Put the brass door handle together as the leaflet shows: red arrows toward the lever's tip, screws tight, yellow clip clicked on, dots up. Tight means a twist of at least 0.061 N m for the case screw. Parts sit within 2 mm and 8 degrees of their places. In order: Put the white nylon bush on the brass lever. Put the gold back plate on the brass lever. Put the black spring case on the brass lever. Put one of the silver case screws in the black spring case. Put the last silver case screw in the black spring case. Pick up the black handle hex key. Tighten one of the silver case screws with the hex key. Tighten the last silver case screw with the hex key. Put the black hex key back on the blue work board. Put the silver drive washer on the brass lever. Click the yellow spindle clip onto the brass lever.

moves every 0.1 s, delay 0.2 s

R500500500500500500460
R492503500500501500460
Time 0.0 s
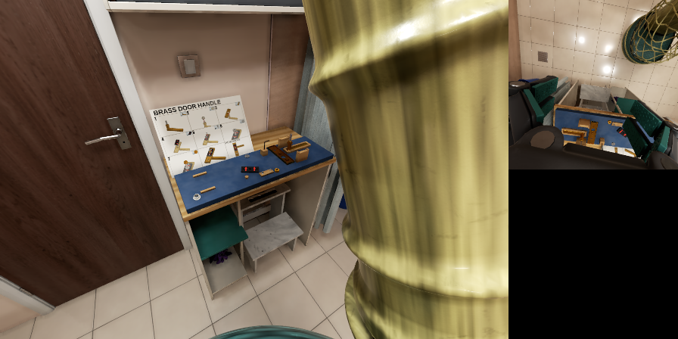C538 R591551379501600500408501462112e507461297

R481508500500503500460e496498490
R466515500500505500460e502491477
R454520499500507500468e505488471
R446523499500508500500e502490472
R442525500500509500500e503492475
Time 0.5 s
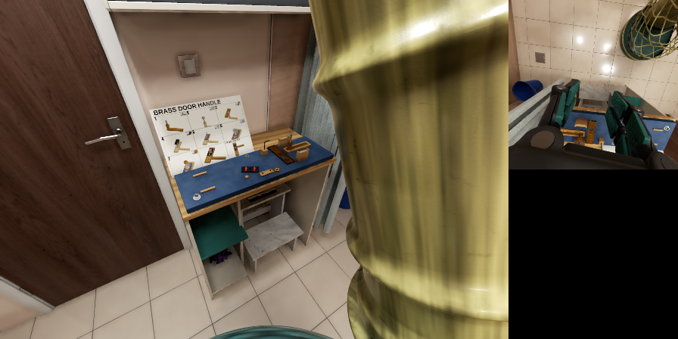C538 R580557379501600500405501467046e507460293

R441525500500509501500e505493480
R442525500500509501500e507493484
R442525500500509501500e501497490
R441526500500509501500e497500495
R441526501500509501500e499500499
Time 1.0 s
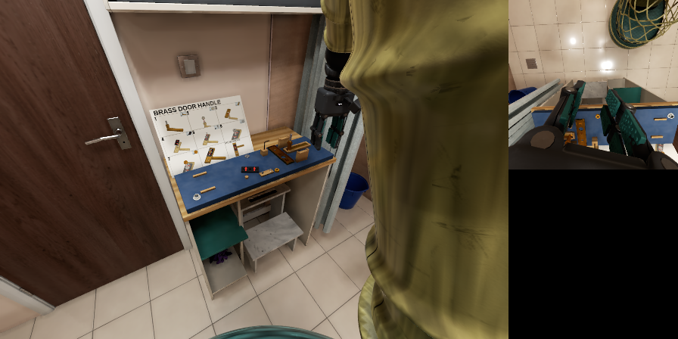C538 R549571379501600500401501484039e508456281

R442526501500510501500e503499502
R443526500500510501500e498502505
R442526500500509501500e502501509
R441526501501509501500e504501513
R442526501501509501500e507502518
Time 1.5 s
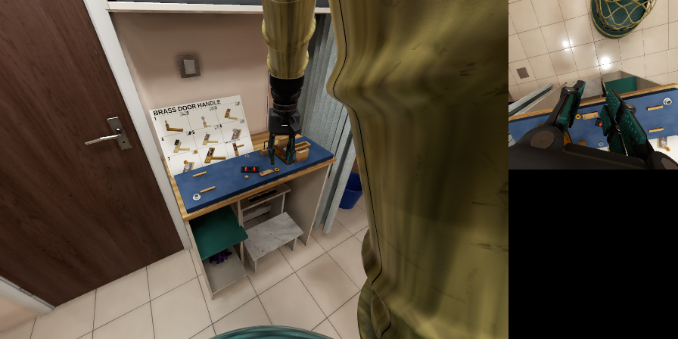C538 R517585379502600499400502501039e505457281

R442526501500509501500e504505521
R442526501500509502500e498508522
R441526501500509502500e497509525
R441526501500509501500e495511528
R442526501500509501500e491514527
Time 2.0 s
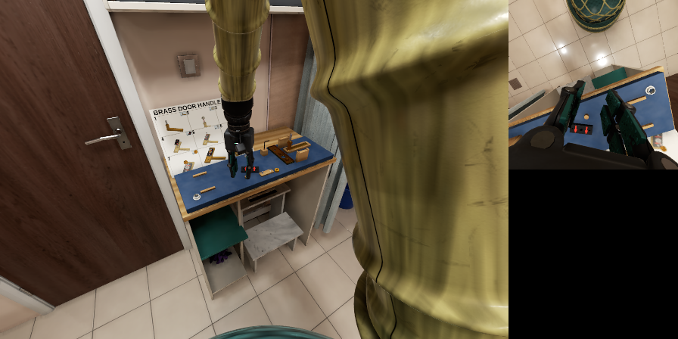C538 R486599379501600500402501518039e504460290

R442527501500509501500e490517528
R443526501501509501500e488518528
R446524501501509501500e486519526
R459522501500507501500e487518521
R477520501e490514515
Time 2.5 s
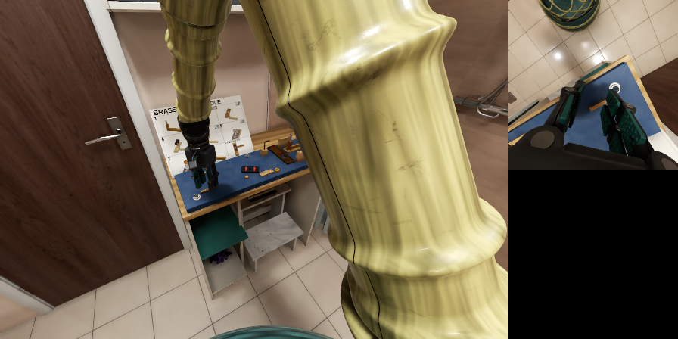C538 R454613379501600500406501535039e497469304

R491513501500501501500e494508509
Re499502504
hold
hold
hold
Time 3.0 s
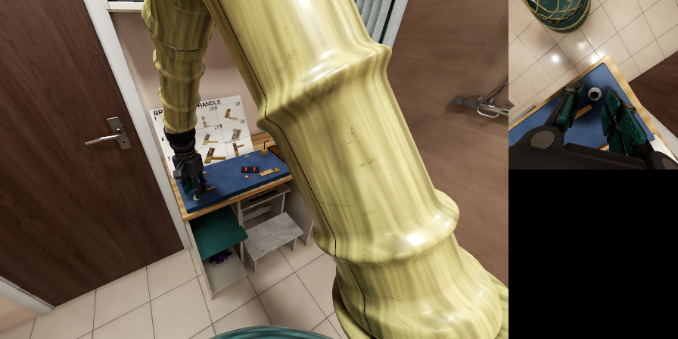C538 R445620379500600500408500539039e492475311

R499506501
R498511502
R498513502
R499511501
R500509500
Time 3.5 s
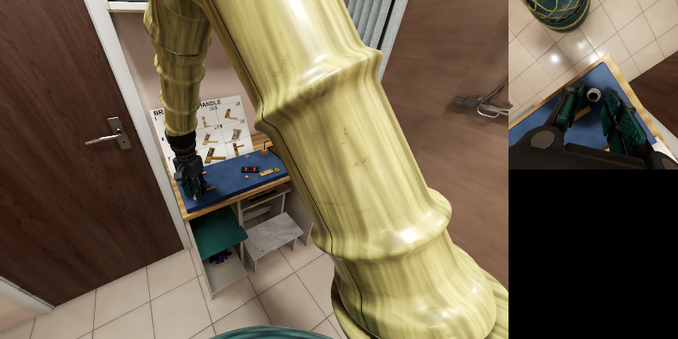C538 R445624380500600500408500539039e491477312

R500507500
hold
hold
R500500499500500500461
hold
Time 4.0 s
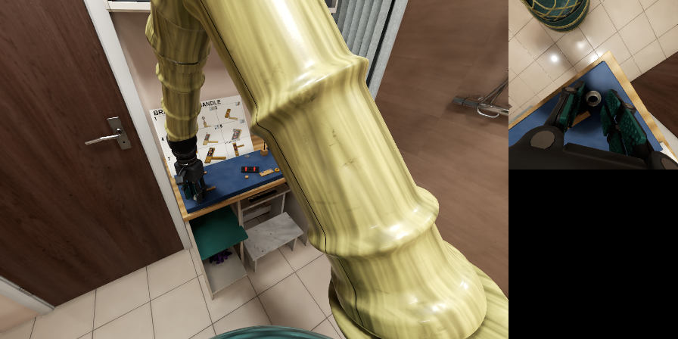C538 R445627380500600500408500539039e489479314

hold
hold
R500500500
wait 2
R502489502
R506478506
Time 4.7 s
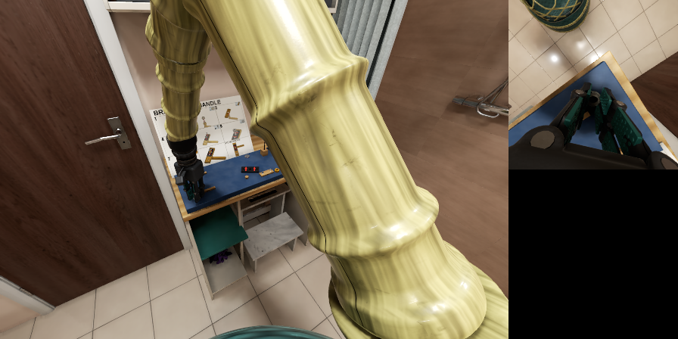C538 R444627380500600500408500539018e489479315

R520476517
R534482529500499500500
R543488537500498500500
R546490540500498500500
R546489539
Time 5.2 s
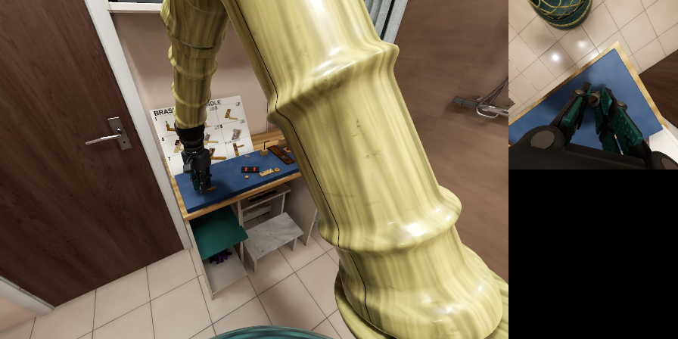C538 R453619387500600500408500538019e497475316

R545490539501498500500
R545490539
R546490539500498499500e533504520
R546490540
R546490540500498499500
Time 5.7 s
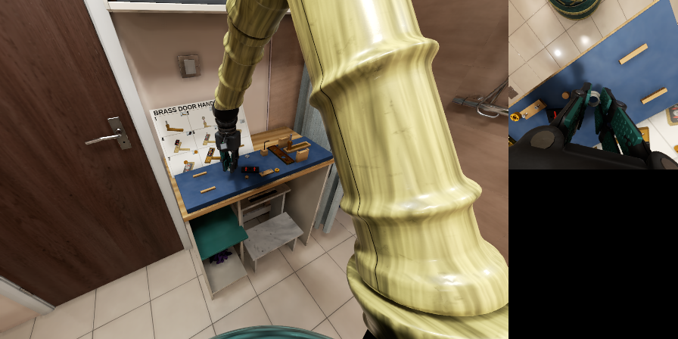C538 R478613409499600500406499535018e515475327

R545490539
R545490539501498500500
R546490540
R546490540501499500500
R546490540500498500500
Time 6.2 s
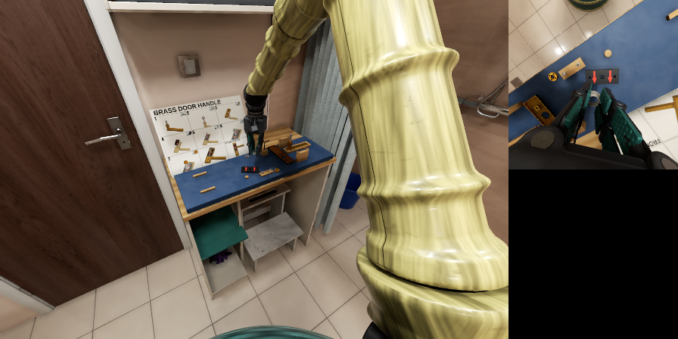C538 R503607431500600500405500532018e533479338

R545490539
R545490539501498499500e527518518
R544490539
R543491538501499500500
R539493534501498500500
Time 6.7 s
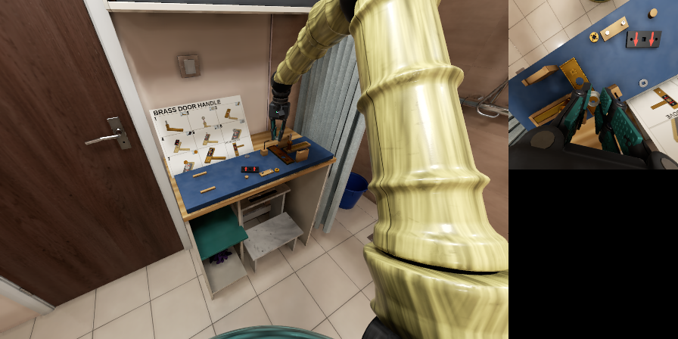C538 R528602453500600499404500529018e549488348

R526500523
R512506511
R503506503
hold
hold
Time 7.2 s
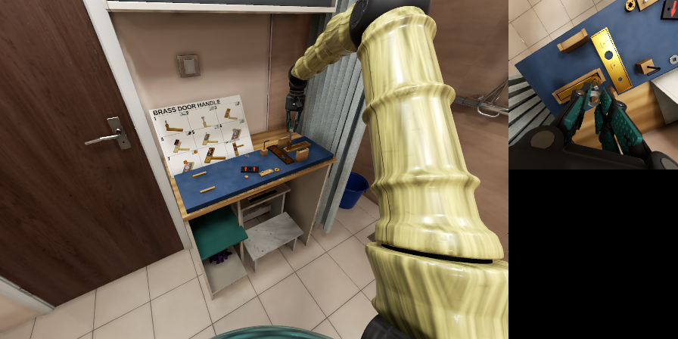C538 R545601467500600500404500527018e557498356

hold
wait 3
R499499499
hold
R499498499
hold
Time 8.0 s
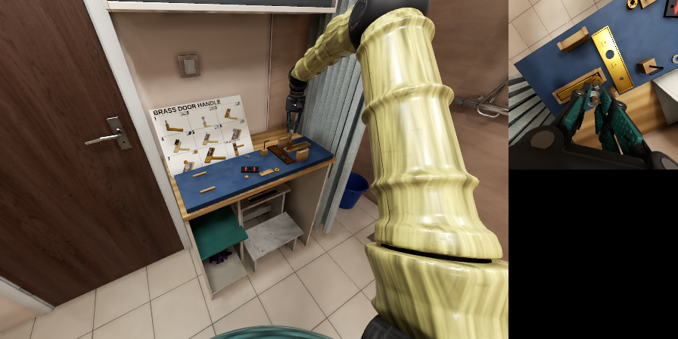C538 R546601468500600500404500527018e557498356

R499499500
hold
R498500496
R496501489
R495503487
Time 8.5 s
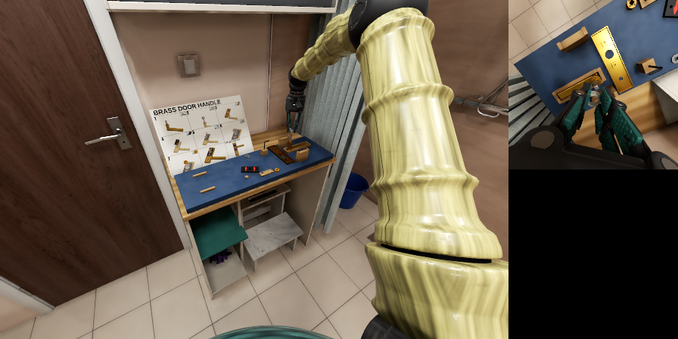C538 R545601467500600500404500527018e557498356

R496508491
R498515497499500500500
R500521500
R500522500
R499519499
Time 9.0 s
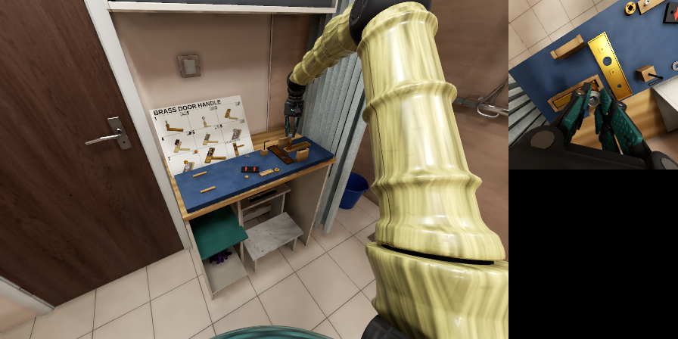C538 R544606464500600500404500527018e557496355

R499513499
R500509499
R499506499
R499502500
hold
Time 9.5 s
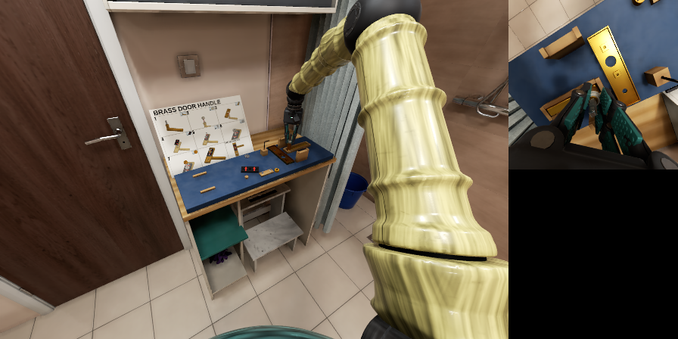C538 R544614463500600500404500527018e556500358

hold
R499499500500500500511
hold
hold
hold
hold
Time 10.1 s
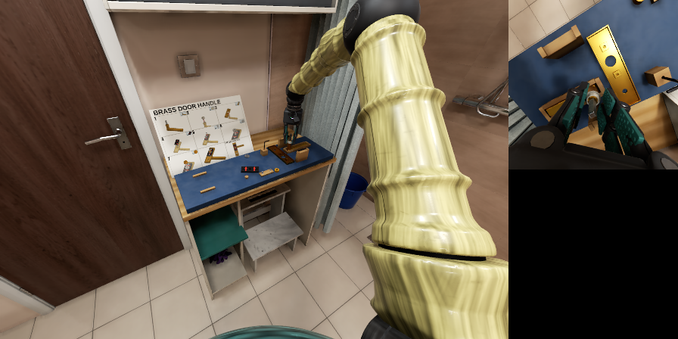C538 R544615464500600499404500527029e556500358

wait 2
R500488499
R500476499
R499465498500503500500
R498462497500508500500
R497470494500522500500
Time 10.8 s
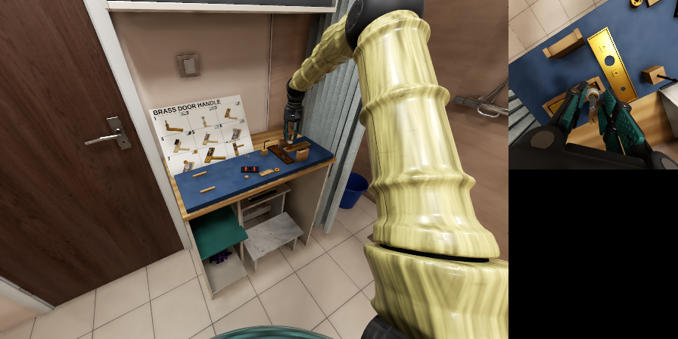C538 R544610463500600500404500527029e556498356

R496482490500537499534e480485488
R494492488500545499500e473487489
R494498487500549499500
R494502486500550500500
R494503486500550500500
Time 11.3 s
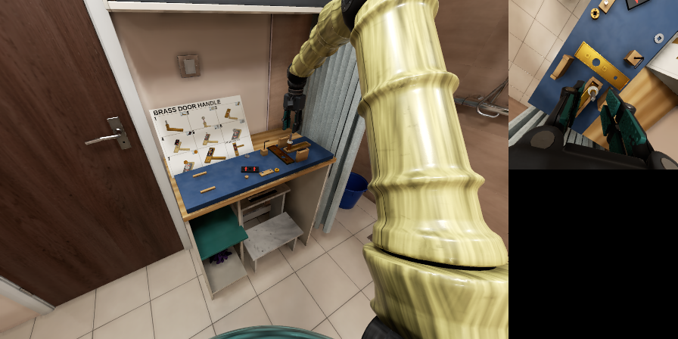C538 R542597459500600500436500576060e544488349

R495504486499551500500
R495506486499551500500
R494509486500550499500
R494511486500550499500
R494516486499548499500
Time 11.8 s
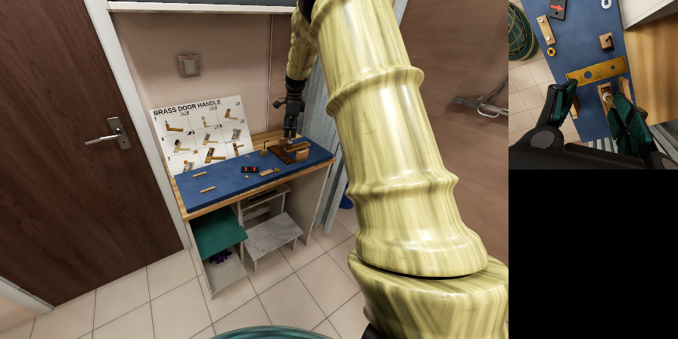C538 R539599452499600500517500599063e528487345

R495521488500544500500
R497531492500530500500
R498536496500516500500
R500531498500507500500
R500520499
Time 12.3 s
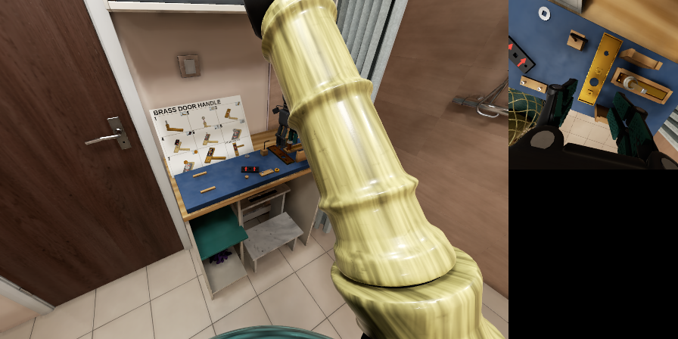C538 R537610446500600500583500556063e510493345

R499509499
hold
hold
hold
hold
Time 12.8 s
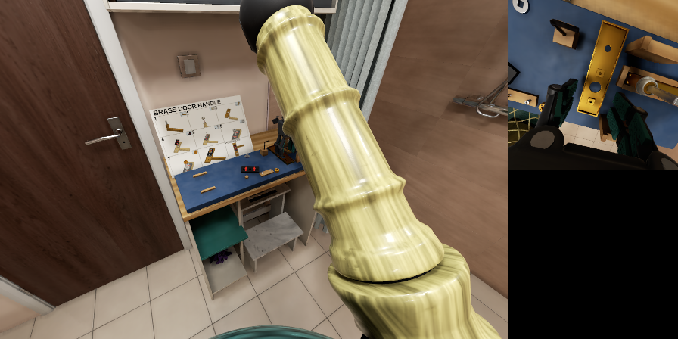C538 R536620445500600500586500550063e509497348

R500506499
R500512499
R500514500
R500512500
R500510500
R500508500
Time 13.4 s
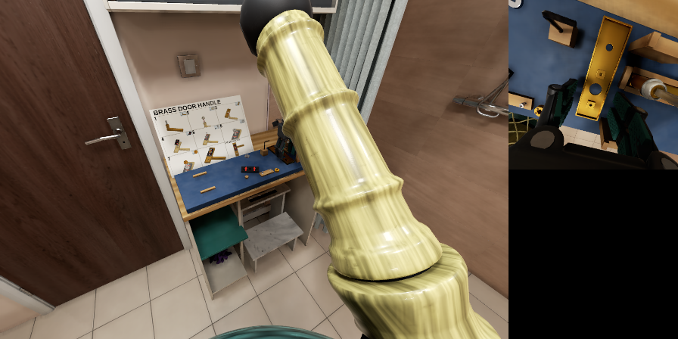C538 R536624445500600500586500551063e509499349

R500505500
hold
R500499499
R500499499500500500460
R500499500500500499460
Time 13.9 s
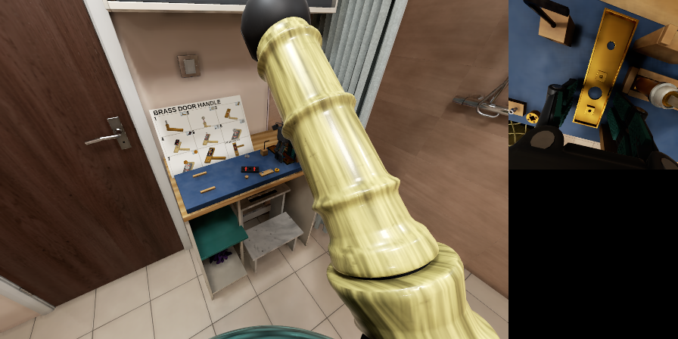C538 R536628446500600500586500551063e509501351

R500500500500500499460
R499500499500500500460
R500500499500500500490
R500500500500500500490
R500500500500500500490
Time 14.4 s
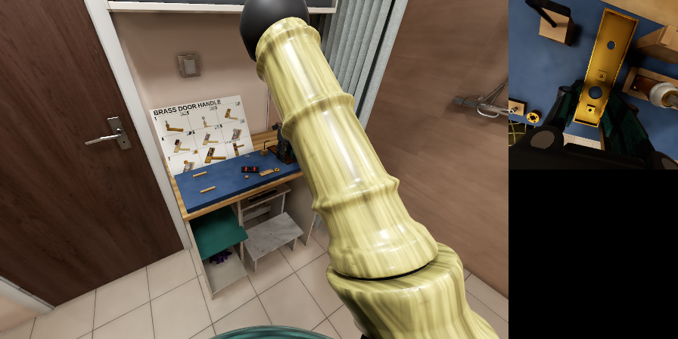C538 R536627445500600500586500551045e509501351

hold
hold
hold
R499489500
R499476500
R500463499
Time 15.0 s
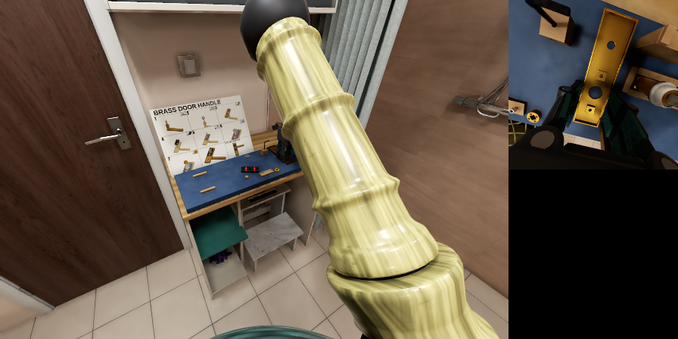C538 R536627445500600500586500551045e509501351

R500457499
R500456501500497500500
R500459503500491500500
R501469506500476501500
R502480508500461501500
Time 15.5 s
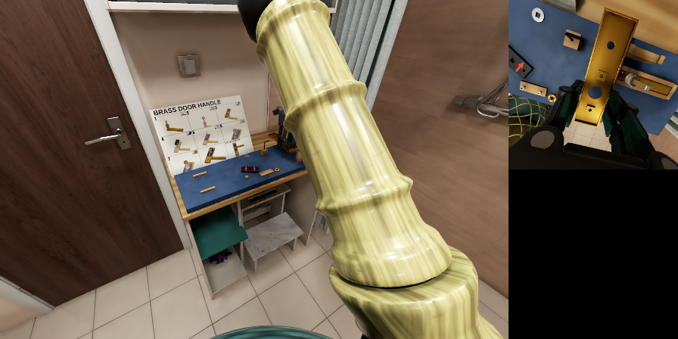C538 R536607446501600500584500554045e509493344

R504489511500453500500
R504495512500451500500
R503497512500450501500e541496508
R503498511501450502500e542498508
R503499511501450502500e540501508
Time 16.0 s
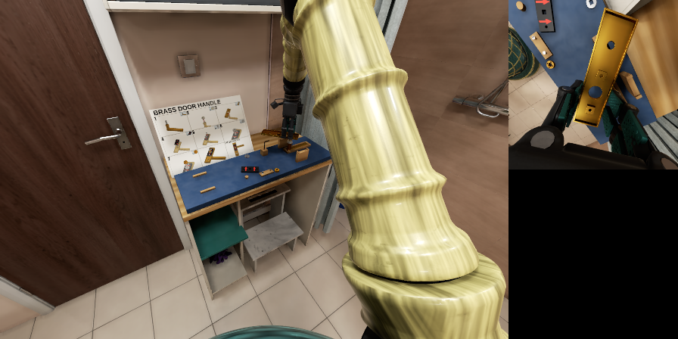C538 R538599451501600499521501598045e523487344

R502500511501450501500e538504509
R502500511501450501500e537506510
R503500511500450501500e536508510
R503501511500450501500e535511511
R503501512500450501500e533512510
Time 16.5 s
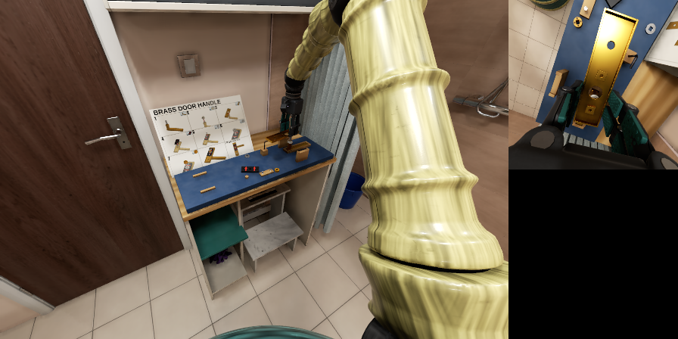C538 R540599457500600500432500573045e544488349

R503501511500449501500e532514510
R503500511501450501500e530515510
R503501510501455501500e526515509
R502500508500461500500e521513508
R501499506500472500500
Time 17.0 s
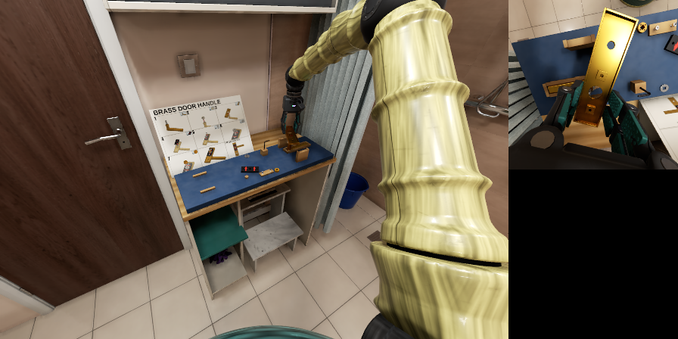C538 R542600464500600500401500487045e561495354

R500499503500483500500
R500499501500492500500
hold
hold
hold
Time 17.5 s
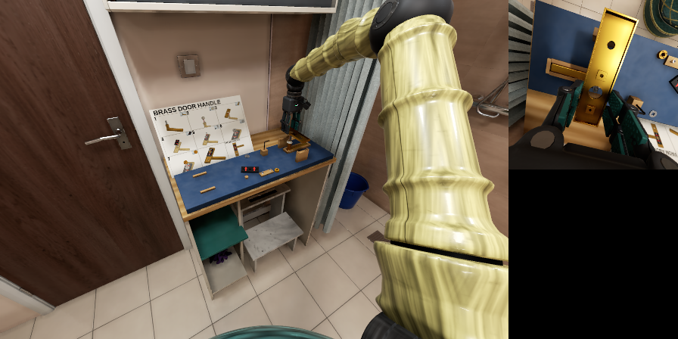C538 R543601467500600500413500451045e568500357

hold
R499504499500499499500
R499511498
R500517498
R500519499
R500519499
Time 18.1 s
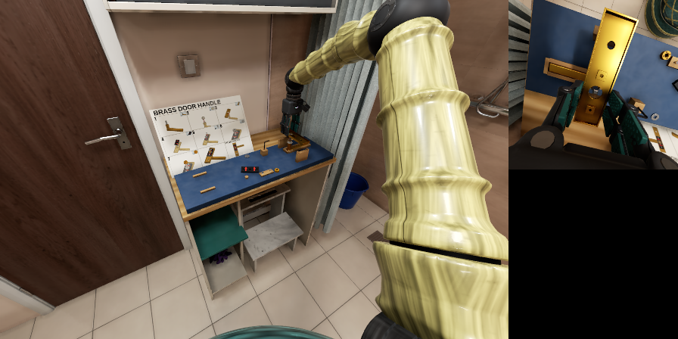C538 R543605466500600500413500451045e568501357

R499517499
R499511499
R500505499
R500501499
hold
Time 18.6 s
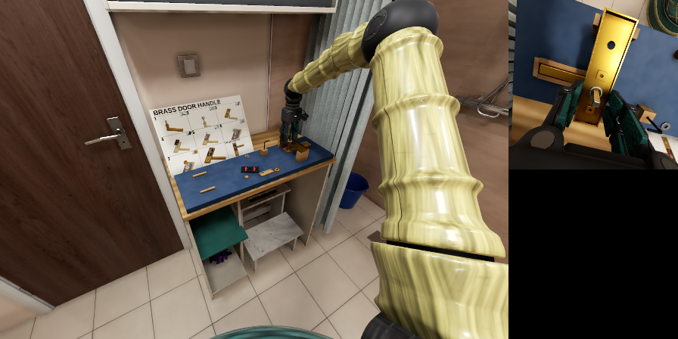C538 R542614466500600500413500451045e567504360

R499499499499500500500
hold
hold
R500500500500500500510
R500500500500500500508
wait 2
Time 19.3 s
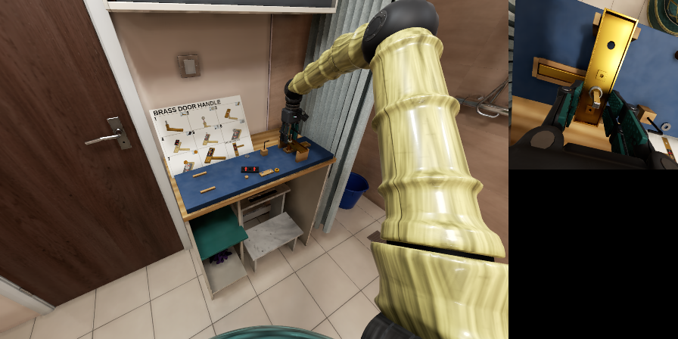C538 R543614466500600500413500451050e567505360

hold
R499499499
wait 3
R500487499
R499474499
R498462498500499500500
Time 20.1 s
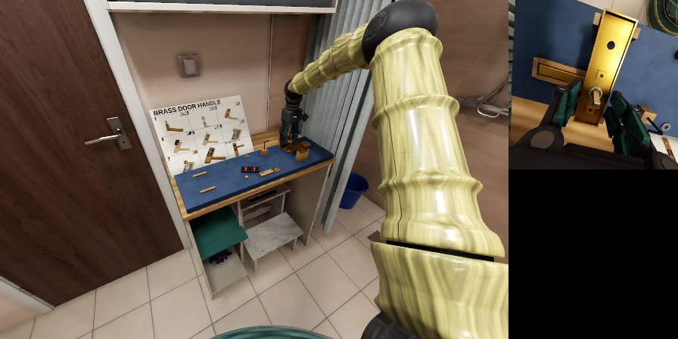C538 R543614466500600500413500451053e567505360

R494460495500497500500
R482474484500489500500
R468492471500480500500
R459507464500475500500e501486488
R456516460500473500500e501490491
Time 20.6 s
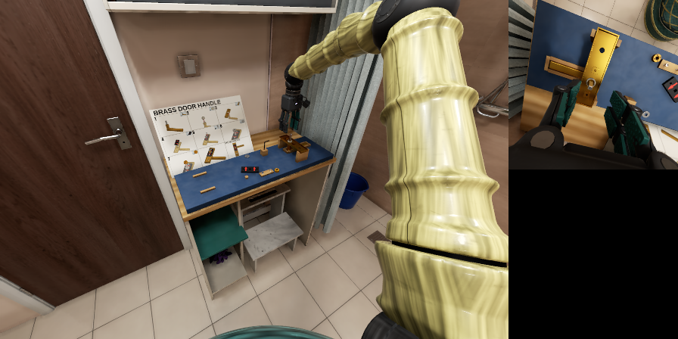C538 R539598463500600500417500444053e568497354

R456521459499473500500e498492494
R456521460499472500500e496494496
R456521460500472500500
R456521459500473501500
R458519461499474501500
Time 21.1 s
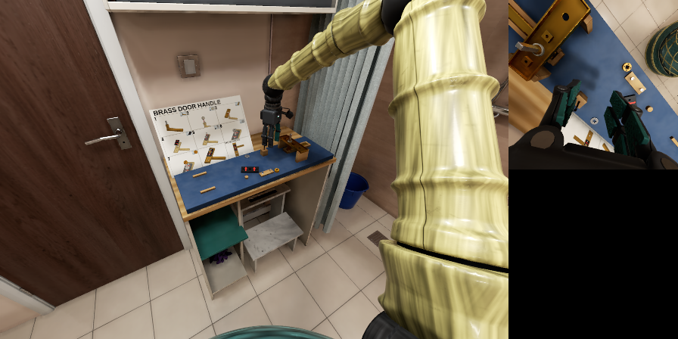C538 R516607442501600500454500411053e566491349

R462519465499476500500
R474518476499484500500
R487516488500492501500
R497509497
R500503499
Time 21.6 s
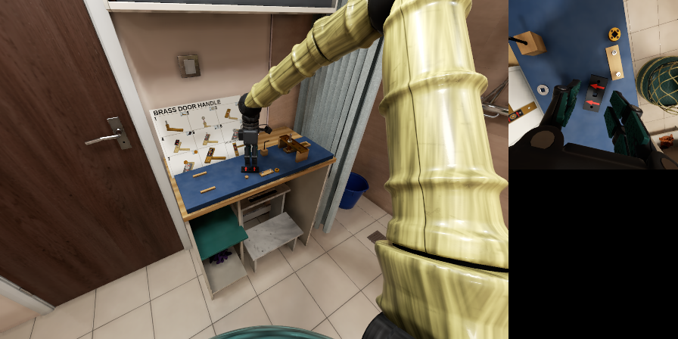C538 R496617423501600500497500400053e560490350

hold
hold
hold
hold
hold
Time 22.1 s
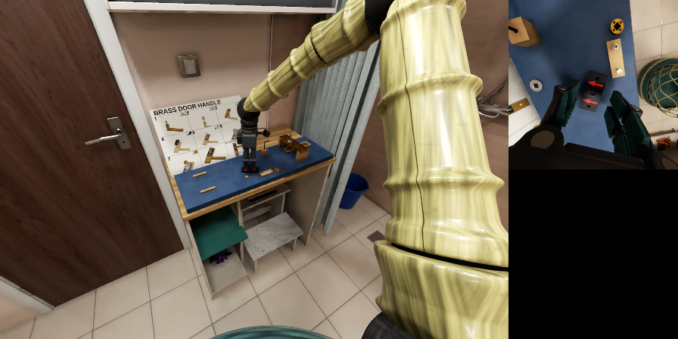C538 R495620422500600500499500400053e560491350

hold
R500500500
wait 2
R500500500
hold
R500501500
R500505500
R500510500
R500512500
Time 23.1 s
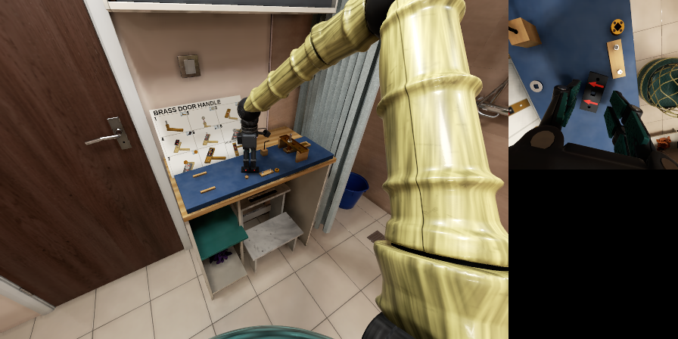C538 R495620423500600500499500400053e560491351

R500512500
R499510499
R499509499
R500505500
hold
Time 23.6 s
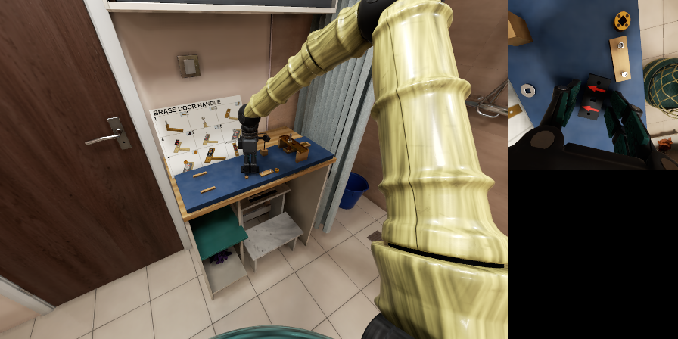C538 R495626423500600500499500400053e558493353

hold
R499499500500500500460
R499500500500500500460e504503502
R500500499500500500460e504502501
R501500499500500500463
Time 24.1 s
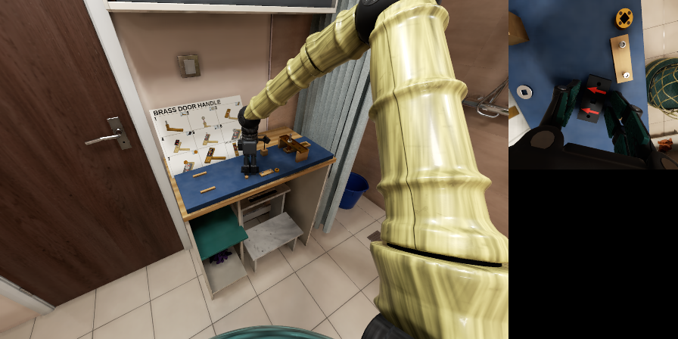C538 R495627423500600500499500400052e558494353

hold
hold
hold
hold
R505491504500503500500
R512483511500507500500
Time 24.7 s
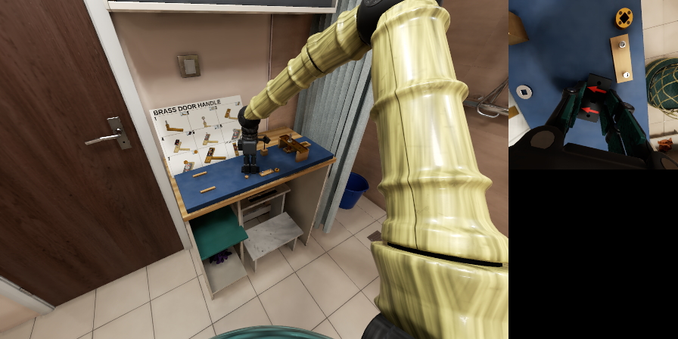C538 R495627423500600500499500400035e559494354

R525477521500515500500
R536476529500522500500
R541474534500525500500
R542474535500526499500
R542474535500527499500
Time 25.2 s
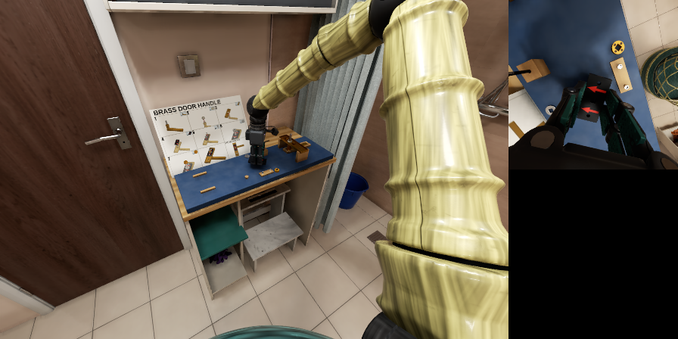C538 R505619431500600500478500403035e564492351

R542474535500527499500e508502501
R543474536500526499500
R543475536501526499500
R540479534501525499500
R535484529500522499500
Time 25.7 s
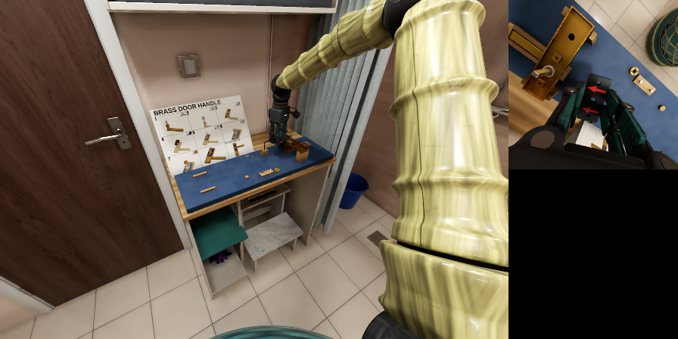C538 R529605451500600499433499425035e569493351

R523498519500514499500
R510510508501506500500
R502510502501502500500
R499502499
hold
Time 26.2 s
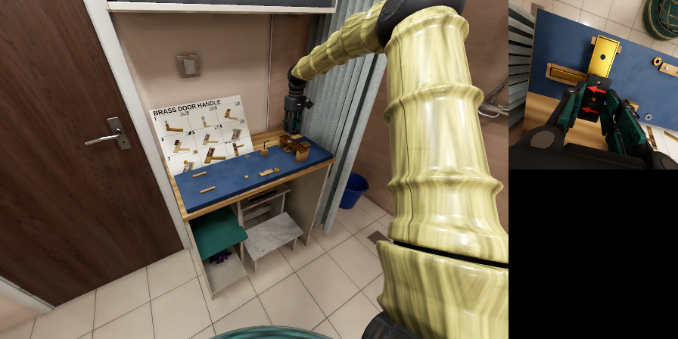C538 R544600463500600499413500451035e569498354

hold
hold
R499502500
R498504500
R499504500
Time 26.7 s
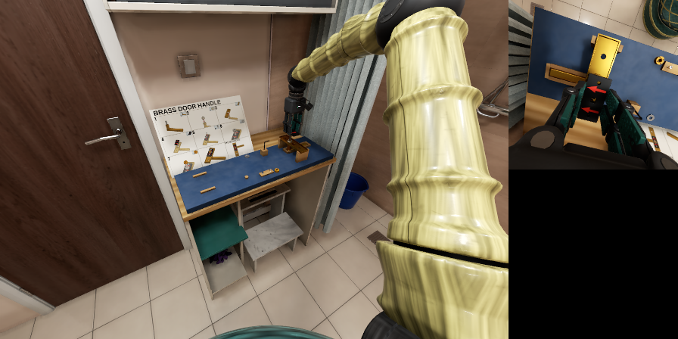C538 R544601463500600500413500451035e569498355

R499504500
R500504500
R500504500
hold
R499500499
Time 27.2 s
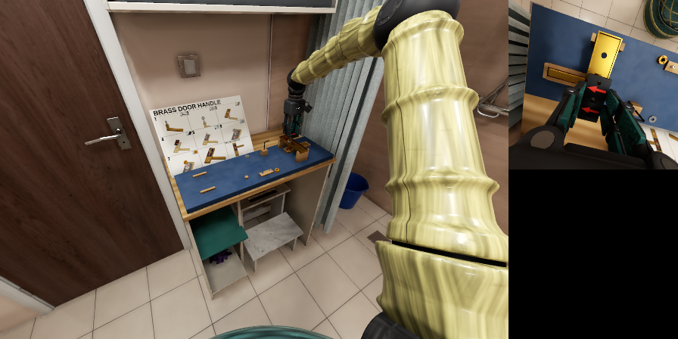C538 R544604464500600500413500451035e569499356

hold
hold
R500507499
R500514499
R500517500
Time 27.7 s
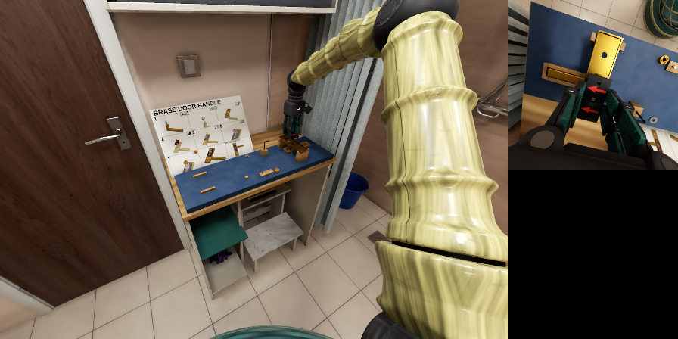C538 R544604464500600500413500451035e569499356

R499514500
R499509500
R499504499
R500502499
hold
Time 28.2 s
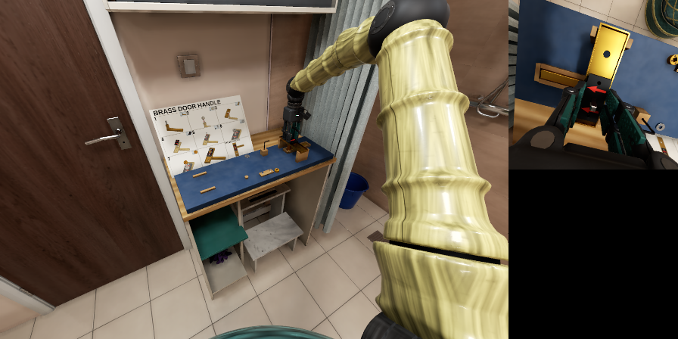C538 R544612464500600500413500451035e568502358

hold
R500501500500500499510
R500501500500500499509
hold
R499499499
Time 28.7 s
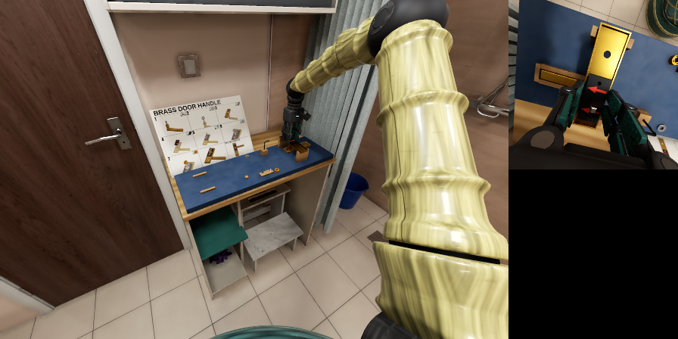C538 R544612464500600500413500451045e568502358

hold
hold
hold
R500489500
R499477500e505494494
R499466499e505490491
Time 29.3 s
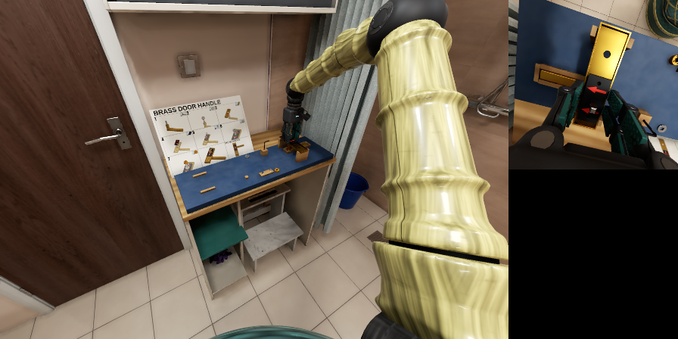C538 R544612464501600500413500451044e568502358

R499463497500499500500e502486489
R492469489500496500500
R484481479499493500477
R477501469499489500500
R472519462500486500500
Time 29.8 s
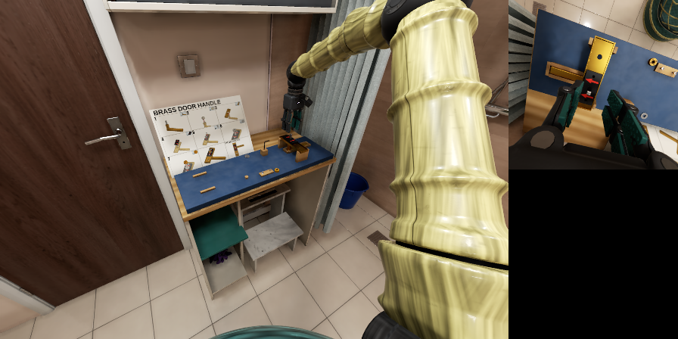C538 R541595459500600500416500446042e569493351

R470528460500486500500
R470528459499486500500
R470527459499485500500
R471527460500485501500e498495496
R472526462500487501500e497497498
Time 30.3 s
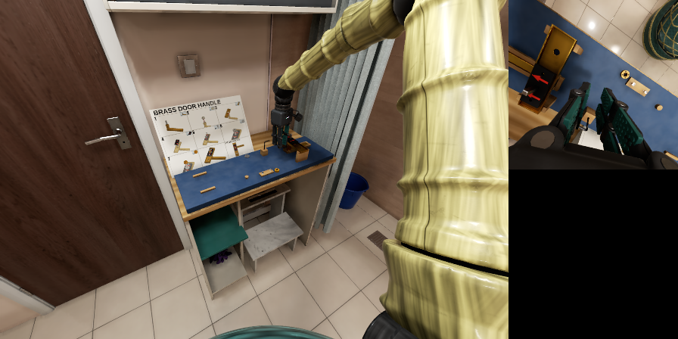C538 R525609438501600500433501426021e567486345

R475523466500488500500e495498499
R481517475499491500500e495499500
R489510484499495501500
R496504493500498501500
R499501498
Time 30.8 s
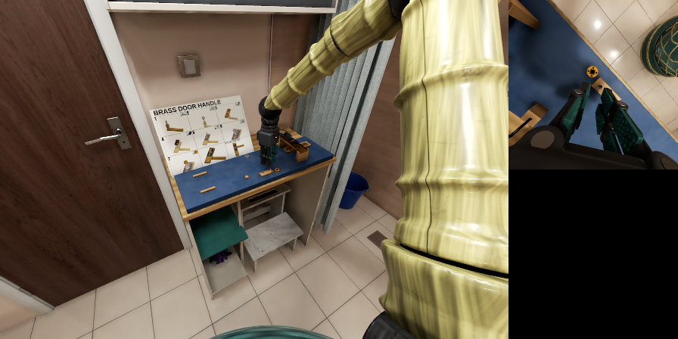C538 R514619423501600500448500415021e565485345

hold
hold
hold
R500506500
R499512500
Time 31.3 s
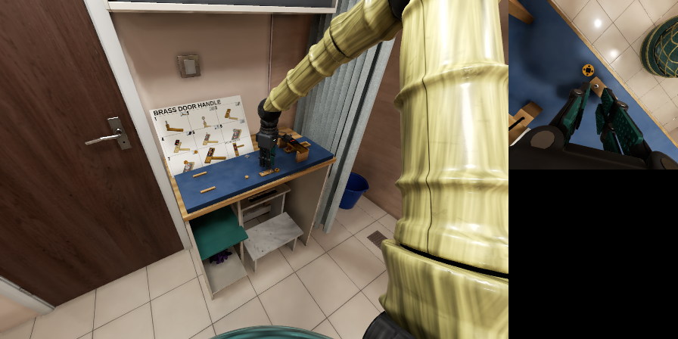C538 R513620422500600500449500414021e565485345

R499513500
R500510499
R500505499
hold
hold
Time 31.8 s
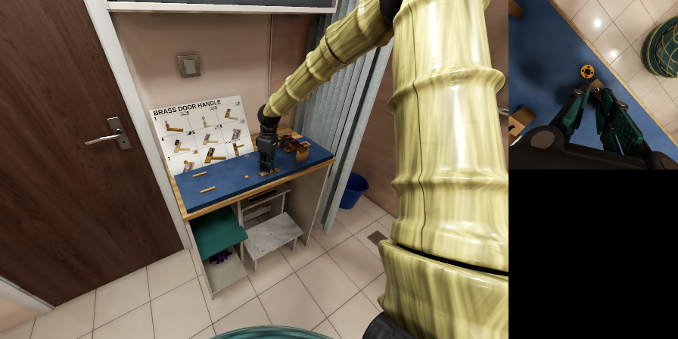C538 R513626422500600500449500414021e563487347

R500499500500500500479
hold
hold
hold
hold
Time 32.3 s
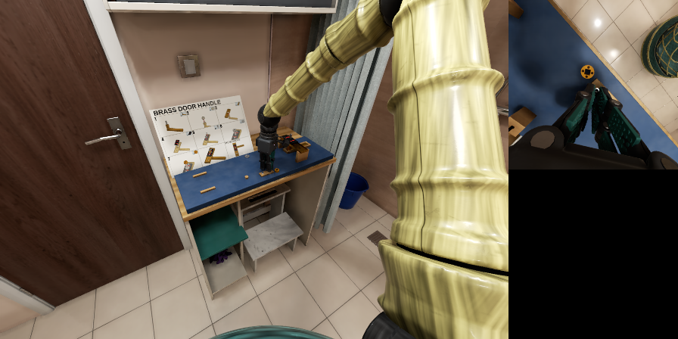C538 R513626422500600500449500414007e563488347

hold
R500493499
R500485500
R501475503500498500500
R503471509499496500500
R511476524499491500500
R519485541500486500500
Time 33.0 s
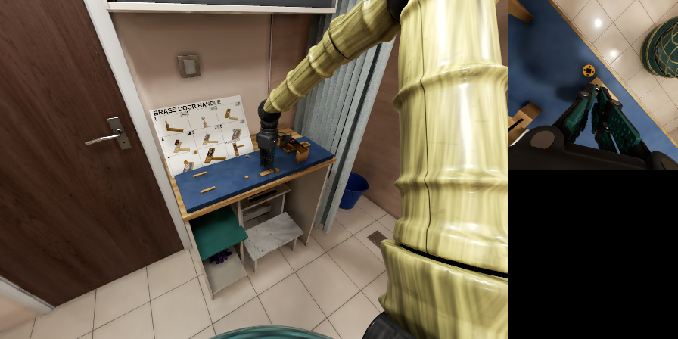C538 R514619422500600500450500413007e565485345

R524491551500482500500
R525492553500481500500
R524490552501481500500
R524490551501481500500
R523491548501482500500
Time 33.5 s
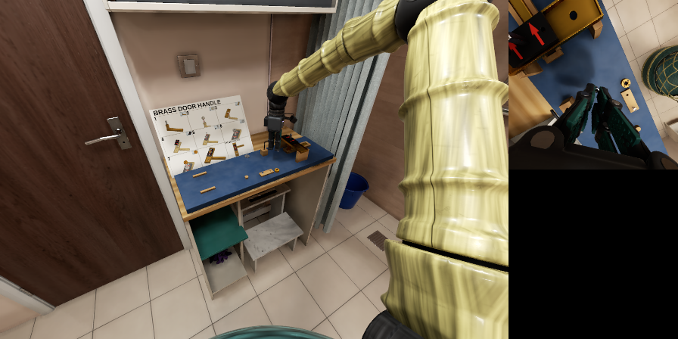C538 R523610443500600499474499403007e574495351

R521493544501484500500
R515495532501489500500
R508496520502493500500
R503497509
hold
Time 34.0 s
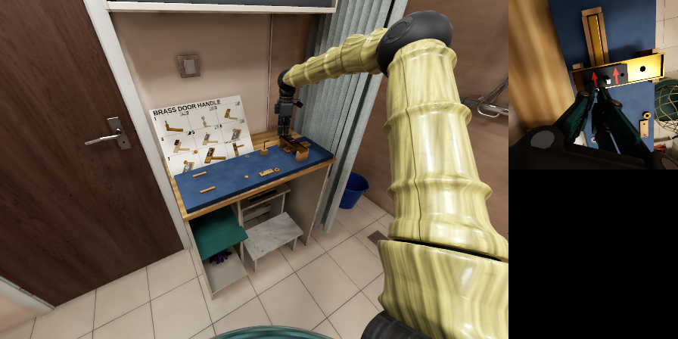C538 R535606467500600498504498400007e577510361

R499500499500500499500
hold
hold
hold
R499504499
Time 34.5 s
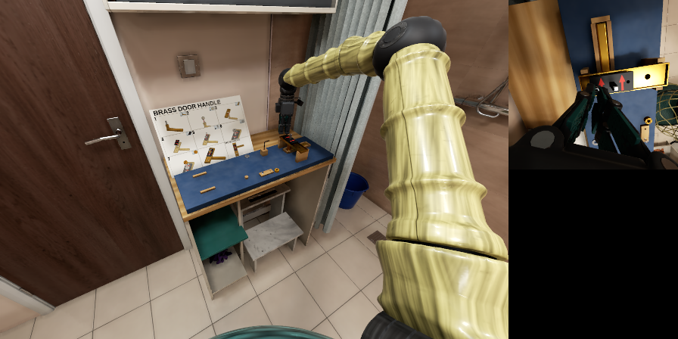C538 R536606470501600500507500400007e576511362

R499508500
R499508500
R499505500e504505501
R500502499e505504501
Re502501500
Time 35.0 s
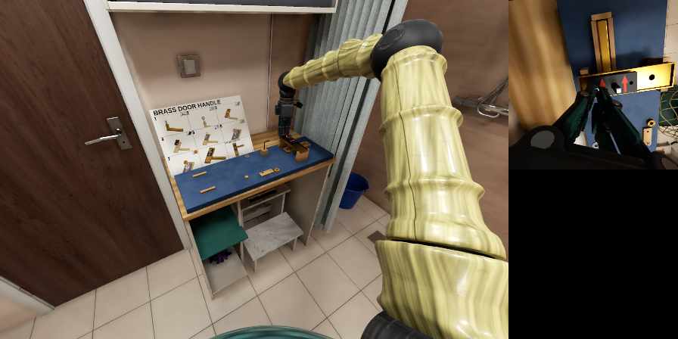C538 R536609470501600500507500400007e576512363

hold
hold
hold
R500501499
R499503499
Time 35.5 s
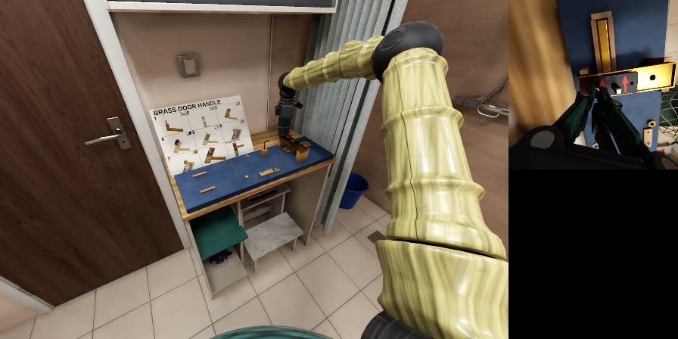C538 R536609470500600500507500400007e577513363

R499503500
R499502500500502500500
R500501502500514500500
R500501504500528500500
R501501505500538500500
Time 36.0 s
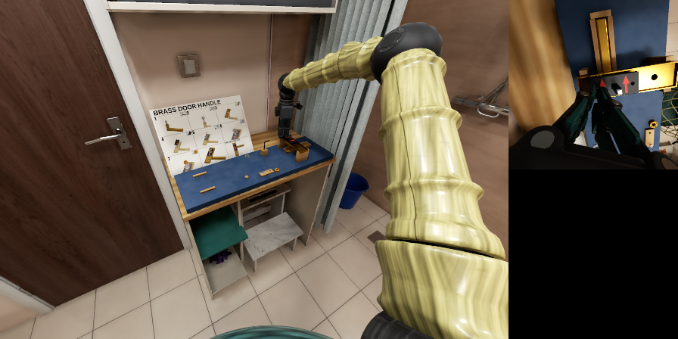C538 R536610470500600500503500400007e577513364

R502501505501542500500
R503501505501544499500
R503501505500544499500
R504501504500544500500
R505501503500544500500e487497500
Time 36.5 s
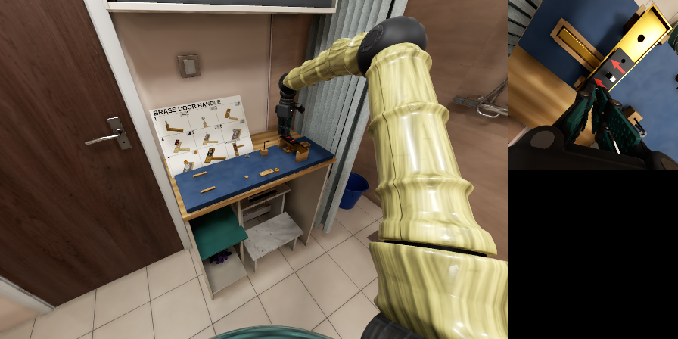C538 R537610473500600500435500424007e568511364

R506501502500544499500e487497500
R506501502500544499500
R506501500500544499500
R506501499500543499500
R505501499500540499500
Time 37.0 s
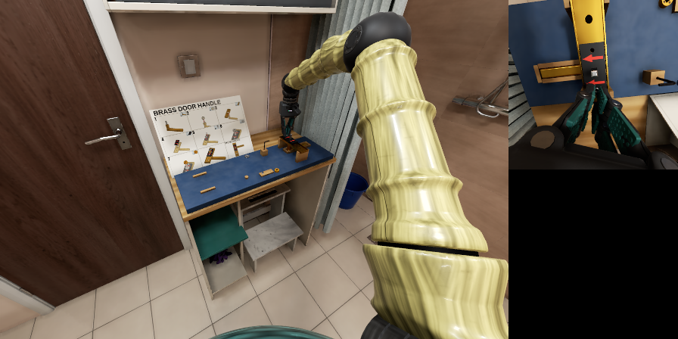C538 R540610474499600500400499497007e561509364

R504501498500534499500
R502500499500520499500
hold
hold
R500500500500500500510
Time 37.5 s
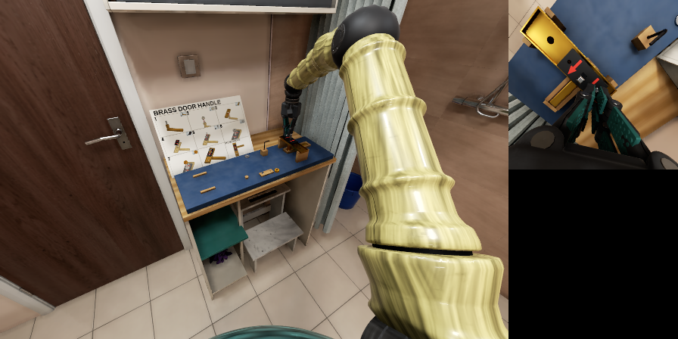C538 R543610474500600500414500551007e554507363

R500500500500500500507
hold
R499500499
hold
hold
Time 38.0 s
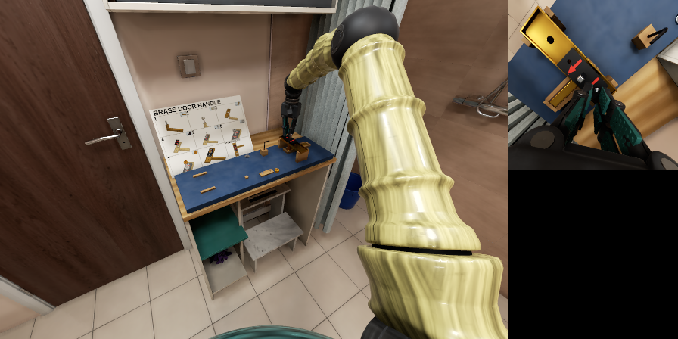C538 R543610474500600499414500551014e553507363

hold
R499490500
R499479500
R499466499
R498461495501500500507
R490472482
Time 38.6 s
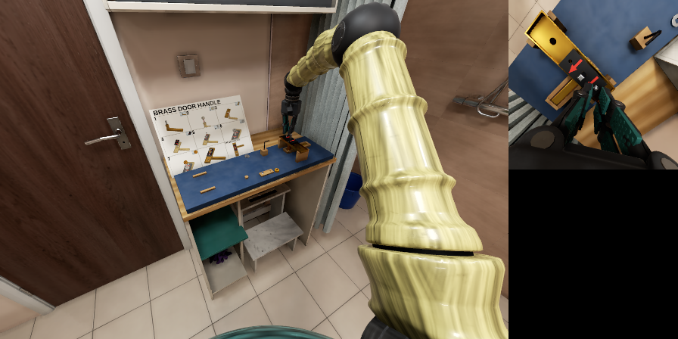C538 R542606474500600499414500551014e553506362

R481489468e497471478
R474507457e494471476
R471520451e490473477
R471526449
R471526449
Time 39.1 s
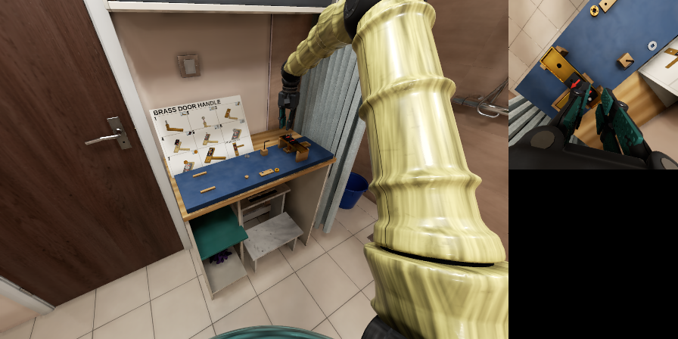C538 R535597462500600501414499551021e552492352

R471526449
R470526449499499500500
R471525452
R474524456
R482517467
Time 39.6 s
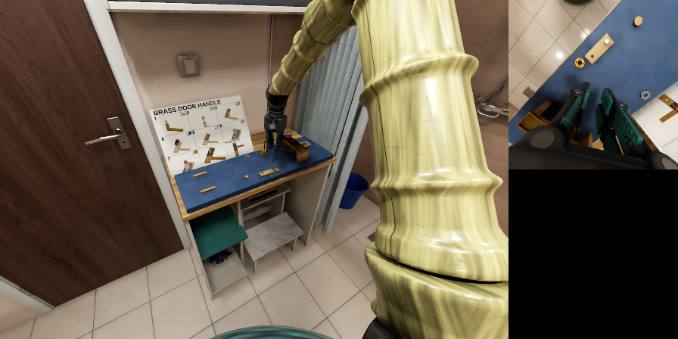C538 R519611434500600501414500551021e543481341

R489510479
R494505490
hold
hold
hold
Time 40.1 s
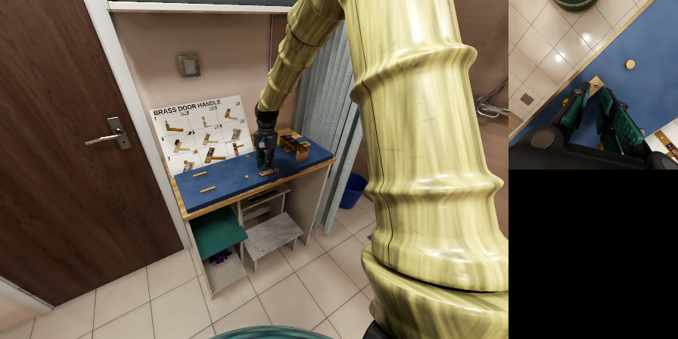C538 R511620419500600500414500550021e536477337

hold
R500506499
R500513499e501506507
R500514500e501507508
R500509500e500505505
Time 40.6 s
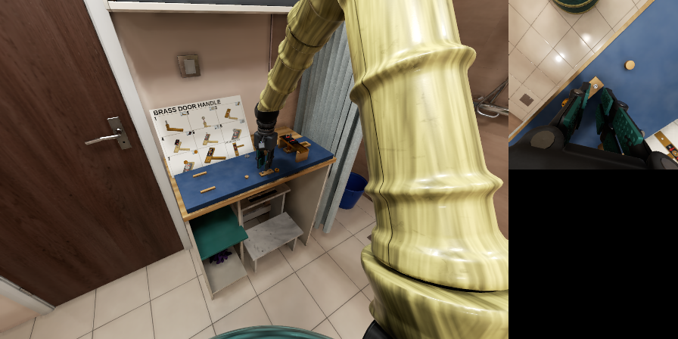C538 R510621419500600500414500550021e536478337

R500504500e499502503
R500501499e499500501
hold
R500500500500500500479
hold
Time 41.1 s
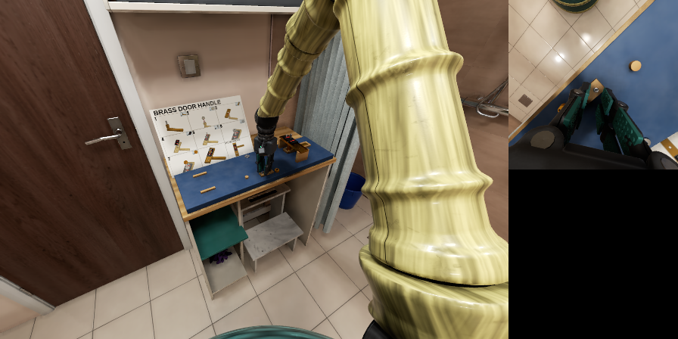C538 R511626419500600500414500550021e536480340

hold
hold
hold
hold
R500492499
R502484501
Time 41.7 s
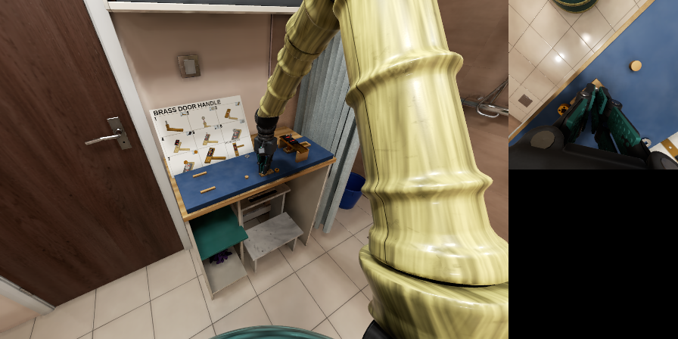C538 R511626419500600500414500550007e536480340

R511479512
R522478525
R532478535
R538477540e527508510
R539475542e527511512
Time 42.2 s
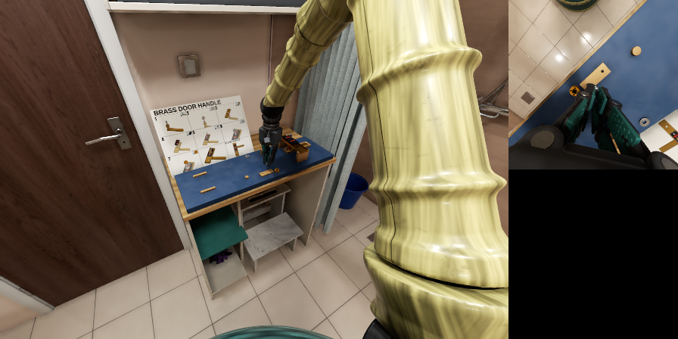C538 R517616426500600500414500550007e540479338

R539475543e524512513
R539476543e522514514
R539479542
R536488539
R531498534
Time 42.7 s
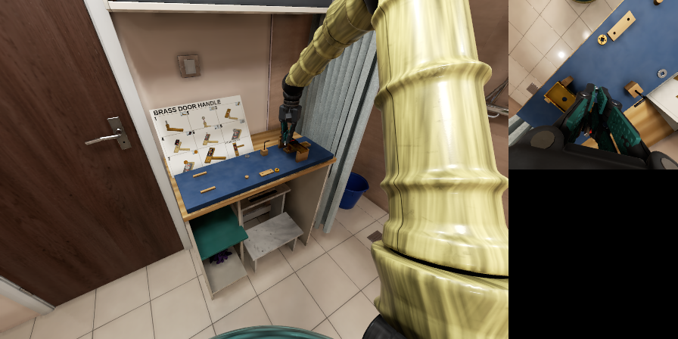C538 R539603449500600499414500551007e555484345

R518509521
R506515507
R500510500
hold
hold
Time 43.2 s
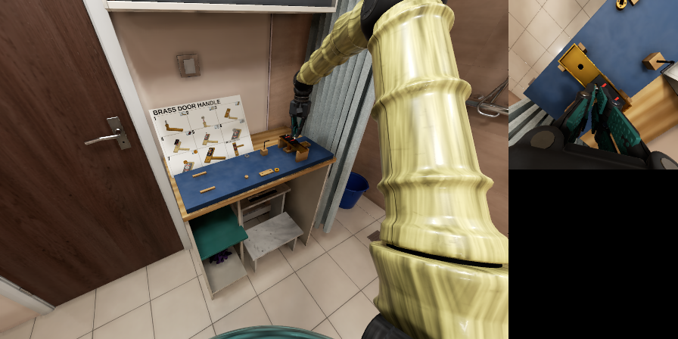C538 R550605461500600500414500551007e560494353

hold
hold
hold
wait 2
R499504500
R499508499
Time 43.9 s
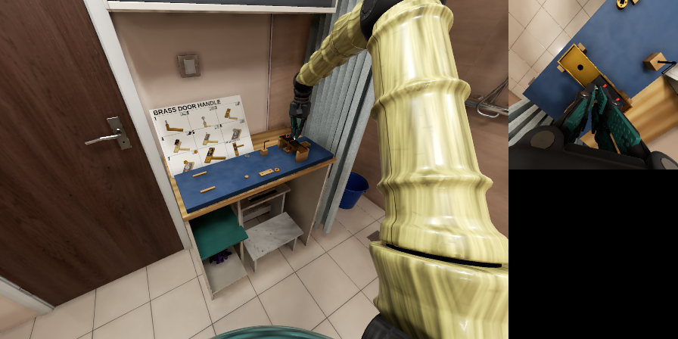C538 R550605461500600500414500551007e560494353

R499508499
R500505500
R500502500
hold
R499500499
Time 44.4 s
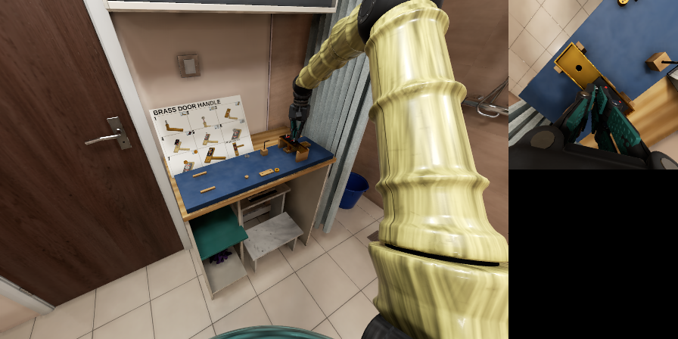C538 R550608461500600500414500551007e560495354

hold
hold
hold
R500501500
R500502500
R499503499
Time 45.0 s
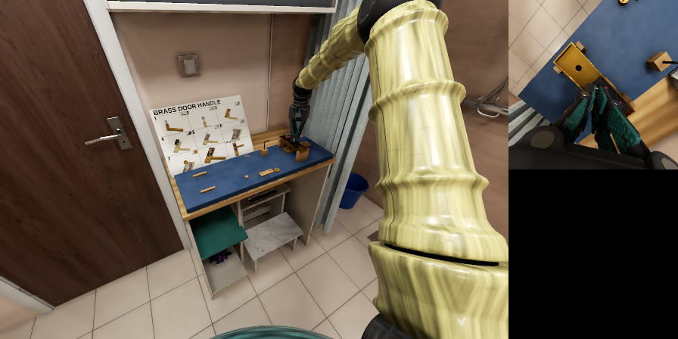C538 R550609461500600500414500551007e560495354

R500502499500503500500
R501501498500515500500
R503501497500528499500
R503501495500537499500
R503501494500542499500e478495497
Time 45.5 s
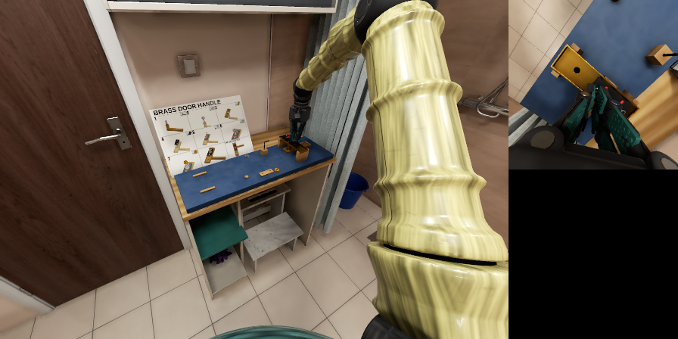C538 R550610461499600500423500563007e558496355

R503501493499544499500
R502501493499544499500
R500501493500544499500
R499501493500544499500
R498501493499544499500
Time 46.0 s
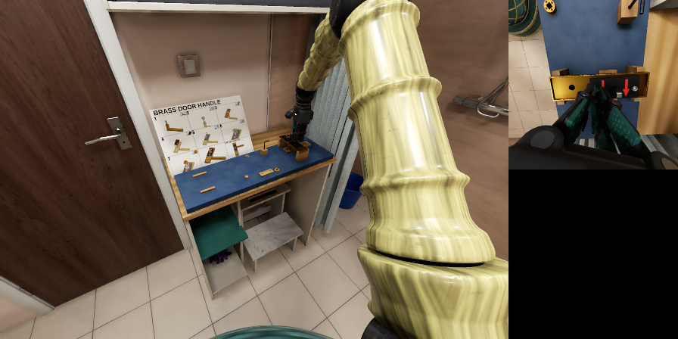C538 R552610457499600500491500600007e546493353

R497501493499544499500
R496501494500544499500
R496500494500543499500
R496500495499540499500
R496500497499534500500
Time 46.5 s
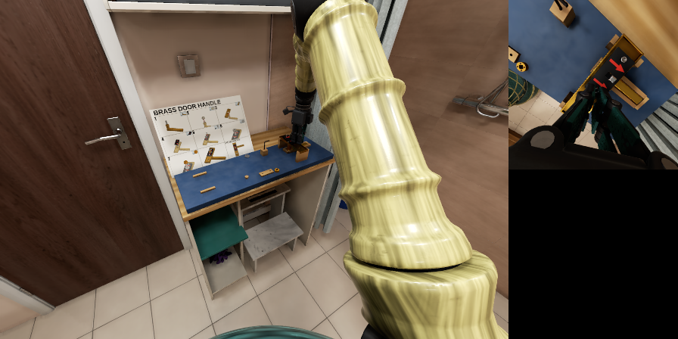C538 R550610454500600501567500574007e529493351

R497500498500520500500
hold
hold
hold
R499500500500500500510
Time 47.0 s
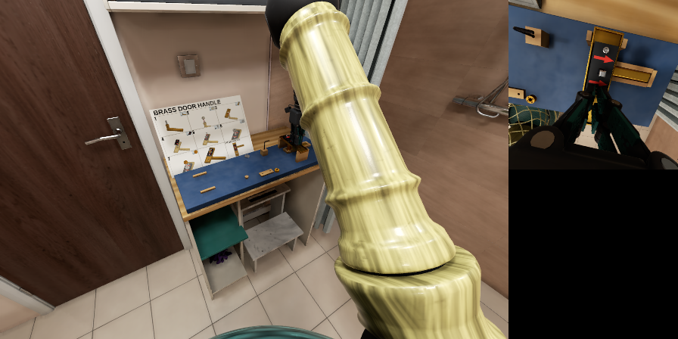C538 R549610453500600500591500541007e519496351

R499500500500500500507
hold
hold
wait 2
R500491499
R499481500500499500500
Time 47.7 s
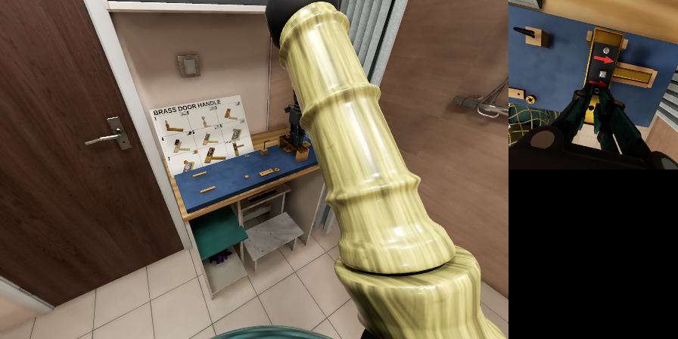C538 R549610453500600500591500541014e519496351

R496470500500495500500e504488491
R492468500500489500508e506486489
R482480502500474500500e508489493
R471497504499459500500
R465507505500451500500
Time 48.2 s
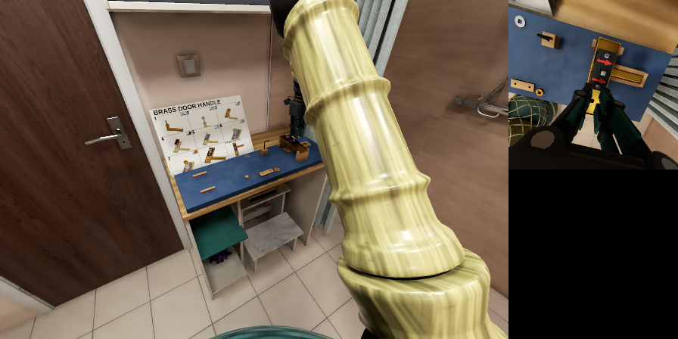C538 R547599453500600500587500549014e520491347

R463511504500448500500
R463510504500448500500
R463510505500449501500
R466510504500453501500
R471509503500459501500
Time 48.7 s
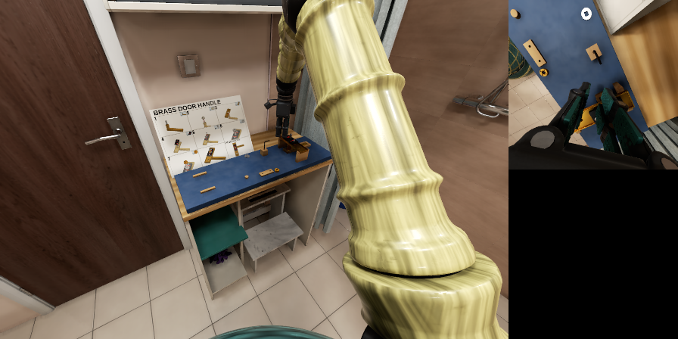C538 R529602455501600500517500599022e525490348

R479505502500470501500
R487503501500481500500
R494501500500491500500
hold
hold
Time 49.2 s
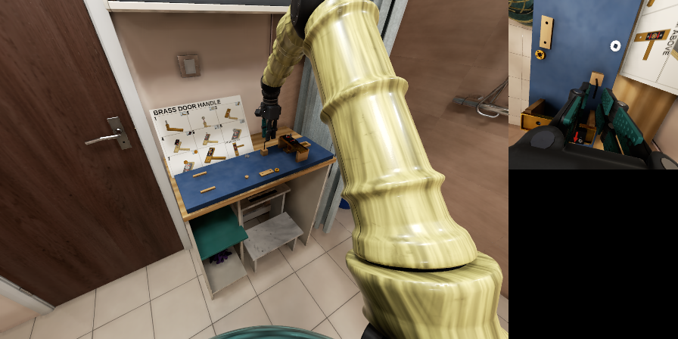C538 R516606457501600500451501587022e529493351

hold
hold
R500506500
R500512500
R499515500
R499514500
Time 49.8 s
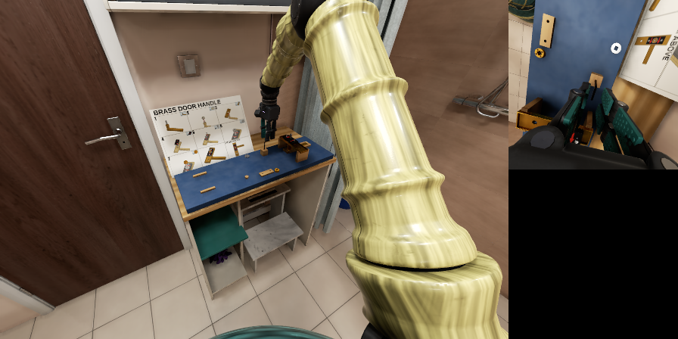C538 R515607457500600500450500587022e529493351

R500512499
R500509499
R500505500
hold
hold
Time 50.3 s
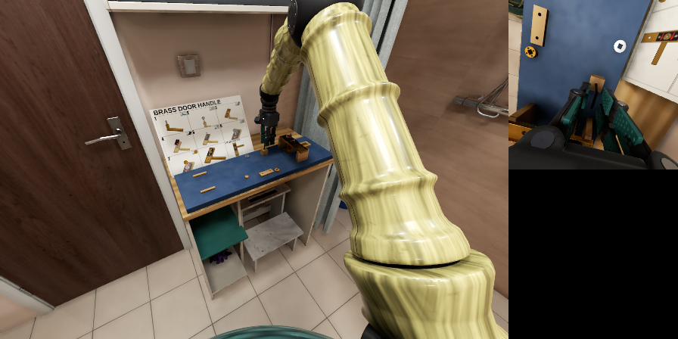C538 R515614457500600500450500587022e529496353

R500499499500500500478
hold
hold
hold
hold
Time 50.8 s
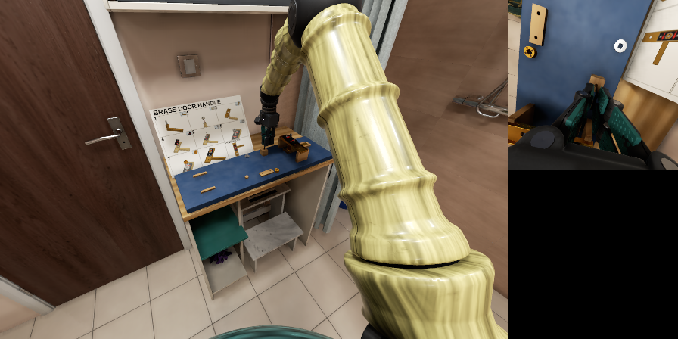C538 R515614457500600500450500587003e529497354

hold
R499491500
R499483500e505493495
R500478500
R501478499500498501500
R502479500500488500500
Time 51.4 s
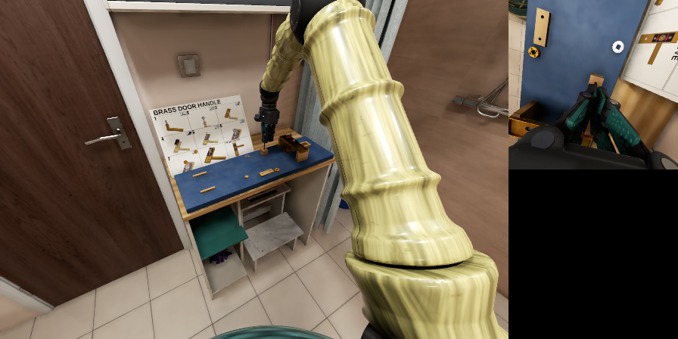C538 R515610457500600500450500587003e530495353

R505481502500476500500
R507486503500462500500
R510491503500453501500
R511493503500449501500
R511492503500449500500
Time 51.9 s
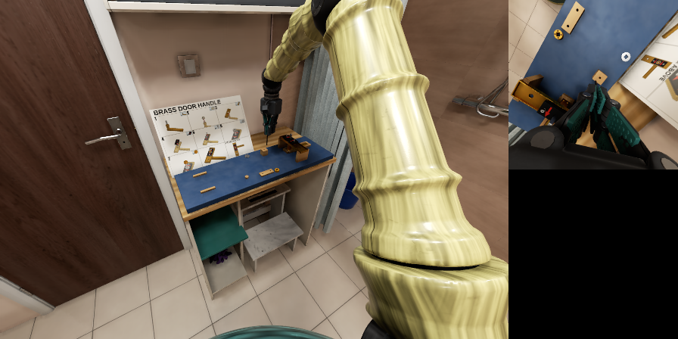C538 R518600458500600500418500557003e538491351

R510492503500449500500
R509492503500448500500
R510492504500448501500
R510492504500448501500e535511505
R510493503500448500500e533512505
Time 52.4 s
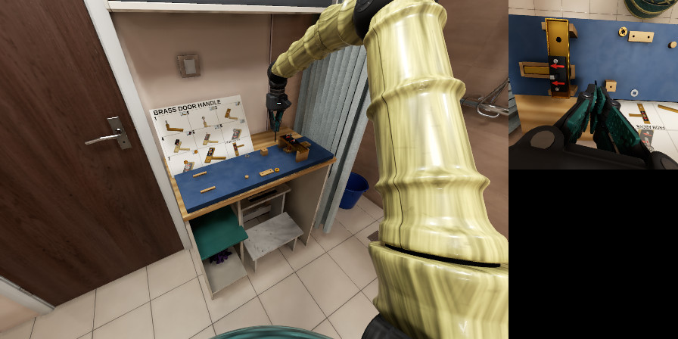C538 R524596460500600500407500464003e557494353

R510493503500448500500
R510492503500448500500
R510492503500448500500
R510492503500448501500
R511492503500448501500
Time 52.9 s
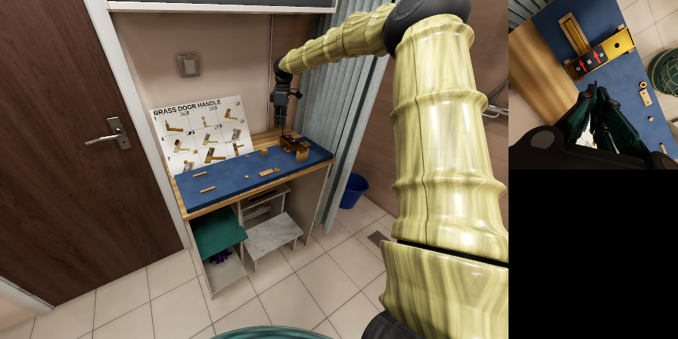C538 R530592462500600500479500402003e574500355

R511493503500448500500e523515503
R510493503500448500500e521516504
R510492504500448500500
R510491503500449501500
R508493502500453501500
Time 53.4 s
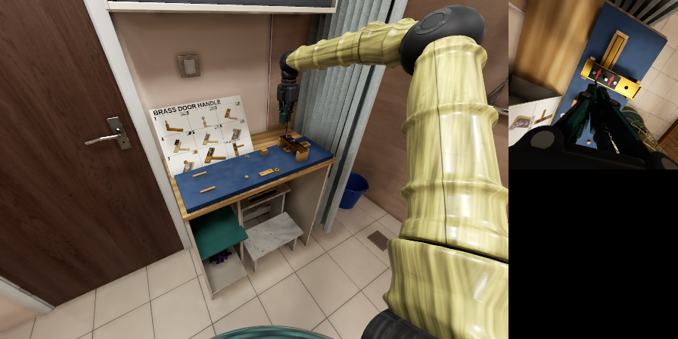C538 R537587464500600500576500435003e588509357

R507494502500459500500
R506495502500471500500
R503496501500482500500
R501498500500491500500
hold
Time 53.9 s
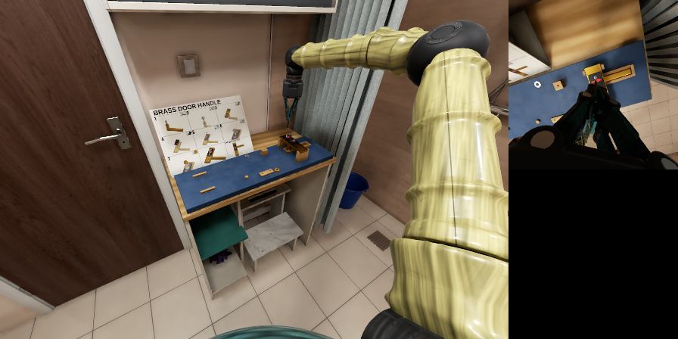C538 R541585466500600500600500492003e593513358

hold
hold
hold
hold
R499499499
hold
R499499499
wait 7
R499512499
R500524499e505510504
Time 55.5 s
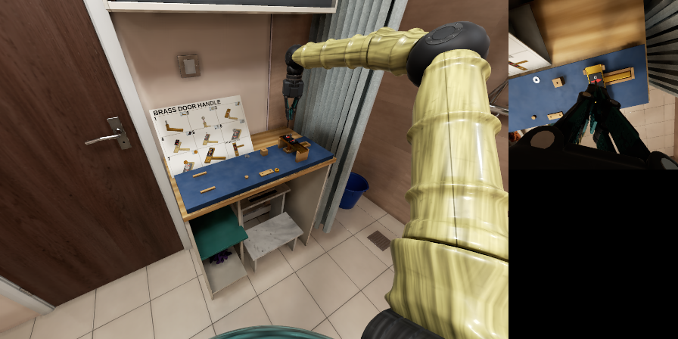C538 R541585466500600500600500497003e593513358

R500524500
R500515500
R499507498
R499504498
R499504500501503500500
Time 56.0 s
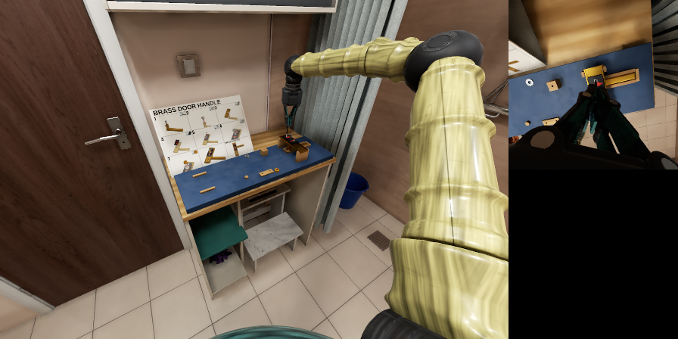C538 R540594465500600499600500497003e594516359

R499504501500508500500
R496503501500524499500
R494503501500541499500
R493503503500550499500e484491501
R493503504500553500500e482493502
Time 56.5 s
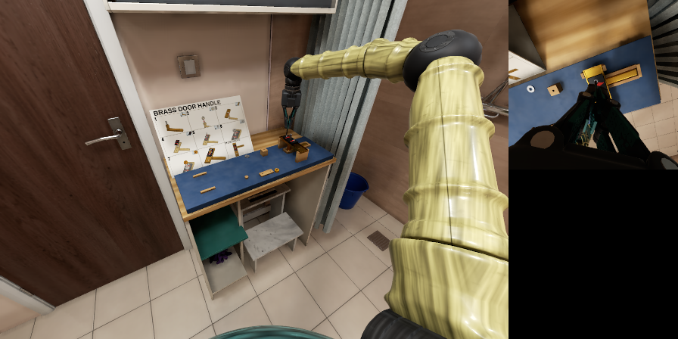C538 R540595466500600500598500480003e592515360

R494503506499555500500e478492502
R495503507499556499500e476492503
R496503508499557499500e475492502
R498503508500558499500e476493502
R501503508500558499500
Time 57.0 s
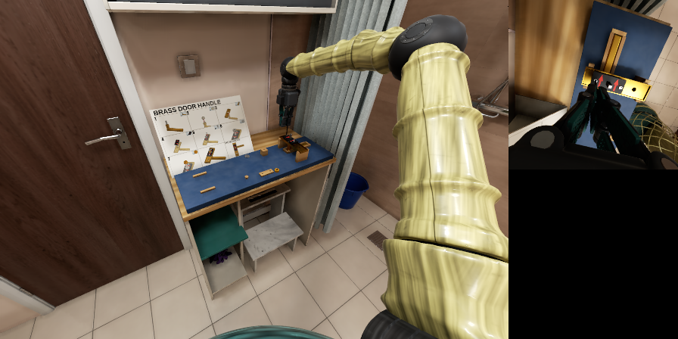C538 R536595469500600500537500407003e582510360

R503503508500559499500
R504502508500560500500
R505502507500560500500
R507502505500560499500e481496501
R508502503500560499500
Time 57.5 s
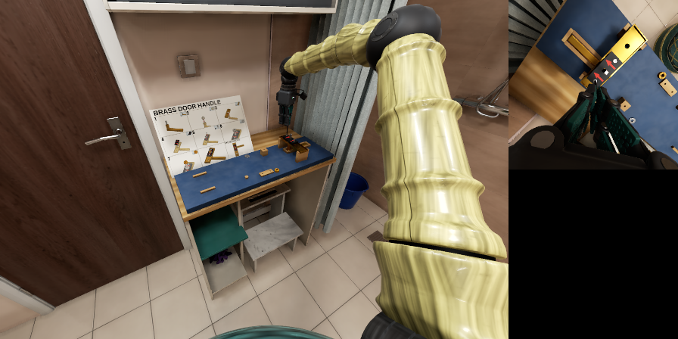C538 R537595473500600500435500424003e570507361

R509502501500560499500
R509502499500560499500
R509502497499560499500
R508502495500560499500
R507502493500560499500
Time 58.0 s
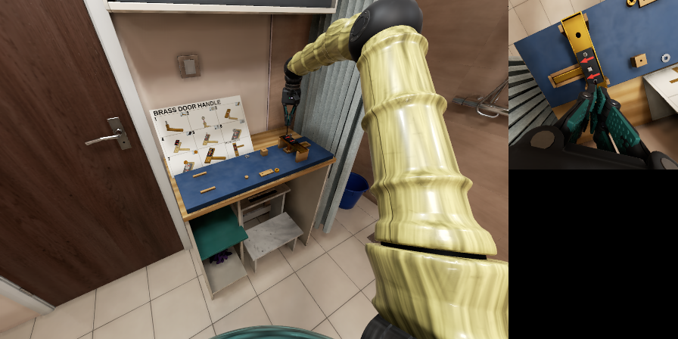C538 R541595475499600500403499526003e560503360

R505502491500560498500e476491494
R503502490499560498500
R501502490499560499500
R499502490499560499500
R497502490499560498500
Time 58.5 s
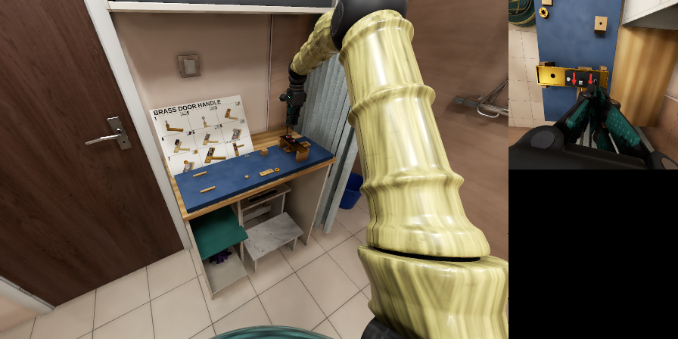C538 R545595471499600501481499598003e548498357

R495502491499560498500
R493502492499560499500
R492502494499557499500
R492502496498552499500
R494502497498537499500e479507500
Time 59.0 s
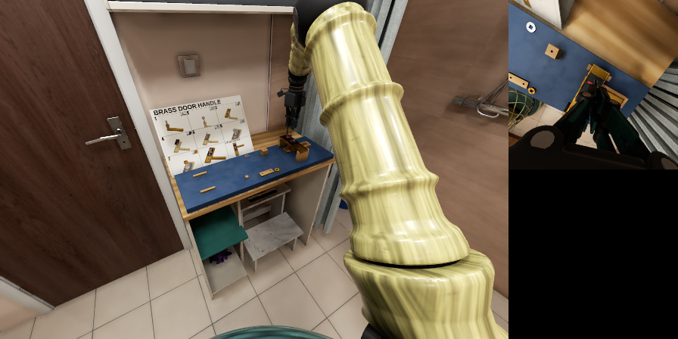C538 R543595466499600501581500559003e529496353

R497502498499517500500
hold
hold
hold
R500500499499498499500
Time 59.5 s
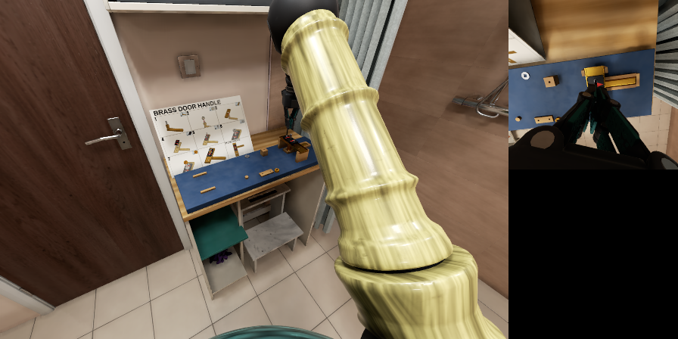C538 R541596465499600501600501509003e520498353

R500499499499495499500
R501499500499492500500
R501498500500491500500
R501496500500492500500
R501494500500491500500
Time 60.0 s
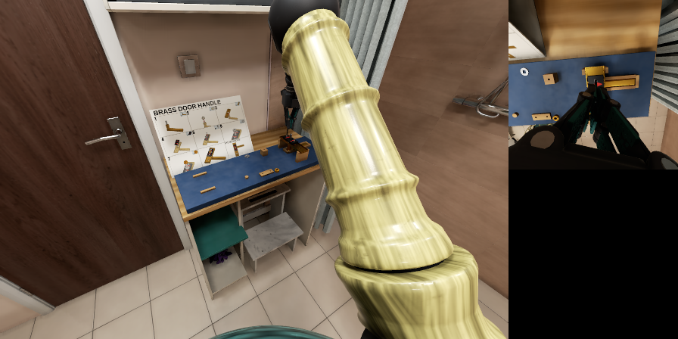C538 R541595465500600500599500516003e521498353

R502492501500481500500
R504491503500469500500
R506491504500456501500
R506492505500447501500
R505490507500443501500
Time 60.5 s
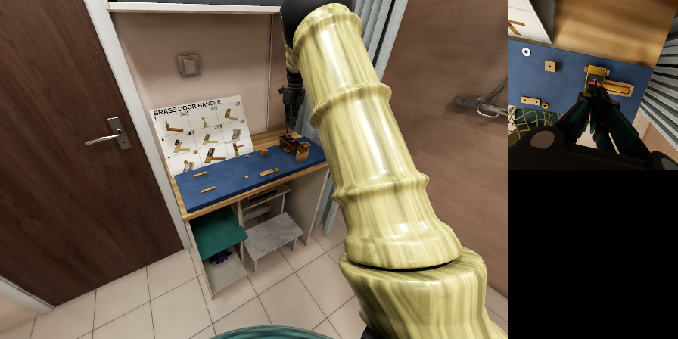C538 R543592466500600500584500554003e530496353

R503490508500442500500
R501491508500442500500
R499491509500442501500
R497491509500442501500
R496494507500441501500
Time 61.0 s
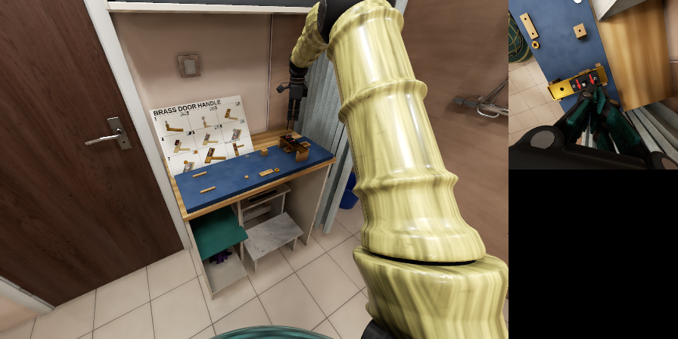C538 R545587470500600500503500600003e543495354

R494497506501441501500e526508505
R492499505501442501500e524509505
R491499503500442500500e520509505
R490500502500442500500
R491500500500441501500
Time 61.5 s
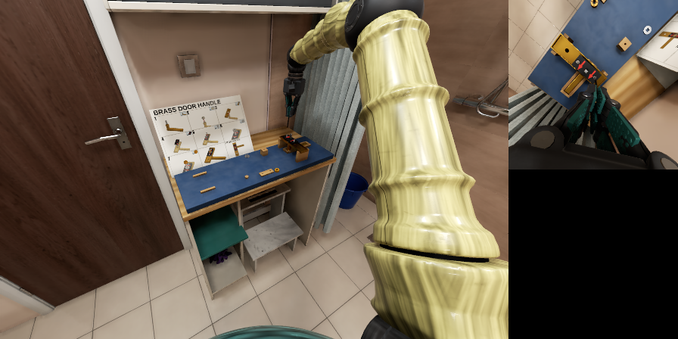C538 R542584474500600500412500547003e557499357

R491499497500441501500
R492499495500442501500
R492499494500442501500
R493499492500442501500
R496500491501442500500
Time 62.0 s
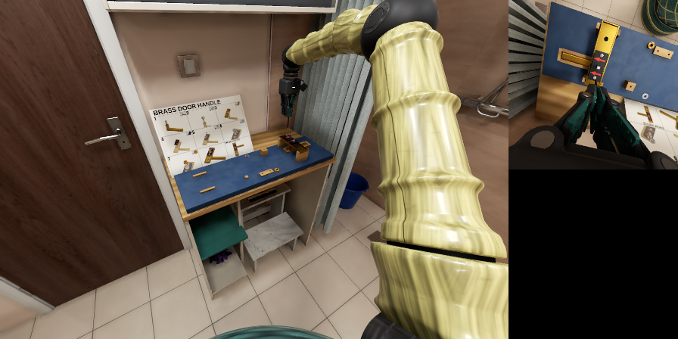C538 R538585473500600500418500442003e566503359

R498499491501442500500e524506499
R499499491500443501500e525508500
R501500492499445501500e523509500
R503501492500445500500e523509499
R504500492500444500500
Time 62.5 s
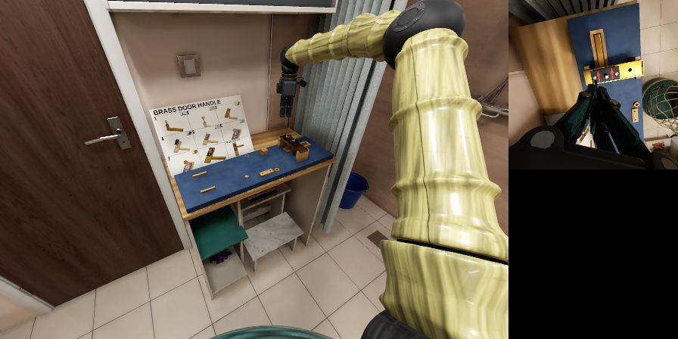C538 R536584469500600500513500401003e578505358

R506499493500444501500
R507499495500445501500
R507500497500446500500
R506500498500451500500
R506500499500458500500e513512502
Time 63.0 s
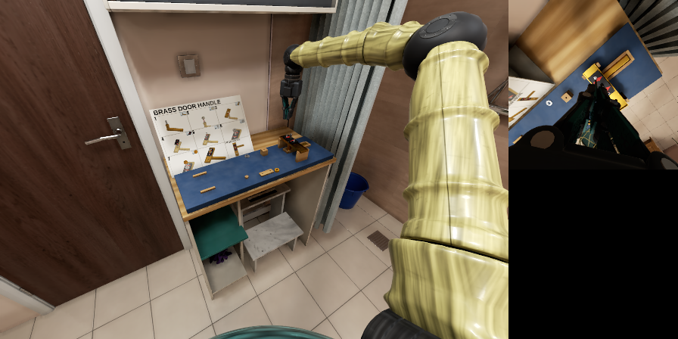C538 R539584466500600500593501462003e590510358

R504499500500471500500e509509502
R502499500500487500500e504504501
hold
hold
hold
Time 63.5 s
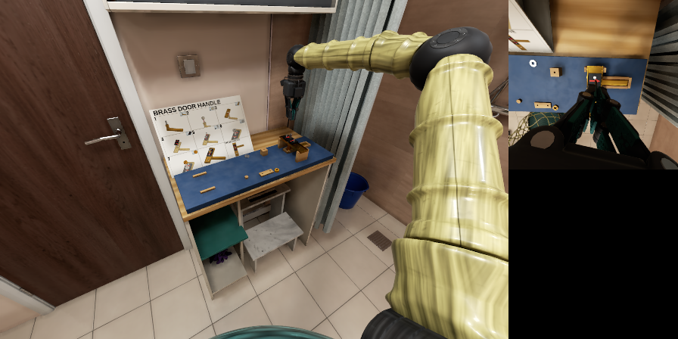C538 R542585466500600500597500525003e595515358

hold
hold
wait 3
R499513499
R499524499
R500523499
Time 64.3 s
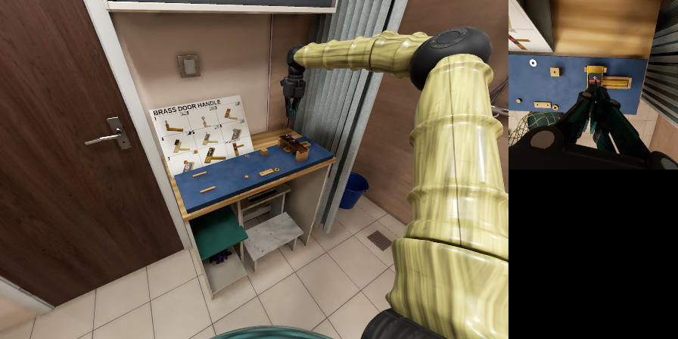C538 R542585466500600500597500525003e595515358

R500514499
R499508499
R499505499
R499504499500503500500
R499504499500508500500
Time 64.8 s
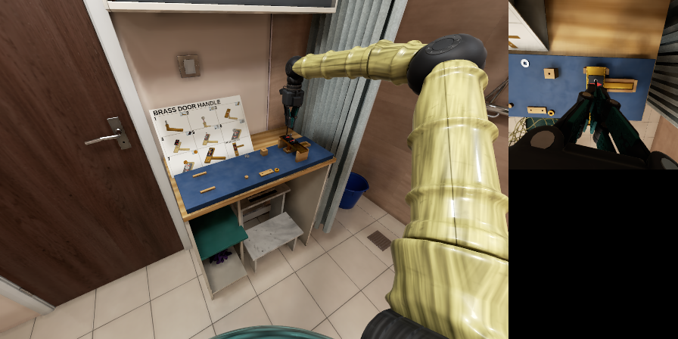C538 R542594465500600500597500525003e596518359

R497503499500519500500
R495503500499532499500e491495501
R493503501499544499500e486493502
R492503501499551500500
R492503503500554500500
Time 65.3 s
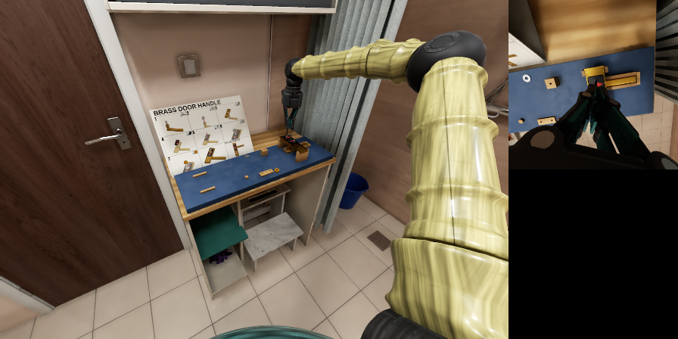C538 R540595465500600501600500497003e594516360

R493503504499554500500
R494503506499555499500
R495503507499557499500e476493503
R497502509500557499500e478495503
R499502509500557500500
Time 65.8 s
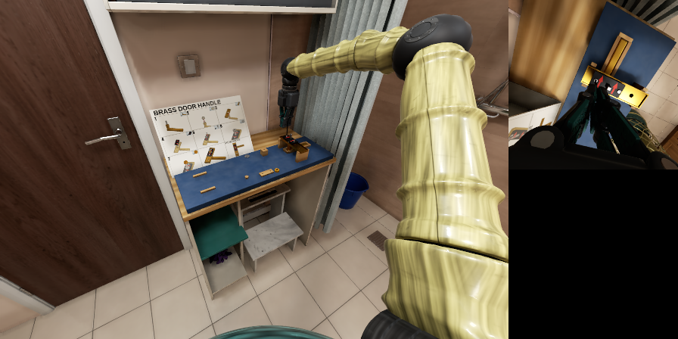C538 R537595467500600500553500415003e583510360

R501502509500558500500
R503502508500559499500
R505502507500559498500
R506502506500560498500
R508502504499560499500e481497501
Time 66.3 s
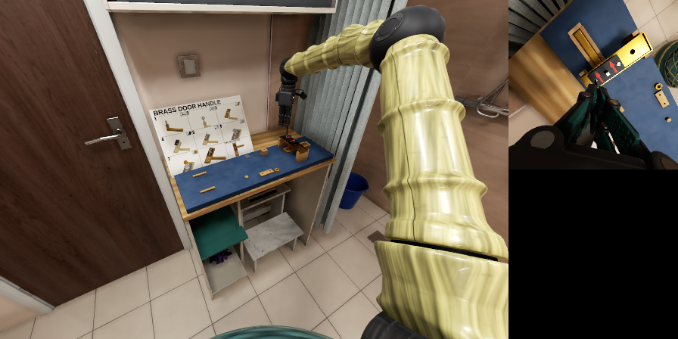C538 R536595472499600500449500414003e571507361

R509502502500560499500e484496500
R510502501500560499500
R509502498500560499500
R508502496500559499500
R508502494500560499500
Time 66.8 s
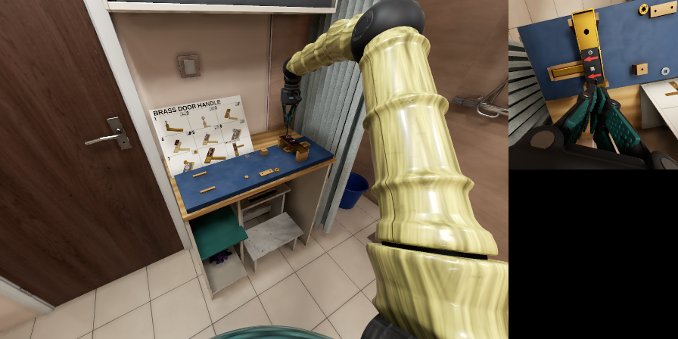C538 R541595475500600500400500508003e561504361

R507502493499560499500
R504502491499560499500
R502502490500560499500
R500502490500559499500e471493493
R498502490499559499500e469496494
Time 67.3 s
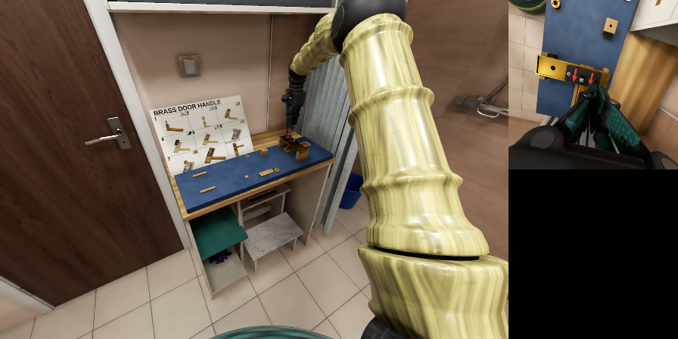C538 R545596472499600500464500593003e549499358

R496501491499560499500e465498495
R494501492499560499500e463501496
R493501493499560499500e461504497
R492501494499556499500e464506497
R493501496499547499500
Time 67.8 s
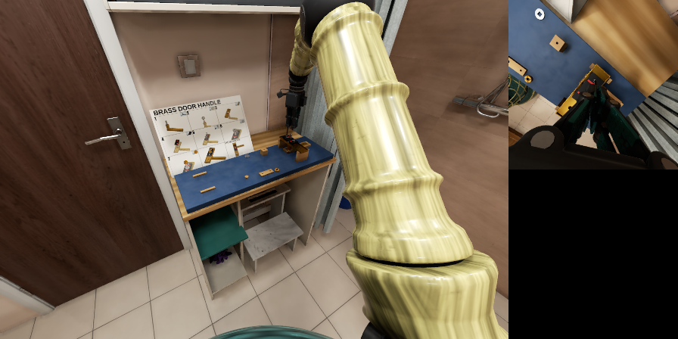C538 R544596467499600500568500573003e532496354

R494501498499533499500
R497501499499515499500
R499501499500504500500
hold
hold
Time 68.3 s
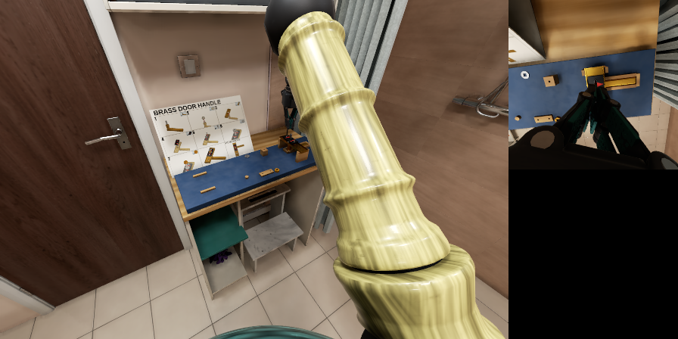C538 R541596465500600500600500509003e519499353

R500500499499497499500
R501499499499494499500
R501498499499493500500
R501497500499492500500
R501496500500491500500
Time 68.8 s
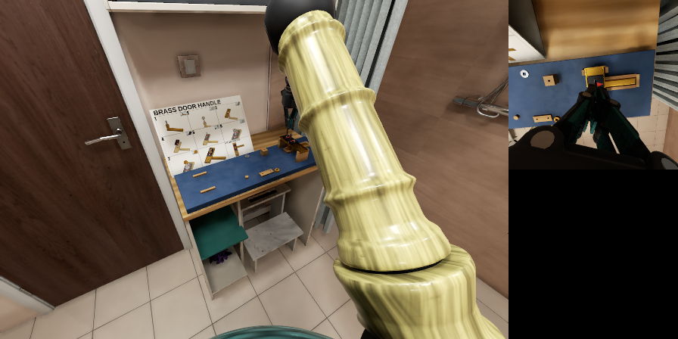C538 R541596465500600500599500513003e519499353

R501495500500490500500
R503493501500481500500
R505491503500469501500
R505490504500457501500
R506491505500447501500
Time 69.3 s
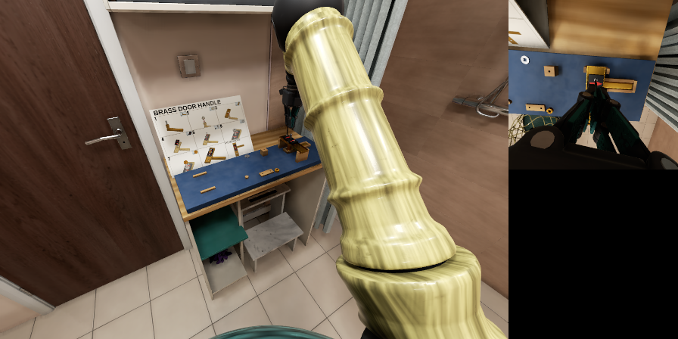C538 R542594465501600500594499534003e523497353

R505491507500443500500
R504490508500442501500
R501490509500441501500
R500491509501442501500
R497492508501442501500
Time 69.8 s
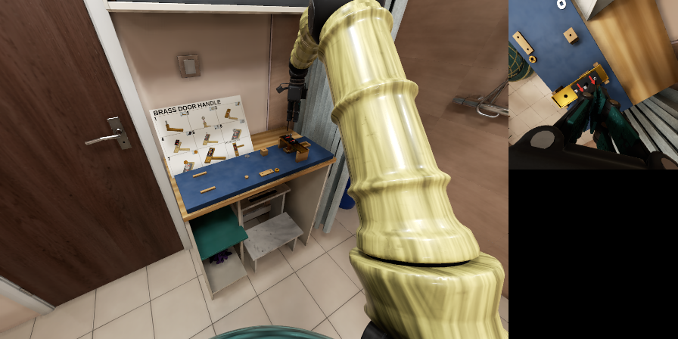C538 R545588469500600499525501597003e539495354

R495494507500442500500e528507506
R494496507500442500500e525509506
R493499506500441501500
R491500504500441501500
R490500502501442501500
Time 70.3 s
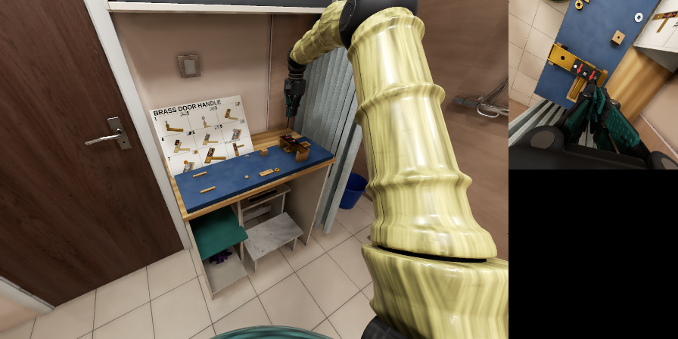C538 R543585473500600500425501566003e554498357

R490499499501442501500
R491499497500441500500
R491499495500441500500
R492500494500442501500
R494499492500442501500e523506500
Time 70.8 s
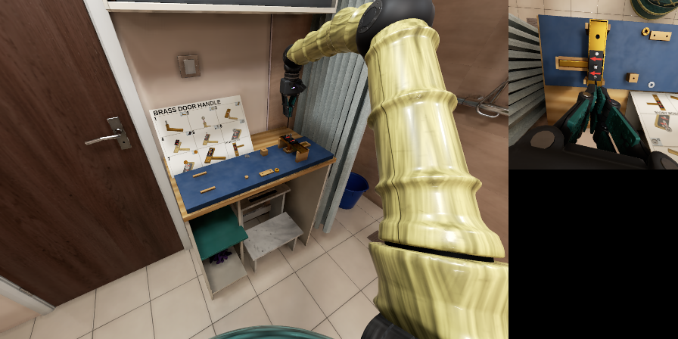C538 R539585474500600500408500462003e563502359

R496499491500442501500e524506499
R497500491500442500500e524506499
R499500490500442500500
R501500491500442501500
R503499491500443501500
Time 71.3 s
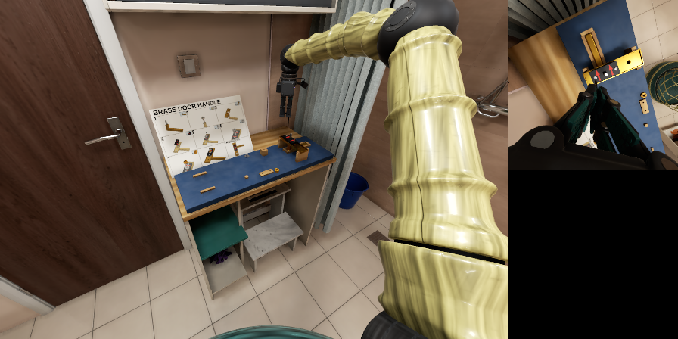C538 R536585470500600500492500400003e575504358

R505499493500445500500
R506500494500445500500
R506500495499445501500e521514501
R507500496499446501500e520515501
R508500498500452500500e516512501
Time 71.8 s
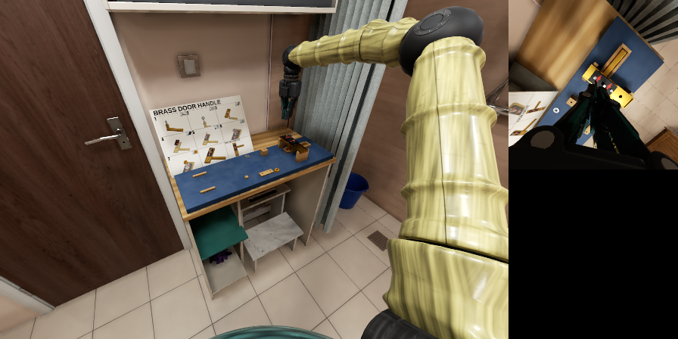C538 R538585466500600500584500445003e587508357

R506499500500459500500e512510501
R503498500500473500500
R501500500500488500500
hold
hold
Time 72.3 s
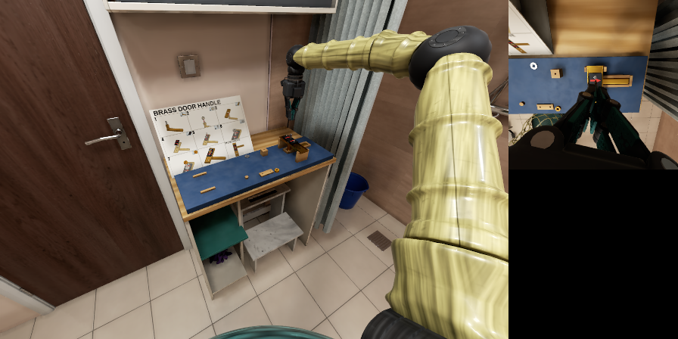C538 R542585465500600500597500524003e595515358

hold
hold
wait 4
R499512499
R499523499
R500523500
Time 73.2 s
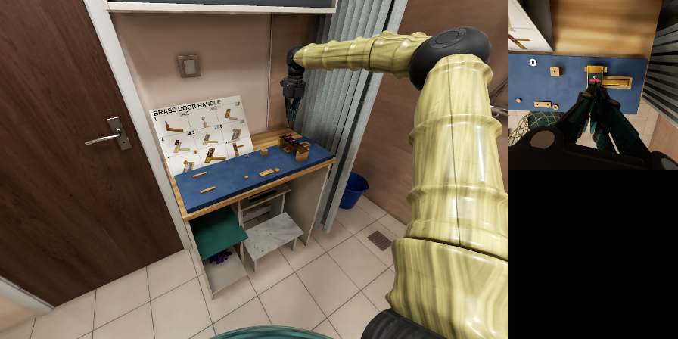C538 R542585465500600499597500525003e595515358

R500515499
R499508498
R499504499501500500500
R499504500501503500500
R499504499500508500500
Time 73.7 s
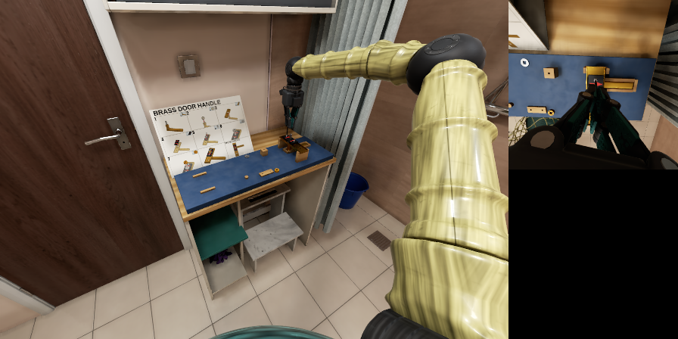C538 R542595465500600499597500525003e596518359

R496502499500519500500
R494502499500532500500
R492502500499543499500e486492500
R492502502499551500500e484492501
R492502503499554500500e481491501
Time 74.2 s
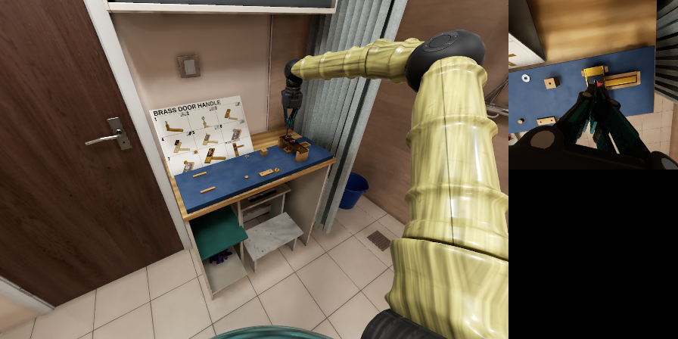C538 R540596465500600501600500497003e594515359

R493502504500555500500e479489501
R493502506500555499500e477490502
R495502507500556499500e476492503
R497502508500557500500
R499502508500557500500
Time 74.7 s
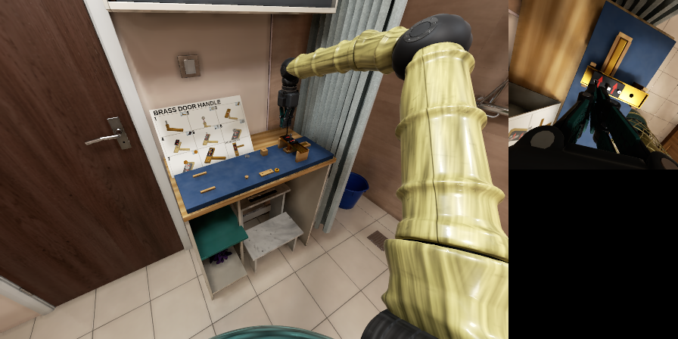C538 R537596467500600500552500415003e583510360

R500502509500558499500
R502502509500559499500
R505502508500560499500e478496502
R507501506500560499500e481497501
R508501504500560499500
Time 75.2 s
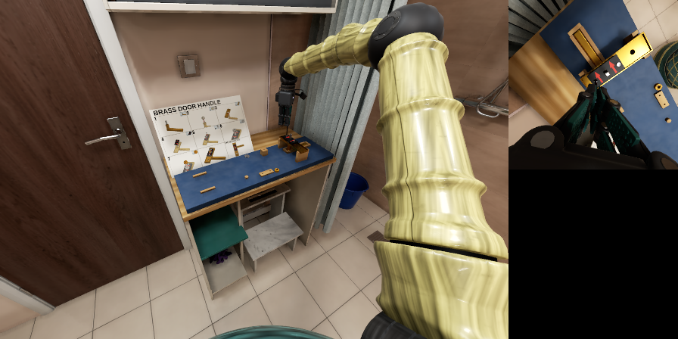C538 R536595472500600500450500414003e570506361

R509501502500560499500
R509501500500560499500
R509501498499560499500
R509501496499560499500
R508501494499560499500
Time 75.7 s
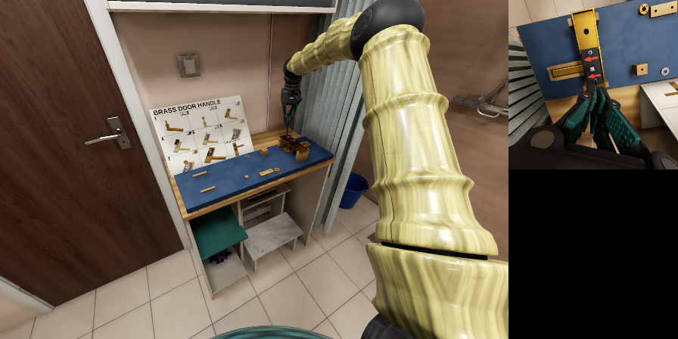C538 R541595474499600501400499508003e560503360

R506501492500560499500e478491495
R504501491500559499500
R503501490499559499500
R500501490499560499500
R498501490499560499500
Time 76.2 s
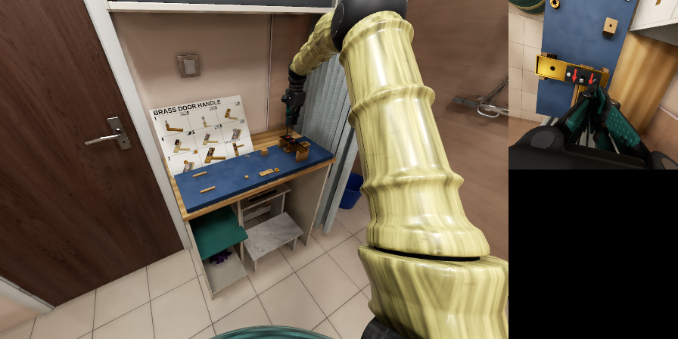C538 R545596471499600501475499597003e545498357

R496501490499559498500
R495501491499559499500
R493501493499559499500e465505497
R492501495499555499500e468507499
R493501496499547499500
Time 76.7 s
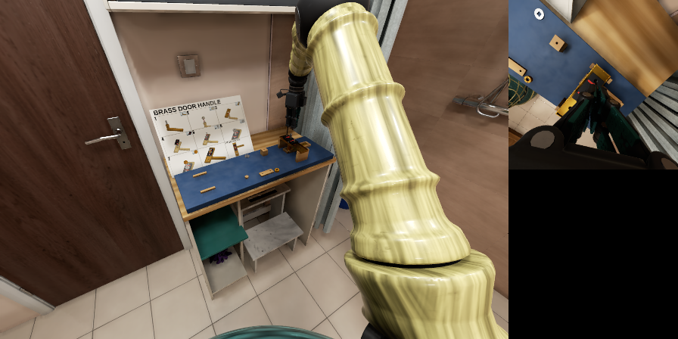C538 R544596466499600501569500573003e530496354

R494501498499533500500
R497501499499516500500
hold
hold
R501500499499497500500
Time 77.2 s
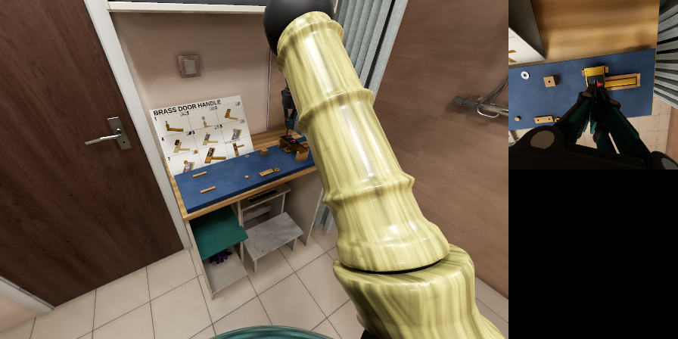C538 R540596465500600501600500509003e518499353

R501499499499494500500
R501498499499492500500
R501497499500491500500
R501496499500492500500
R501494500500491500500
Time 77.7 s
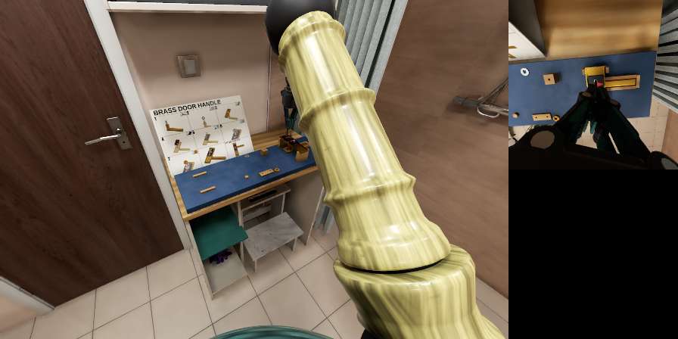C538 R541596465500600500599500515003e519499353

R502493502500481500500
R504491503500469500500
R506490504500456500500
R506490505500446501500
R505491507500442501500
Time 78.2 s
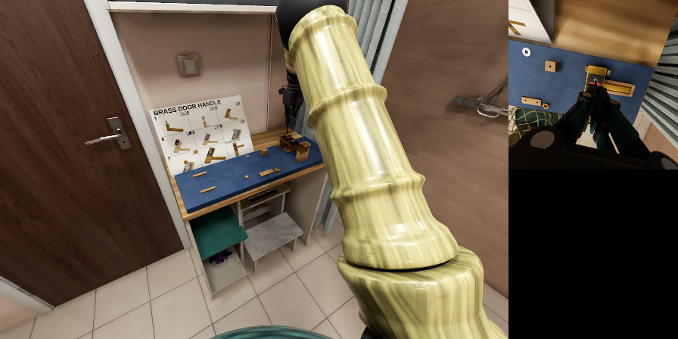C538 R542593465500600500589500546003e525497353

R504490508501442501500
R502491508500442501500
R500490509500442500500
R497492509501442500500
R495494508500442501500
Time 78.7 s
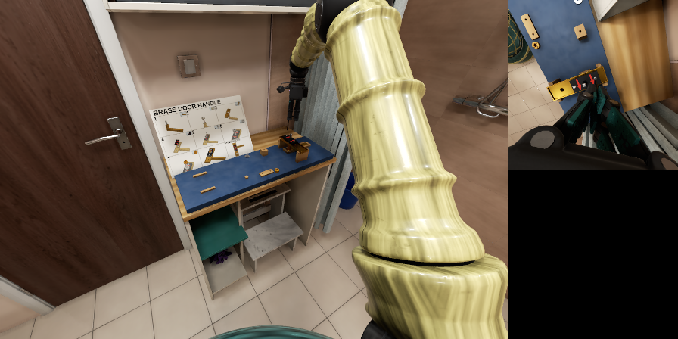C538 R545587469500600500503500600003e542495354

R494496506500442501500
R493499505500441501500
R491500503501441500500e522508505
R490500502501442500500
R490499499500442501500
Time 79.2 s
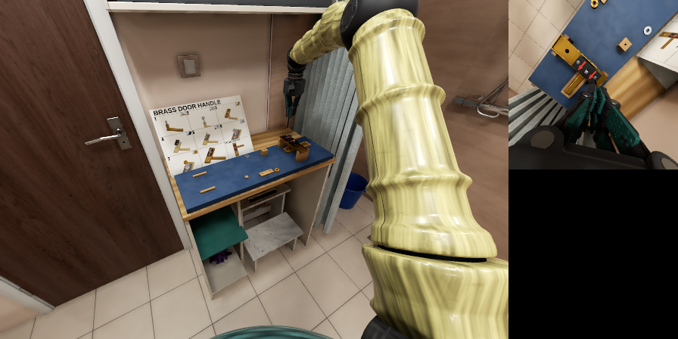C538 R542585474500600500407500537003e557499357

R491500497500441501500
R492500496500441501500
R492499494500442501500
R494500492500442500500
R496499491500442500500
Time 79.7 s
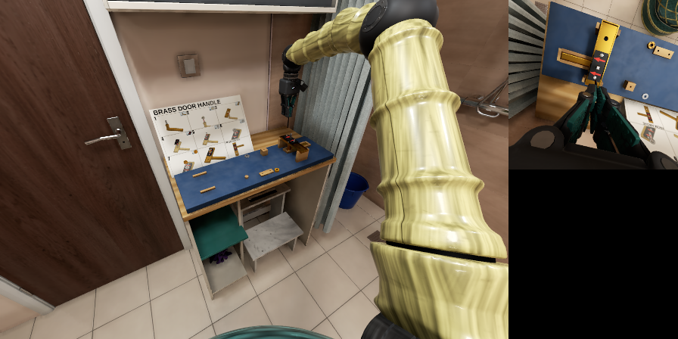C538 R538585473500600500418500442003e565502358

R497499491500441501500e526506499
R499500491500441501500e528508499
R502500491500443501500e526508499
R503499491500444501500e524508498
R504499492500444500500e523509499
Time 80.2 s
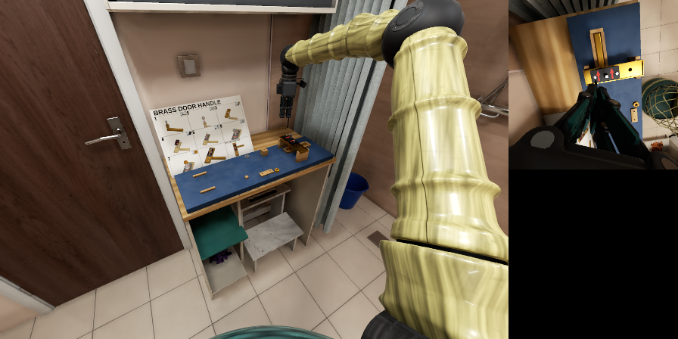C538 R536585469500600500515500401003e577505358

R506500494500445500500e522511500
R507500496500446501500e520512500
R507500497500446501500e518512500
R506499498500451500500e515512501
R505499499500459500500e512511502
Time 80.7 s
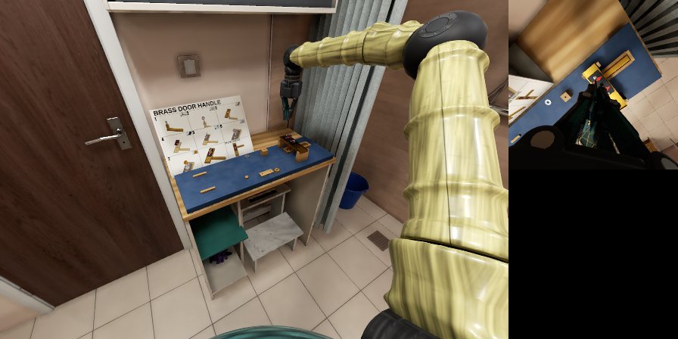C538 R539585465500600500593500463003e590510357

R504500500500473500500
R502500500500489500500
hold
hold
R499499499500500500500
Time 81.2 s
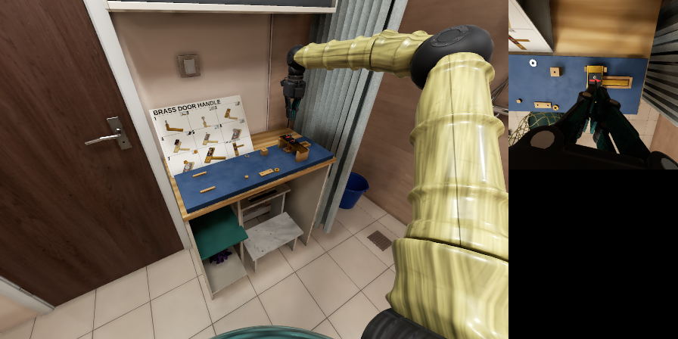C538 R542585465500600500597500525003e595514358

hold
hold
hold
hold
R499512500
R499524500
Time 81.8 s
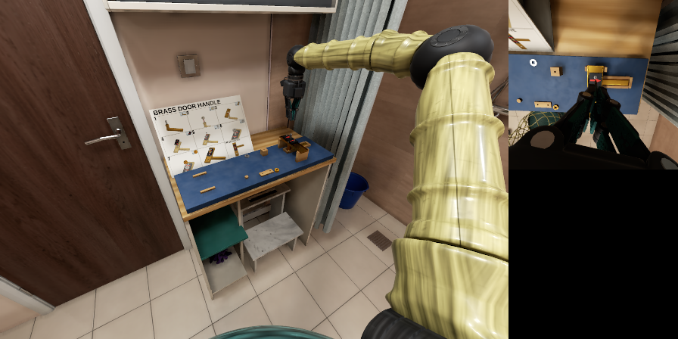C538 R542585465500600500597500525003e595514358

R499524500
R499514499
R499507498
R499504498
R499504500500502500500
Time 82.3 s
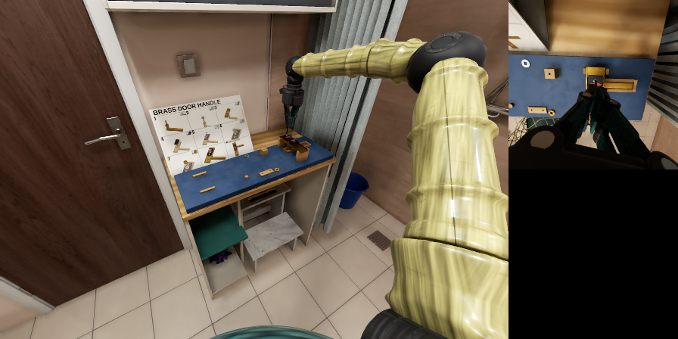C538 R542594465500600500597500525003e595517359

R498504500500508500500
R495502499500525500500
R493501499500542499500e489491500
R492501501500551499500e485490500
R492501502500553500500
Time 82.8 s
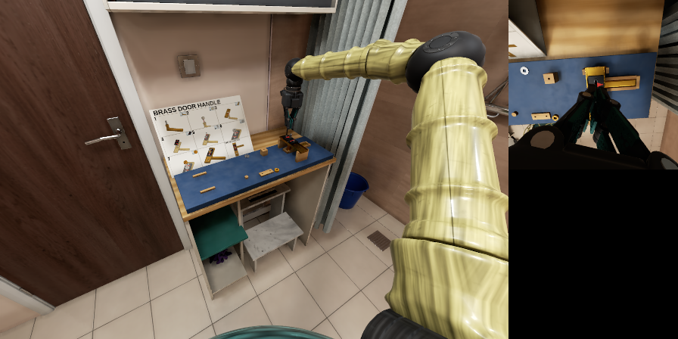C538 R541596465500600500600500507003e594516359

R492501504500555500500
R493501505500556500500
R494501507500556499500
R496501507500556499500e477493503
R498501508500558500500
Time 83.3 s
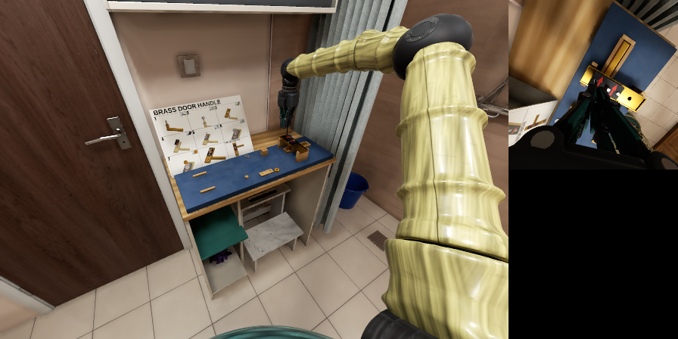C538 R537595467500600500560500420003e584510359

R500501509500559500500
R502501509500559499500
R504501508500559499500
R506501506500559499500
R508501505500559499500e480497501
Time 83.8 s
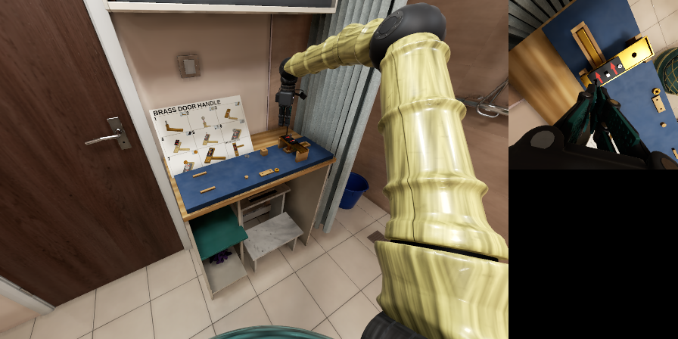C538 R536596472500600500446500416003e568506361

R508501503499560499500e481497500
R509501501499560499500e480495499
R509501499500559499500e480493497
R509501496500559499500e479492496
R508501494499559499500e477492495
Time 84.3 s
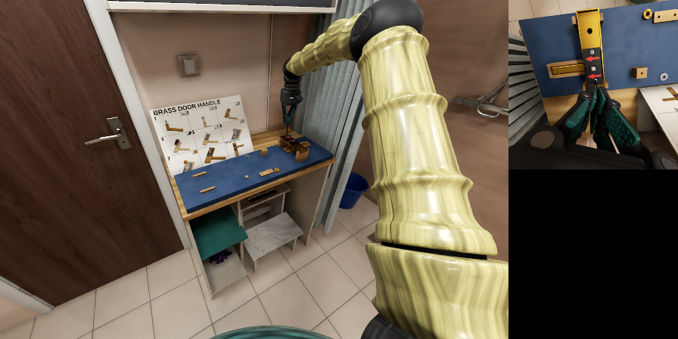C538 R540596474499600500400499501003e560504360

R507501493499559499500e476492495
R505501492499560499500e474492495
R503501490499560499500e472492494
R501501490499557498500e470494494
R499499491499552498500
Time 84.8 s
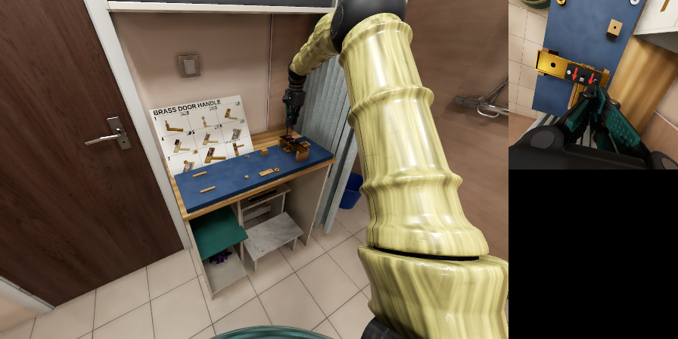C538 R545596472499600500457499590003e548499358

R499499493500537499500
R500499496500517500500
hold
hold
hold
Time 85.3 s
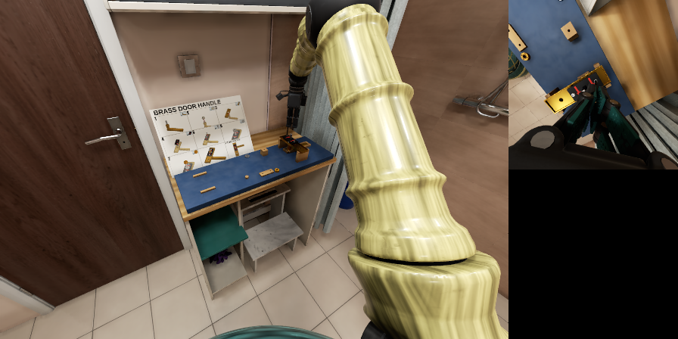C538 R545596468500600501533500595003e537497355

hold
R499499498500512499500
R498499496500524499500
R497499495500528499500
R497499495499527500500
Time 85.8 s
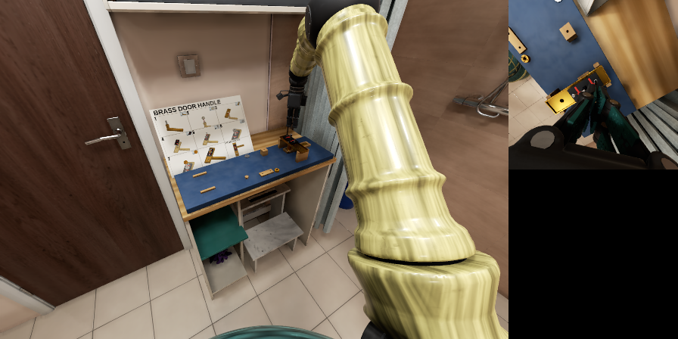C538 R545596468500600500539500592003e535497355

R498499497499517500500
hold
hold
hold
R498499497500513500500
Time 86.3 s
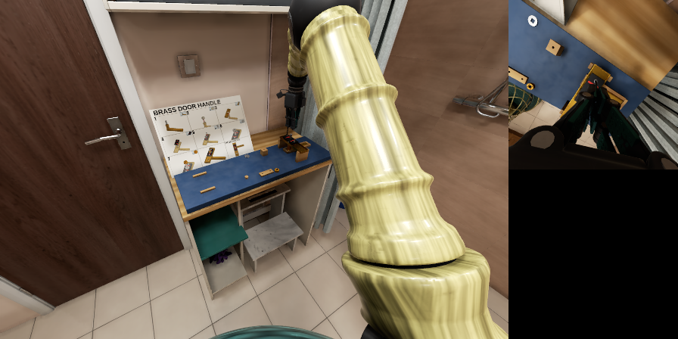C538 R544596466500600500569500572003e529497354

R496499496500525500500
R495499496500528499500
R495499497500527499500
R497499498500517500500
hold
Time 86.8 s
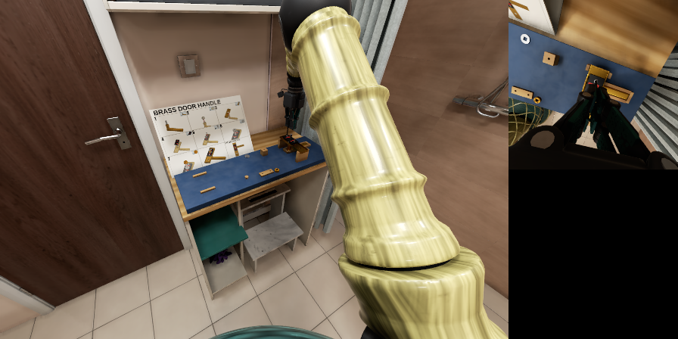C538 R542596465500600500587500550003e524498353

hold
R501499499499499500500
R501498499499496500500
R501497500500493500500
R501495500500492500500
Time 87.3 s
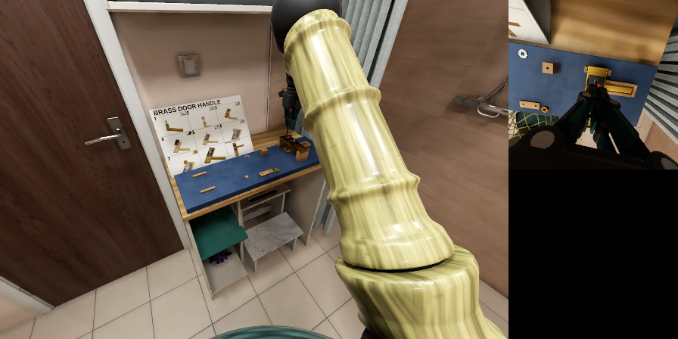C538 R542596465500600500593500538003e521498353

R500494500500492500500
R500493500500490500500
R502490502501479500500
R504487504500466501500
R505486506500454501500
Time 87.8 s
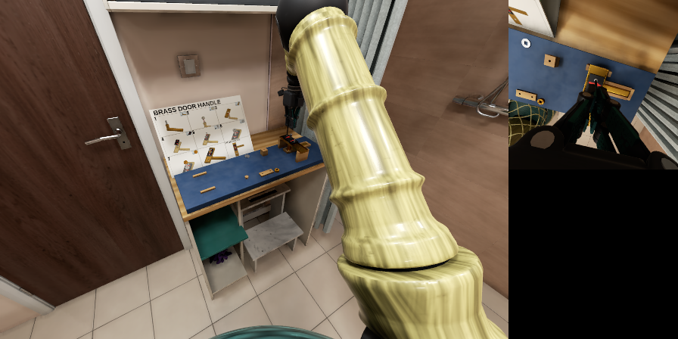C538 R542594465500600499586500551003e524497353

R504487507500447501500
R502485507500450500500
R501486506500459500500
R500491503500476500500
hold
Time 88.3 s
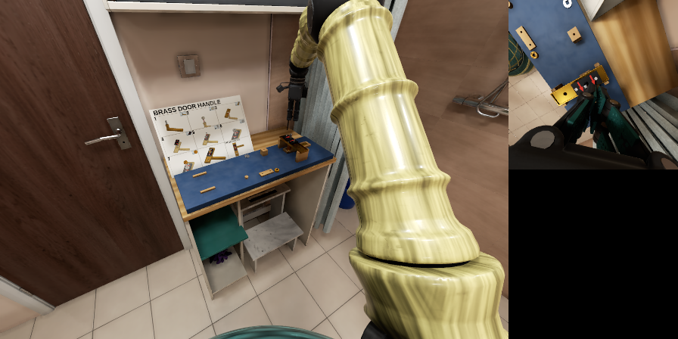C538 R544587469500600500520500598003e538494353

hold
hold
hold
hold
hold
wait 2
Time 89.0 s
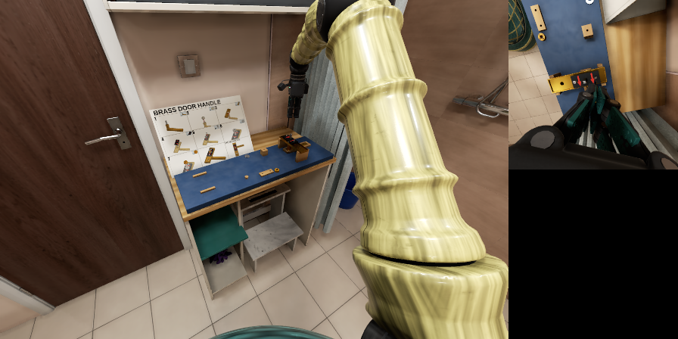C538 R545585469500600500499500600003e541494354

R500514500
R500527501
R500526501
R499515500e504503503
R499507498e504501501
R499504498
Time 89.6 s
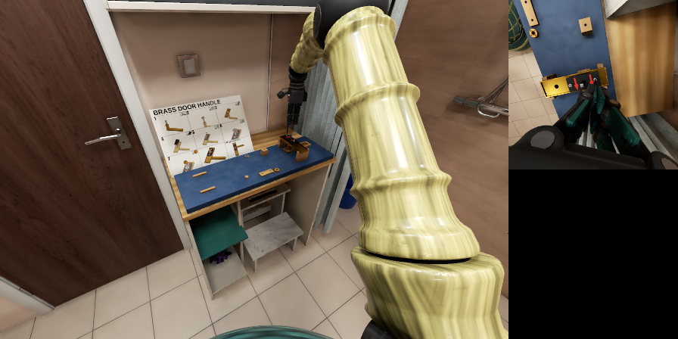C538 R545594470500600499499501600003e541497355

R499504499500502500500
R499504499500507500500
R499504497500519500500
R499503495500531500500
R498502494500536499500
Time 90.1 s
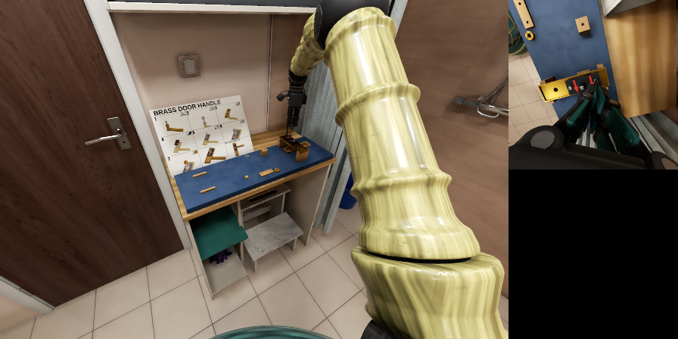C538 R545596470500600500508500600003e541498356

R497502494499535499500
R498502496499523500500
hold
R500502499500503500500
hold
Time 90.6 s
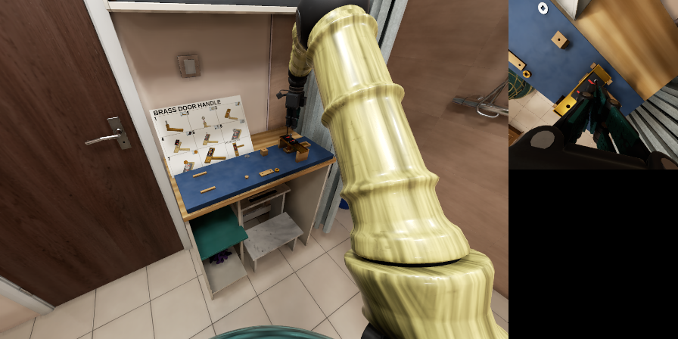C538 R544596467500600500555500584003e532497355

hold
hold
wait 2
R500502502500488500500
R501501503500477500500
R501500502500483500500
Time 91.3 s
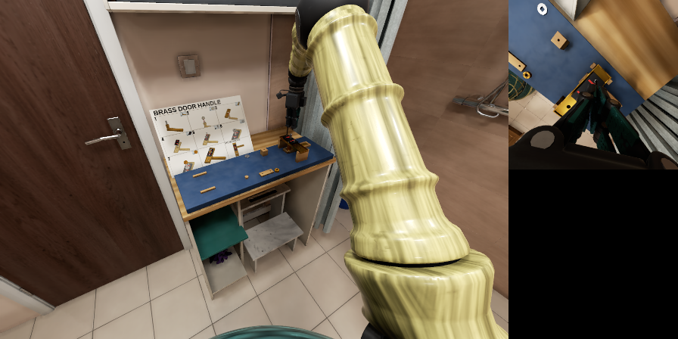C538 R544596467500600500555500584003e532497355

R500498501500494500500
R499496500
R500492499500499500500
R500486499500494500500
R500482498500487500500
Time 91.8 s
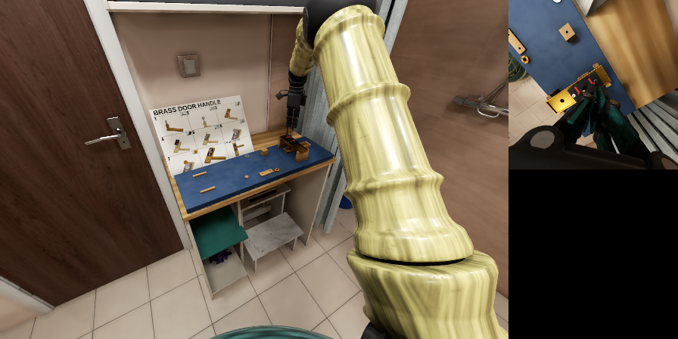C538 R544596468500600500535500594003e535497355

R499482496500474500500
R499486494500460500500
R501490494499452500500
R501493494499449501500
R500495494500448501500e533494495
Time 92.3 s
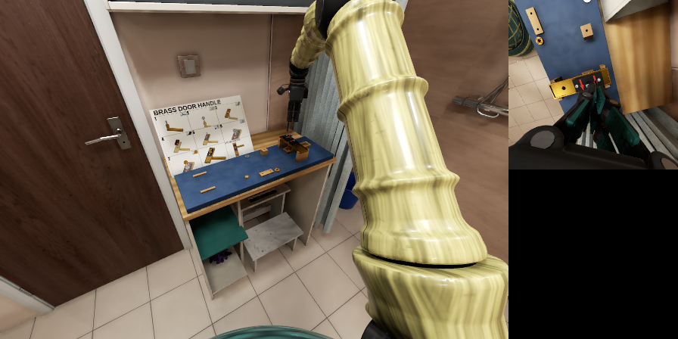C538 R544588467500600500497500600003e541492352

R499496493500448501500e533495495
R499497493500448501500e532498496
R499497494500448500500e531500497
R500498494500448500500
R500498493500448501500
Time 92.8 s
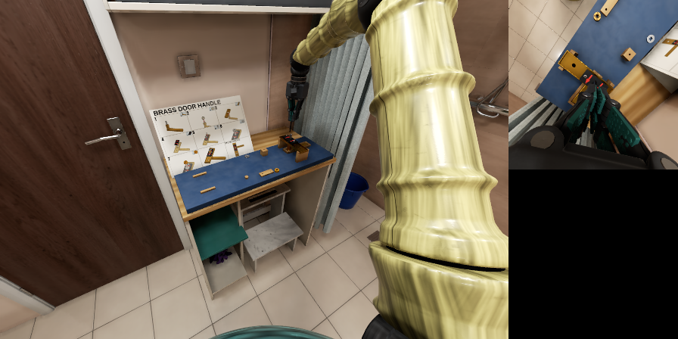C538 R545585463500600500415500553003e558490350

R500499492500448501500
R499500493500448500500
R499500494500447500500
R499500494500447501500
R500499493500448501500e530511500
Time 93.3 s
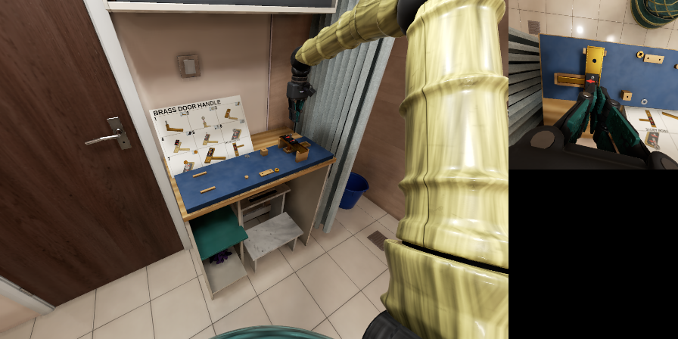C538 R545585460500600500409500459003e574491348

R500499493500448500500e529512500
R499500493500448500500
R499500493500448501500
R500499493500448501500
R500499494500448500500
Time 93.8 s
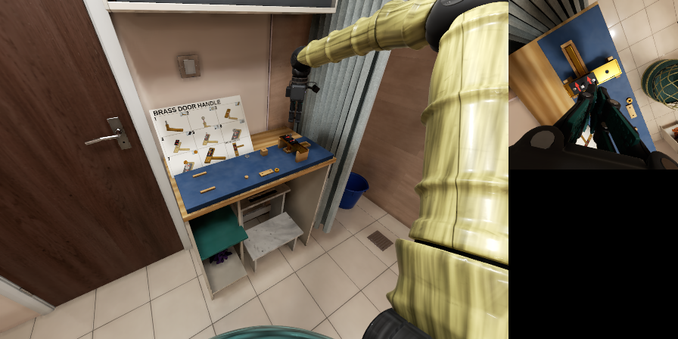C538 R545585456500600500485500401003e589497348

R499500494500452500500
R499500495500459500500e517513501
R500500496500470500500
R500500497500482501500
R498499498499491500500
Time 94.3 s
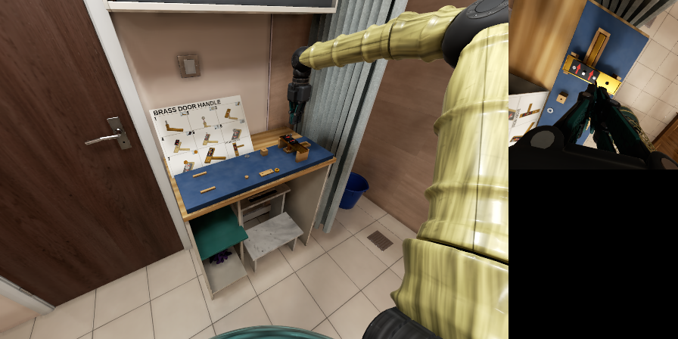C538 R545585453500600500569500428003e600503348

R498499499
R499500500500500500500
hold
hold
hold
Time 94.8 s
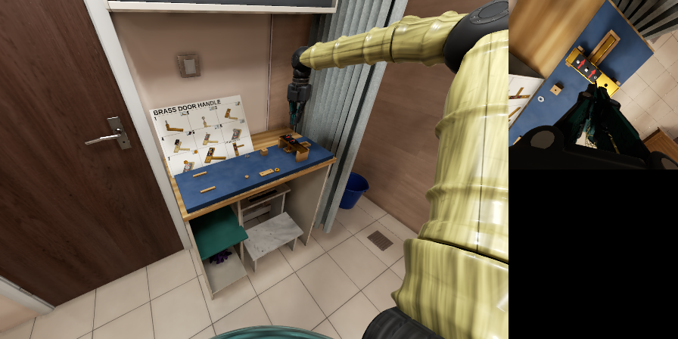C538 R545585453500600500581500441003e601505349

R499499499
hold
hold
hold
R499512499
R500524499
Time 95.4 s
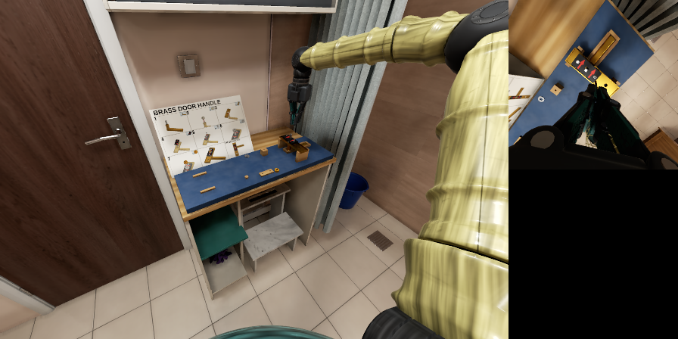C538 R545585453500600500580500441003e601505349

R500524500
R500514500
R499507499
R499505499
R499504499500503500500
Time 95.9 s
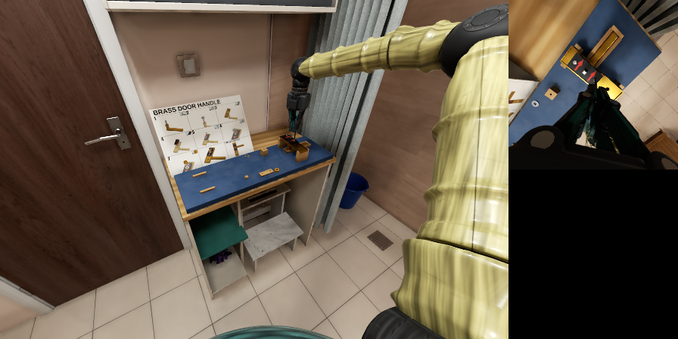C538 R545594453500600500580500441003e601507350

R499505500500508500500
R497505502500523500500e492497502
R496505505499539500500e485494503
R496505507499549500500e478490504
R497505508500555499500e474488503
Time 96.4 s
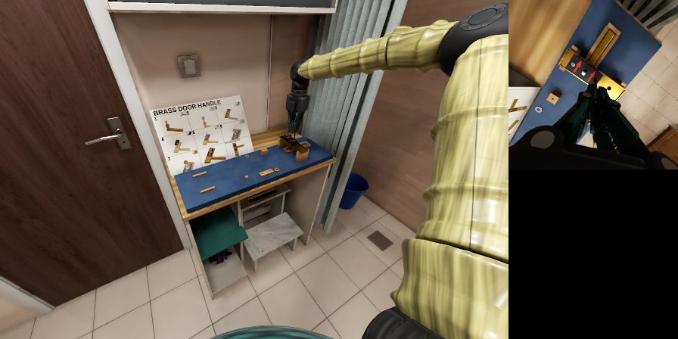C538 R545595454500600501570501428003e600506351

R499505509500558499500
R501505509500559500500
R503505509500560499500
R505505508499560499500
R506505507499560499500e473492502
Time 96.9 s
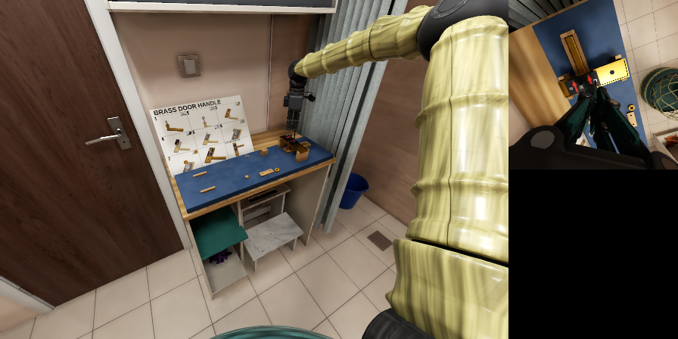C538 R543595458499600500476500403003e587500352

R508505506500561499500e475492501
R510505503500561499500
R510505501500560499500
R510505499500560499500
R510505497499560499500
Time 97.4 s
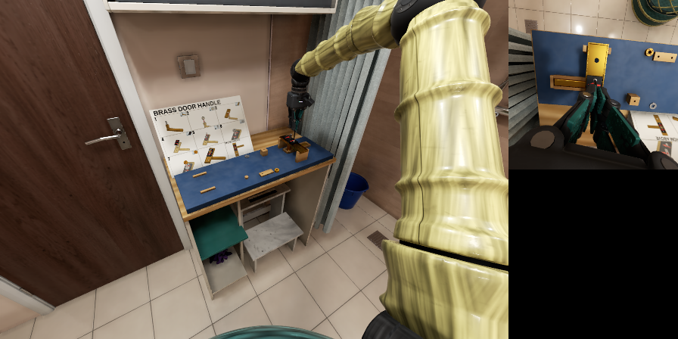C538 R547595462499600500402499480003e572494352

R509505495499560499500
R508505493499560498500e467492496
R506504492499560498500
R504504490499560498500
R502504490499560498500
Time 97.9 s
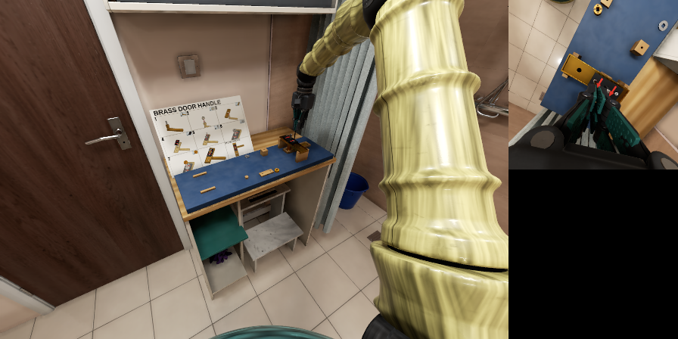C538 R551595460498600500439499579003e557489350

R500504489499560498500
R497504490498560498500
R495504491498560498500e455506498
R493504492498560499500
R492504493498560499500
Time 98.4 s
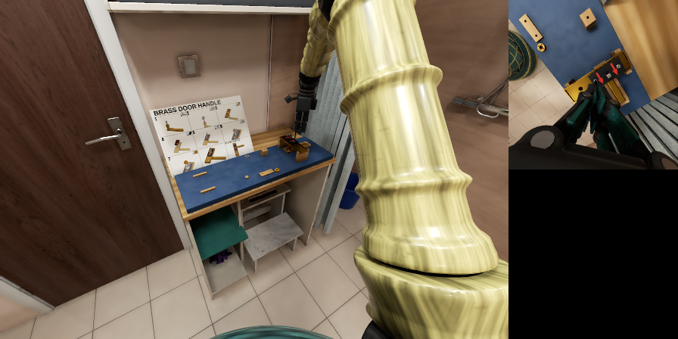C538 R552595455499600501545499589003e535487346

R492504495498555499500
R492504497499547499500
R495504498499530500500
R498504499
hold
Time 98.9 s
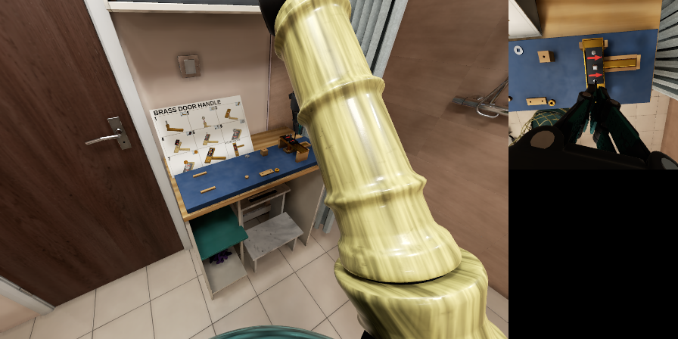C538 R548595452500600501600500507003e514492345

hold
R500501499499498500500
R500499499499495500500
R500499499499493500500
R501498500499492500500
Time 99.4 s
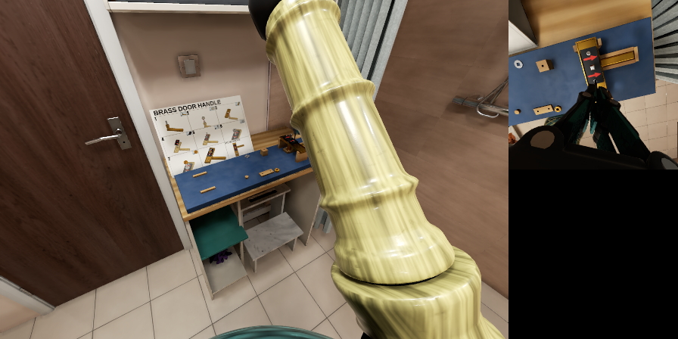C538 R547595452500600501600500498003e513492345

R501497500500492500500
R501497500500491500500
R503494501500481500500
R505491502500469500500
R507490504500456500500
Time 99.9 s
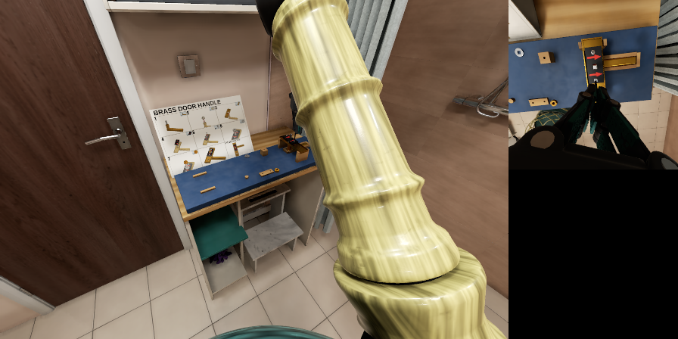C538 R548595452500600500599500513003e515491345

R507490505500447501500
R506490506500443501500
R504491508501442501500
R502491509501442501500
R500491509500441500500e541499502
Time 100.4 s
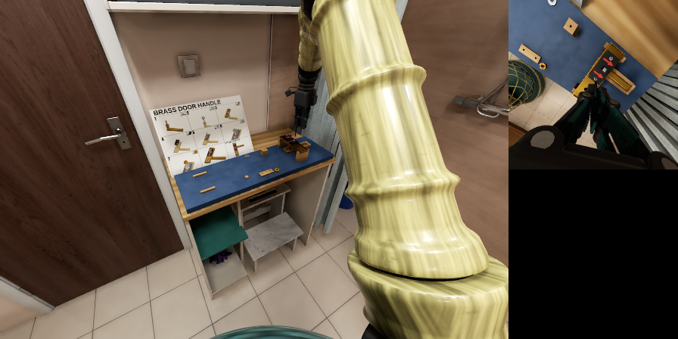C538 R551590454500600500556500583003e532486345

R498491509500441500500
R497493508500442501500
R494497507500442501500
R493499506501442501500
R492500504501442500500
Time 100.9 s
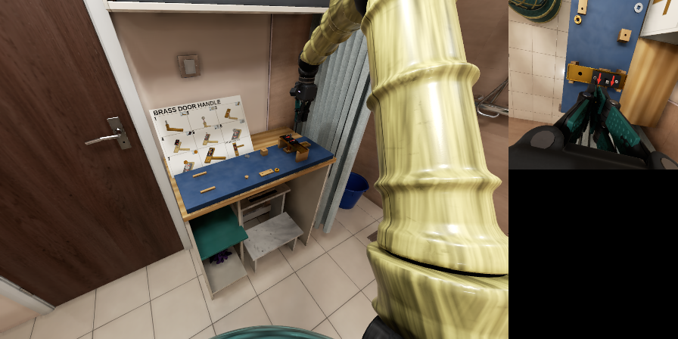C538 R551585459500600500451500587003e553486346

R491500502500441500500
R490500500500441500500e529510504
R490500499500442501500e530510503
R491499496500442501500e528510502
R491499495500442501500e527510501
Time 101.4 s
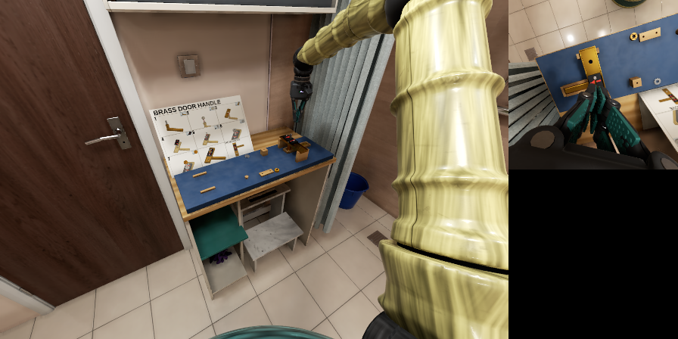C538 R547585461501600500400501495003e569490348

R493500493500441501500e527510501
R495500491500441501500e528510500
R497500491500442501500e528511499
R498499491500442500500e528512499
R500499490500443500500e528513499
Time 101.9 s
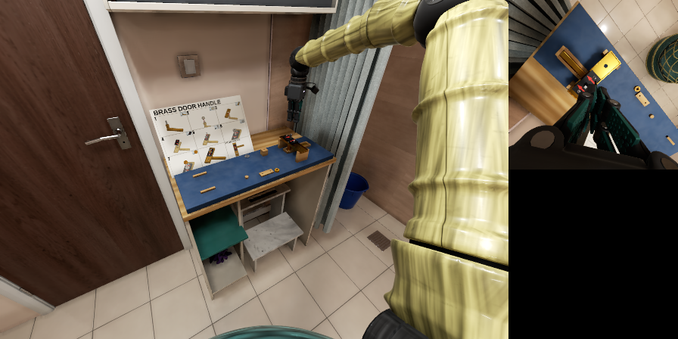C538 R544585458500600500460500408003e584495349

R502500491500444501500e527514499
R504500492500444501500e525515499
R505500493500444500500e524516500
R506500494500445500500
R507500496500447501500
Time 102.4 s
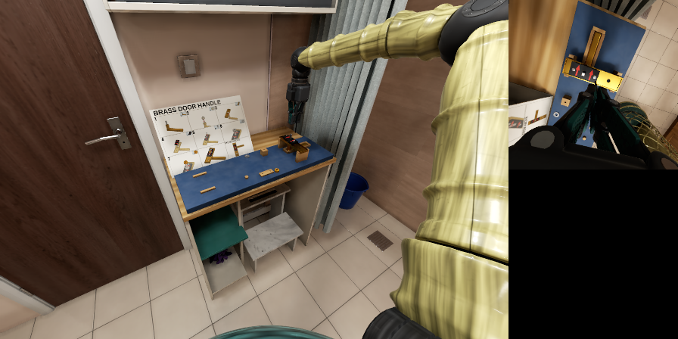C538 R544585454500600500562500421003e598502348

R507500498500452500500
R506499499500459500500
R503499499500473500500
R501499499500488500500
hold
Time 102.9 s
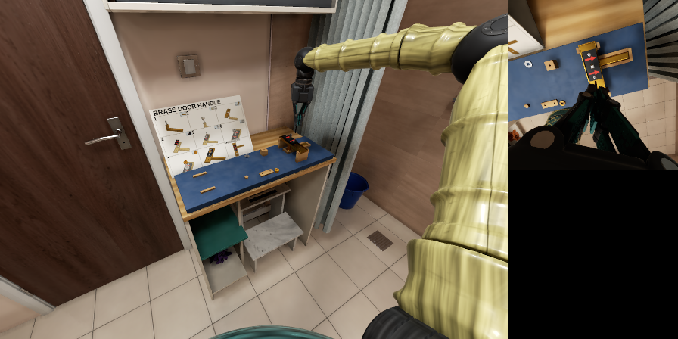C538 R548585452500600500600500503003e608510349

hold
hold
hold
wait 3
R499513500e502507503
R499524500e503511505
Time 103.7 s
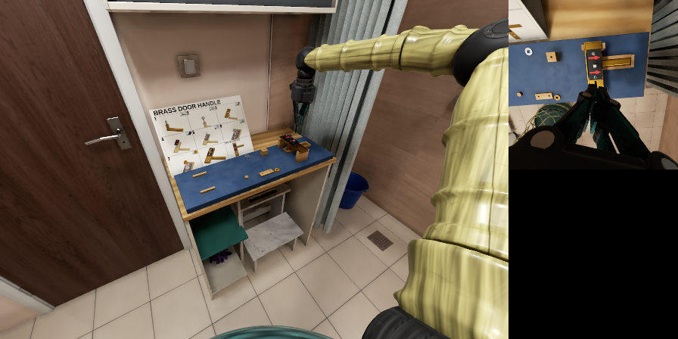C538 R549585452500600500599500513003e609511349

R500524501
R500514500
R499508499500498500500
R499505499500497500500
R500504499500501500500
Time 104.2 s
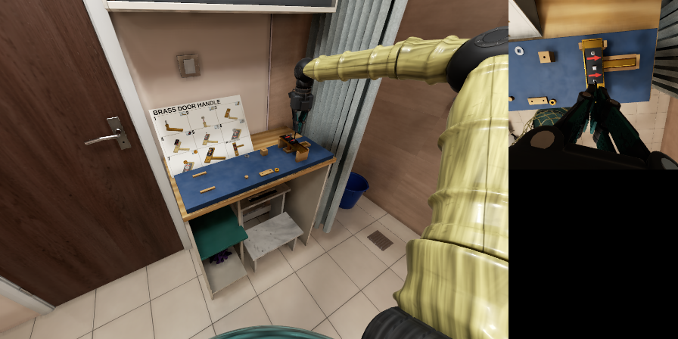C538 R549594452500600500599500514003e609514350

R499505499500506500500
hold
hold
hold
R499502499499504500500
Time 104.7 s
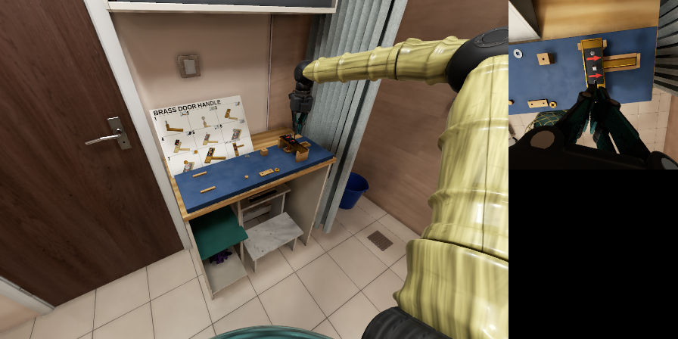C538 R549595452500600501599500510003e609514351

R499501499499509500500
R497501499499517500500
R495499500499524500500
R495499500500527499500e491493501
R495499500500528499500
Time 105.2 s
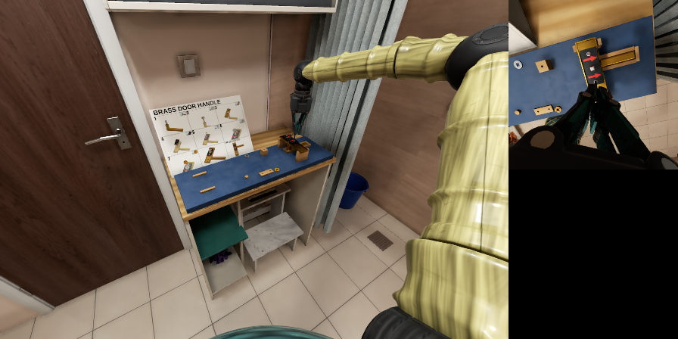C538 R548596452500600500600500491003e608513350

R496499501500528500500
R496499501500528500500
R496499501500527500500
R496499502500527500500
R497500502500524500500
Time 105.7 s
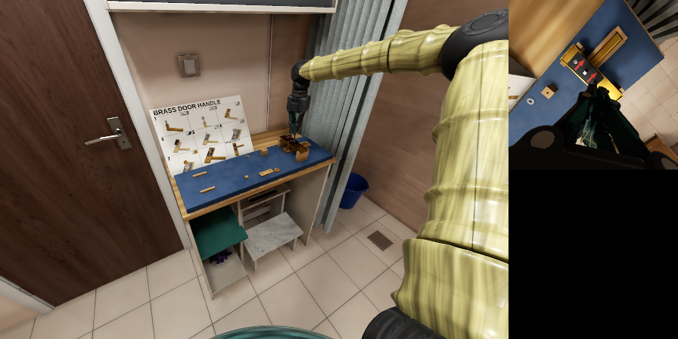C538 R545596453500600500582500442003e603509351

R497501501500519499500e493497502
R498501501500514499500
R499501501500510500500
R499501500
R499501499500502500500
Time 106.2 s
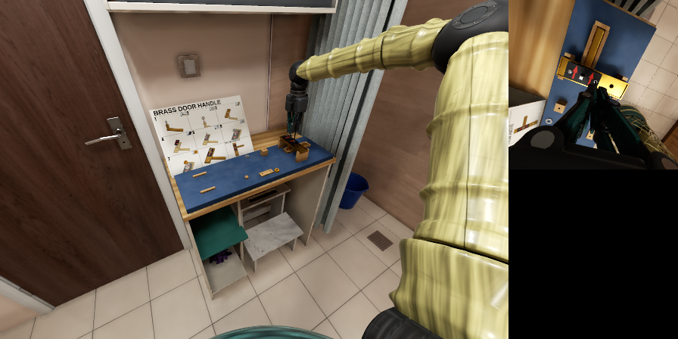C538 R544596454500600500555500417003e598506351

hold
hold
R498501502499514500500
R497501504499530500500
R497501506500543500500
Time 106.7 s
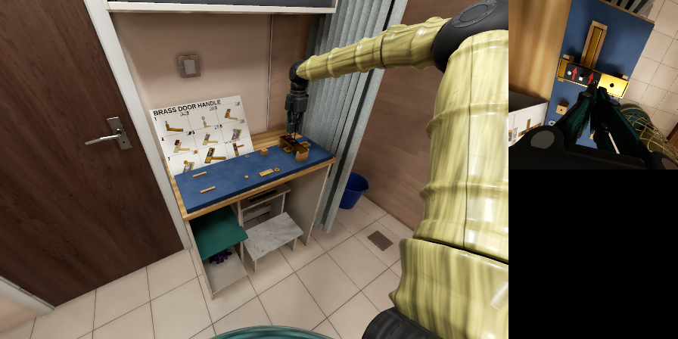C538 R544596454500600501550500413003e597505351

R498501507501552500500
R500501508500556499500e474490502
R502501509500558499500
R504501508500558499500
R505501507500557499500
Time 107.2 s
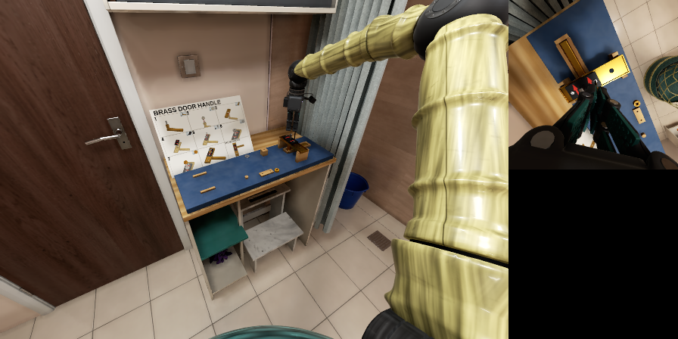C538 R544596458500600500463500407003e586500352

R507501505500557499500
R508501504500558499500e475491499
R509501501500558499500e475491498
R509501500500557499500e473491498
R508501497500557498500e471491497
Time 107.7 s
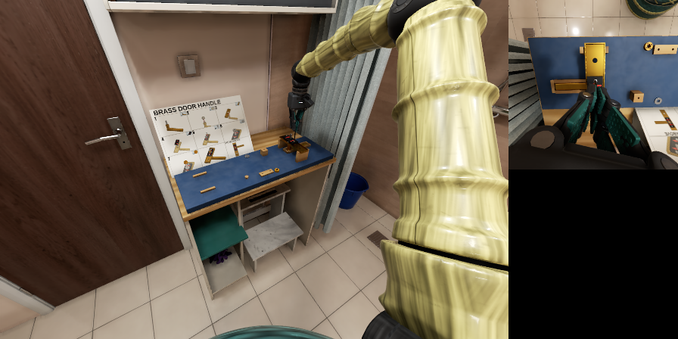C538 R547596462499600500400499491003e572495352

R508501496500557498500e469491496
R507501494500557499500
R506501492500558499500
R503501491500558499500
R501501491499557499500
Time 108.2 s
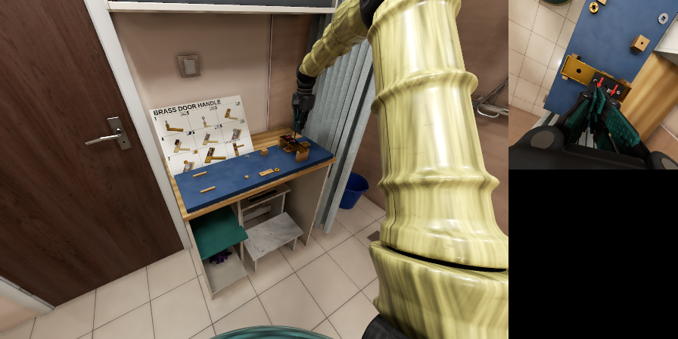C538 R552596459499600500454499589003e553489349

R499501490499557498500
R498501490499557498500e460499496
R496501491499557499500
R495501492499557499500
R493500493499557499500
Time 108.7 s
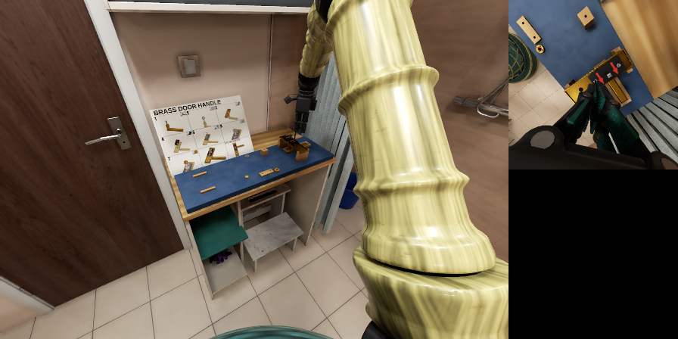C538 R552596454499600501548500588003e537487347

R491500495499556499500
R491500497499548499500
R493500498499536499500
R496500499500520500500
R499500499500507500500
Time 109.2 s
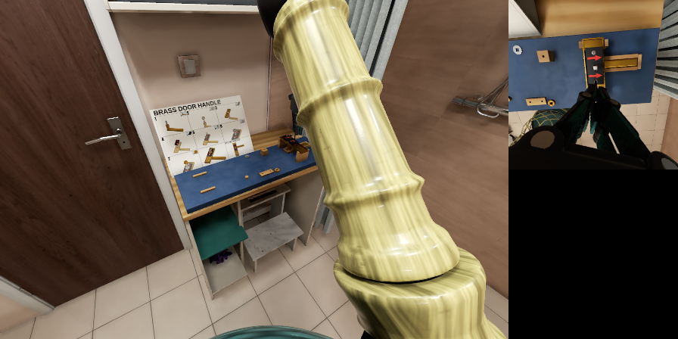C538 R548596452500600500600500508003e516492346

hold
hold
R500500499499497500500
R501499499499495500500
R501498499500493500500
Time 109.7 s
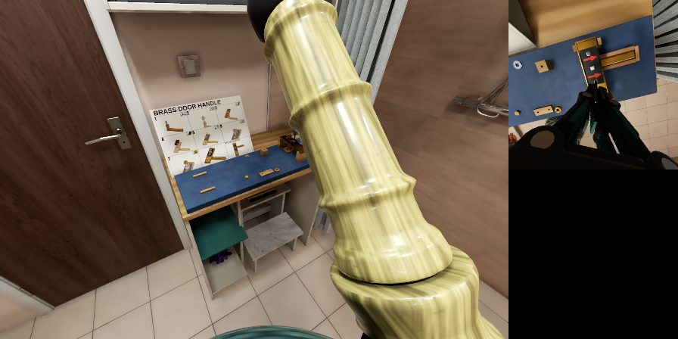C538 R547596452500600500600500498003e512493346

R501496499500491500500
R501495499500491500500
R501495500500491500500
R503493501500482500500
R505491503500469500500
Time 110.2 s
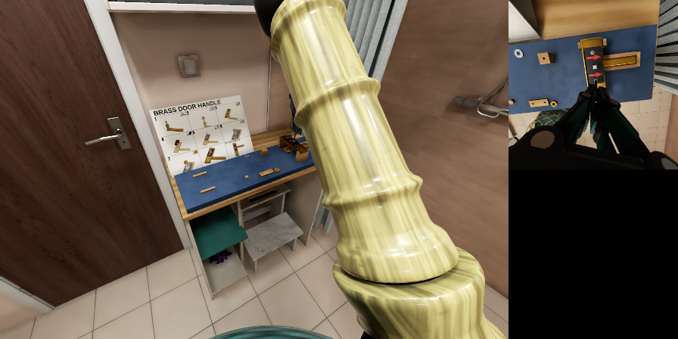C538 R548595452500600500599500512003e514492345

R506490504500456500500
R507490505500447501500
R506491506500443501500
R504491508500442501500
R502490509500442500500e542496501
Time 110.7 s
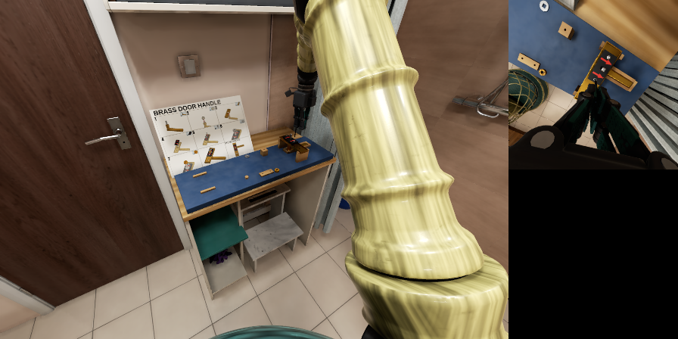C538 R551590454500600500565500576003e528487345

R500491509501441500500
R498492508501441501500
R497493508500442501500
R495496507500442500500
R493499506500442500500
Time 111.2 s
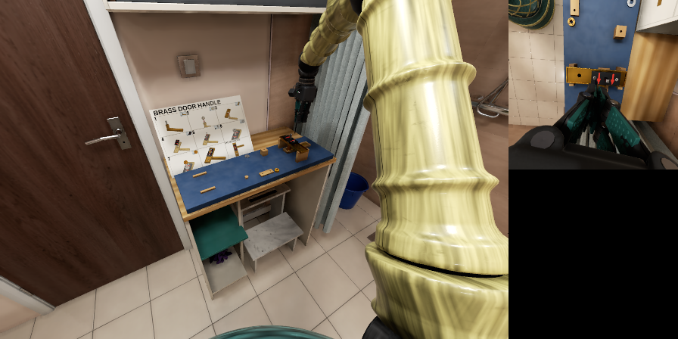C538 R551586459500600500461500592003e549485346

R492500504500442501500
R491500502500441501500e531510504
R491500500501441501500e531509503
R491500498501442501500e528509503
R491499496500442500500e527510502
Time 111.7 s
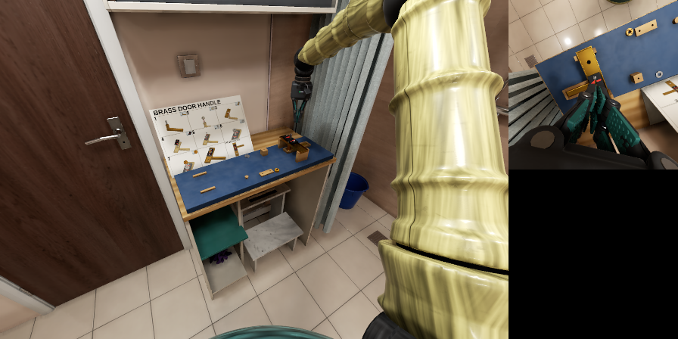C538 R548585461500600500400500506003e566489348

R491499495500442500500
R493500494500442501500
R495500492500441501500
R497499491500441501500
R498499490500442500500
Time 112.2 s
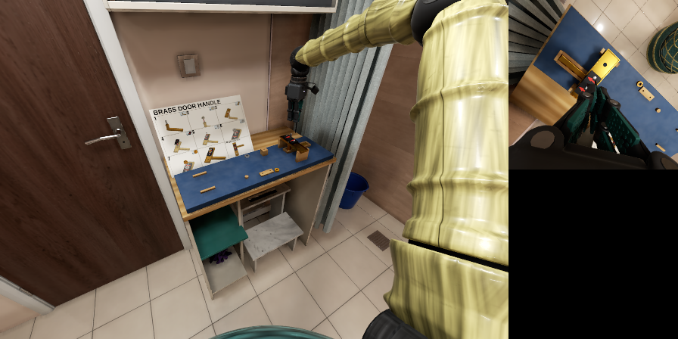C538 R544585459500600500450500414003e580494349

R500500490500443500500e528513500
R502499492500444501500e529515500
R504500492500445501500e527516500
R505500493500444500500e524516500
R506500494500445500500e522516500
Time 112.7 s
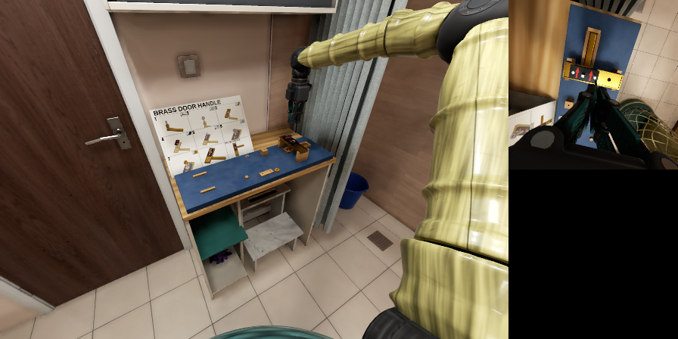C538 R544585454500600500553500415003e595501349

R507500496500446500500e520517501
R507500498500452500500
R506500500500459501500
R503499500500473500500
R501499499500488500500
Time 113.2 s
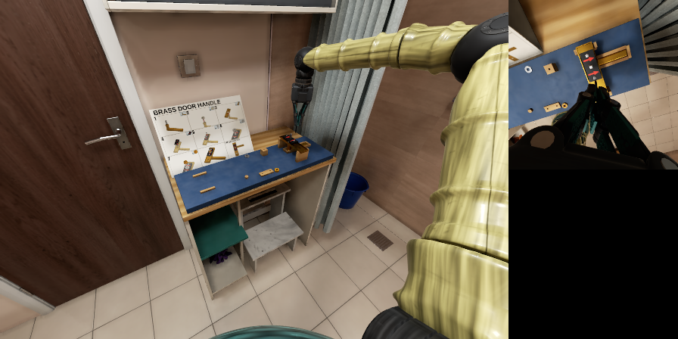C538 R548585452500600500600500496003e607509349

hold
hold
hold
hold
hold
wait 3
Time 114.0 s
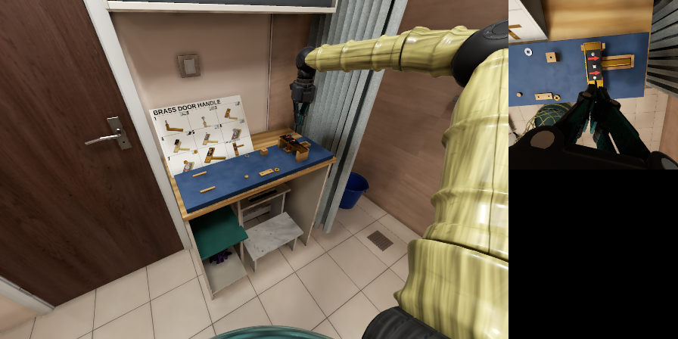C538 R549585452500600500599500513003e609511349

R499512499
R499524499
R499524499
R499515499
R499507499
R499504499
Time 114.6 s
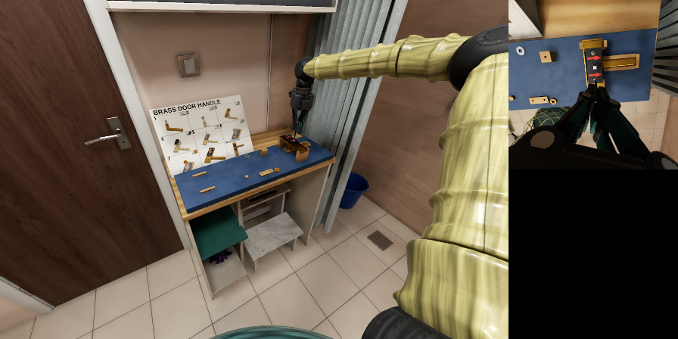C538 R549594452500600500599500513003e609513350

R499504499500503500500
R499504500500508500500e500501501
R496502500500519499500e496498501
R494501500500532499500
R492501501500544500500
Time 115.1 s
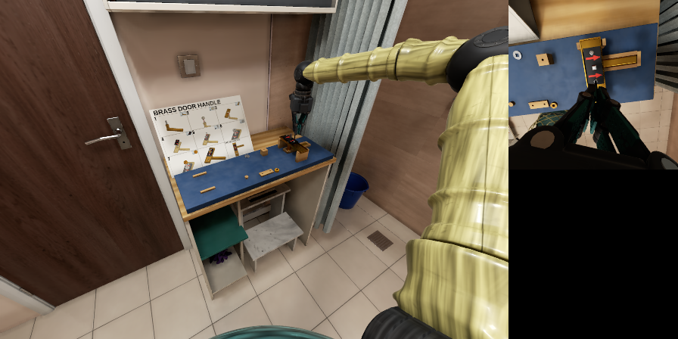C538 R548596452500600500600500504003e609514351

R492501502500551500500
R492501504500554500500
R493501506499556500500e476486502
R495501507499557500500e476488503
R496501508500557499500e475487502
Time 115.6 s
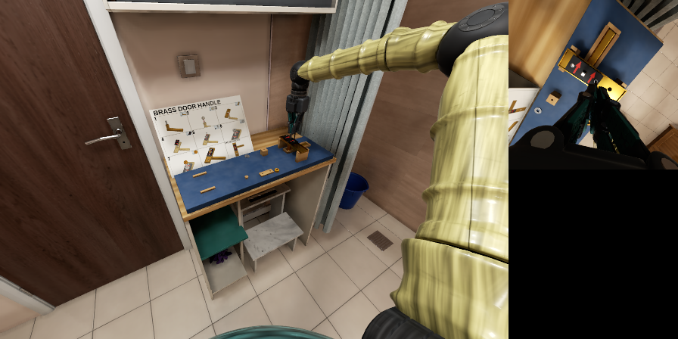C538 R544596454500600500566500425003e600507351

R498502508500557499500
R500501509500558499500
R502501509500559499500
R504501508500559499500
R506501506500559499500e473490500
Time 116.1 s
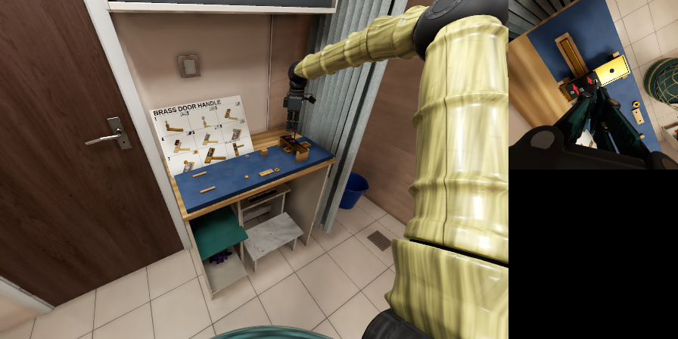C538 R543596458499600500465500407003e586500352

R508501505500560499500e474491500
R509501503500560499500e473491499
R509501501500559499500e472490498
R509501499499559499500e470490498
R509501497499559499500e469490497
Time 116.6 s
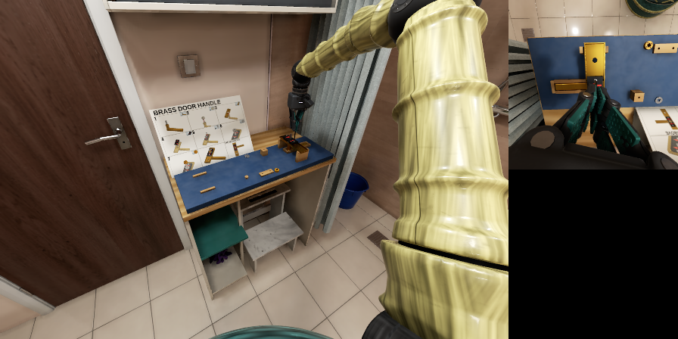C538 R547596461499600500400499492003e572494352

R508501494499559498500e468491496
R506501493500559498500e467491495
R505501491500559499500
R503501490499560499500
R501501490499559499500
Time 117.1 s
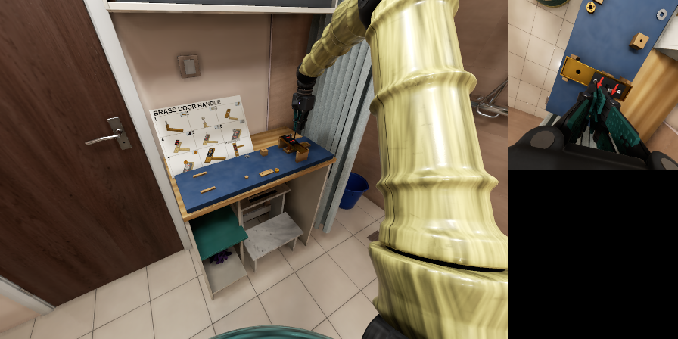C538 R552596459499600500449499586003e556489350

R499501490499559499500
R497501490499559499500
R495501491499559498500
R493500492499559498500e455508497
R491500493499559499500e457511498
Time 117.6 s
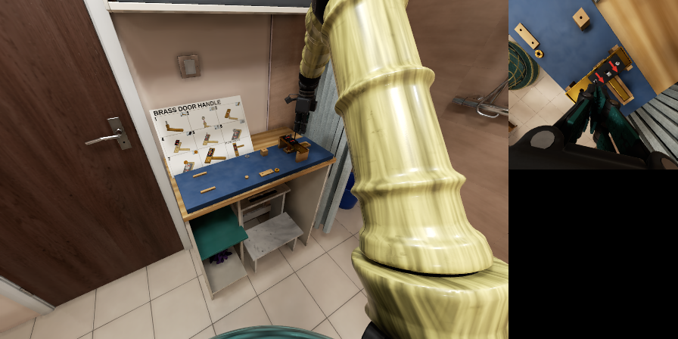C538 R552597454499600501555500583003e535487347

R491500495499554499500e461513500
R492500498499545499500
R495500499499529500500
R498500499499512500500
hold
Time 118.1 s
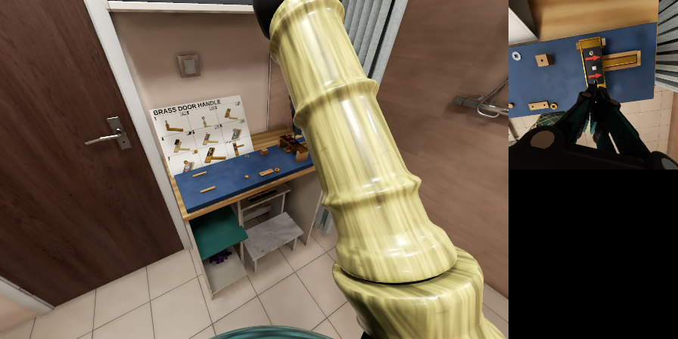C538 R547596452500600500600500502003e514492345

R500500499500500500500
hold
hold
R500500499499498500500
R500499499499496500500
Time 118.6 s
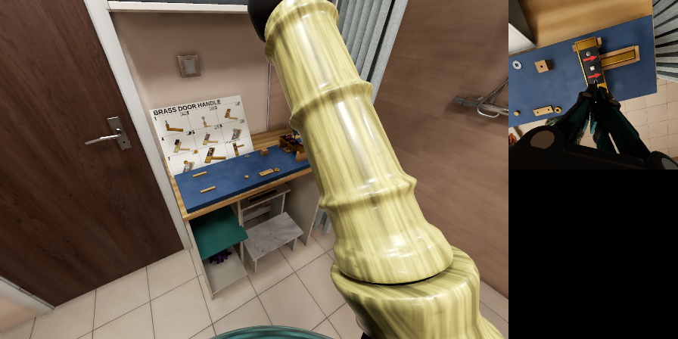C538 R547596452500600501600500497003e512493346

R501498499500494500500
R501497499500492500500
R501496499500491500500
R501495499499492500500
R502494501500486500500
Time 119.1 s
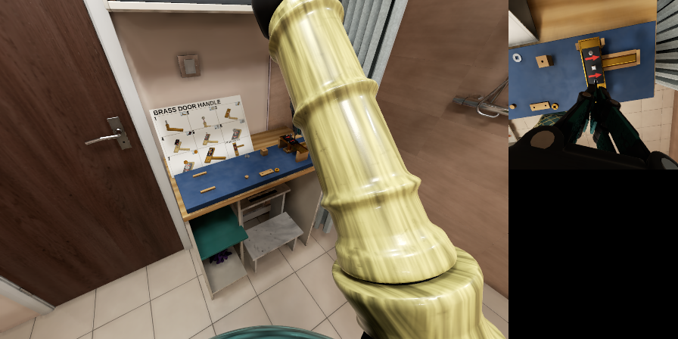C538 R548596452500600500600500507003e514492345

R504492502500474500500
R506490503500461500500
R507490504500450501500
R506491506500444501500
R506491508500442501500
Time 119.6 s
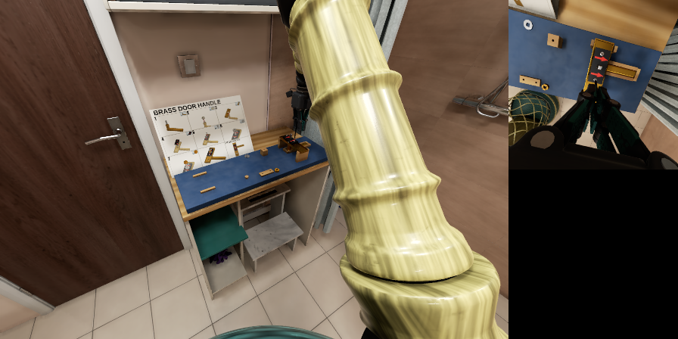C538 R550592453501600500584500554003e522488345

R504490508500442500500
R501490508500442500500
R499491509501442501500
R497493509500441501500
R496495508500441501500e537505504
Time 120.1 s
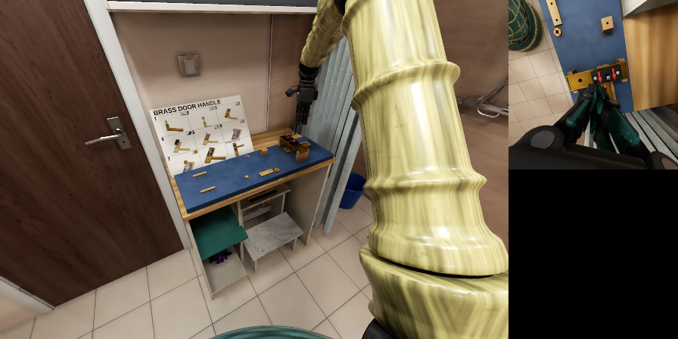C538 R552587457500600500491500600003e543485345

R494499506500442500500e535507505
R492499505501442500500
R491500503500442501500
R490500501500442501500
R490500500500441501500
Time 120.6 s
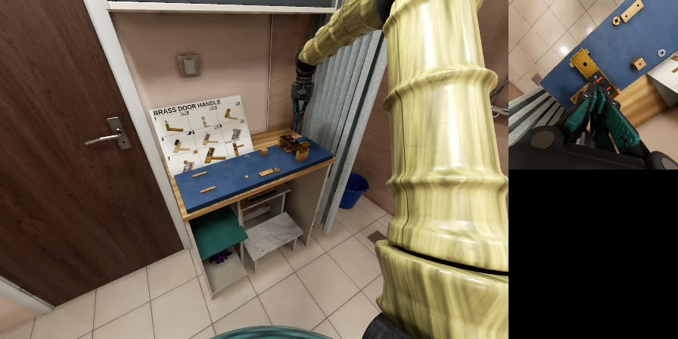C538 R549585461500600500407500536003e562488347

R491499497500442501500
R492499495500442501500
R493499494501442500500e529510501
R493500492501442500500
R495500491500441501500
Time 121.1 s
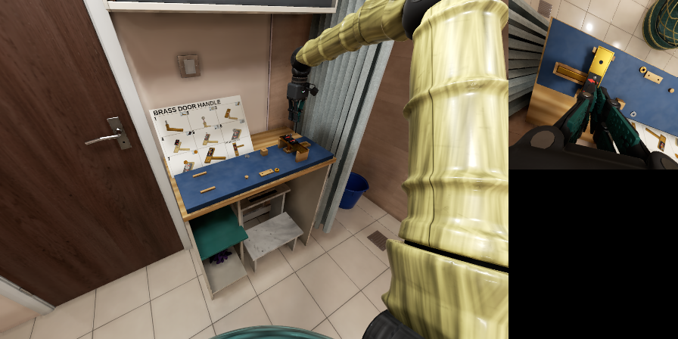C538 R545585460500600500426500433003e576493349

R497499491499441501500
R500500491500442500500
R502500491500444500500
R503499491500445501500e528516499
R505499492500445501500e528518500
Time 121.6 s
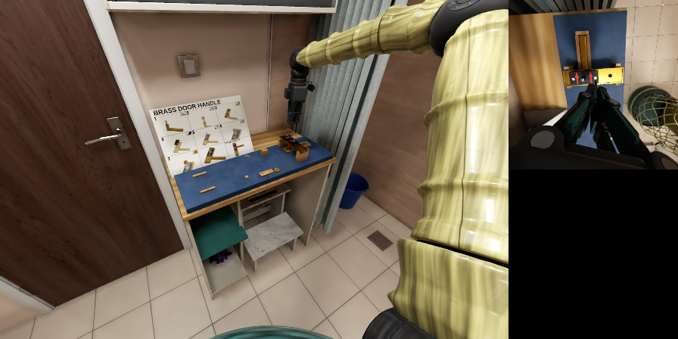C538 R544586455500600500526500403003e591498349

R506500494500445500500e525518501
R506500495500445500500
R506500497500449500500
R506500498500456500500
R505499499499466500500
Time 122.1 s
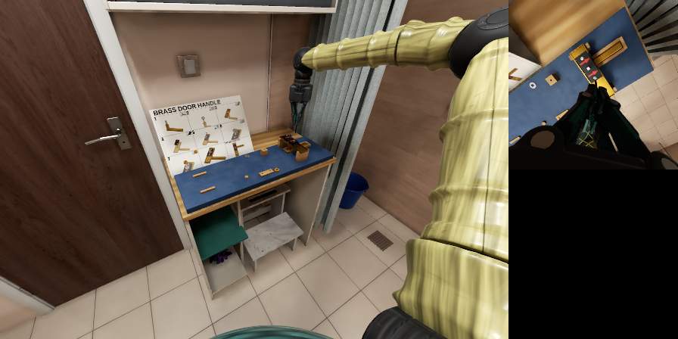C538 R547585452500600500596500473003e605507348

R502499499499482500500
R500500500500495500500
hold
hold
hold
hold
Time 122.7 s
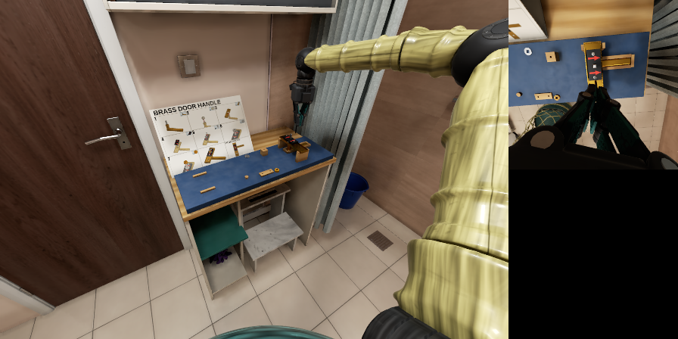C538 R549586452500600500599500513003e609511349

R499499499
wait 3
R499512499
R499524499
R500524499
R500515500e504508502
R499507499
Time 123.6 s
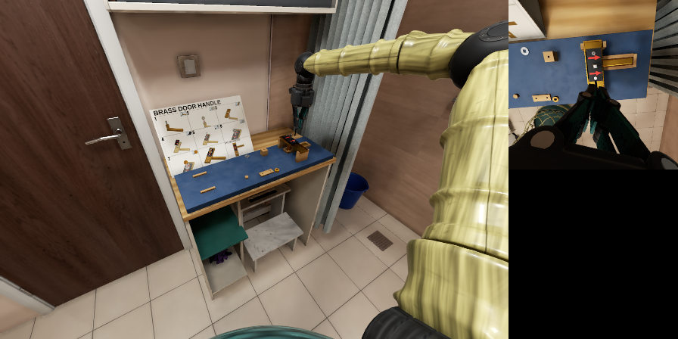C538 R549591452500600500599500513003e609512350

R499504499
R499504499500502500500
R498504499500507500500
R497502499500519500500
R494501499500531500500
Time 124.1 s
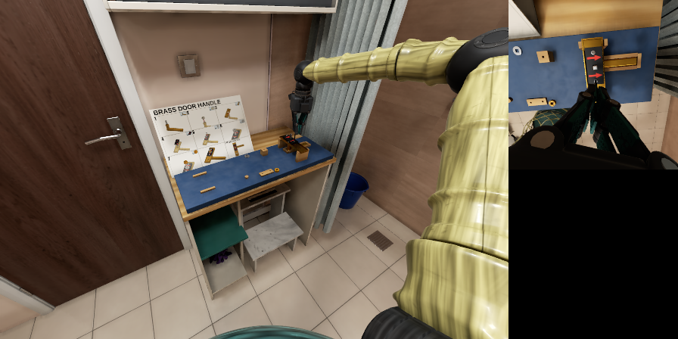C538 R549596452500600500599500512003e610515351

R493501501499542499500
R492501502499549500500e482487502
R492501504500553500500e480487502
R493501505500555500500e477486502
R494501507499557500500e474486503
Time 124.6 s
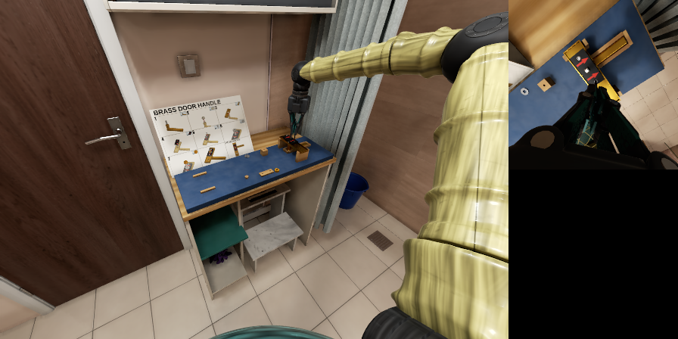C538 R546596453500600500587500451003e603509351

R495502508500558499500e472486503
R497502509500558499500
R500501509500558499500
R502501509500558499500
R504501508500558499500e473489501
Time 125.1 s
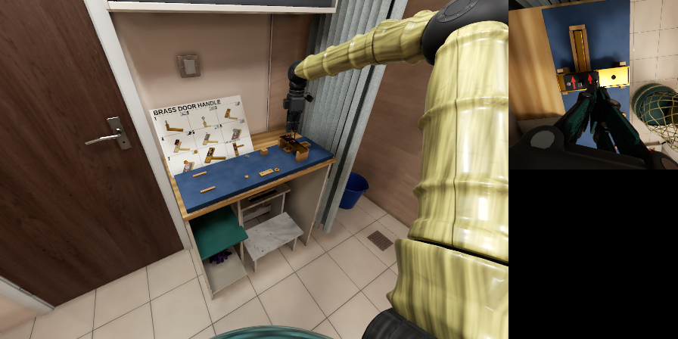C538 R543596457500600500500500400003e590501352

R506501506500558499500e475491501
R508501505500559499500e474491500
R508501503500558499500
R508501502500558499500
R509501499500558499500
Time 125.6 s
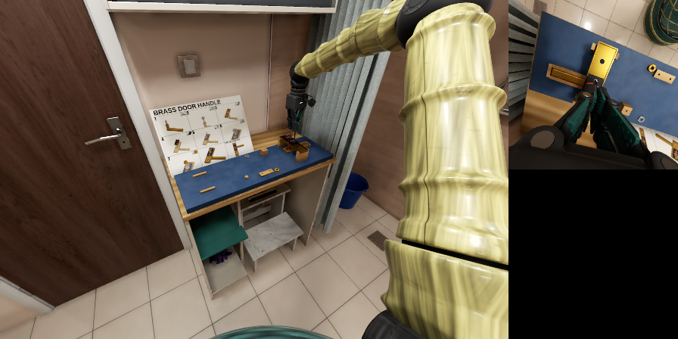C538 R546596461499600500411499455003e575496352

R509501498499558499500
R508501495499558499500
R507501494500558499500e469491496
R505501492500558499500e468492495
R504501491499558499500e465494495
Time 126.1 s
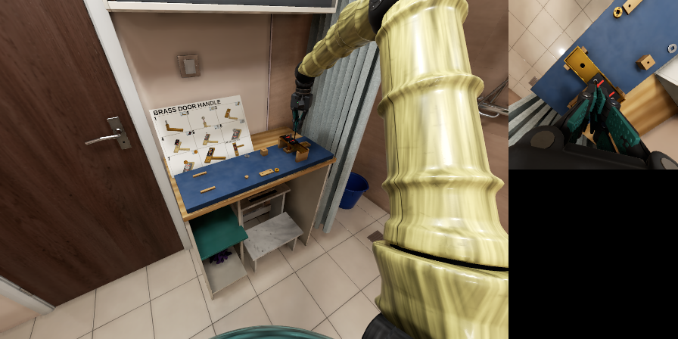C538 R550596461499600500419499559003e560491350

R501501490499558499500e462495495
R499501490499559499500e459497495
R497501490499558499500e457500496
R496501491499558499500e457503497
R495501492499551499500e461505497
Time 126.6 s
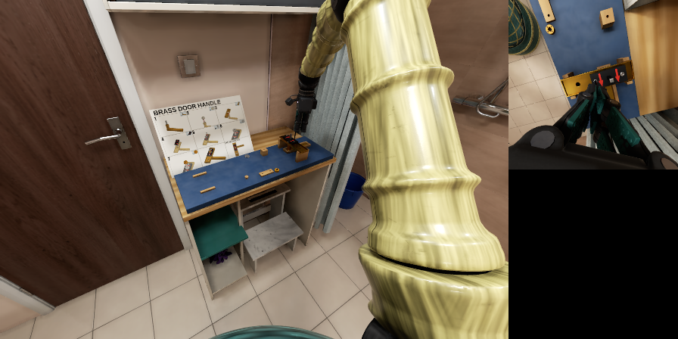C538 R552597456499600501516500599003e542487347

R495501494499542499500e468506498
R496500496499527499500
hold
hold
hold
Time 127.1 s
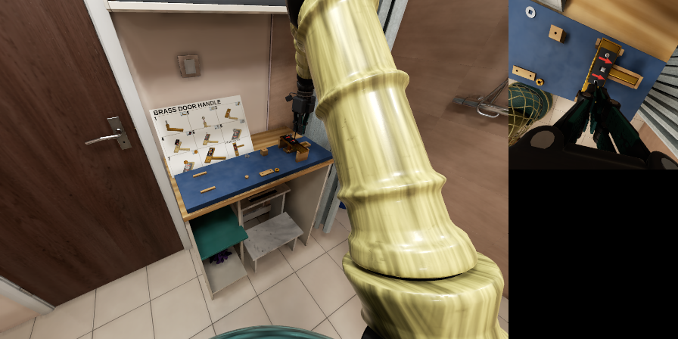C538 R550597453499600501583500555003e525489346

hold
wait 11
R499501499499508500500
R498501498499515500500
R497501498500517499500
R497501498500516499500
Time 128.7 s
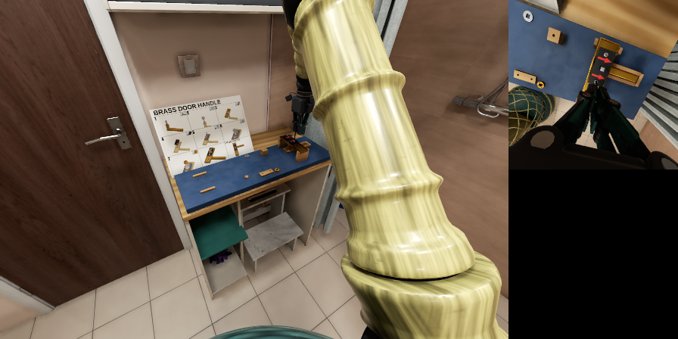C538 R550597452499600500588501548003e522489346

R498501499499510499500
hold
hold
R500501499
hold
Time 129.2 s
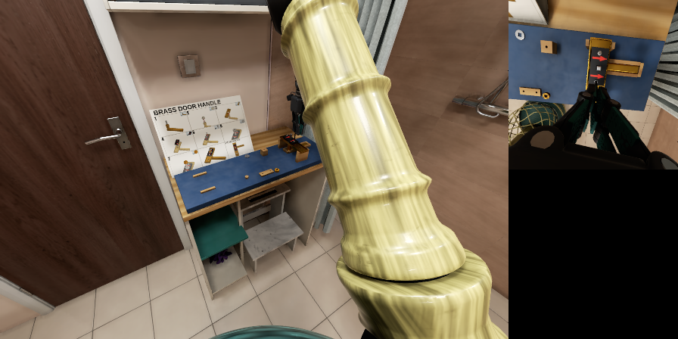C538 R549597452500600500595500532003e519491346

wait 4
R502500500500489500500
R503500500500479500500
R502499500500484500500
R500497500
R499495500
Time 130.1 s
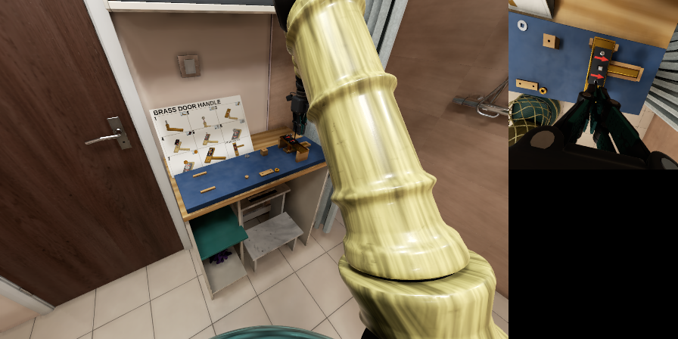C538 R550597452500600501589500546003e522490346

R499492499500499500500
R496488500500495500500
R491487501500489500500
R481494503499476500500
R471503504499463500500
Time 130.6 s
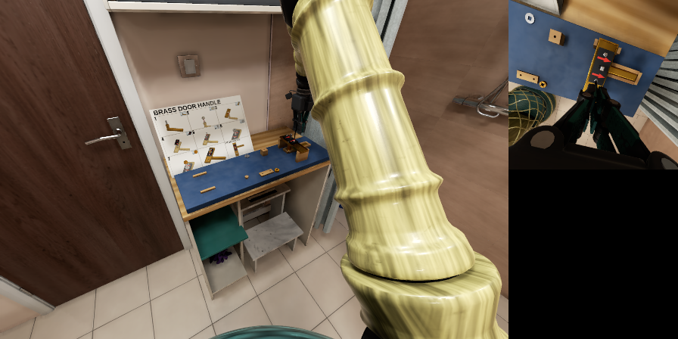C538 R549593452500600500585500553003e523488345

R465508505500455500500
R463509505500452500500
R462508505500450500500
R462509505500451500500
R465508505500455500500
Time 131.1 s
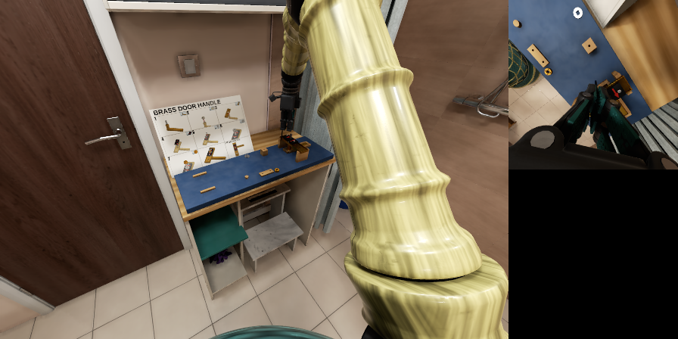C538 R534594455501600500531500595003e526488345

R470507504500462501500e511504507
R479504502500473501500e510503505
R487502501500483501500e506502503
R494501501500492500500e503501501
R498500500e501500500
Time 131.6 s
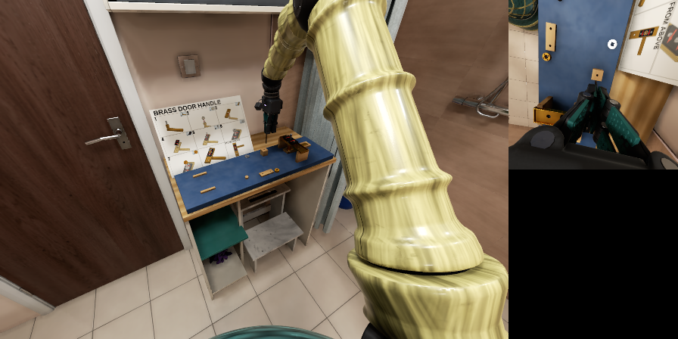C538 R517599457502600500457500590003e530490348

hold
hold
hold
R499507500
R499514499
R500516499
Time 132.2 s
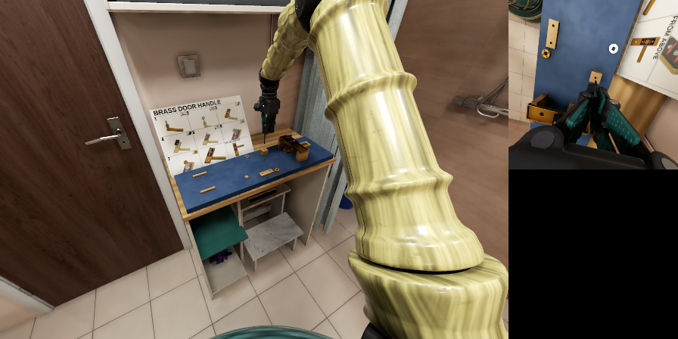C538 R515599457502600501451500587003e531490349

R500513500
R500509499
R499507499
R499506500
R500505500
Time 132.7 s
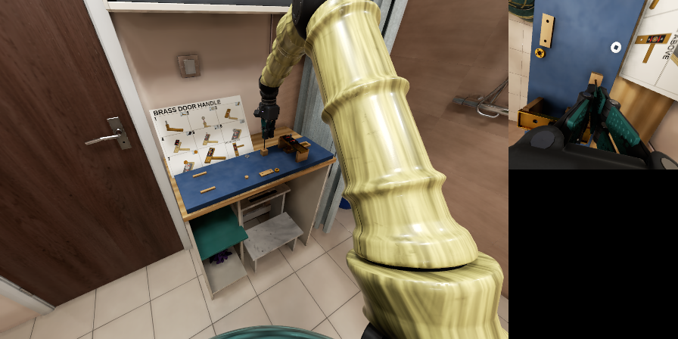C538 R515606457502600500451501587003e530493351

R500503500
hold
hold
R500505499
R500510499
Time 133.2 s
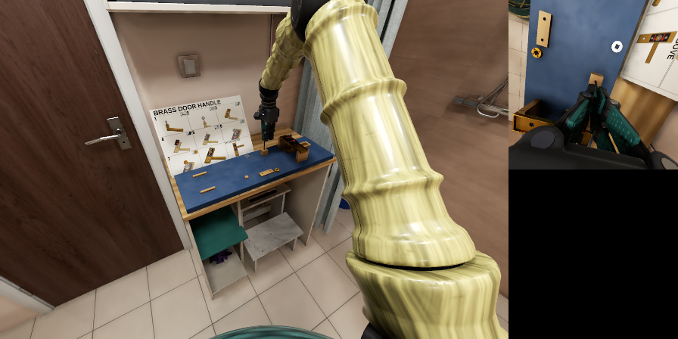C538 R515608457502600500451500587003e530494352

R500513500
R500511500
R499508499
R499505499
R500503500
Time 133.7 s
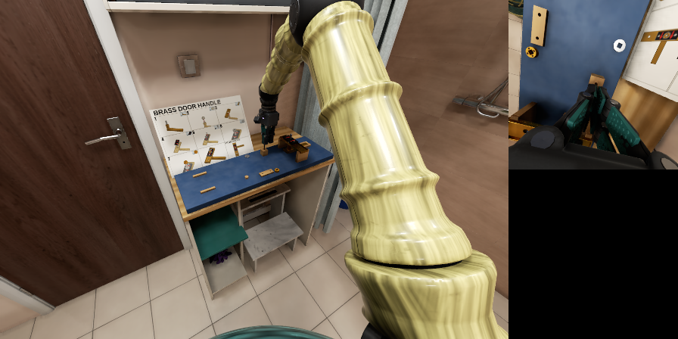C538 R515613457502600500451501587003e529496353

hold
hold
R500501500501500500512
hold
hold
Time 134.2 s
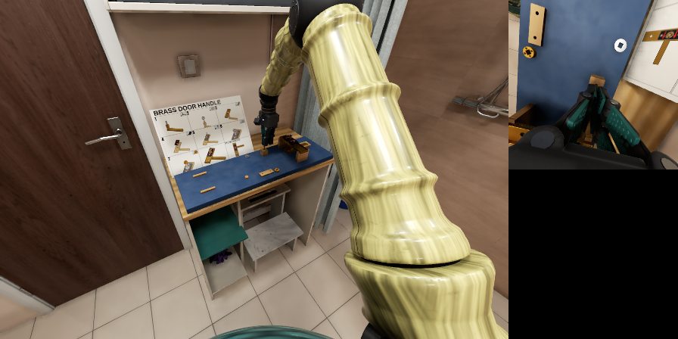C538 R515615457501600500451501587003e529497354

hold
hold
hold
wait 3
R499489500499500501500
R499478500
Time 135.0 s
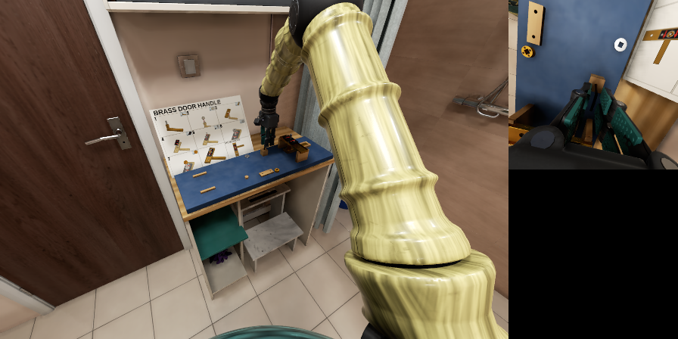C538 R515615457501600501451500587018e529496353

R499468499500498501500
R496466498500494501524
R487479496500479500500
R477497494499463500500
R471511493499454500500
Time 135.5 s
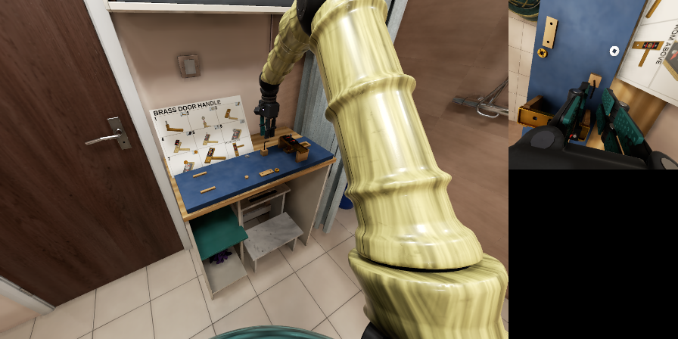C538 R514601457500600501444499583034e532492350

R469515492500450500500
R468516491500449500500e513509509
R469518491500450501500
R473524493500456501500
R479529494500466500500
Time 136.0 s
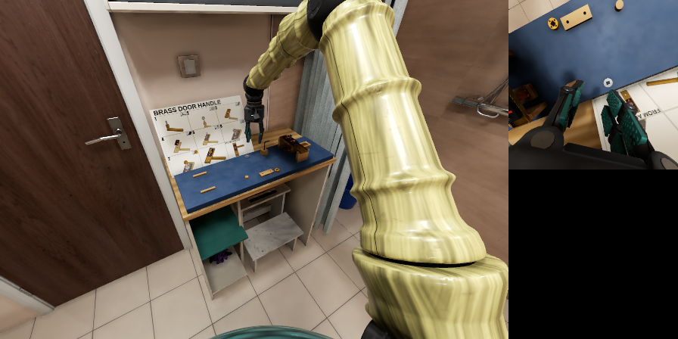C538 R498608453501600500400501508042e537494353

R486526496500480500500
R494519498500492501500
R500510499
hold
hold
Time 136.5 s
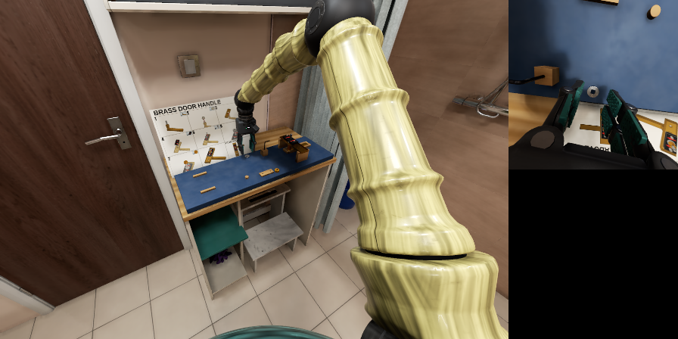C538 R490620450500600500406500465042e538501358

hold
hold
R500500500
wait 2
R500509499500498500500
R501518499500497500500
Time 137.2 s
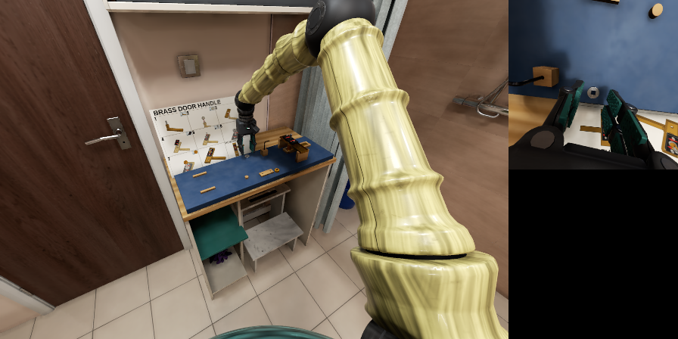C538 R490621450500600500406500465042e538501359

R500519499500498500500
R500513500
R500505499
R500501499
hold
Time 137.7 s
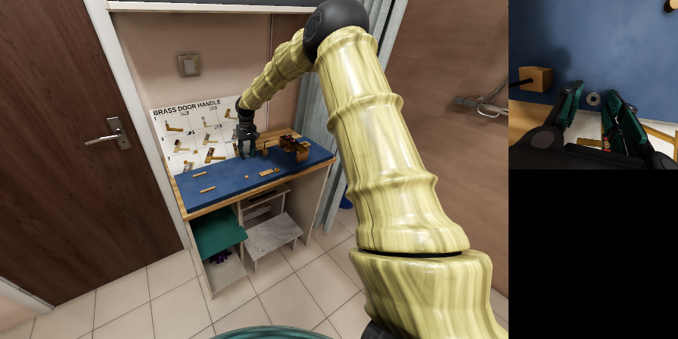C538 R491628450500600500407500463042e538504361

R500501500500500500460
R500501500500500500490
R499501500500500500490
R500501500499500500468
hold
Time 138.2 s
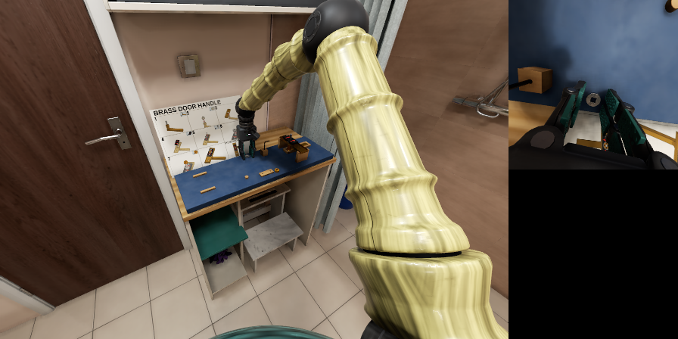C538 R490628450500600501407500462032e538504361

hold
hold
hold
R499489500
R501475501
R508463502500499500500
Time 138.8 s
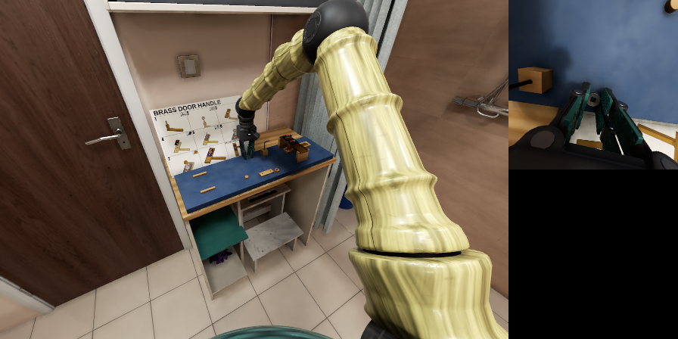C538 R491628450500600500407500463021e538505361

R518460505
R534465511500498500500e528489494
R548472516500496500500e536495497
R556476519500496500500e538499498
R557477518500496500500
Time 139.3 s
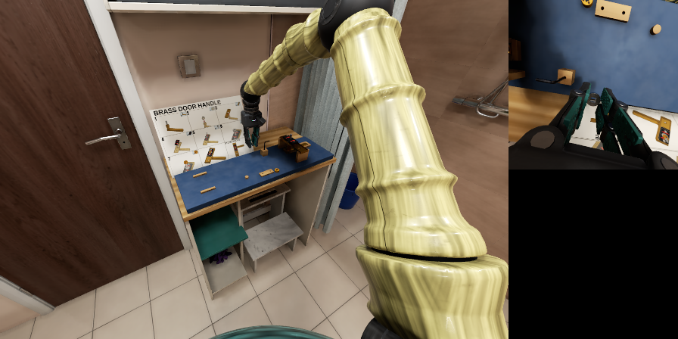C538 R502609454500600500408500460021e550497356

R556477518500496499500
R556478518500496499500
R553487517500497499500
R545498515500497500500
R527509509
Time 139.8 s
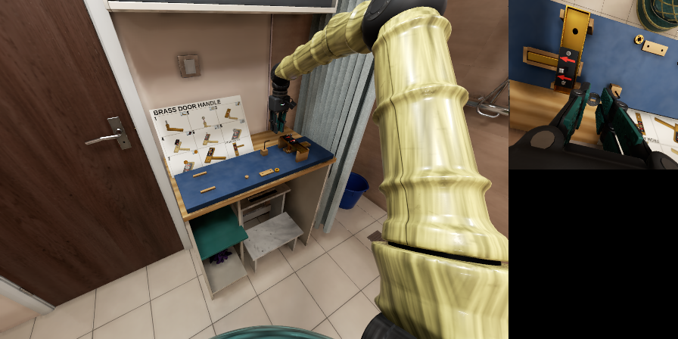C538 R530598463500600500411500454021e565498356

R510515503
R500511500
hold
hold
hold
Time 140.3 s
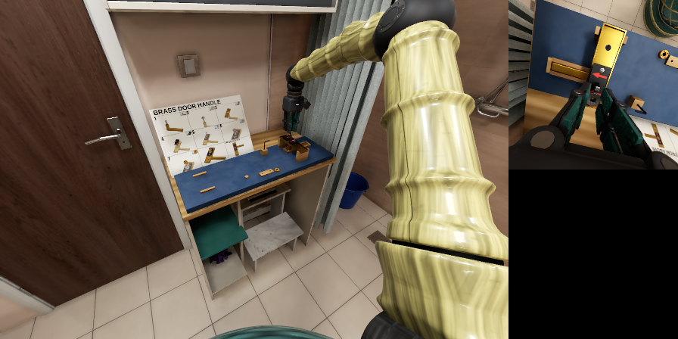C538 R543601467500600500413500451021e571502358

hold
hold
hold
R501500494
R503501490
R503501490e508495495
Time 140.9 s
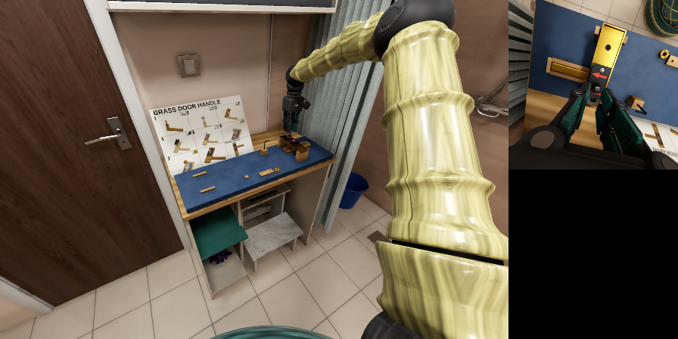C538 R543601467500600500413500451021e571502358

R502501492e507497497
R501503496e503499498
R500503499e501501500
R499502500
R500501500
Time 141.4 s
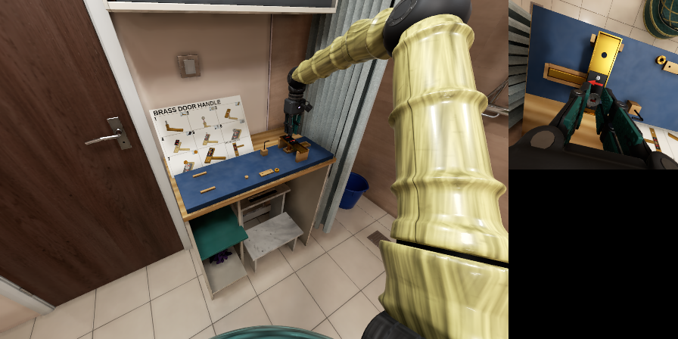C538 R544603463500600500413500451021e574500355

R500501499
R500502498
hold
R499501500
R499500500
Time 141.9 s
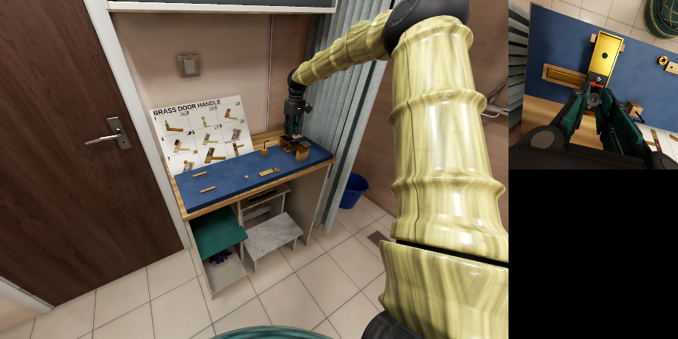C538 R544604463500600500413500451021e574500356

hold
hold
R499505499
R499511499
R499513500
R499510500
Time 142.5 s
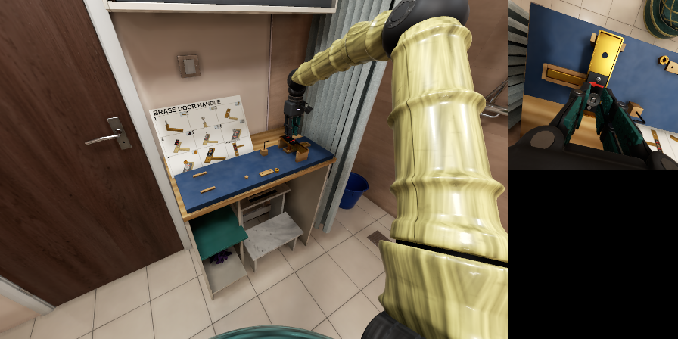C538 R544605463500600500413500451021e574501356

R499506499
R500503499
hold
hold
R499500500500500500510
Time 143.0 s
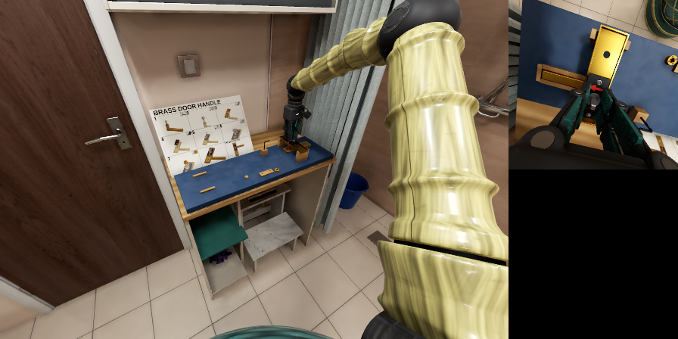C538 R544610463500600500413500451021e574503358

R499500500500500500508
hold
hold
hold
hold
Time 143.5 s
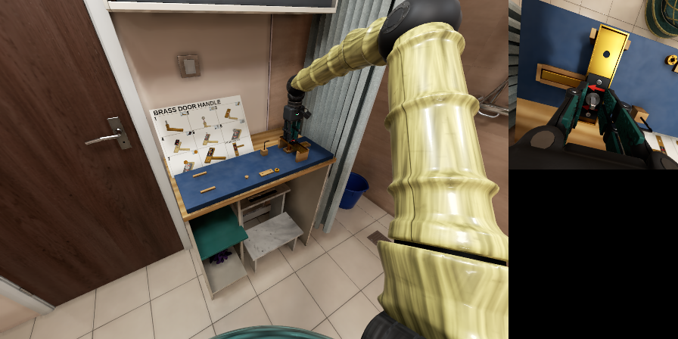C538 R544610463500600500413500451029e574503358

R500488499
R500475499
R499463498500501500500
R497462495500505499510
R491478482500520499500
R486500468500535500500e485473480
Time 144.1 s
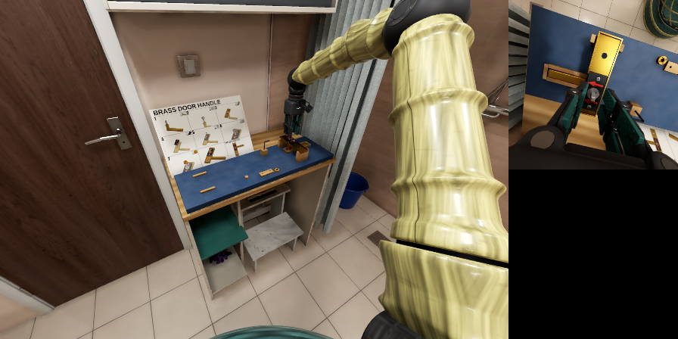C538 R544601463500600500412500452029e574499355

R482518458500545500500e476472480
R481529454499551500500e465474481
R480534452499553500500e456477483
R481534453499552499500e451481484
R483530457500548499500
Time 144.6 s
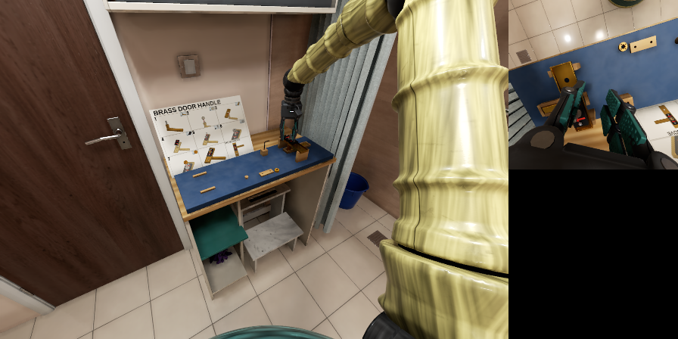C538 R537603446500600501401500516039e562485345

R484526462500542500500
R489519472499531500500
R494512483499519500500
R497505493500509500500
R499501498
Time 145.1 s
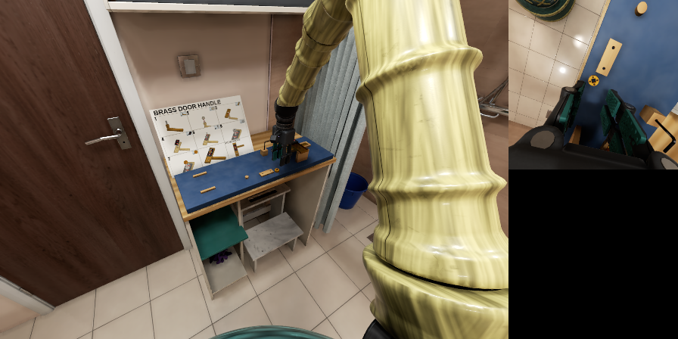C538 R528618425500600500445500583039e539478338

hold
hold
hold
hold
R500506500
R501513500500499500500
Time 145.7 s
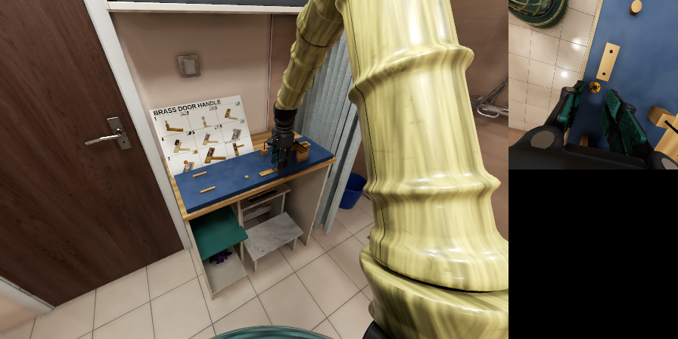C538 R527620423500600500452500587039e536478337

R501514501
R500511500
R500509499
R500507499
R500504500
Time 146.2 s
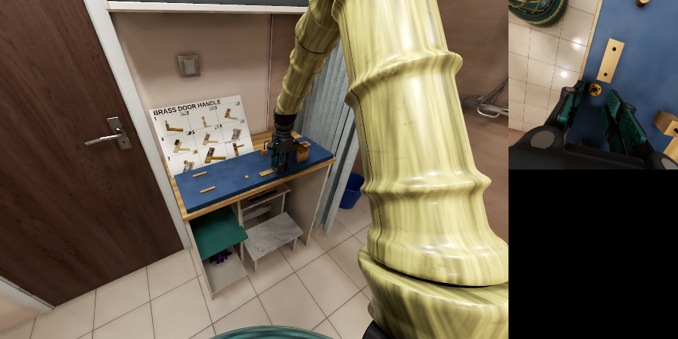C538 R528625423500600500451500587039e536481340

hold
hold
R499499500500500500461
hold
hold
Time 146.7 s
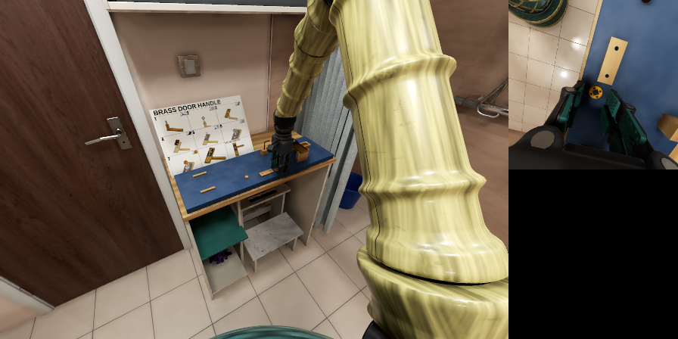C538 R528627423500600500451500587039e536482341

R500500499
hold
hold
hold
hold
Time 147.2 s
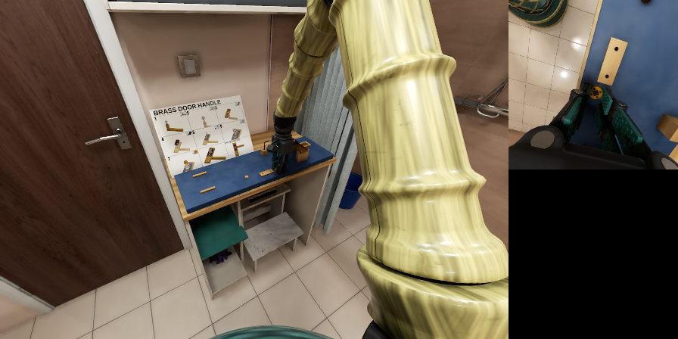C538 R528627423500600500451500587020e536482341

hold
hold
R500500501
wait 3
R501489501500501500500
R504479506500503500500
R512473519500509500500
R520472533500514500500e506504505
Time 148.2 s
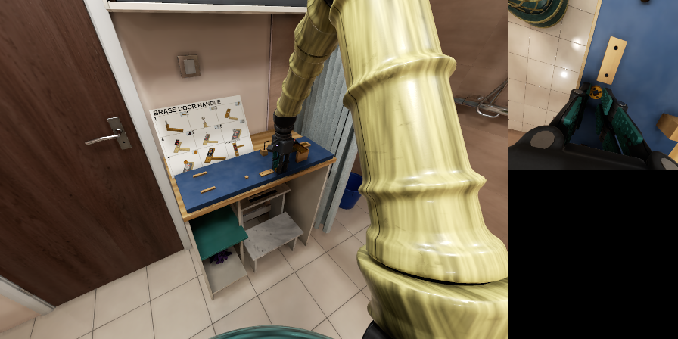C538 R528626423500600500451500587020e536481340

R524474542500517500500e507509510
R527474544500519500500
R526473544500520500500
R525473543500519499500
R525475541501518499500
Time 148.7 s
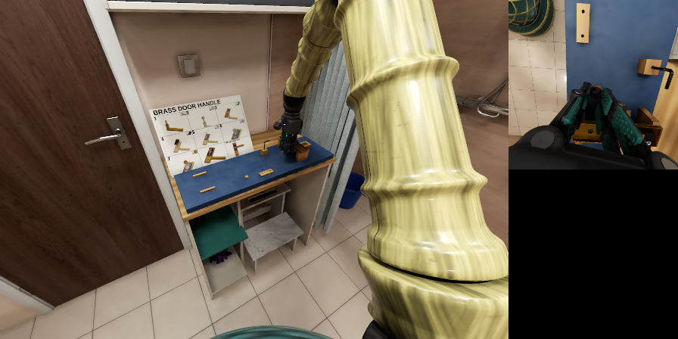C538 R539611441500600500476500597020e538483343

R523479537501516500500
R515491525501511500500
R508503513501506499500
hold
R499501501
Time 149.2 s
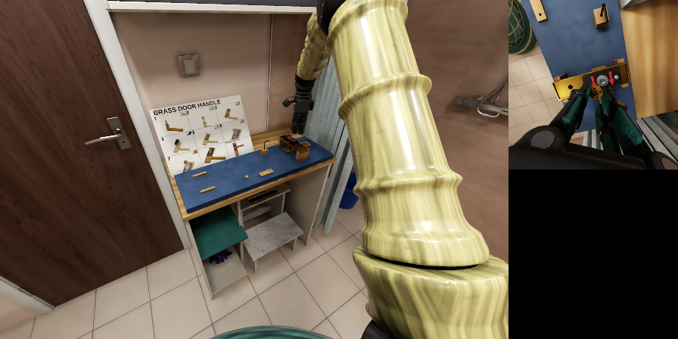C538 R551600461500600500506500600020e540492352

hold
hold
hold
R495500501
R491501502
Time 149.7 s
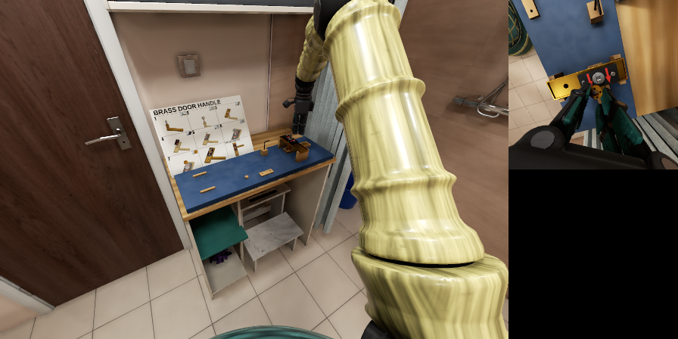C538 R551601462500600500508500600020e539494353

R490502502
R492502501500499500500
R496503500
R499503500
R500503500
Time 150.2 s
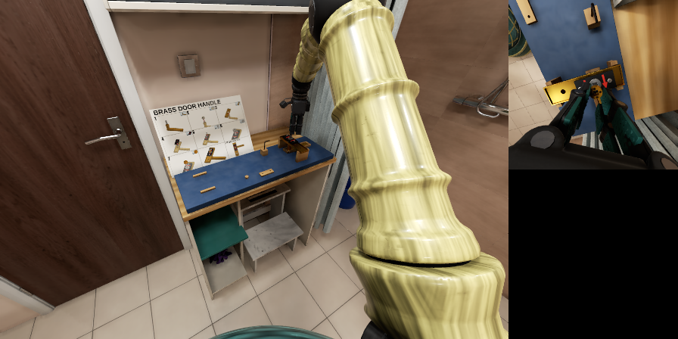C538 R548602463501600500507500600020e537495353

R500502500
R499502499
hold
hold
R500500500
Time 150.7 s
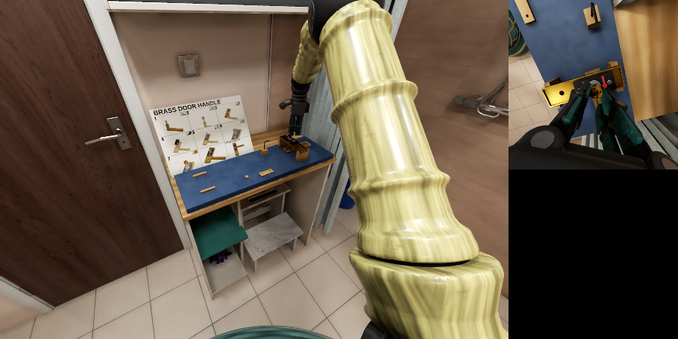C538 R547603463500600500507500600020e537495354

hold
hold
R500507500
R500513499
R500514500
R500509500
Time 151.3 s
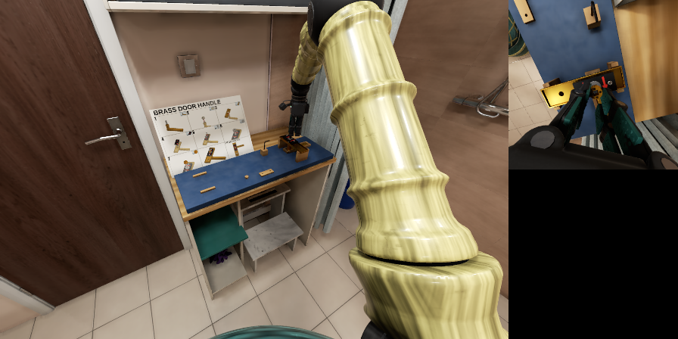C538 R548605463500600500507500600020e537496355

R500506499
R500509500
R500512500
R500513500
R500512500
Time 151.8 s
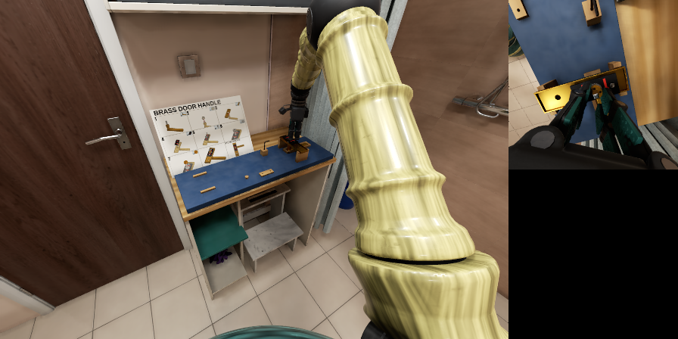C538 R548609464500600501507499600020e538498356

R500512500
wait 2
R500508500
R500504500
R500501500
R500498500
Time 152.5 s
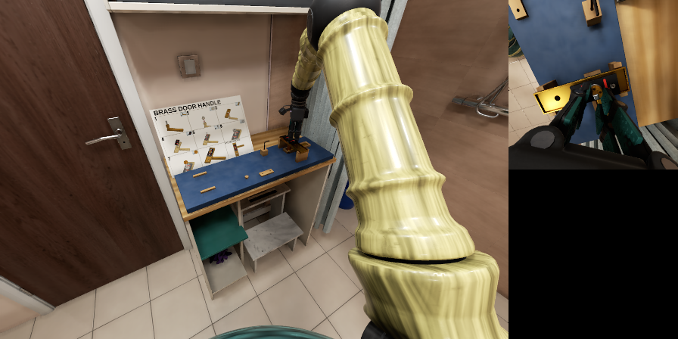C538 R548609464500600501507499600020e538498356

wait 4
R500499500
hold
R500500500
hold
hold
R500500500500500500510
R500500500500500500509
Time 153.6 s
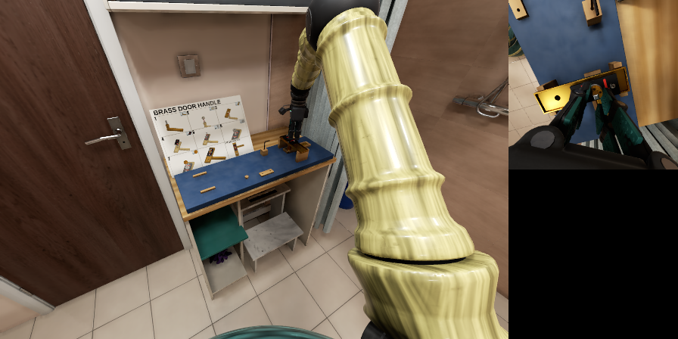C538 R548609463500600500507500600020e537498356

hold
hold
R499499499
hold
hold
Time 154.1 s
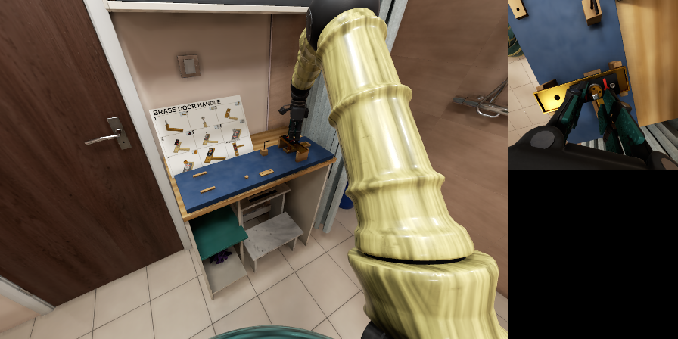C538 R548609463500600500507500600029e537498356

hold
R500491500
R500481499
R500473497
R501469495500500500540
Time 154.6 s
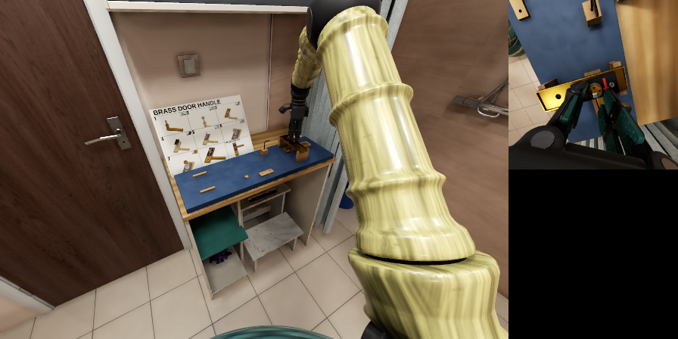C538 R548607463500600500507500600029e537497355

R505463490500500500540
R508459486500500500540
R508457484500500500540e508476479
R507461485499500500540
R505472489
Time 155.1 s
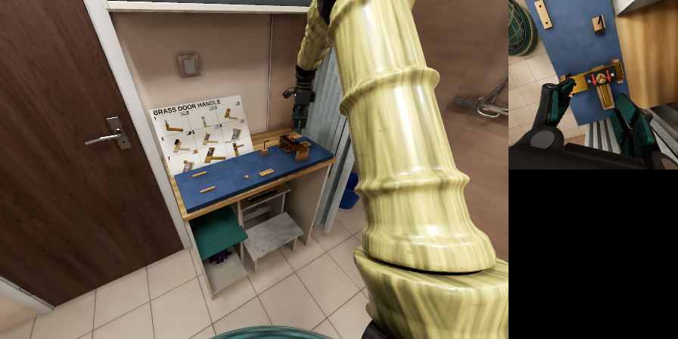C538 R550588459500600501507499600076e538488348

R503483494
R501492498
hold
hold
hold
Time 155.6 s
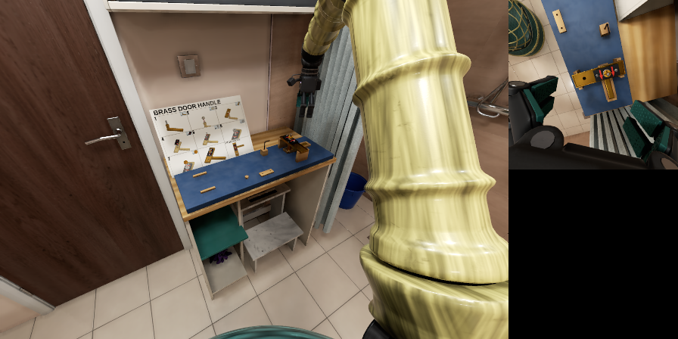C538 R552577455500600500507500600112e541481341

hold
hold
hold
hold
hold
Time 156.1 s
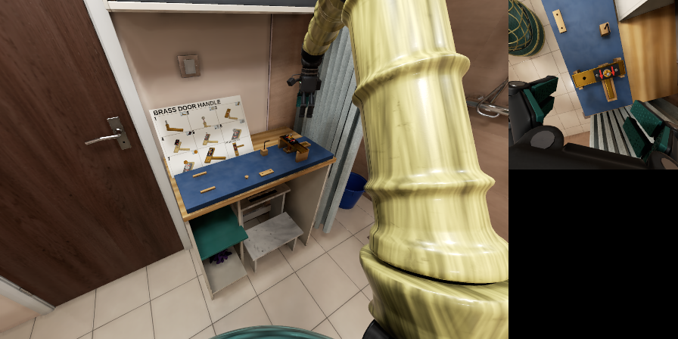C538 R552577455500600500507500600112e541481341

hold
hold
hold
hold
hold
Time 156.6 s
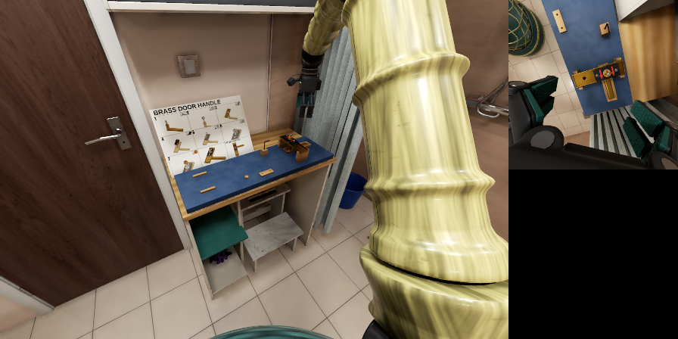C538 R552577455500600500507500600112e541481341

done
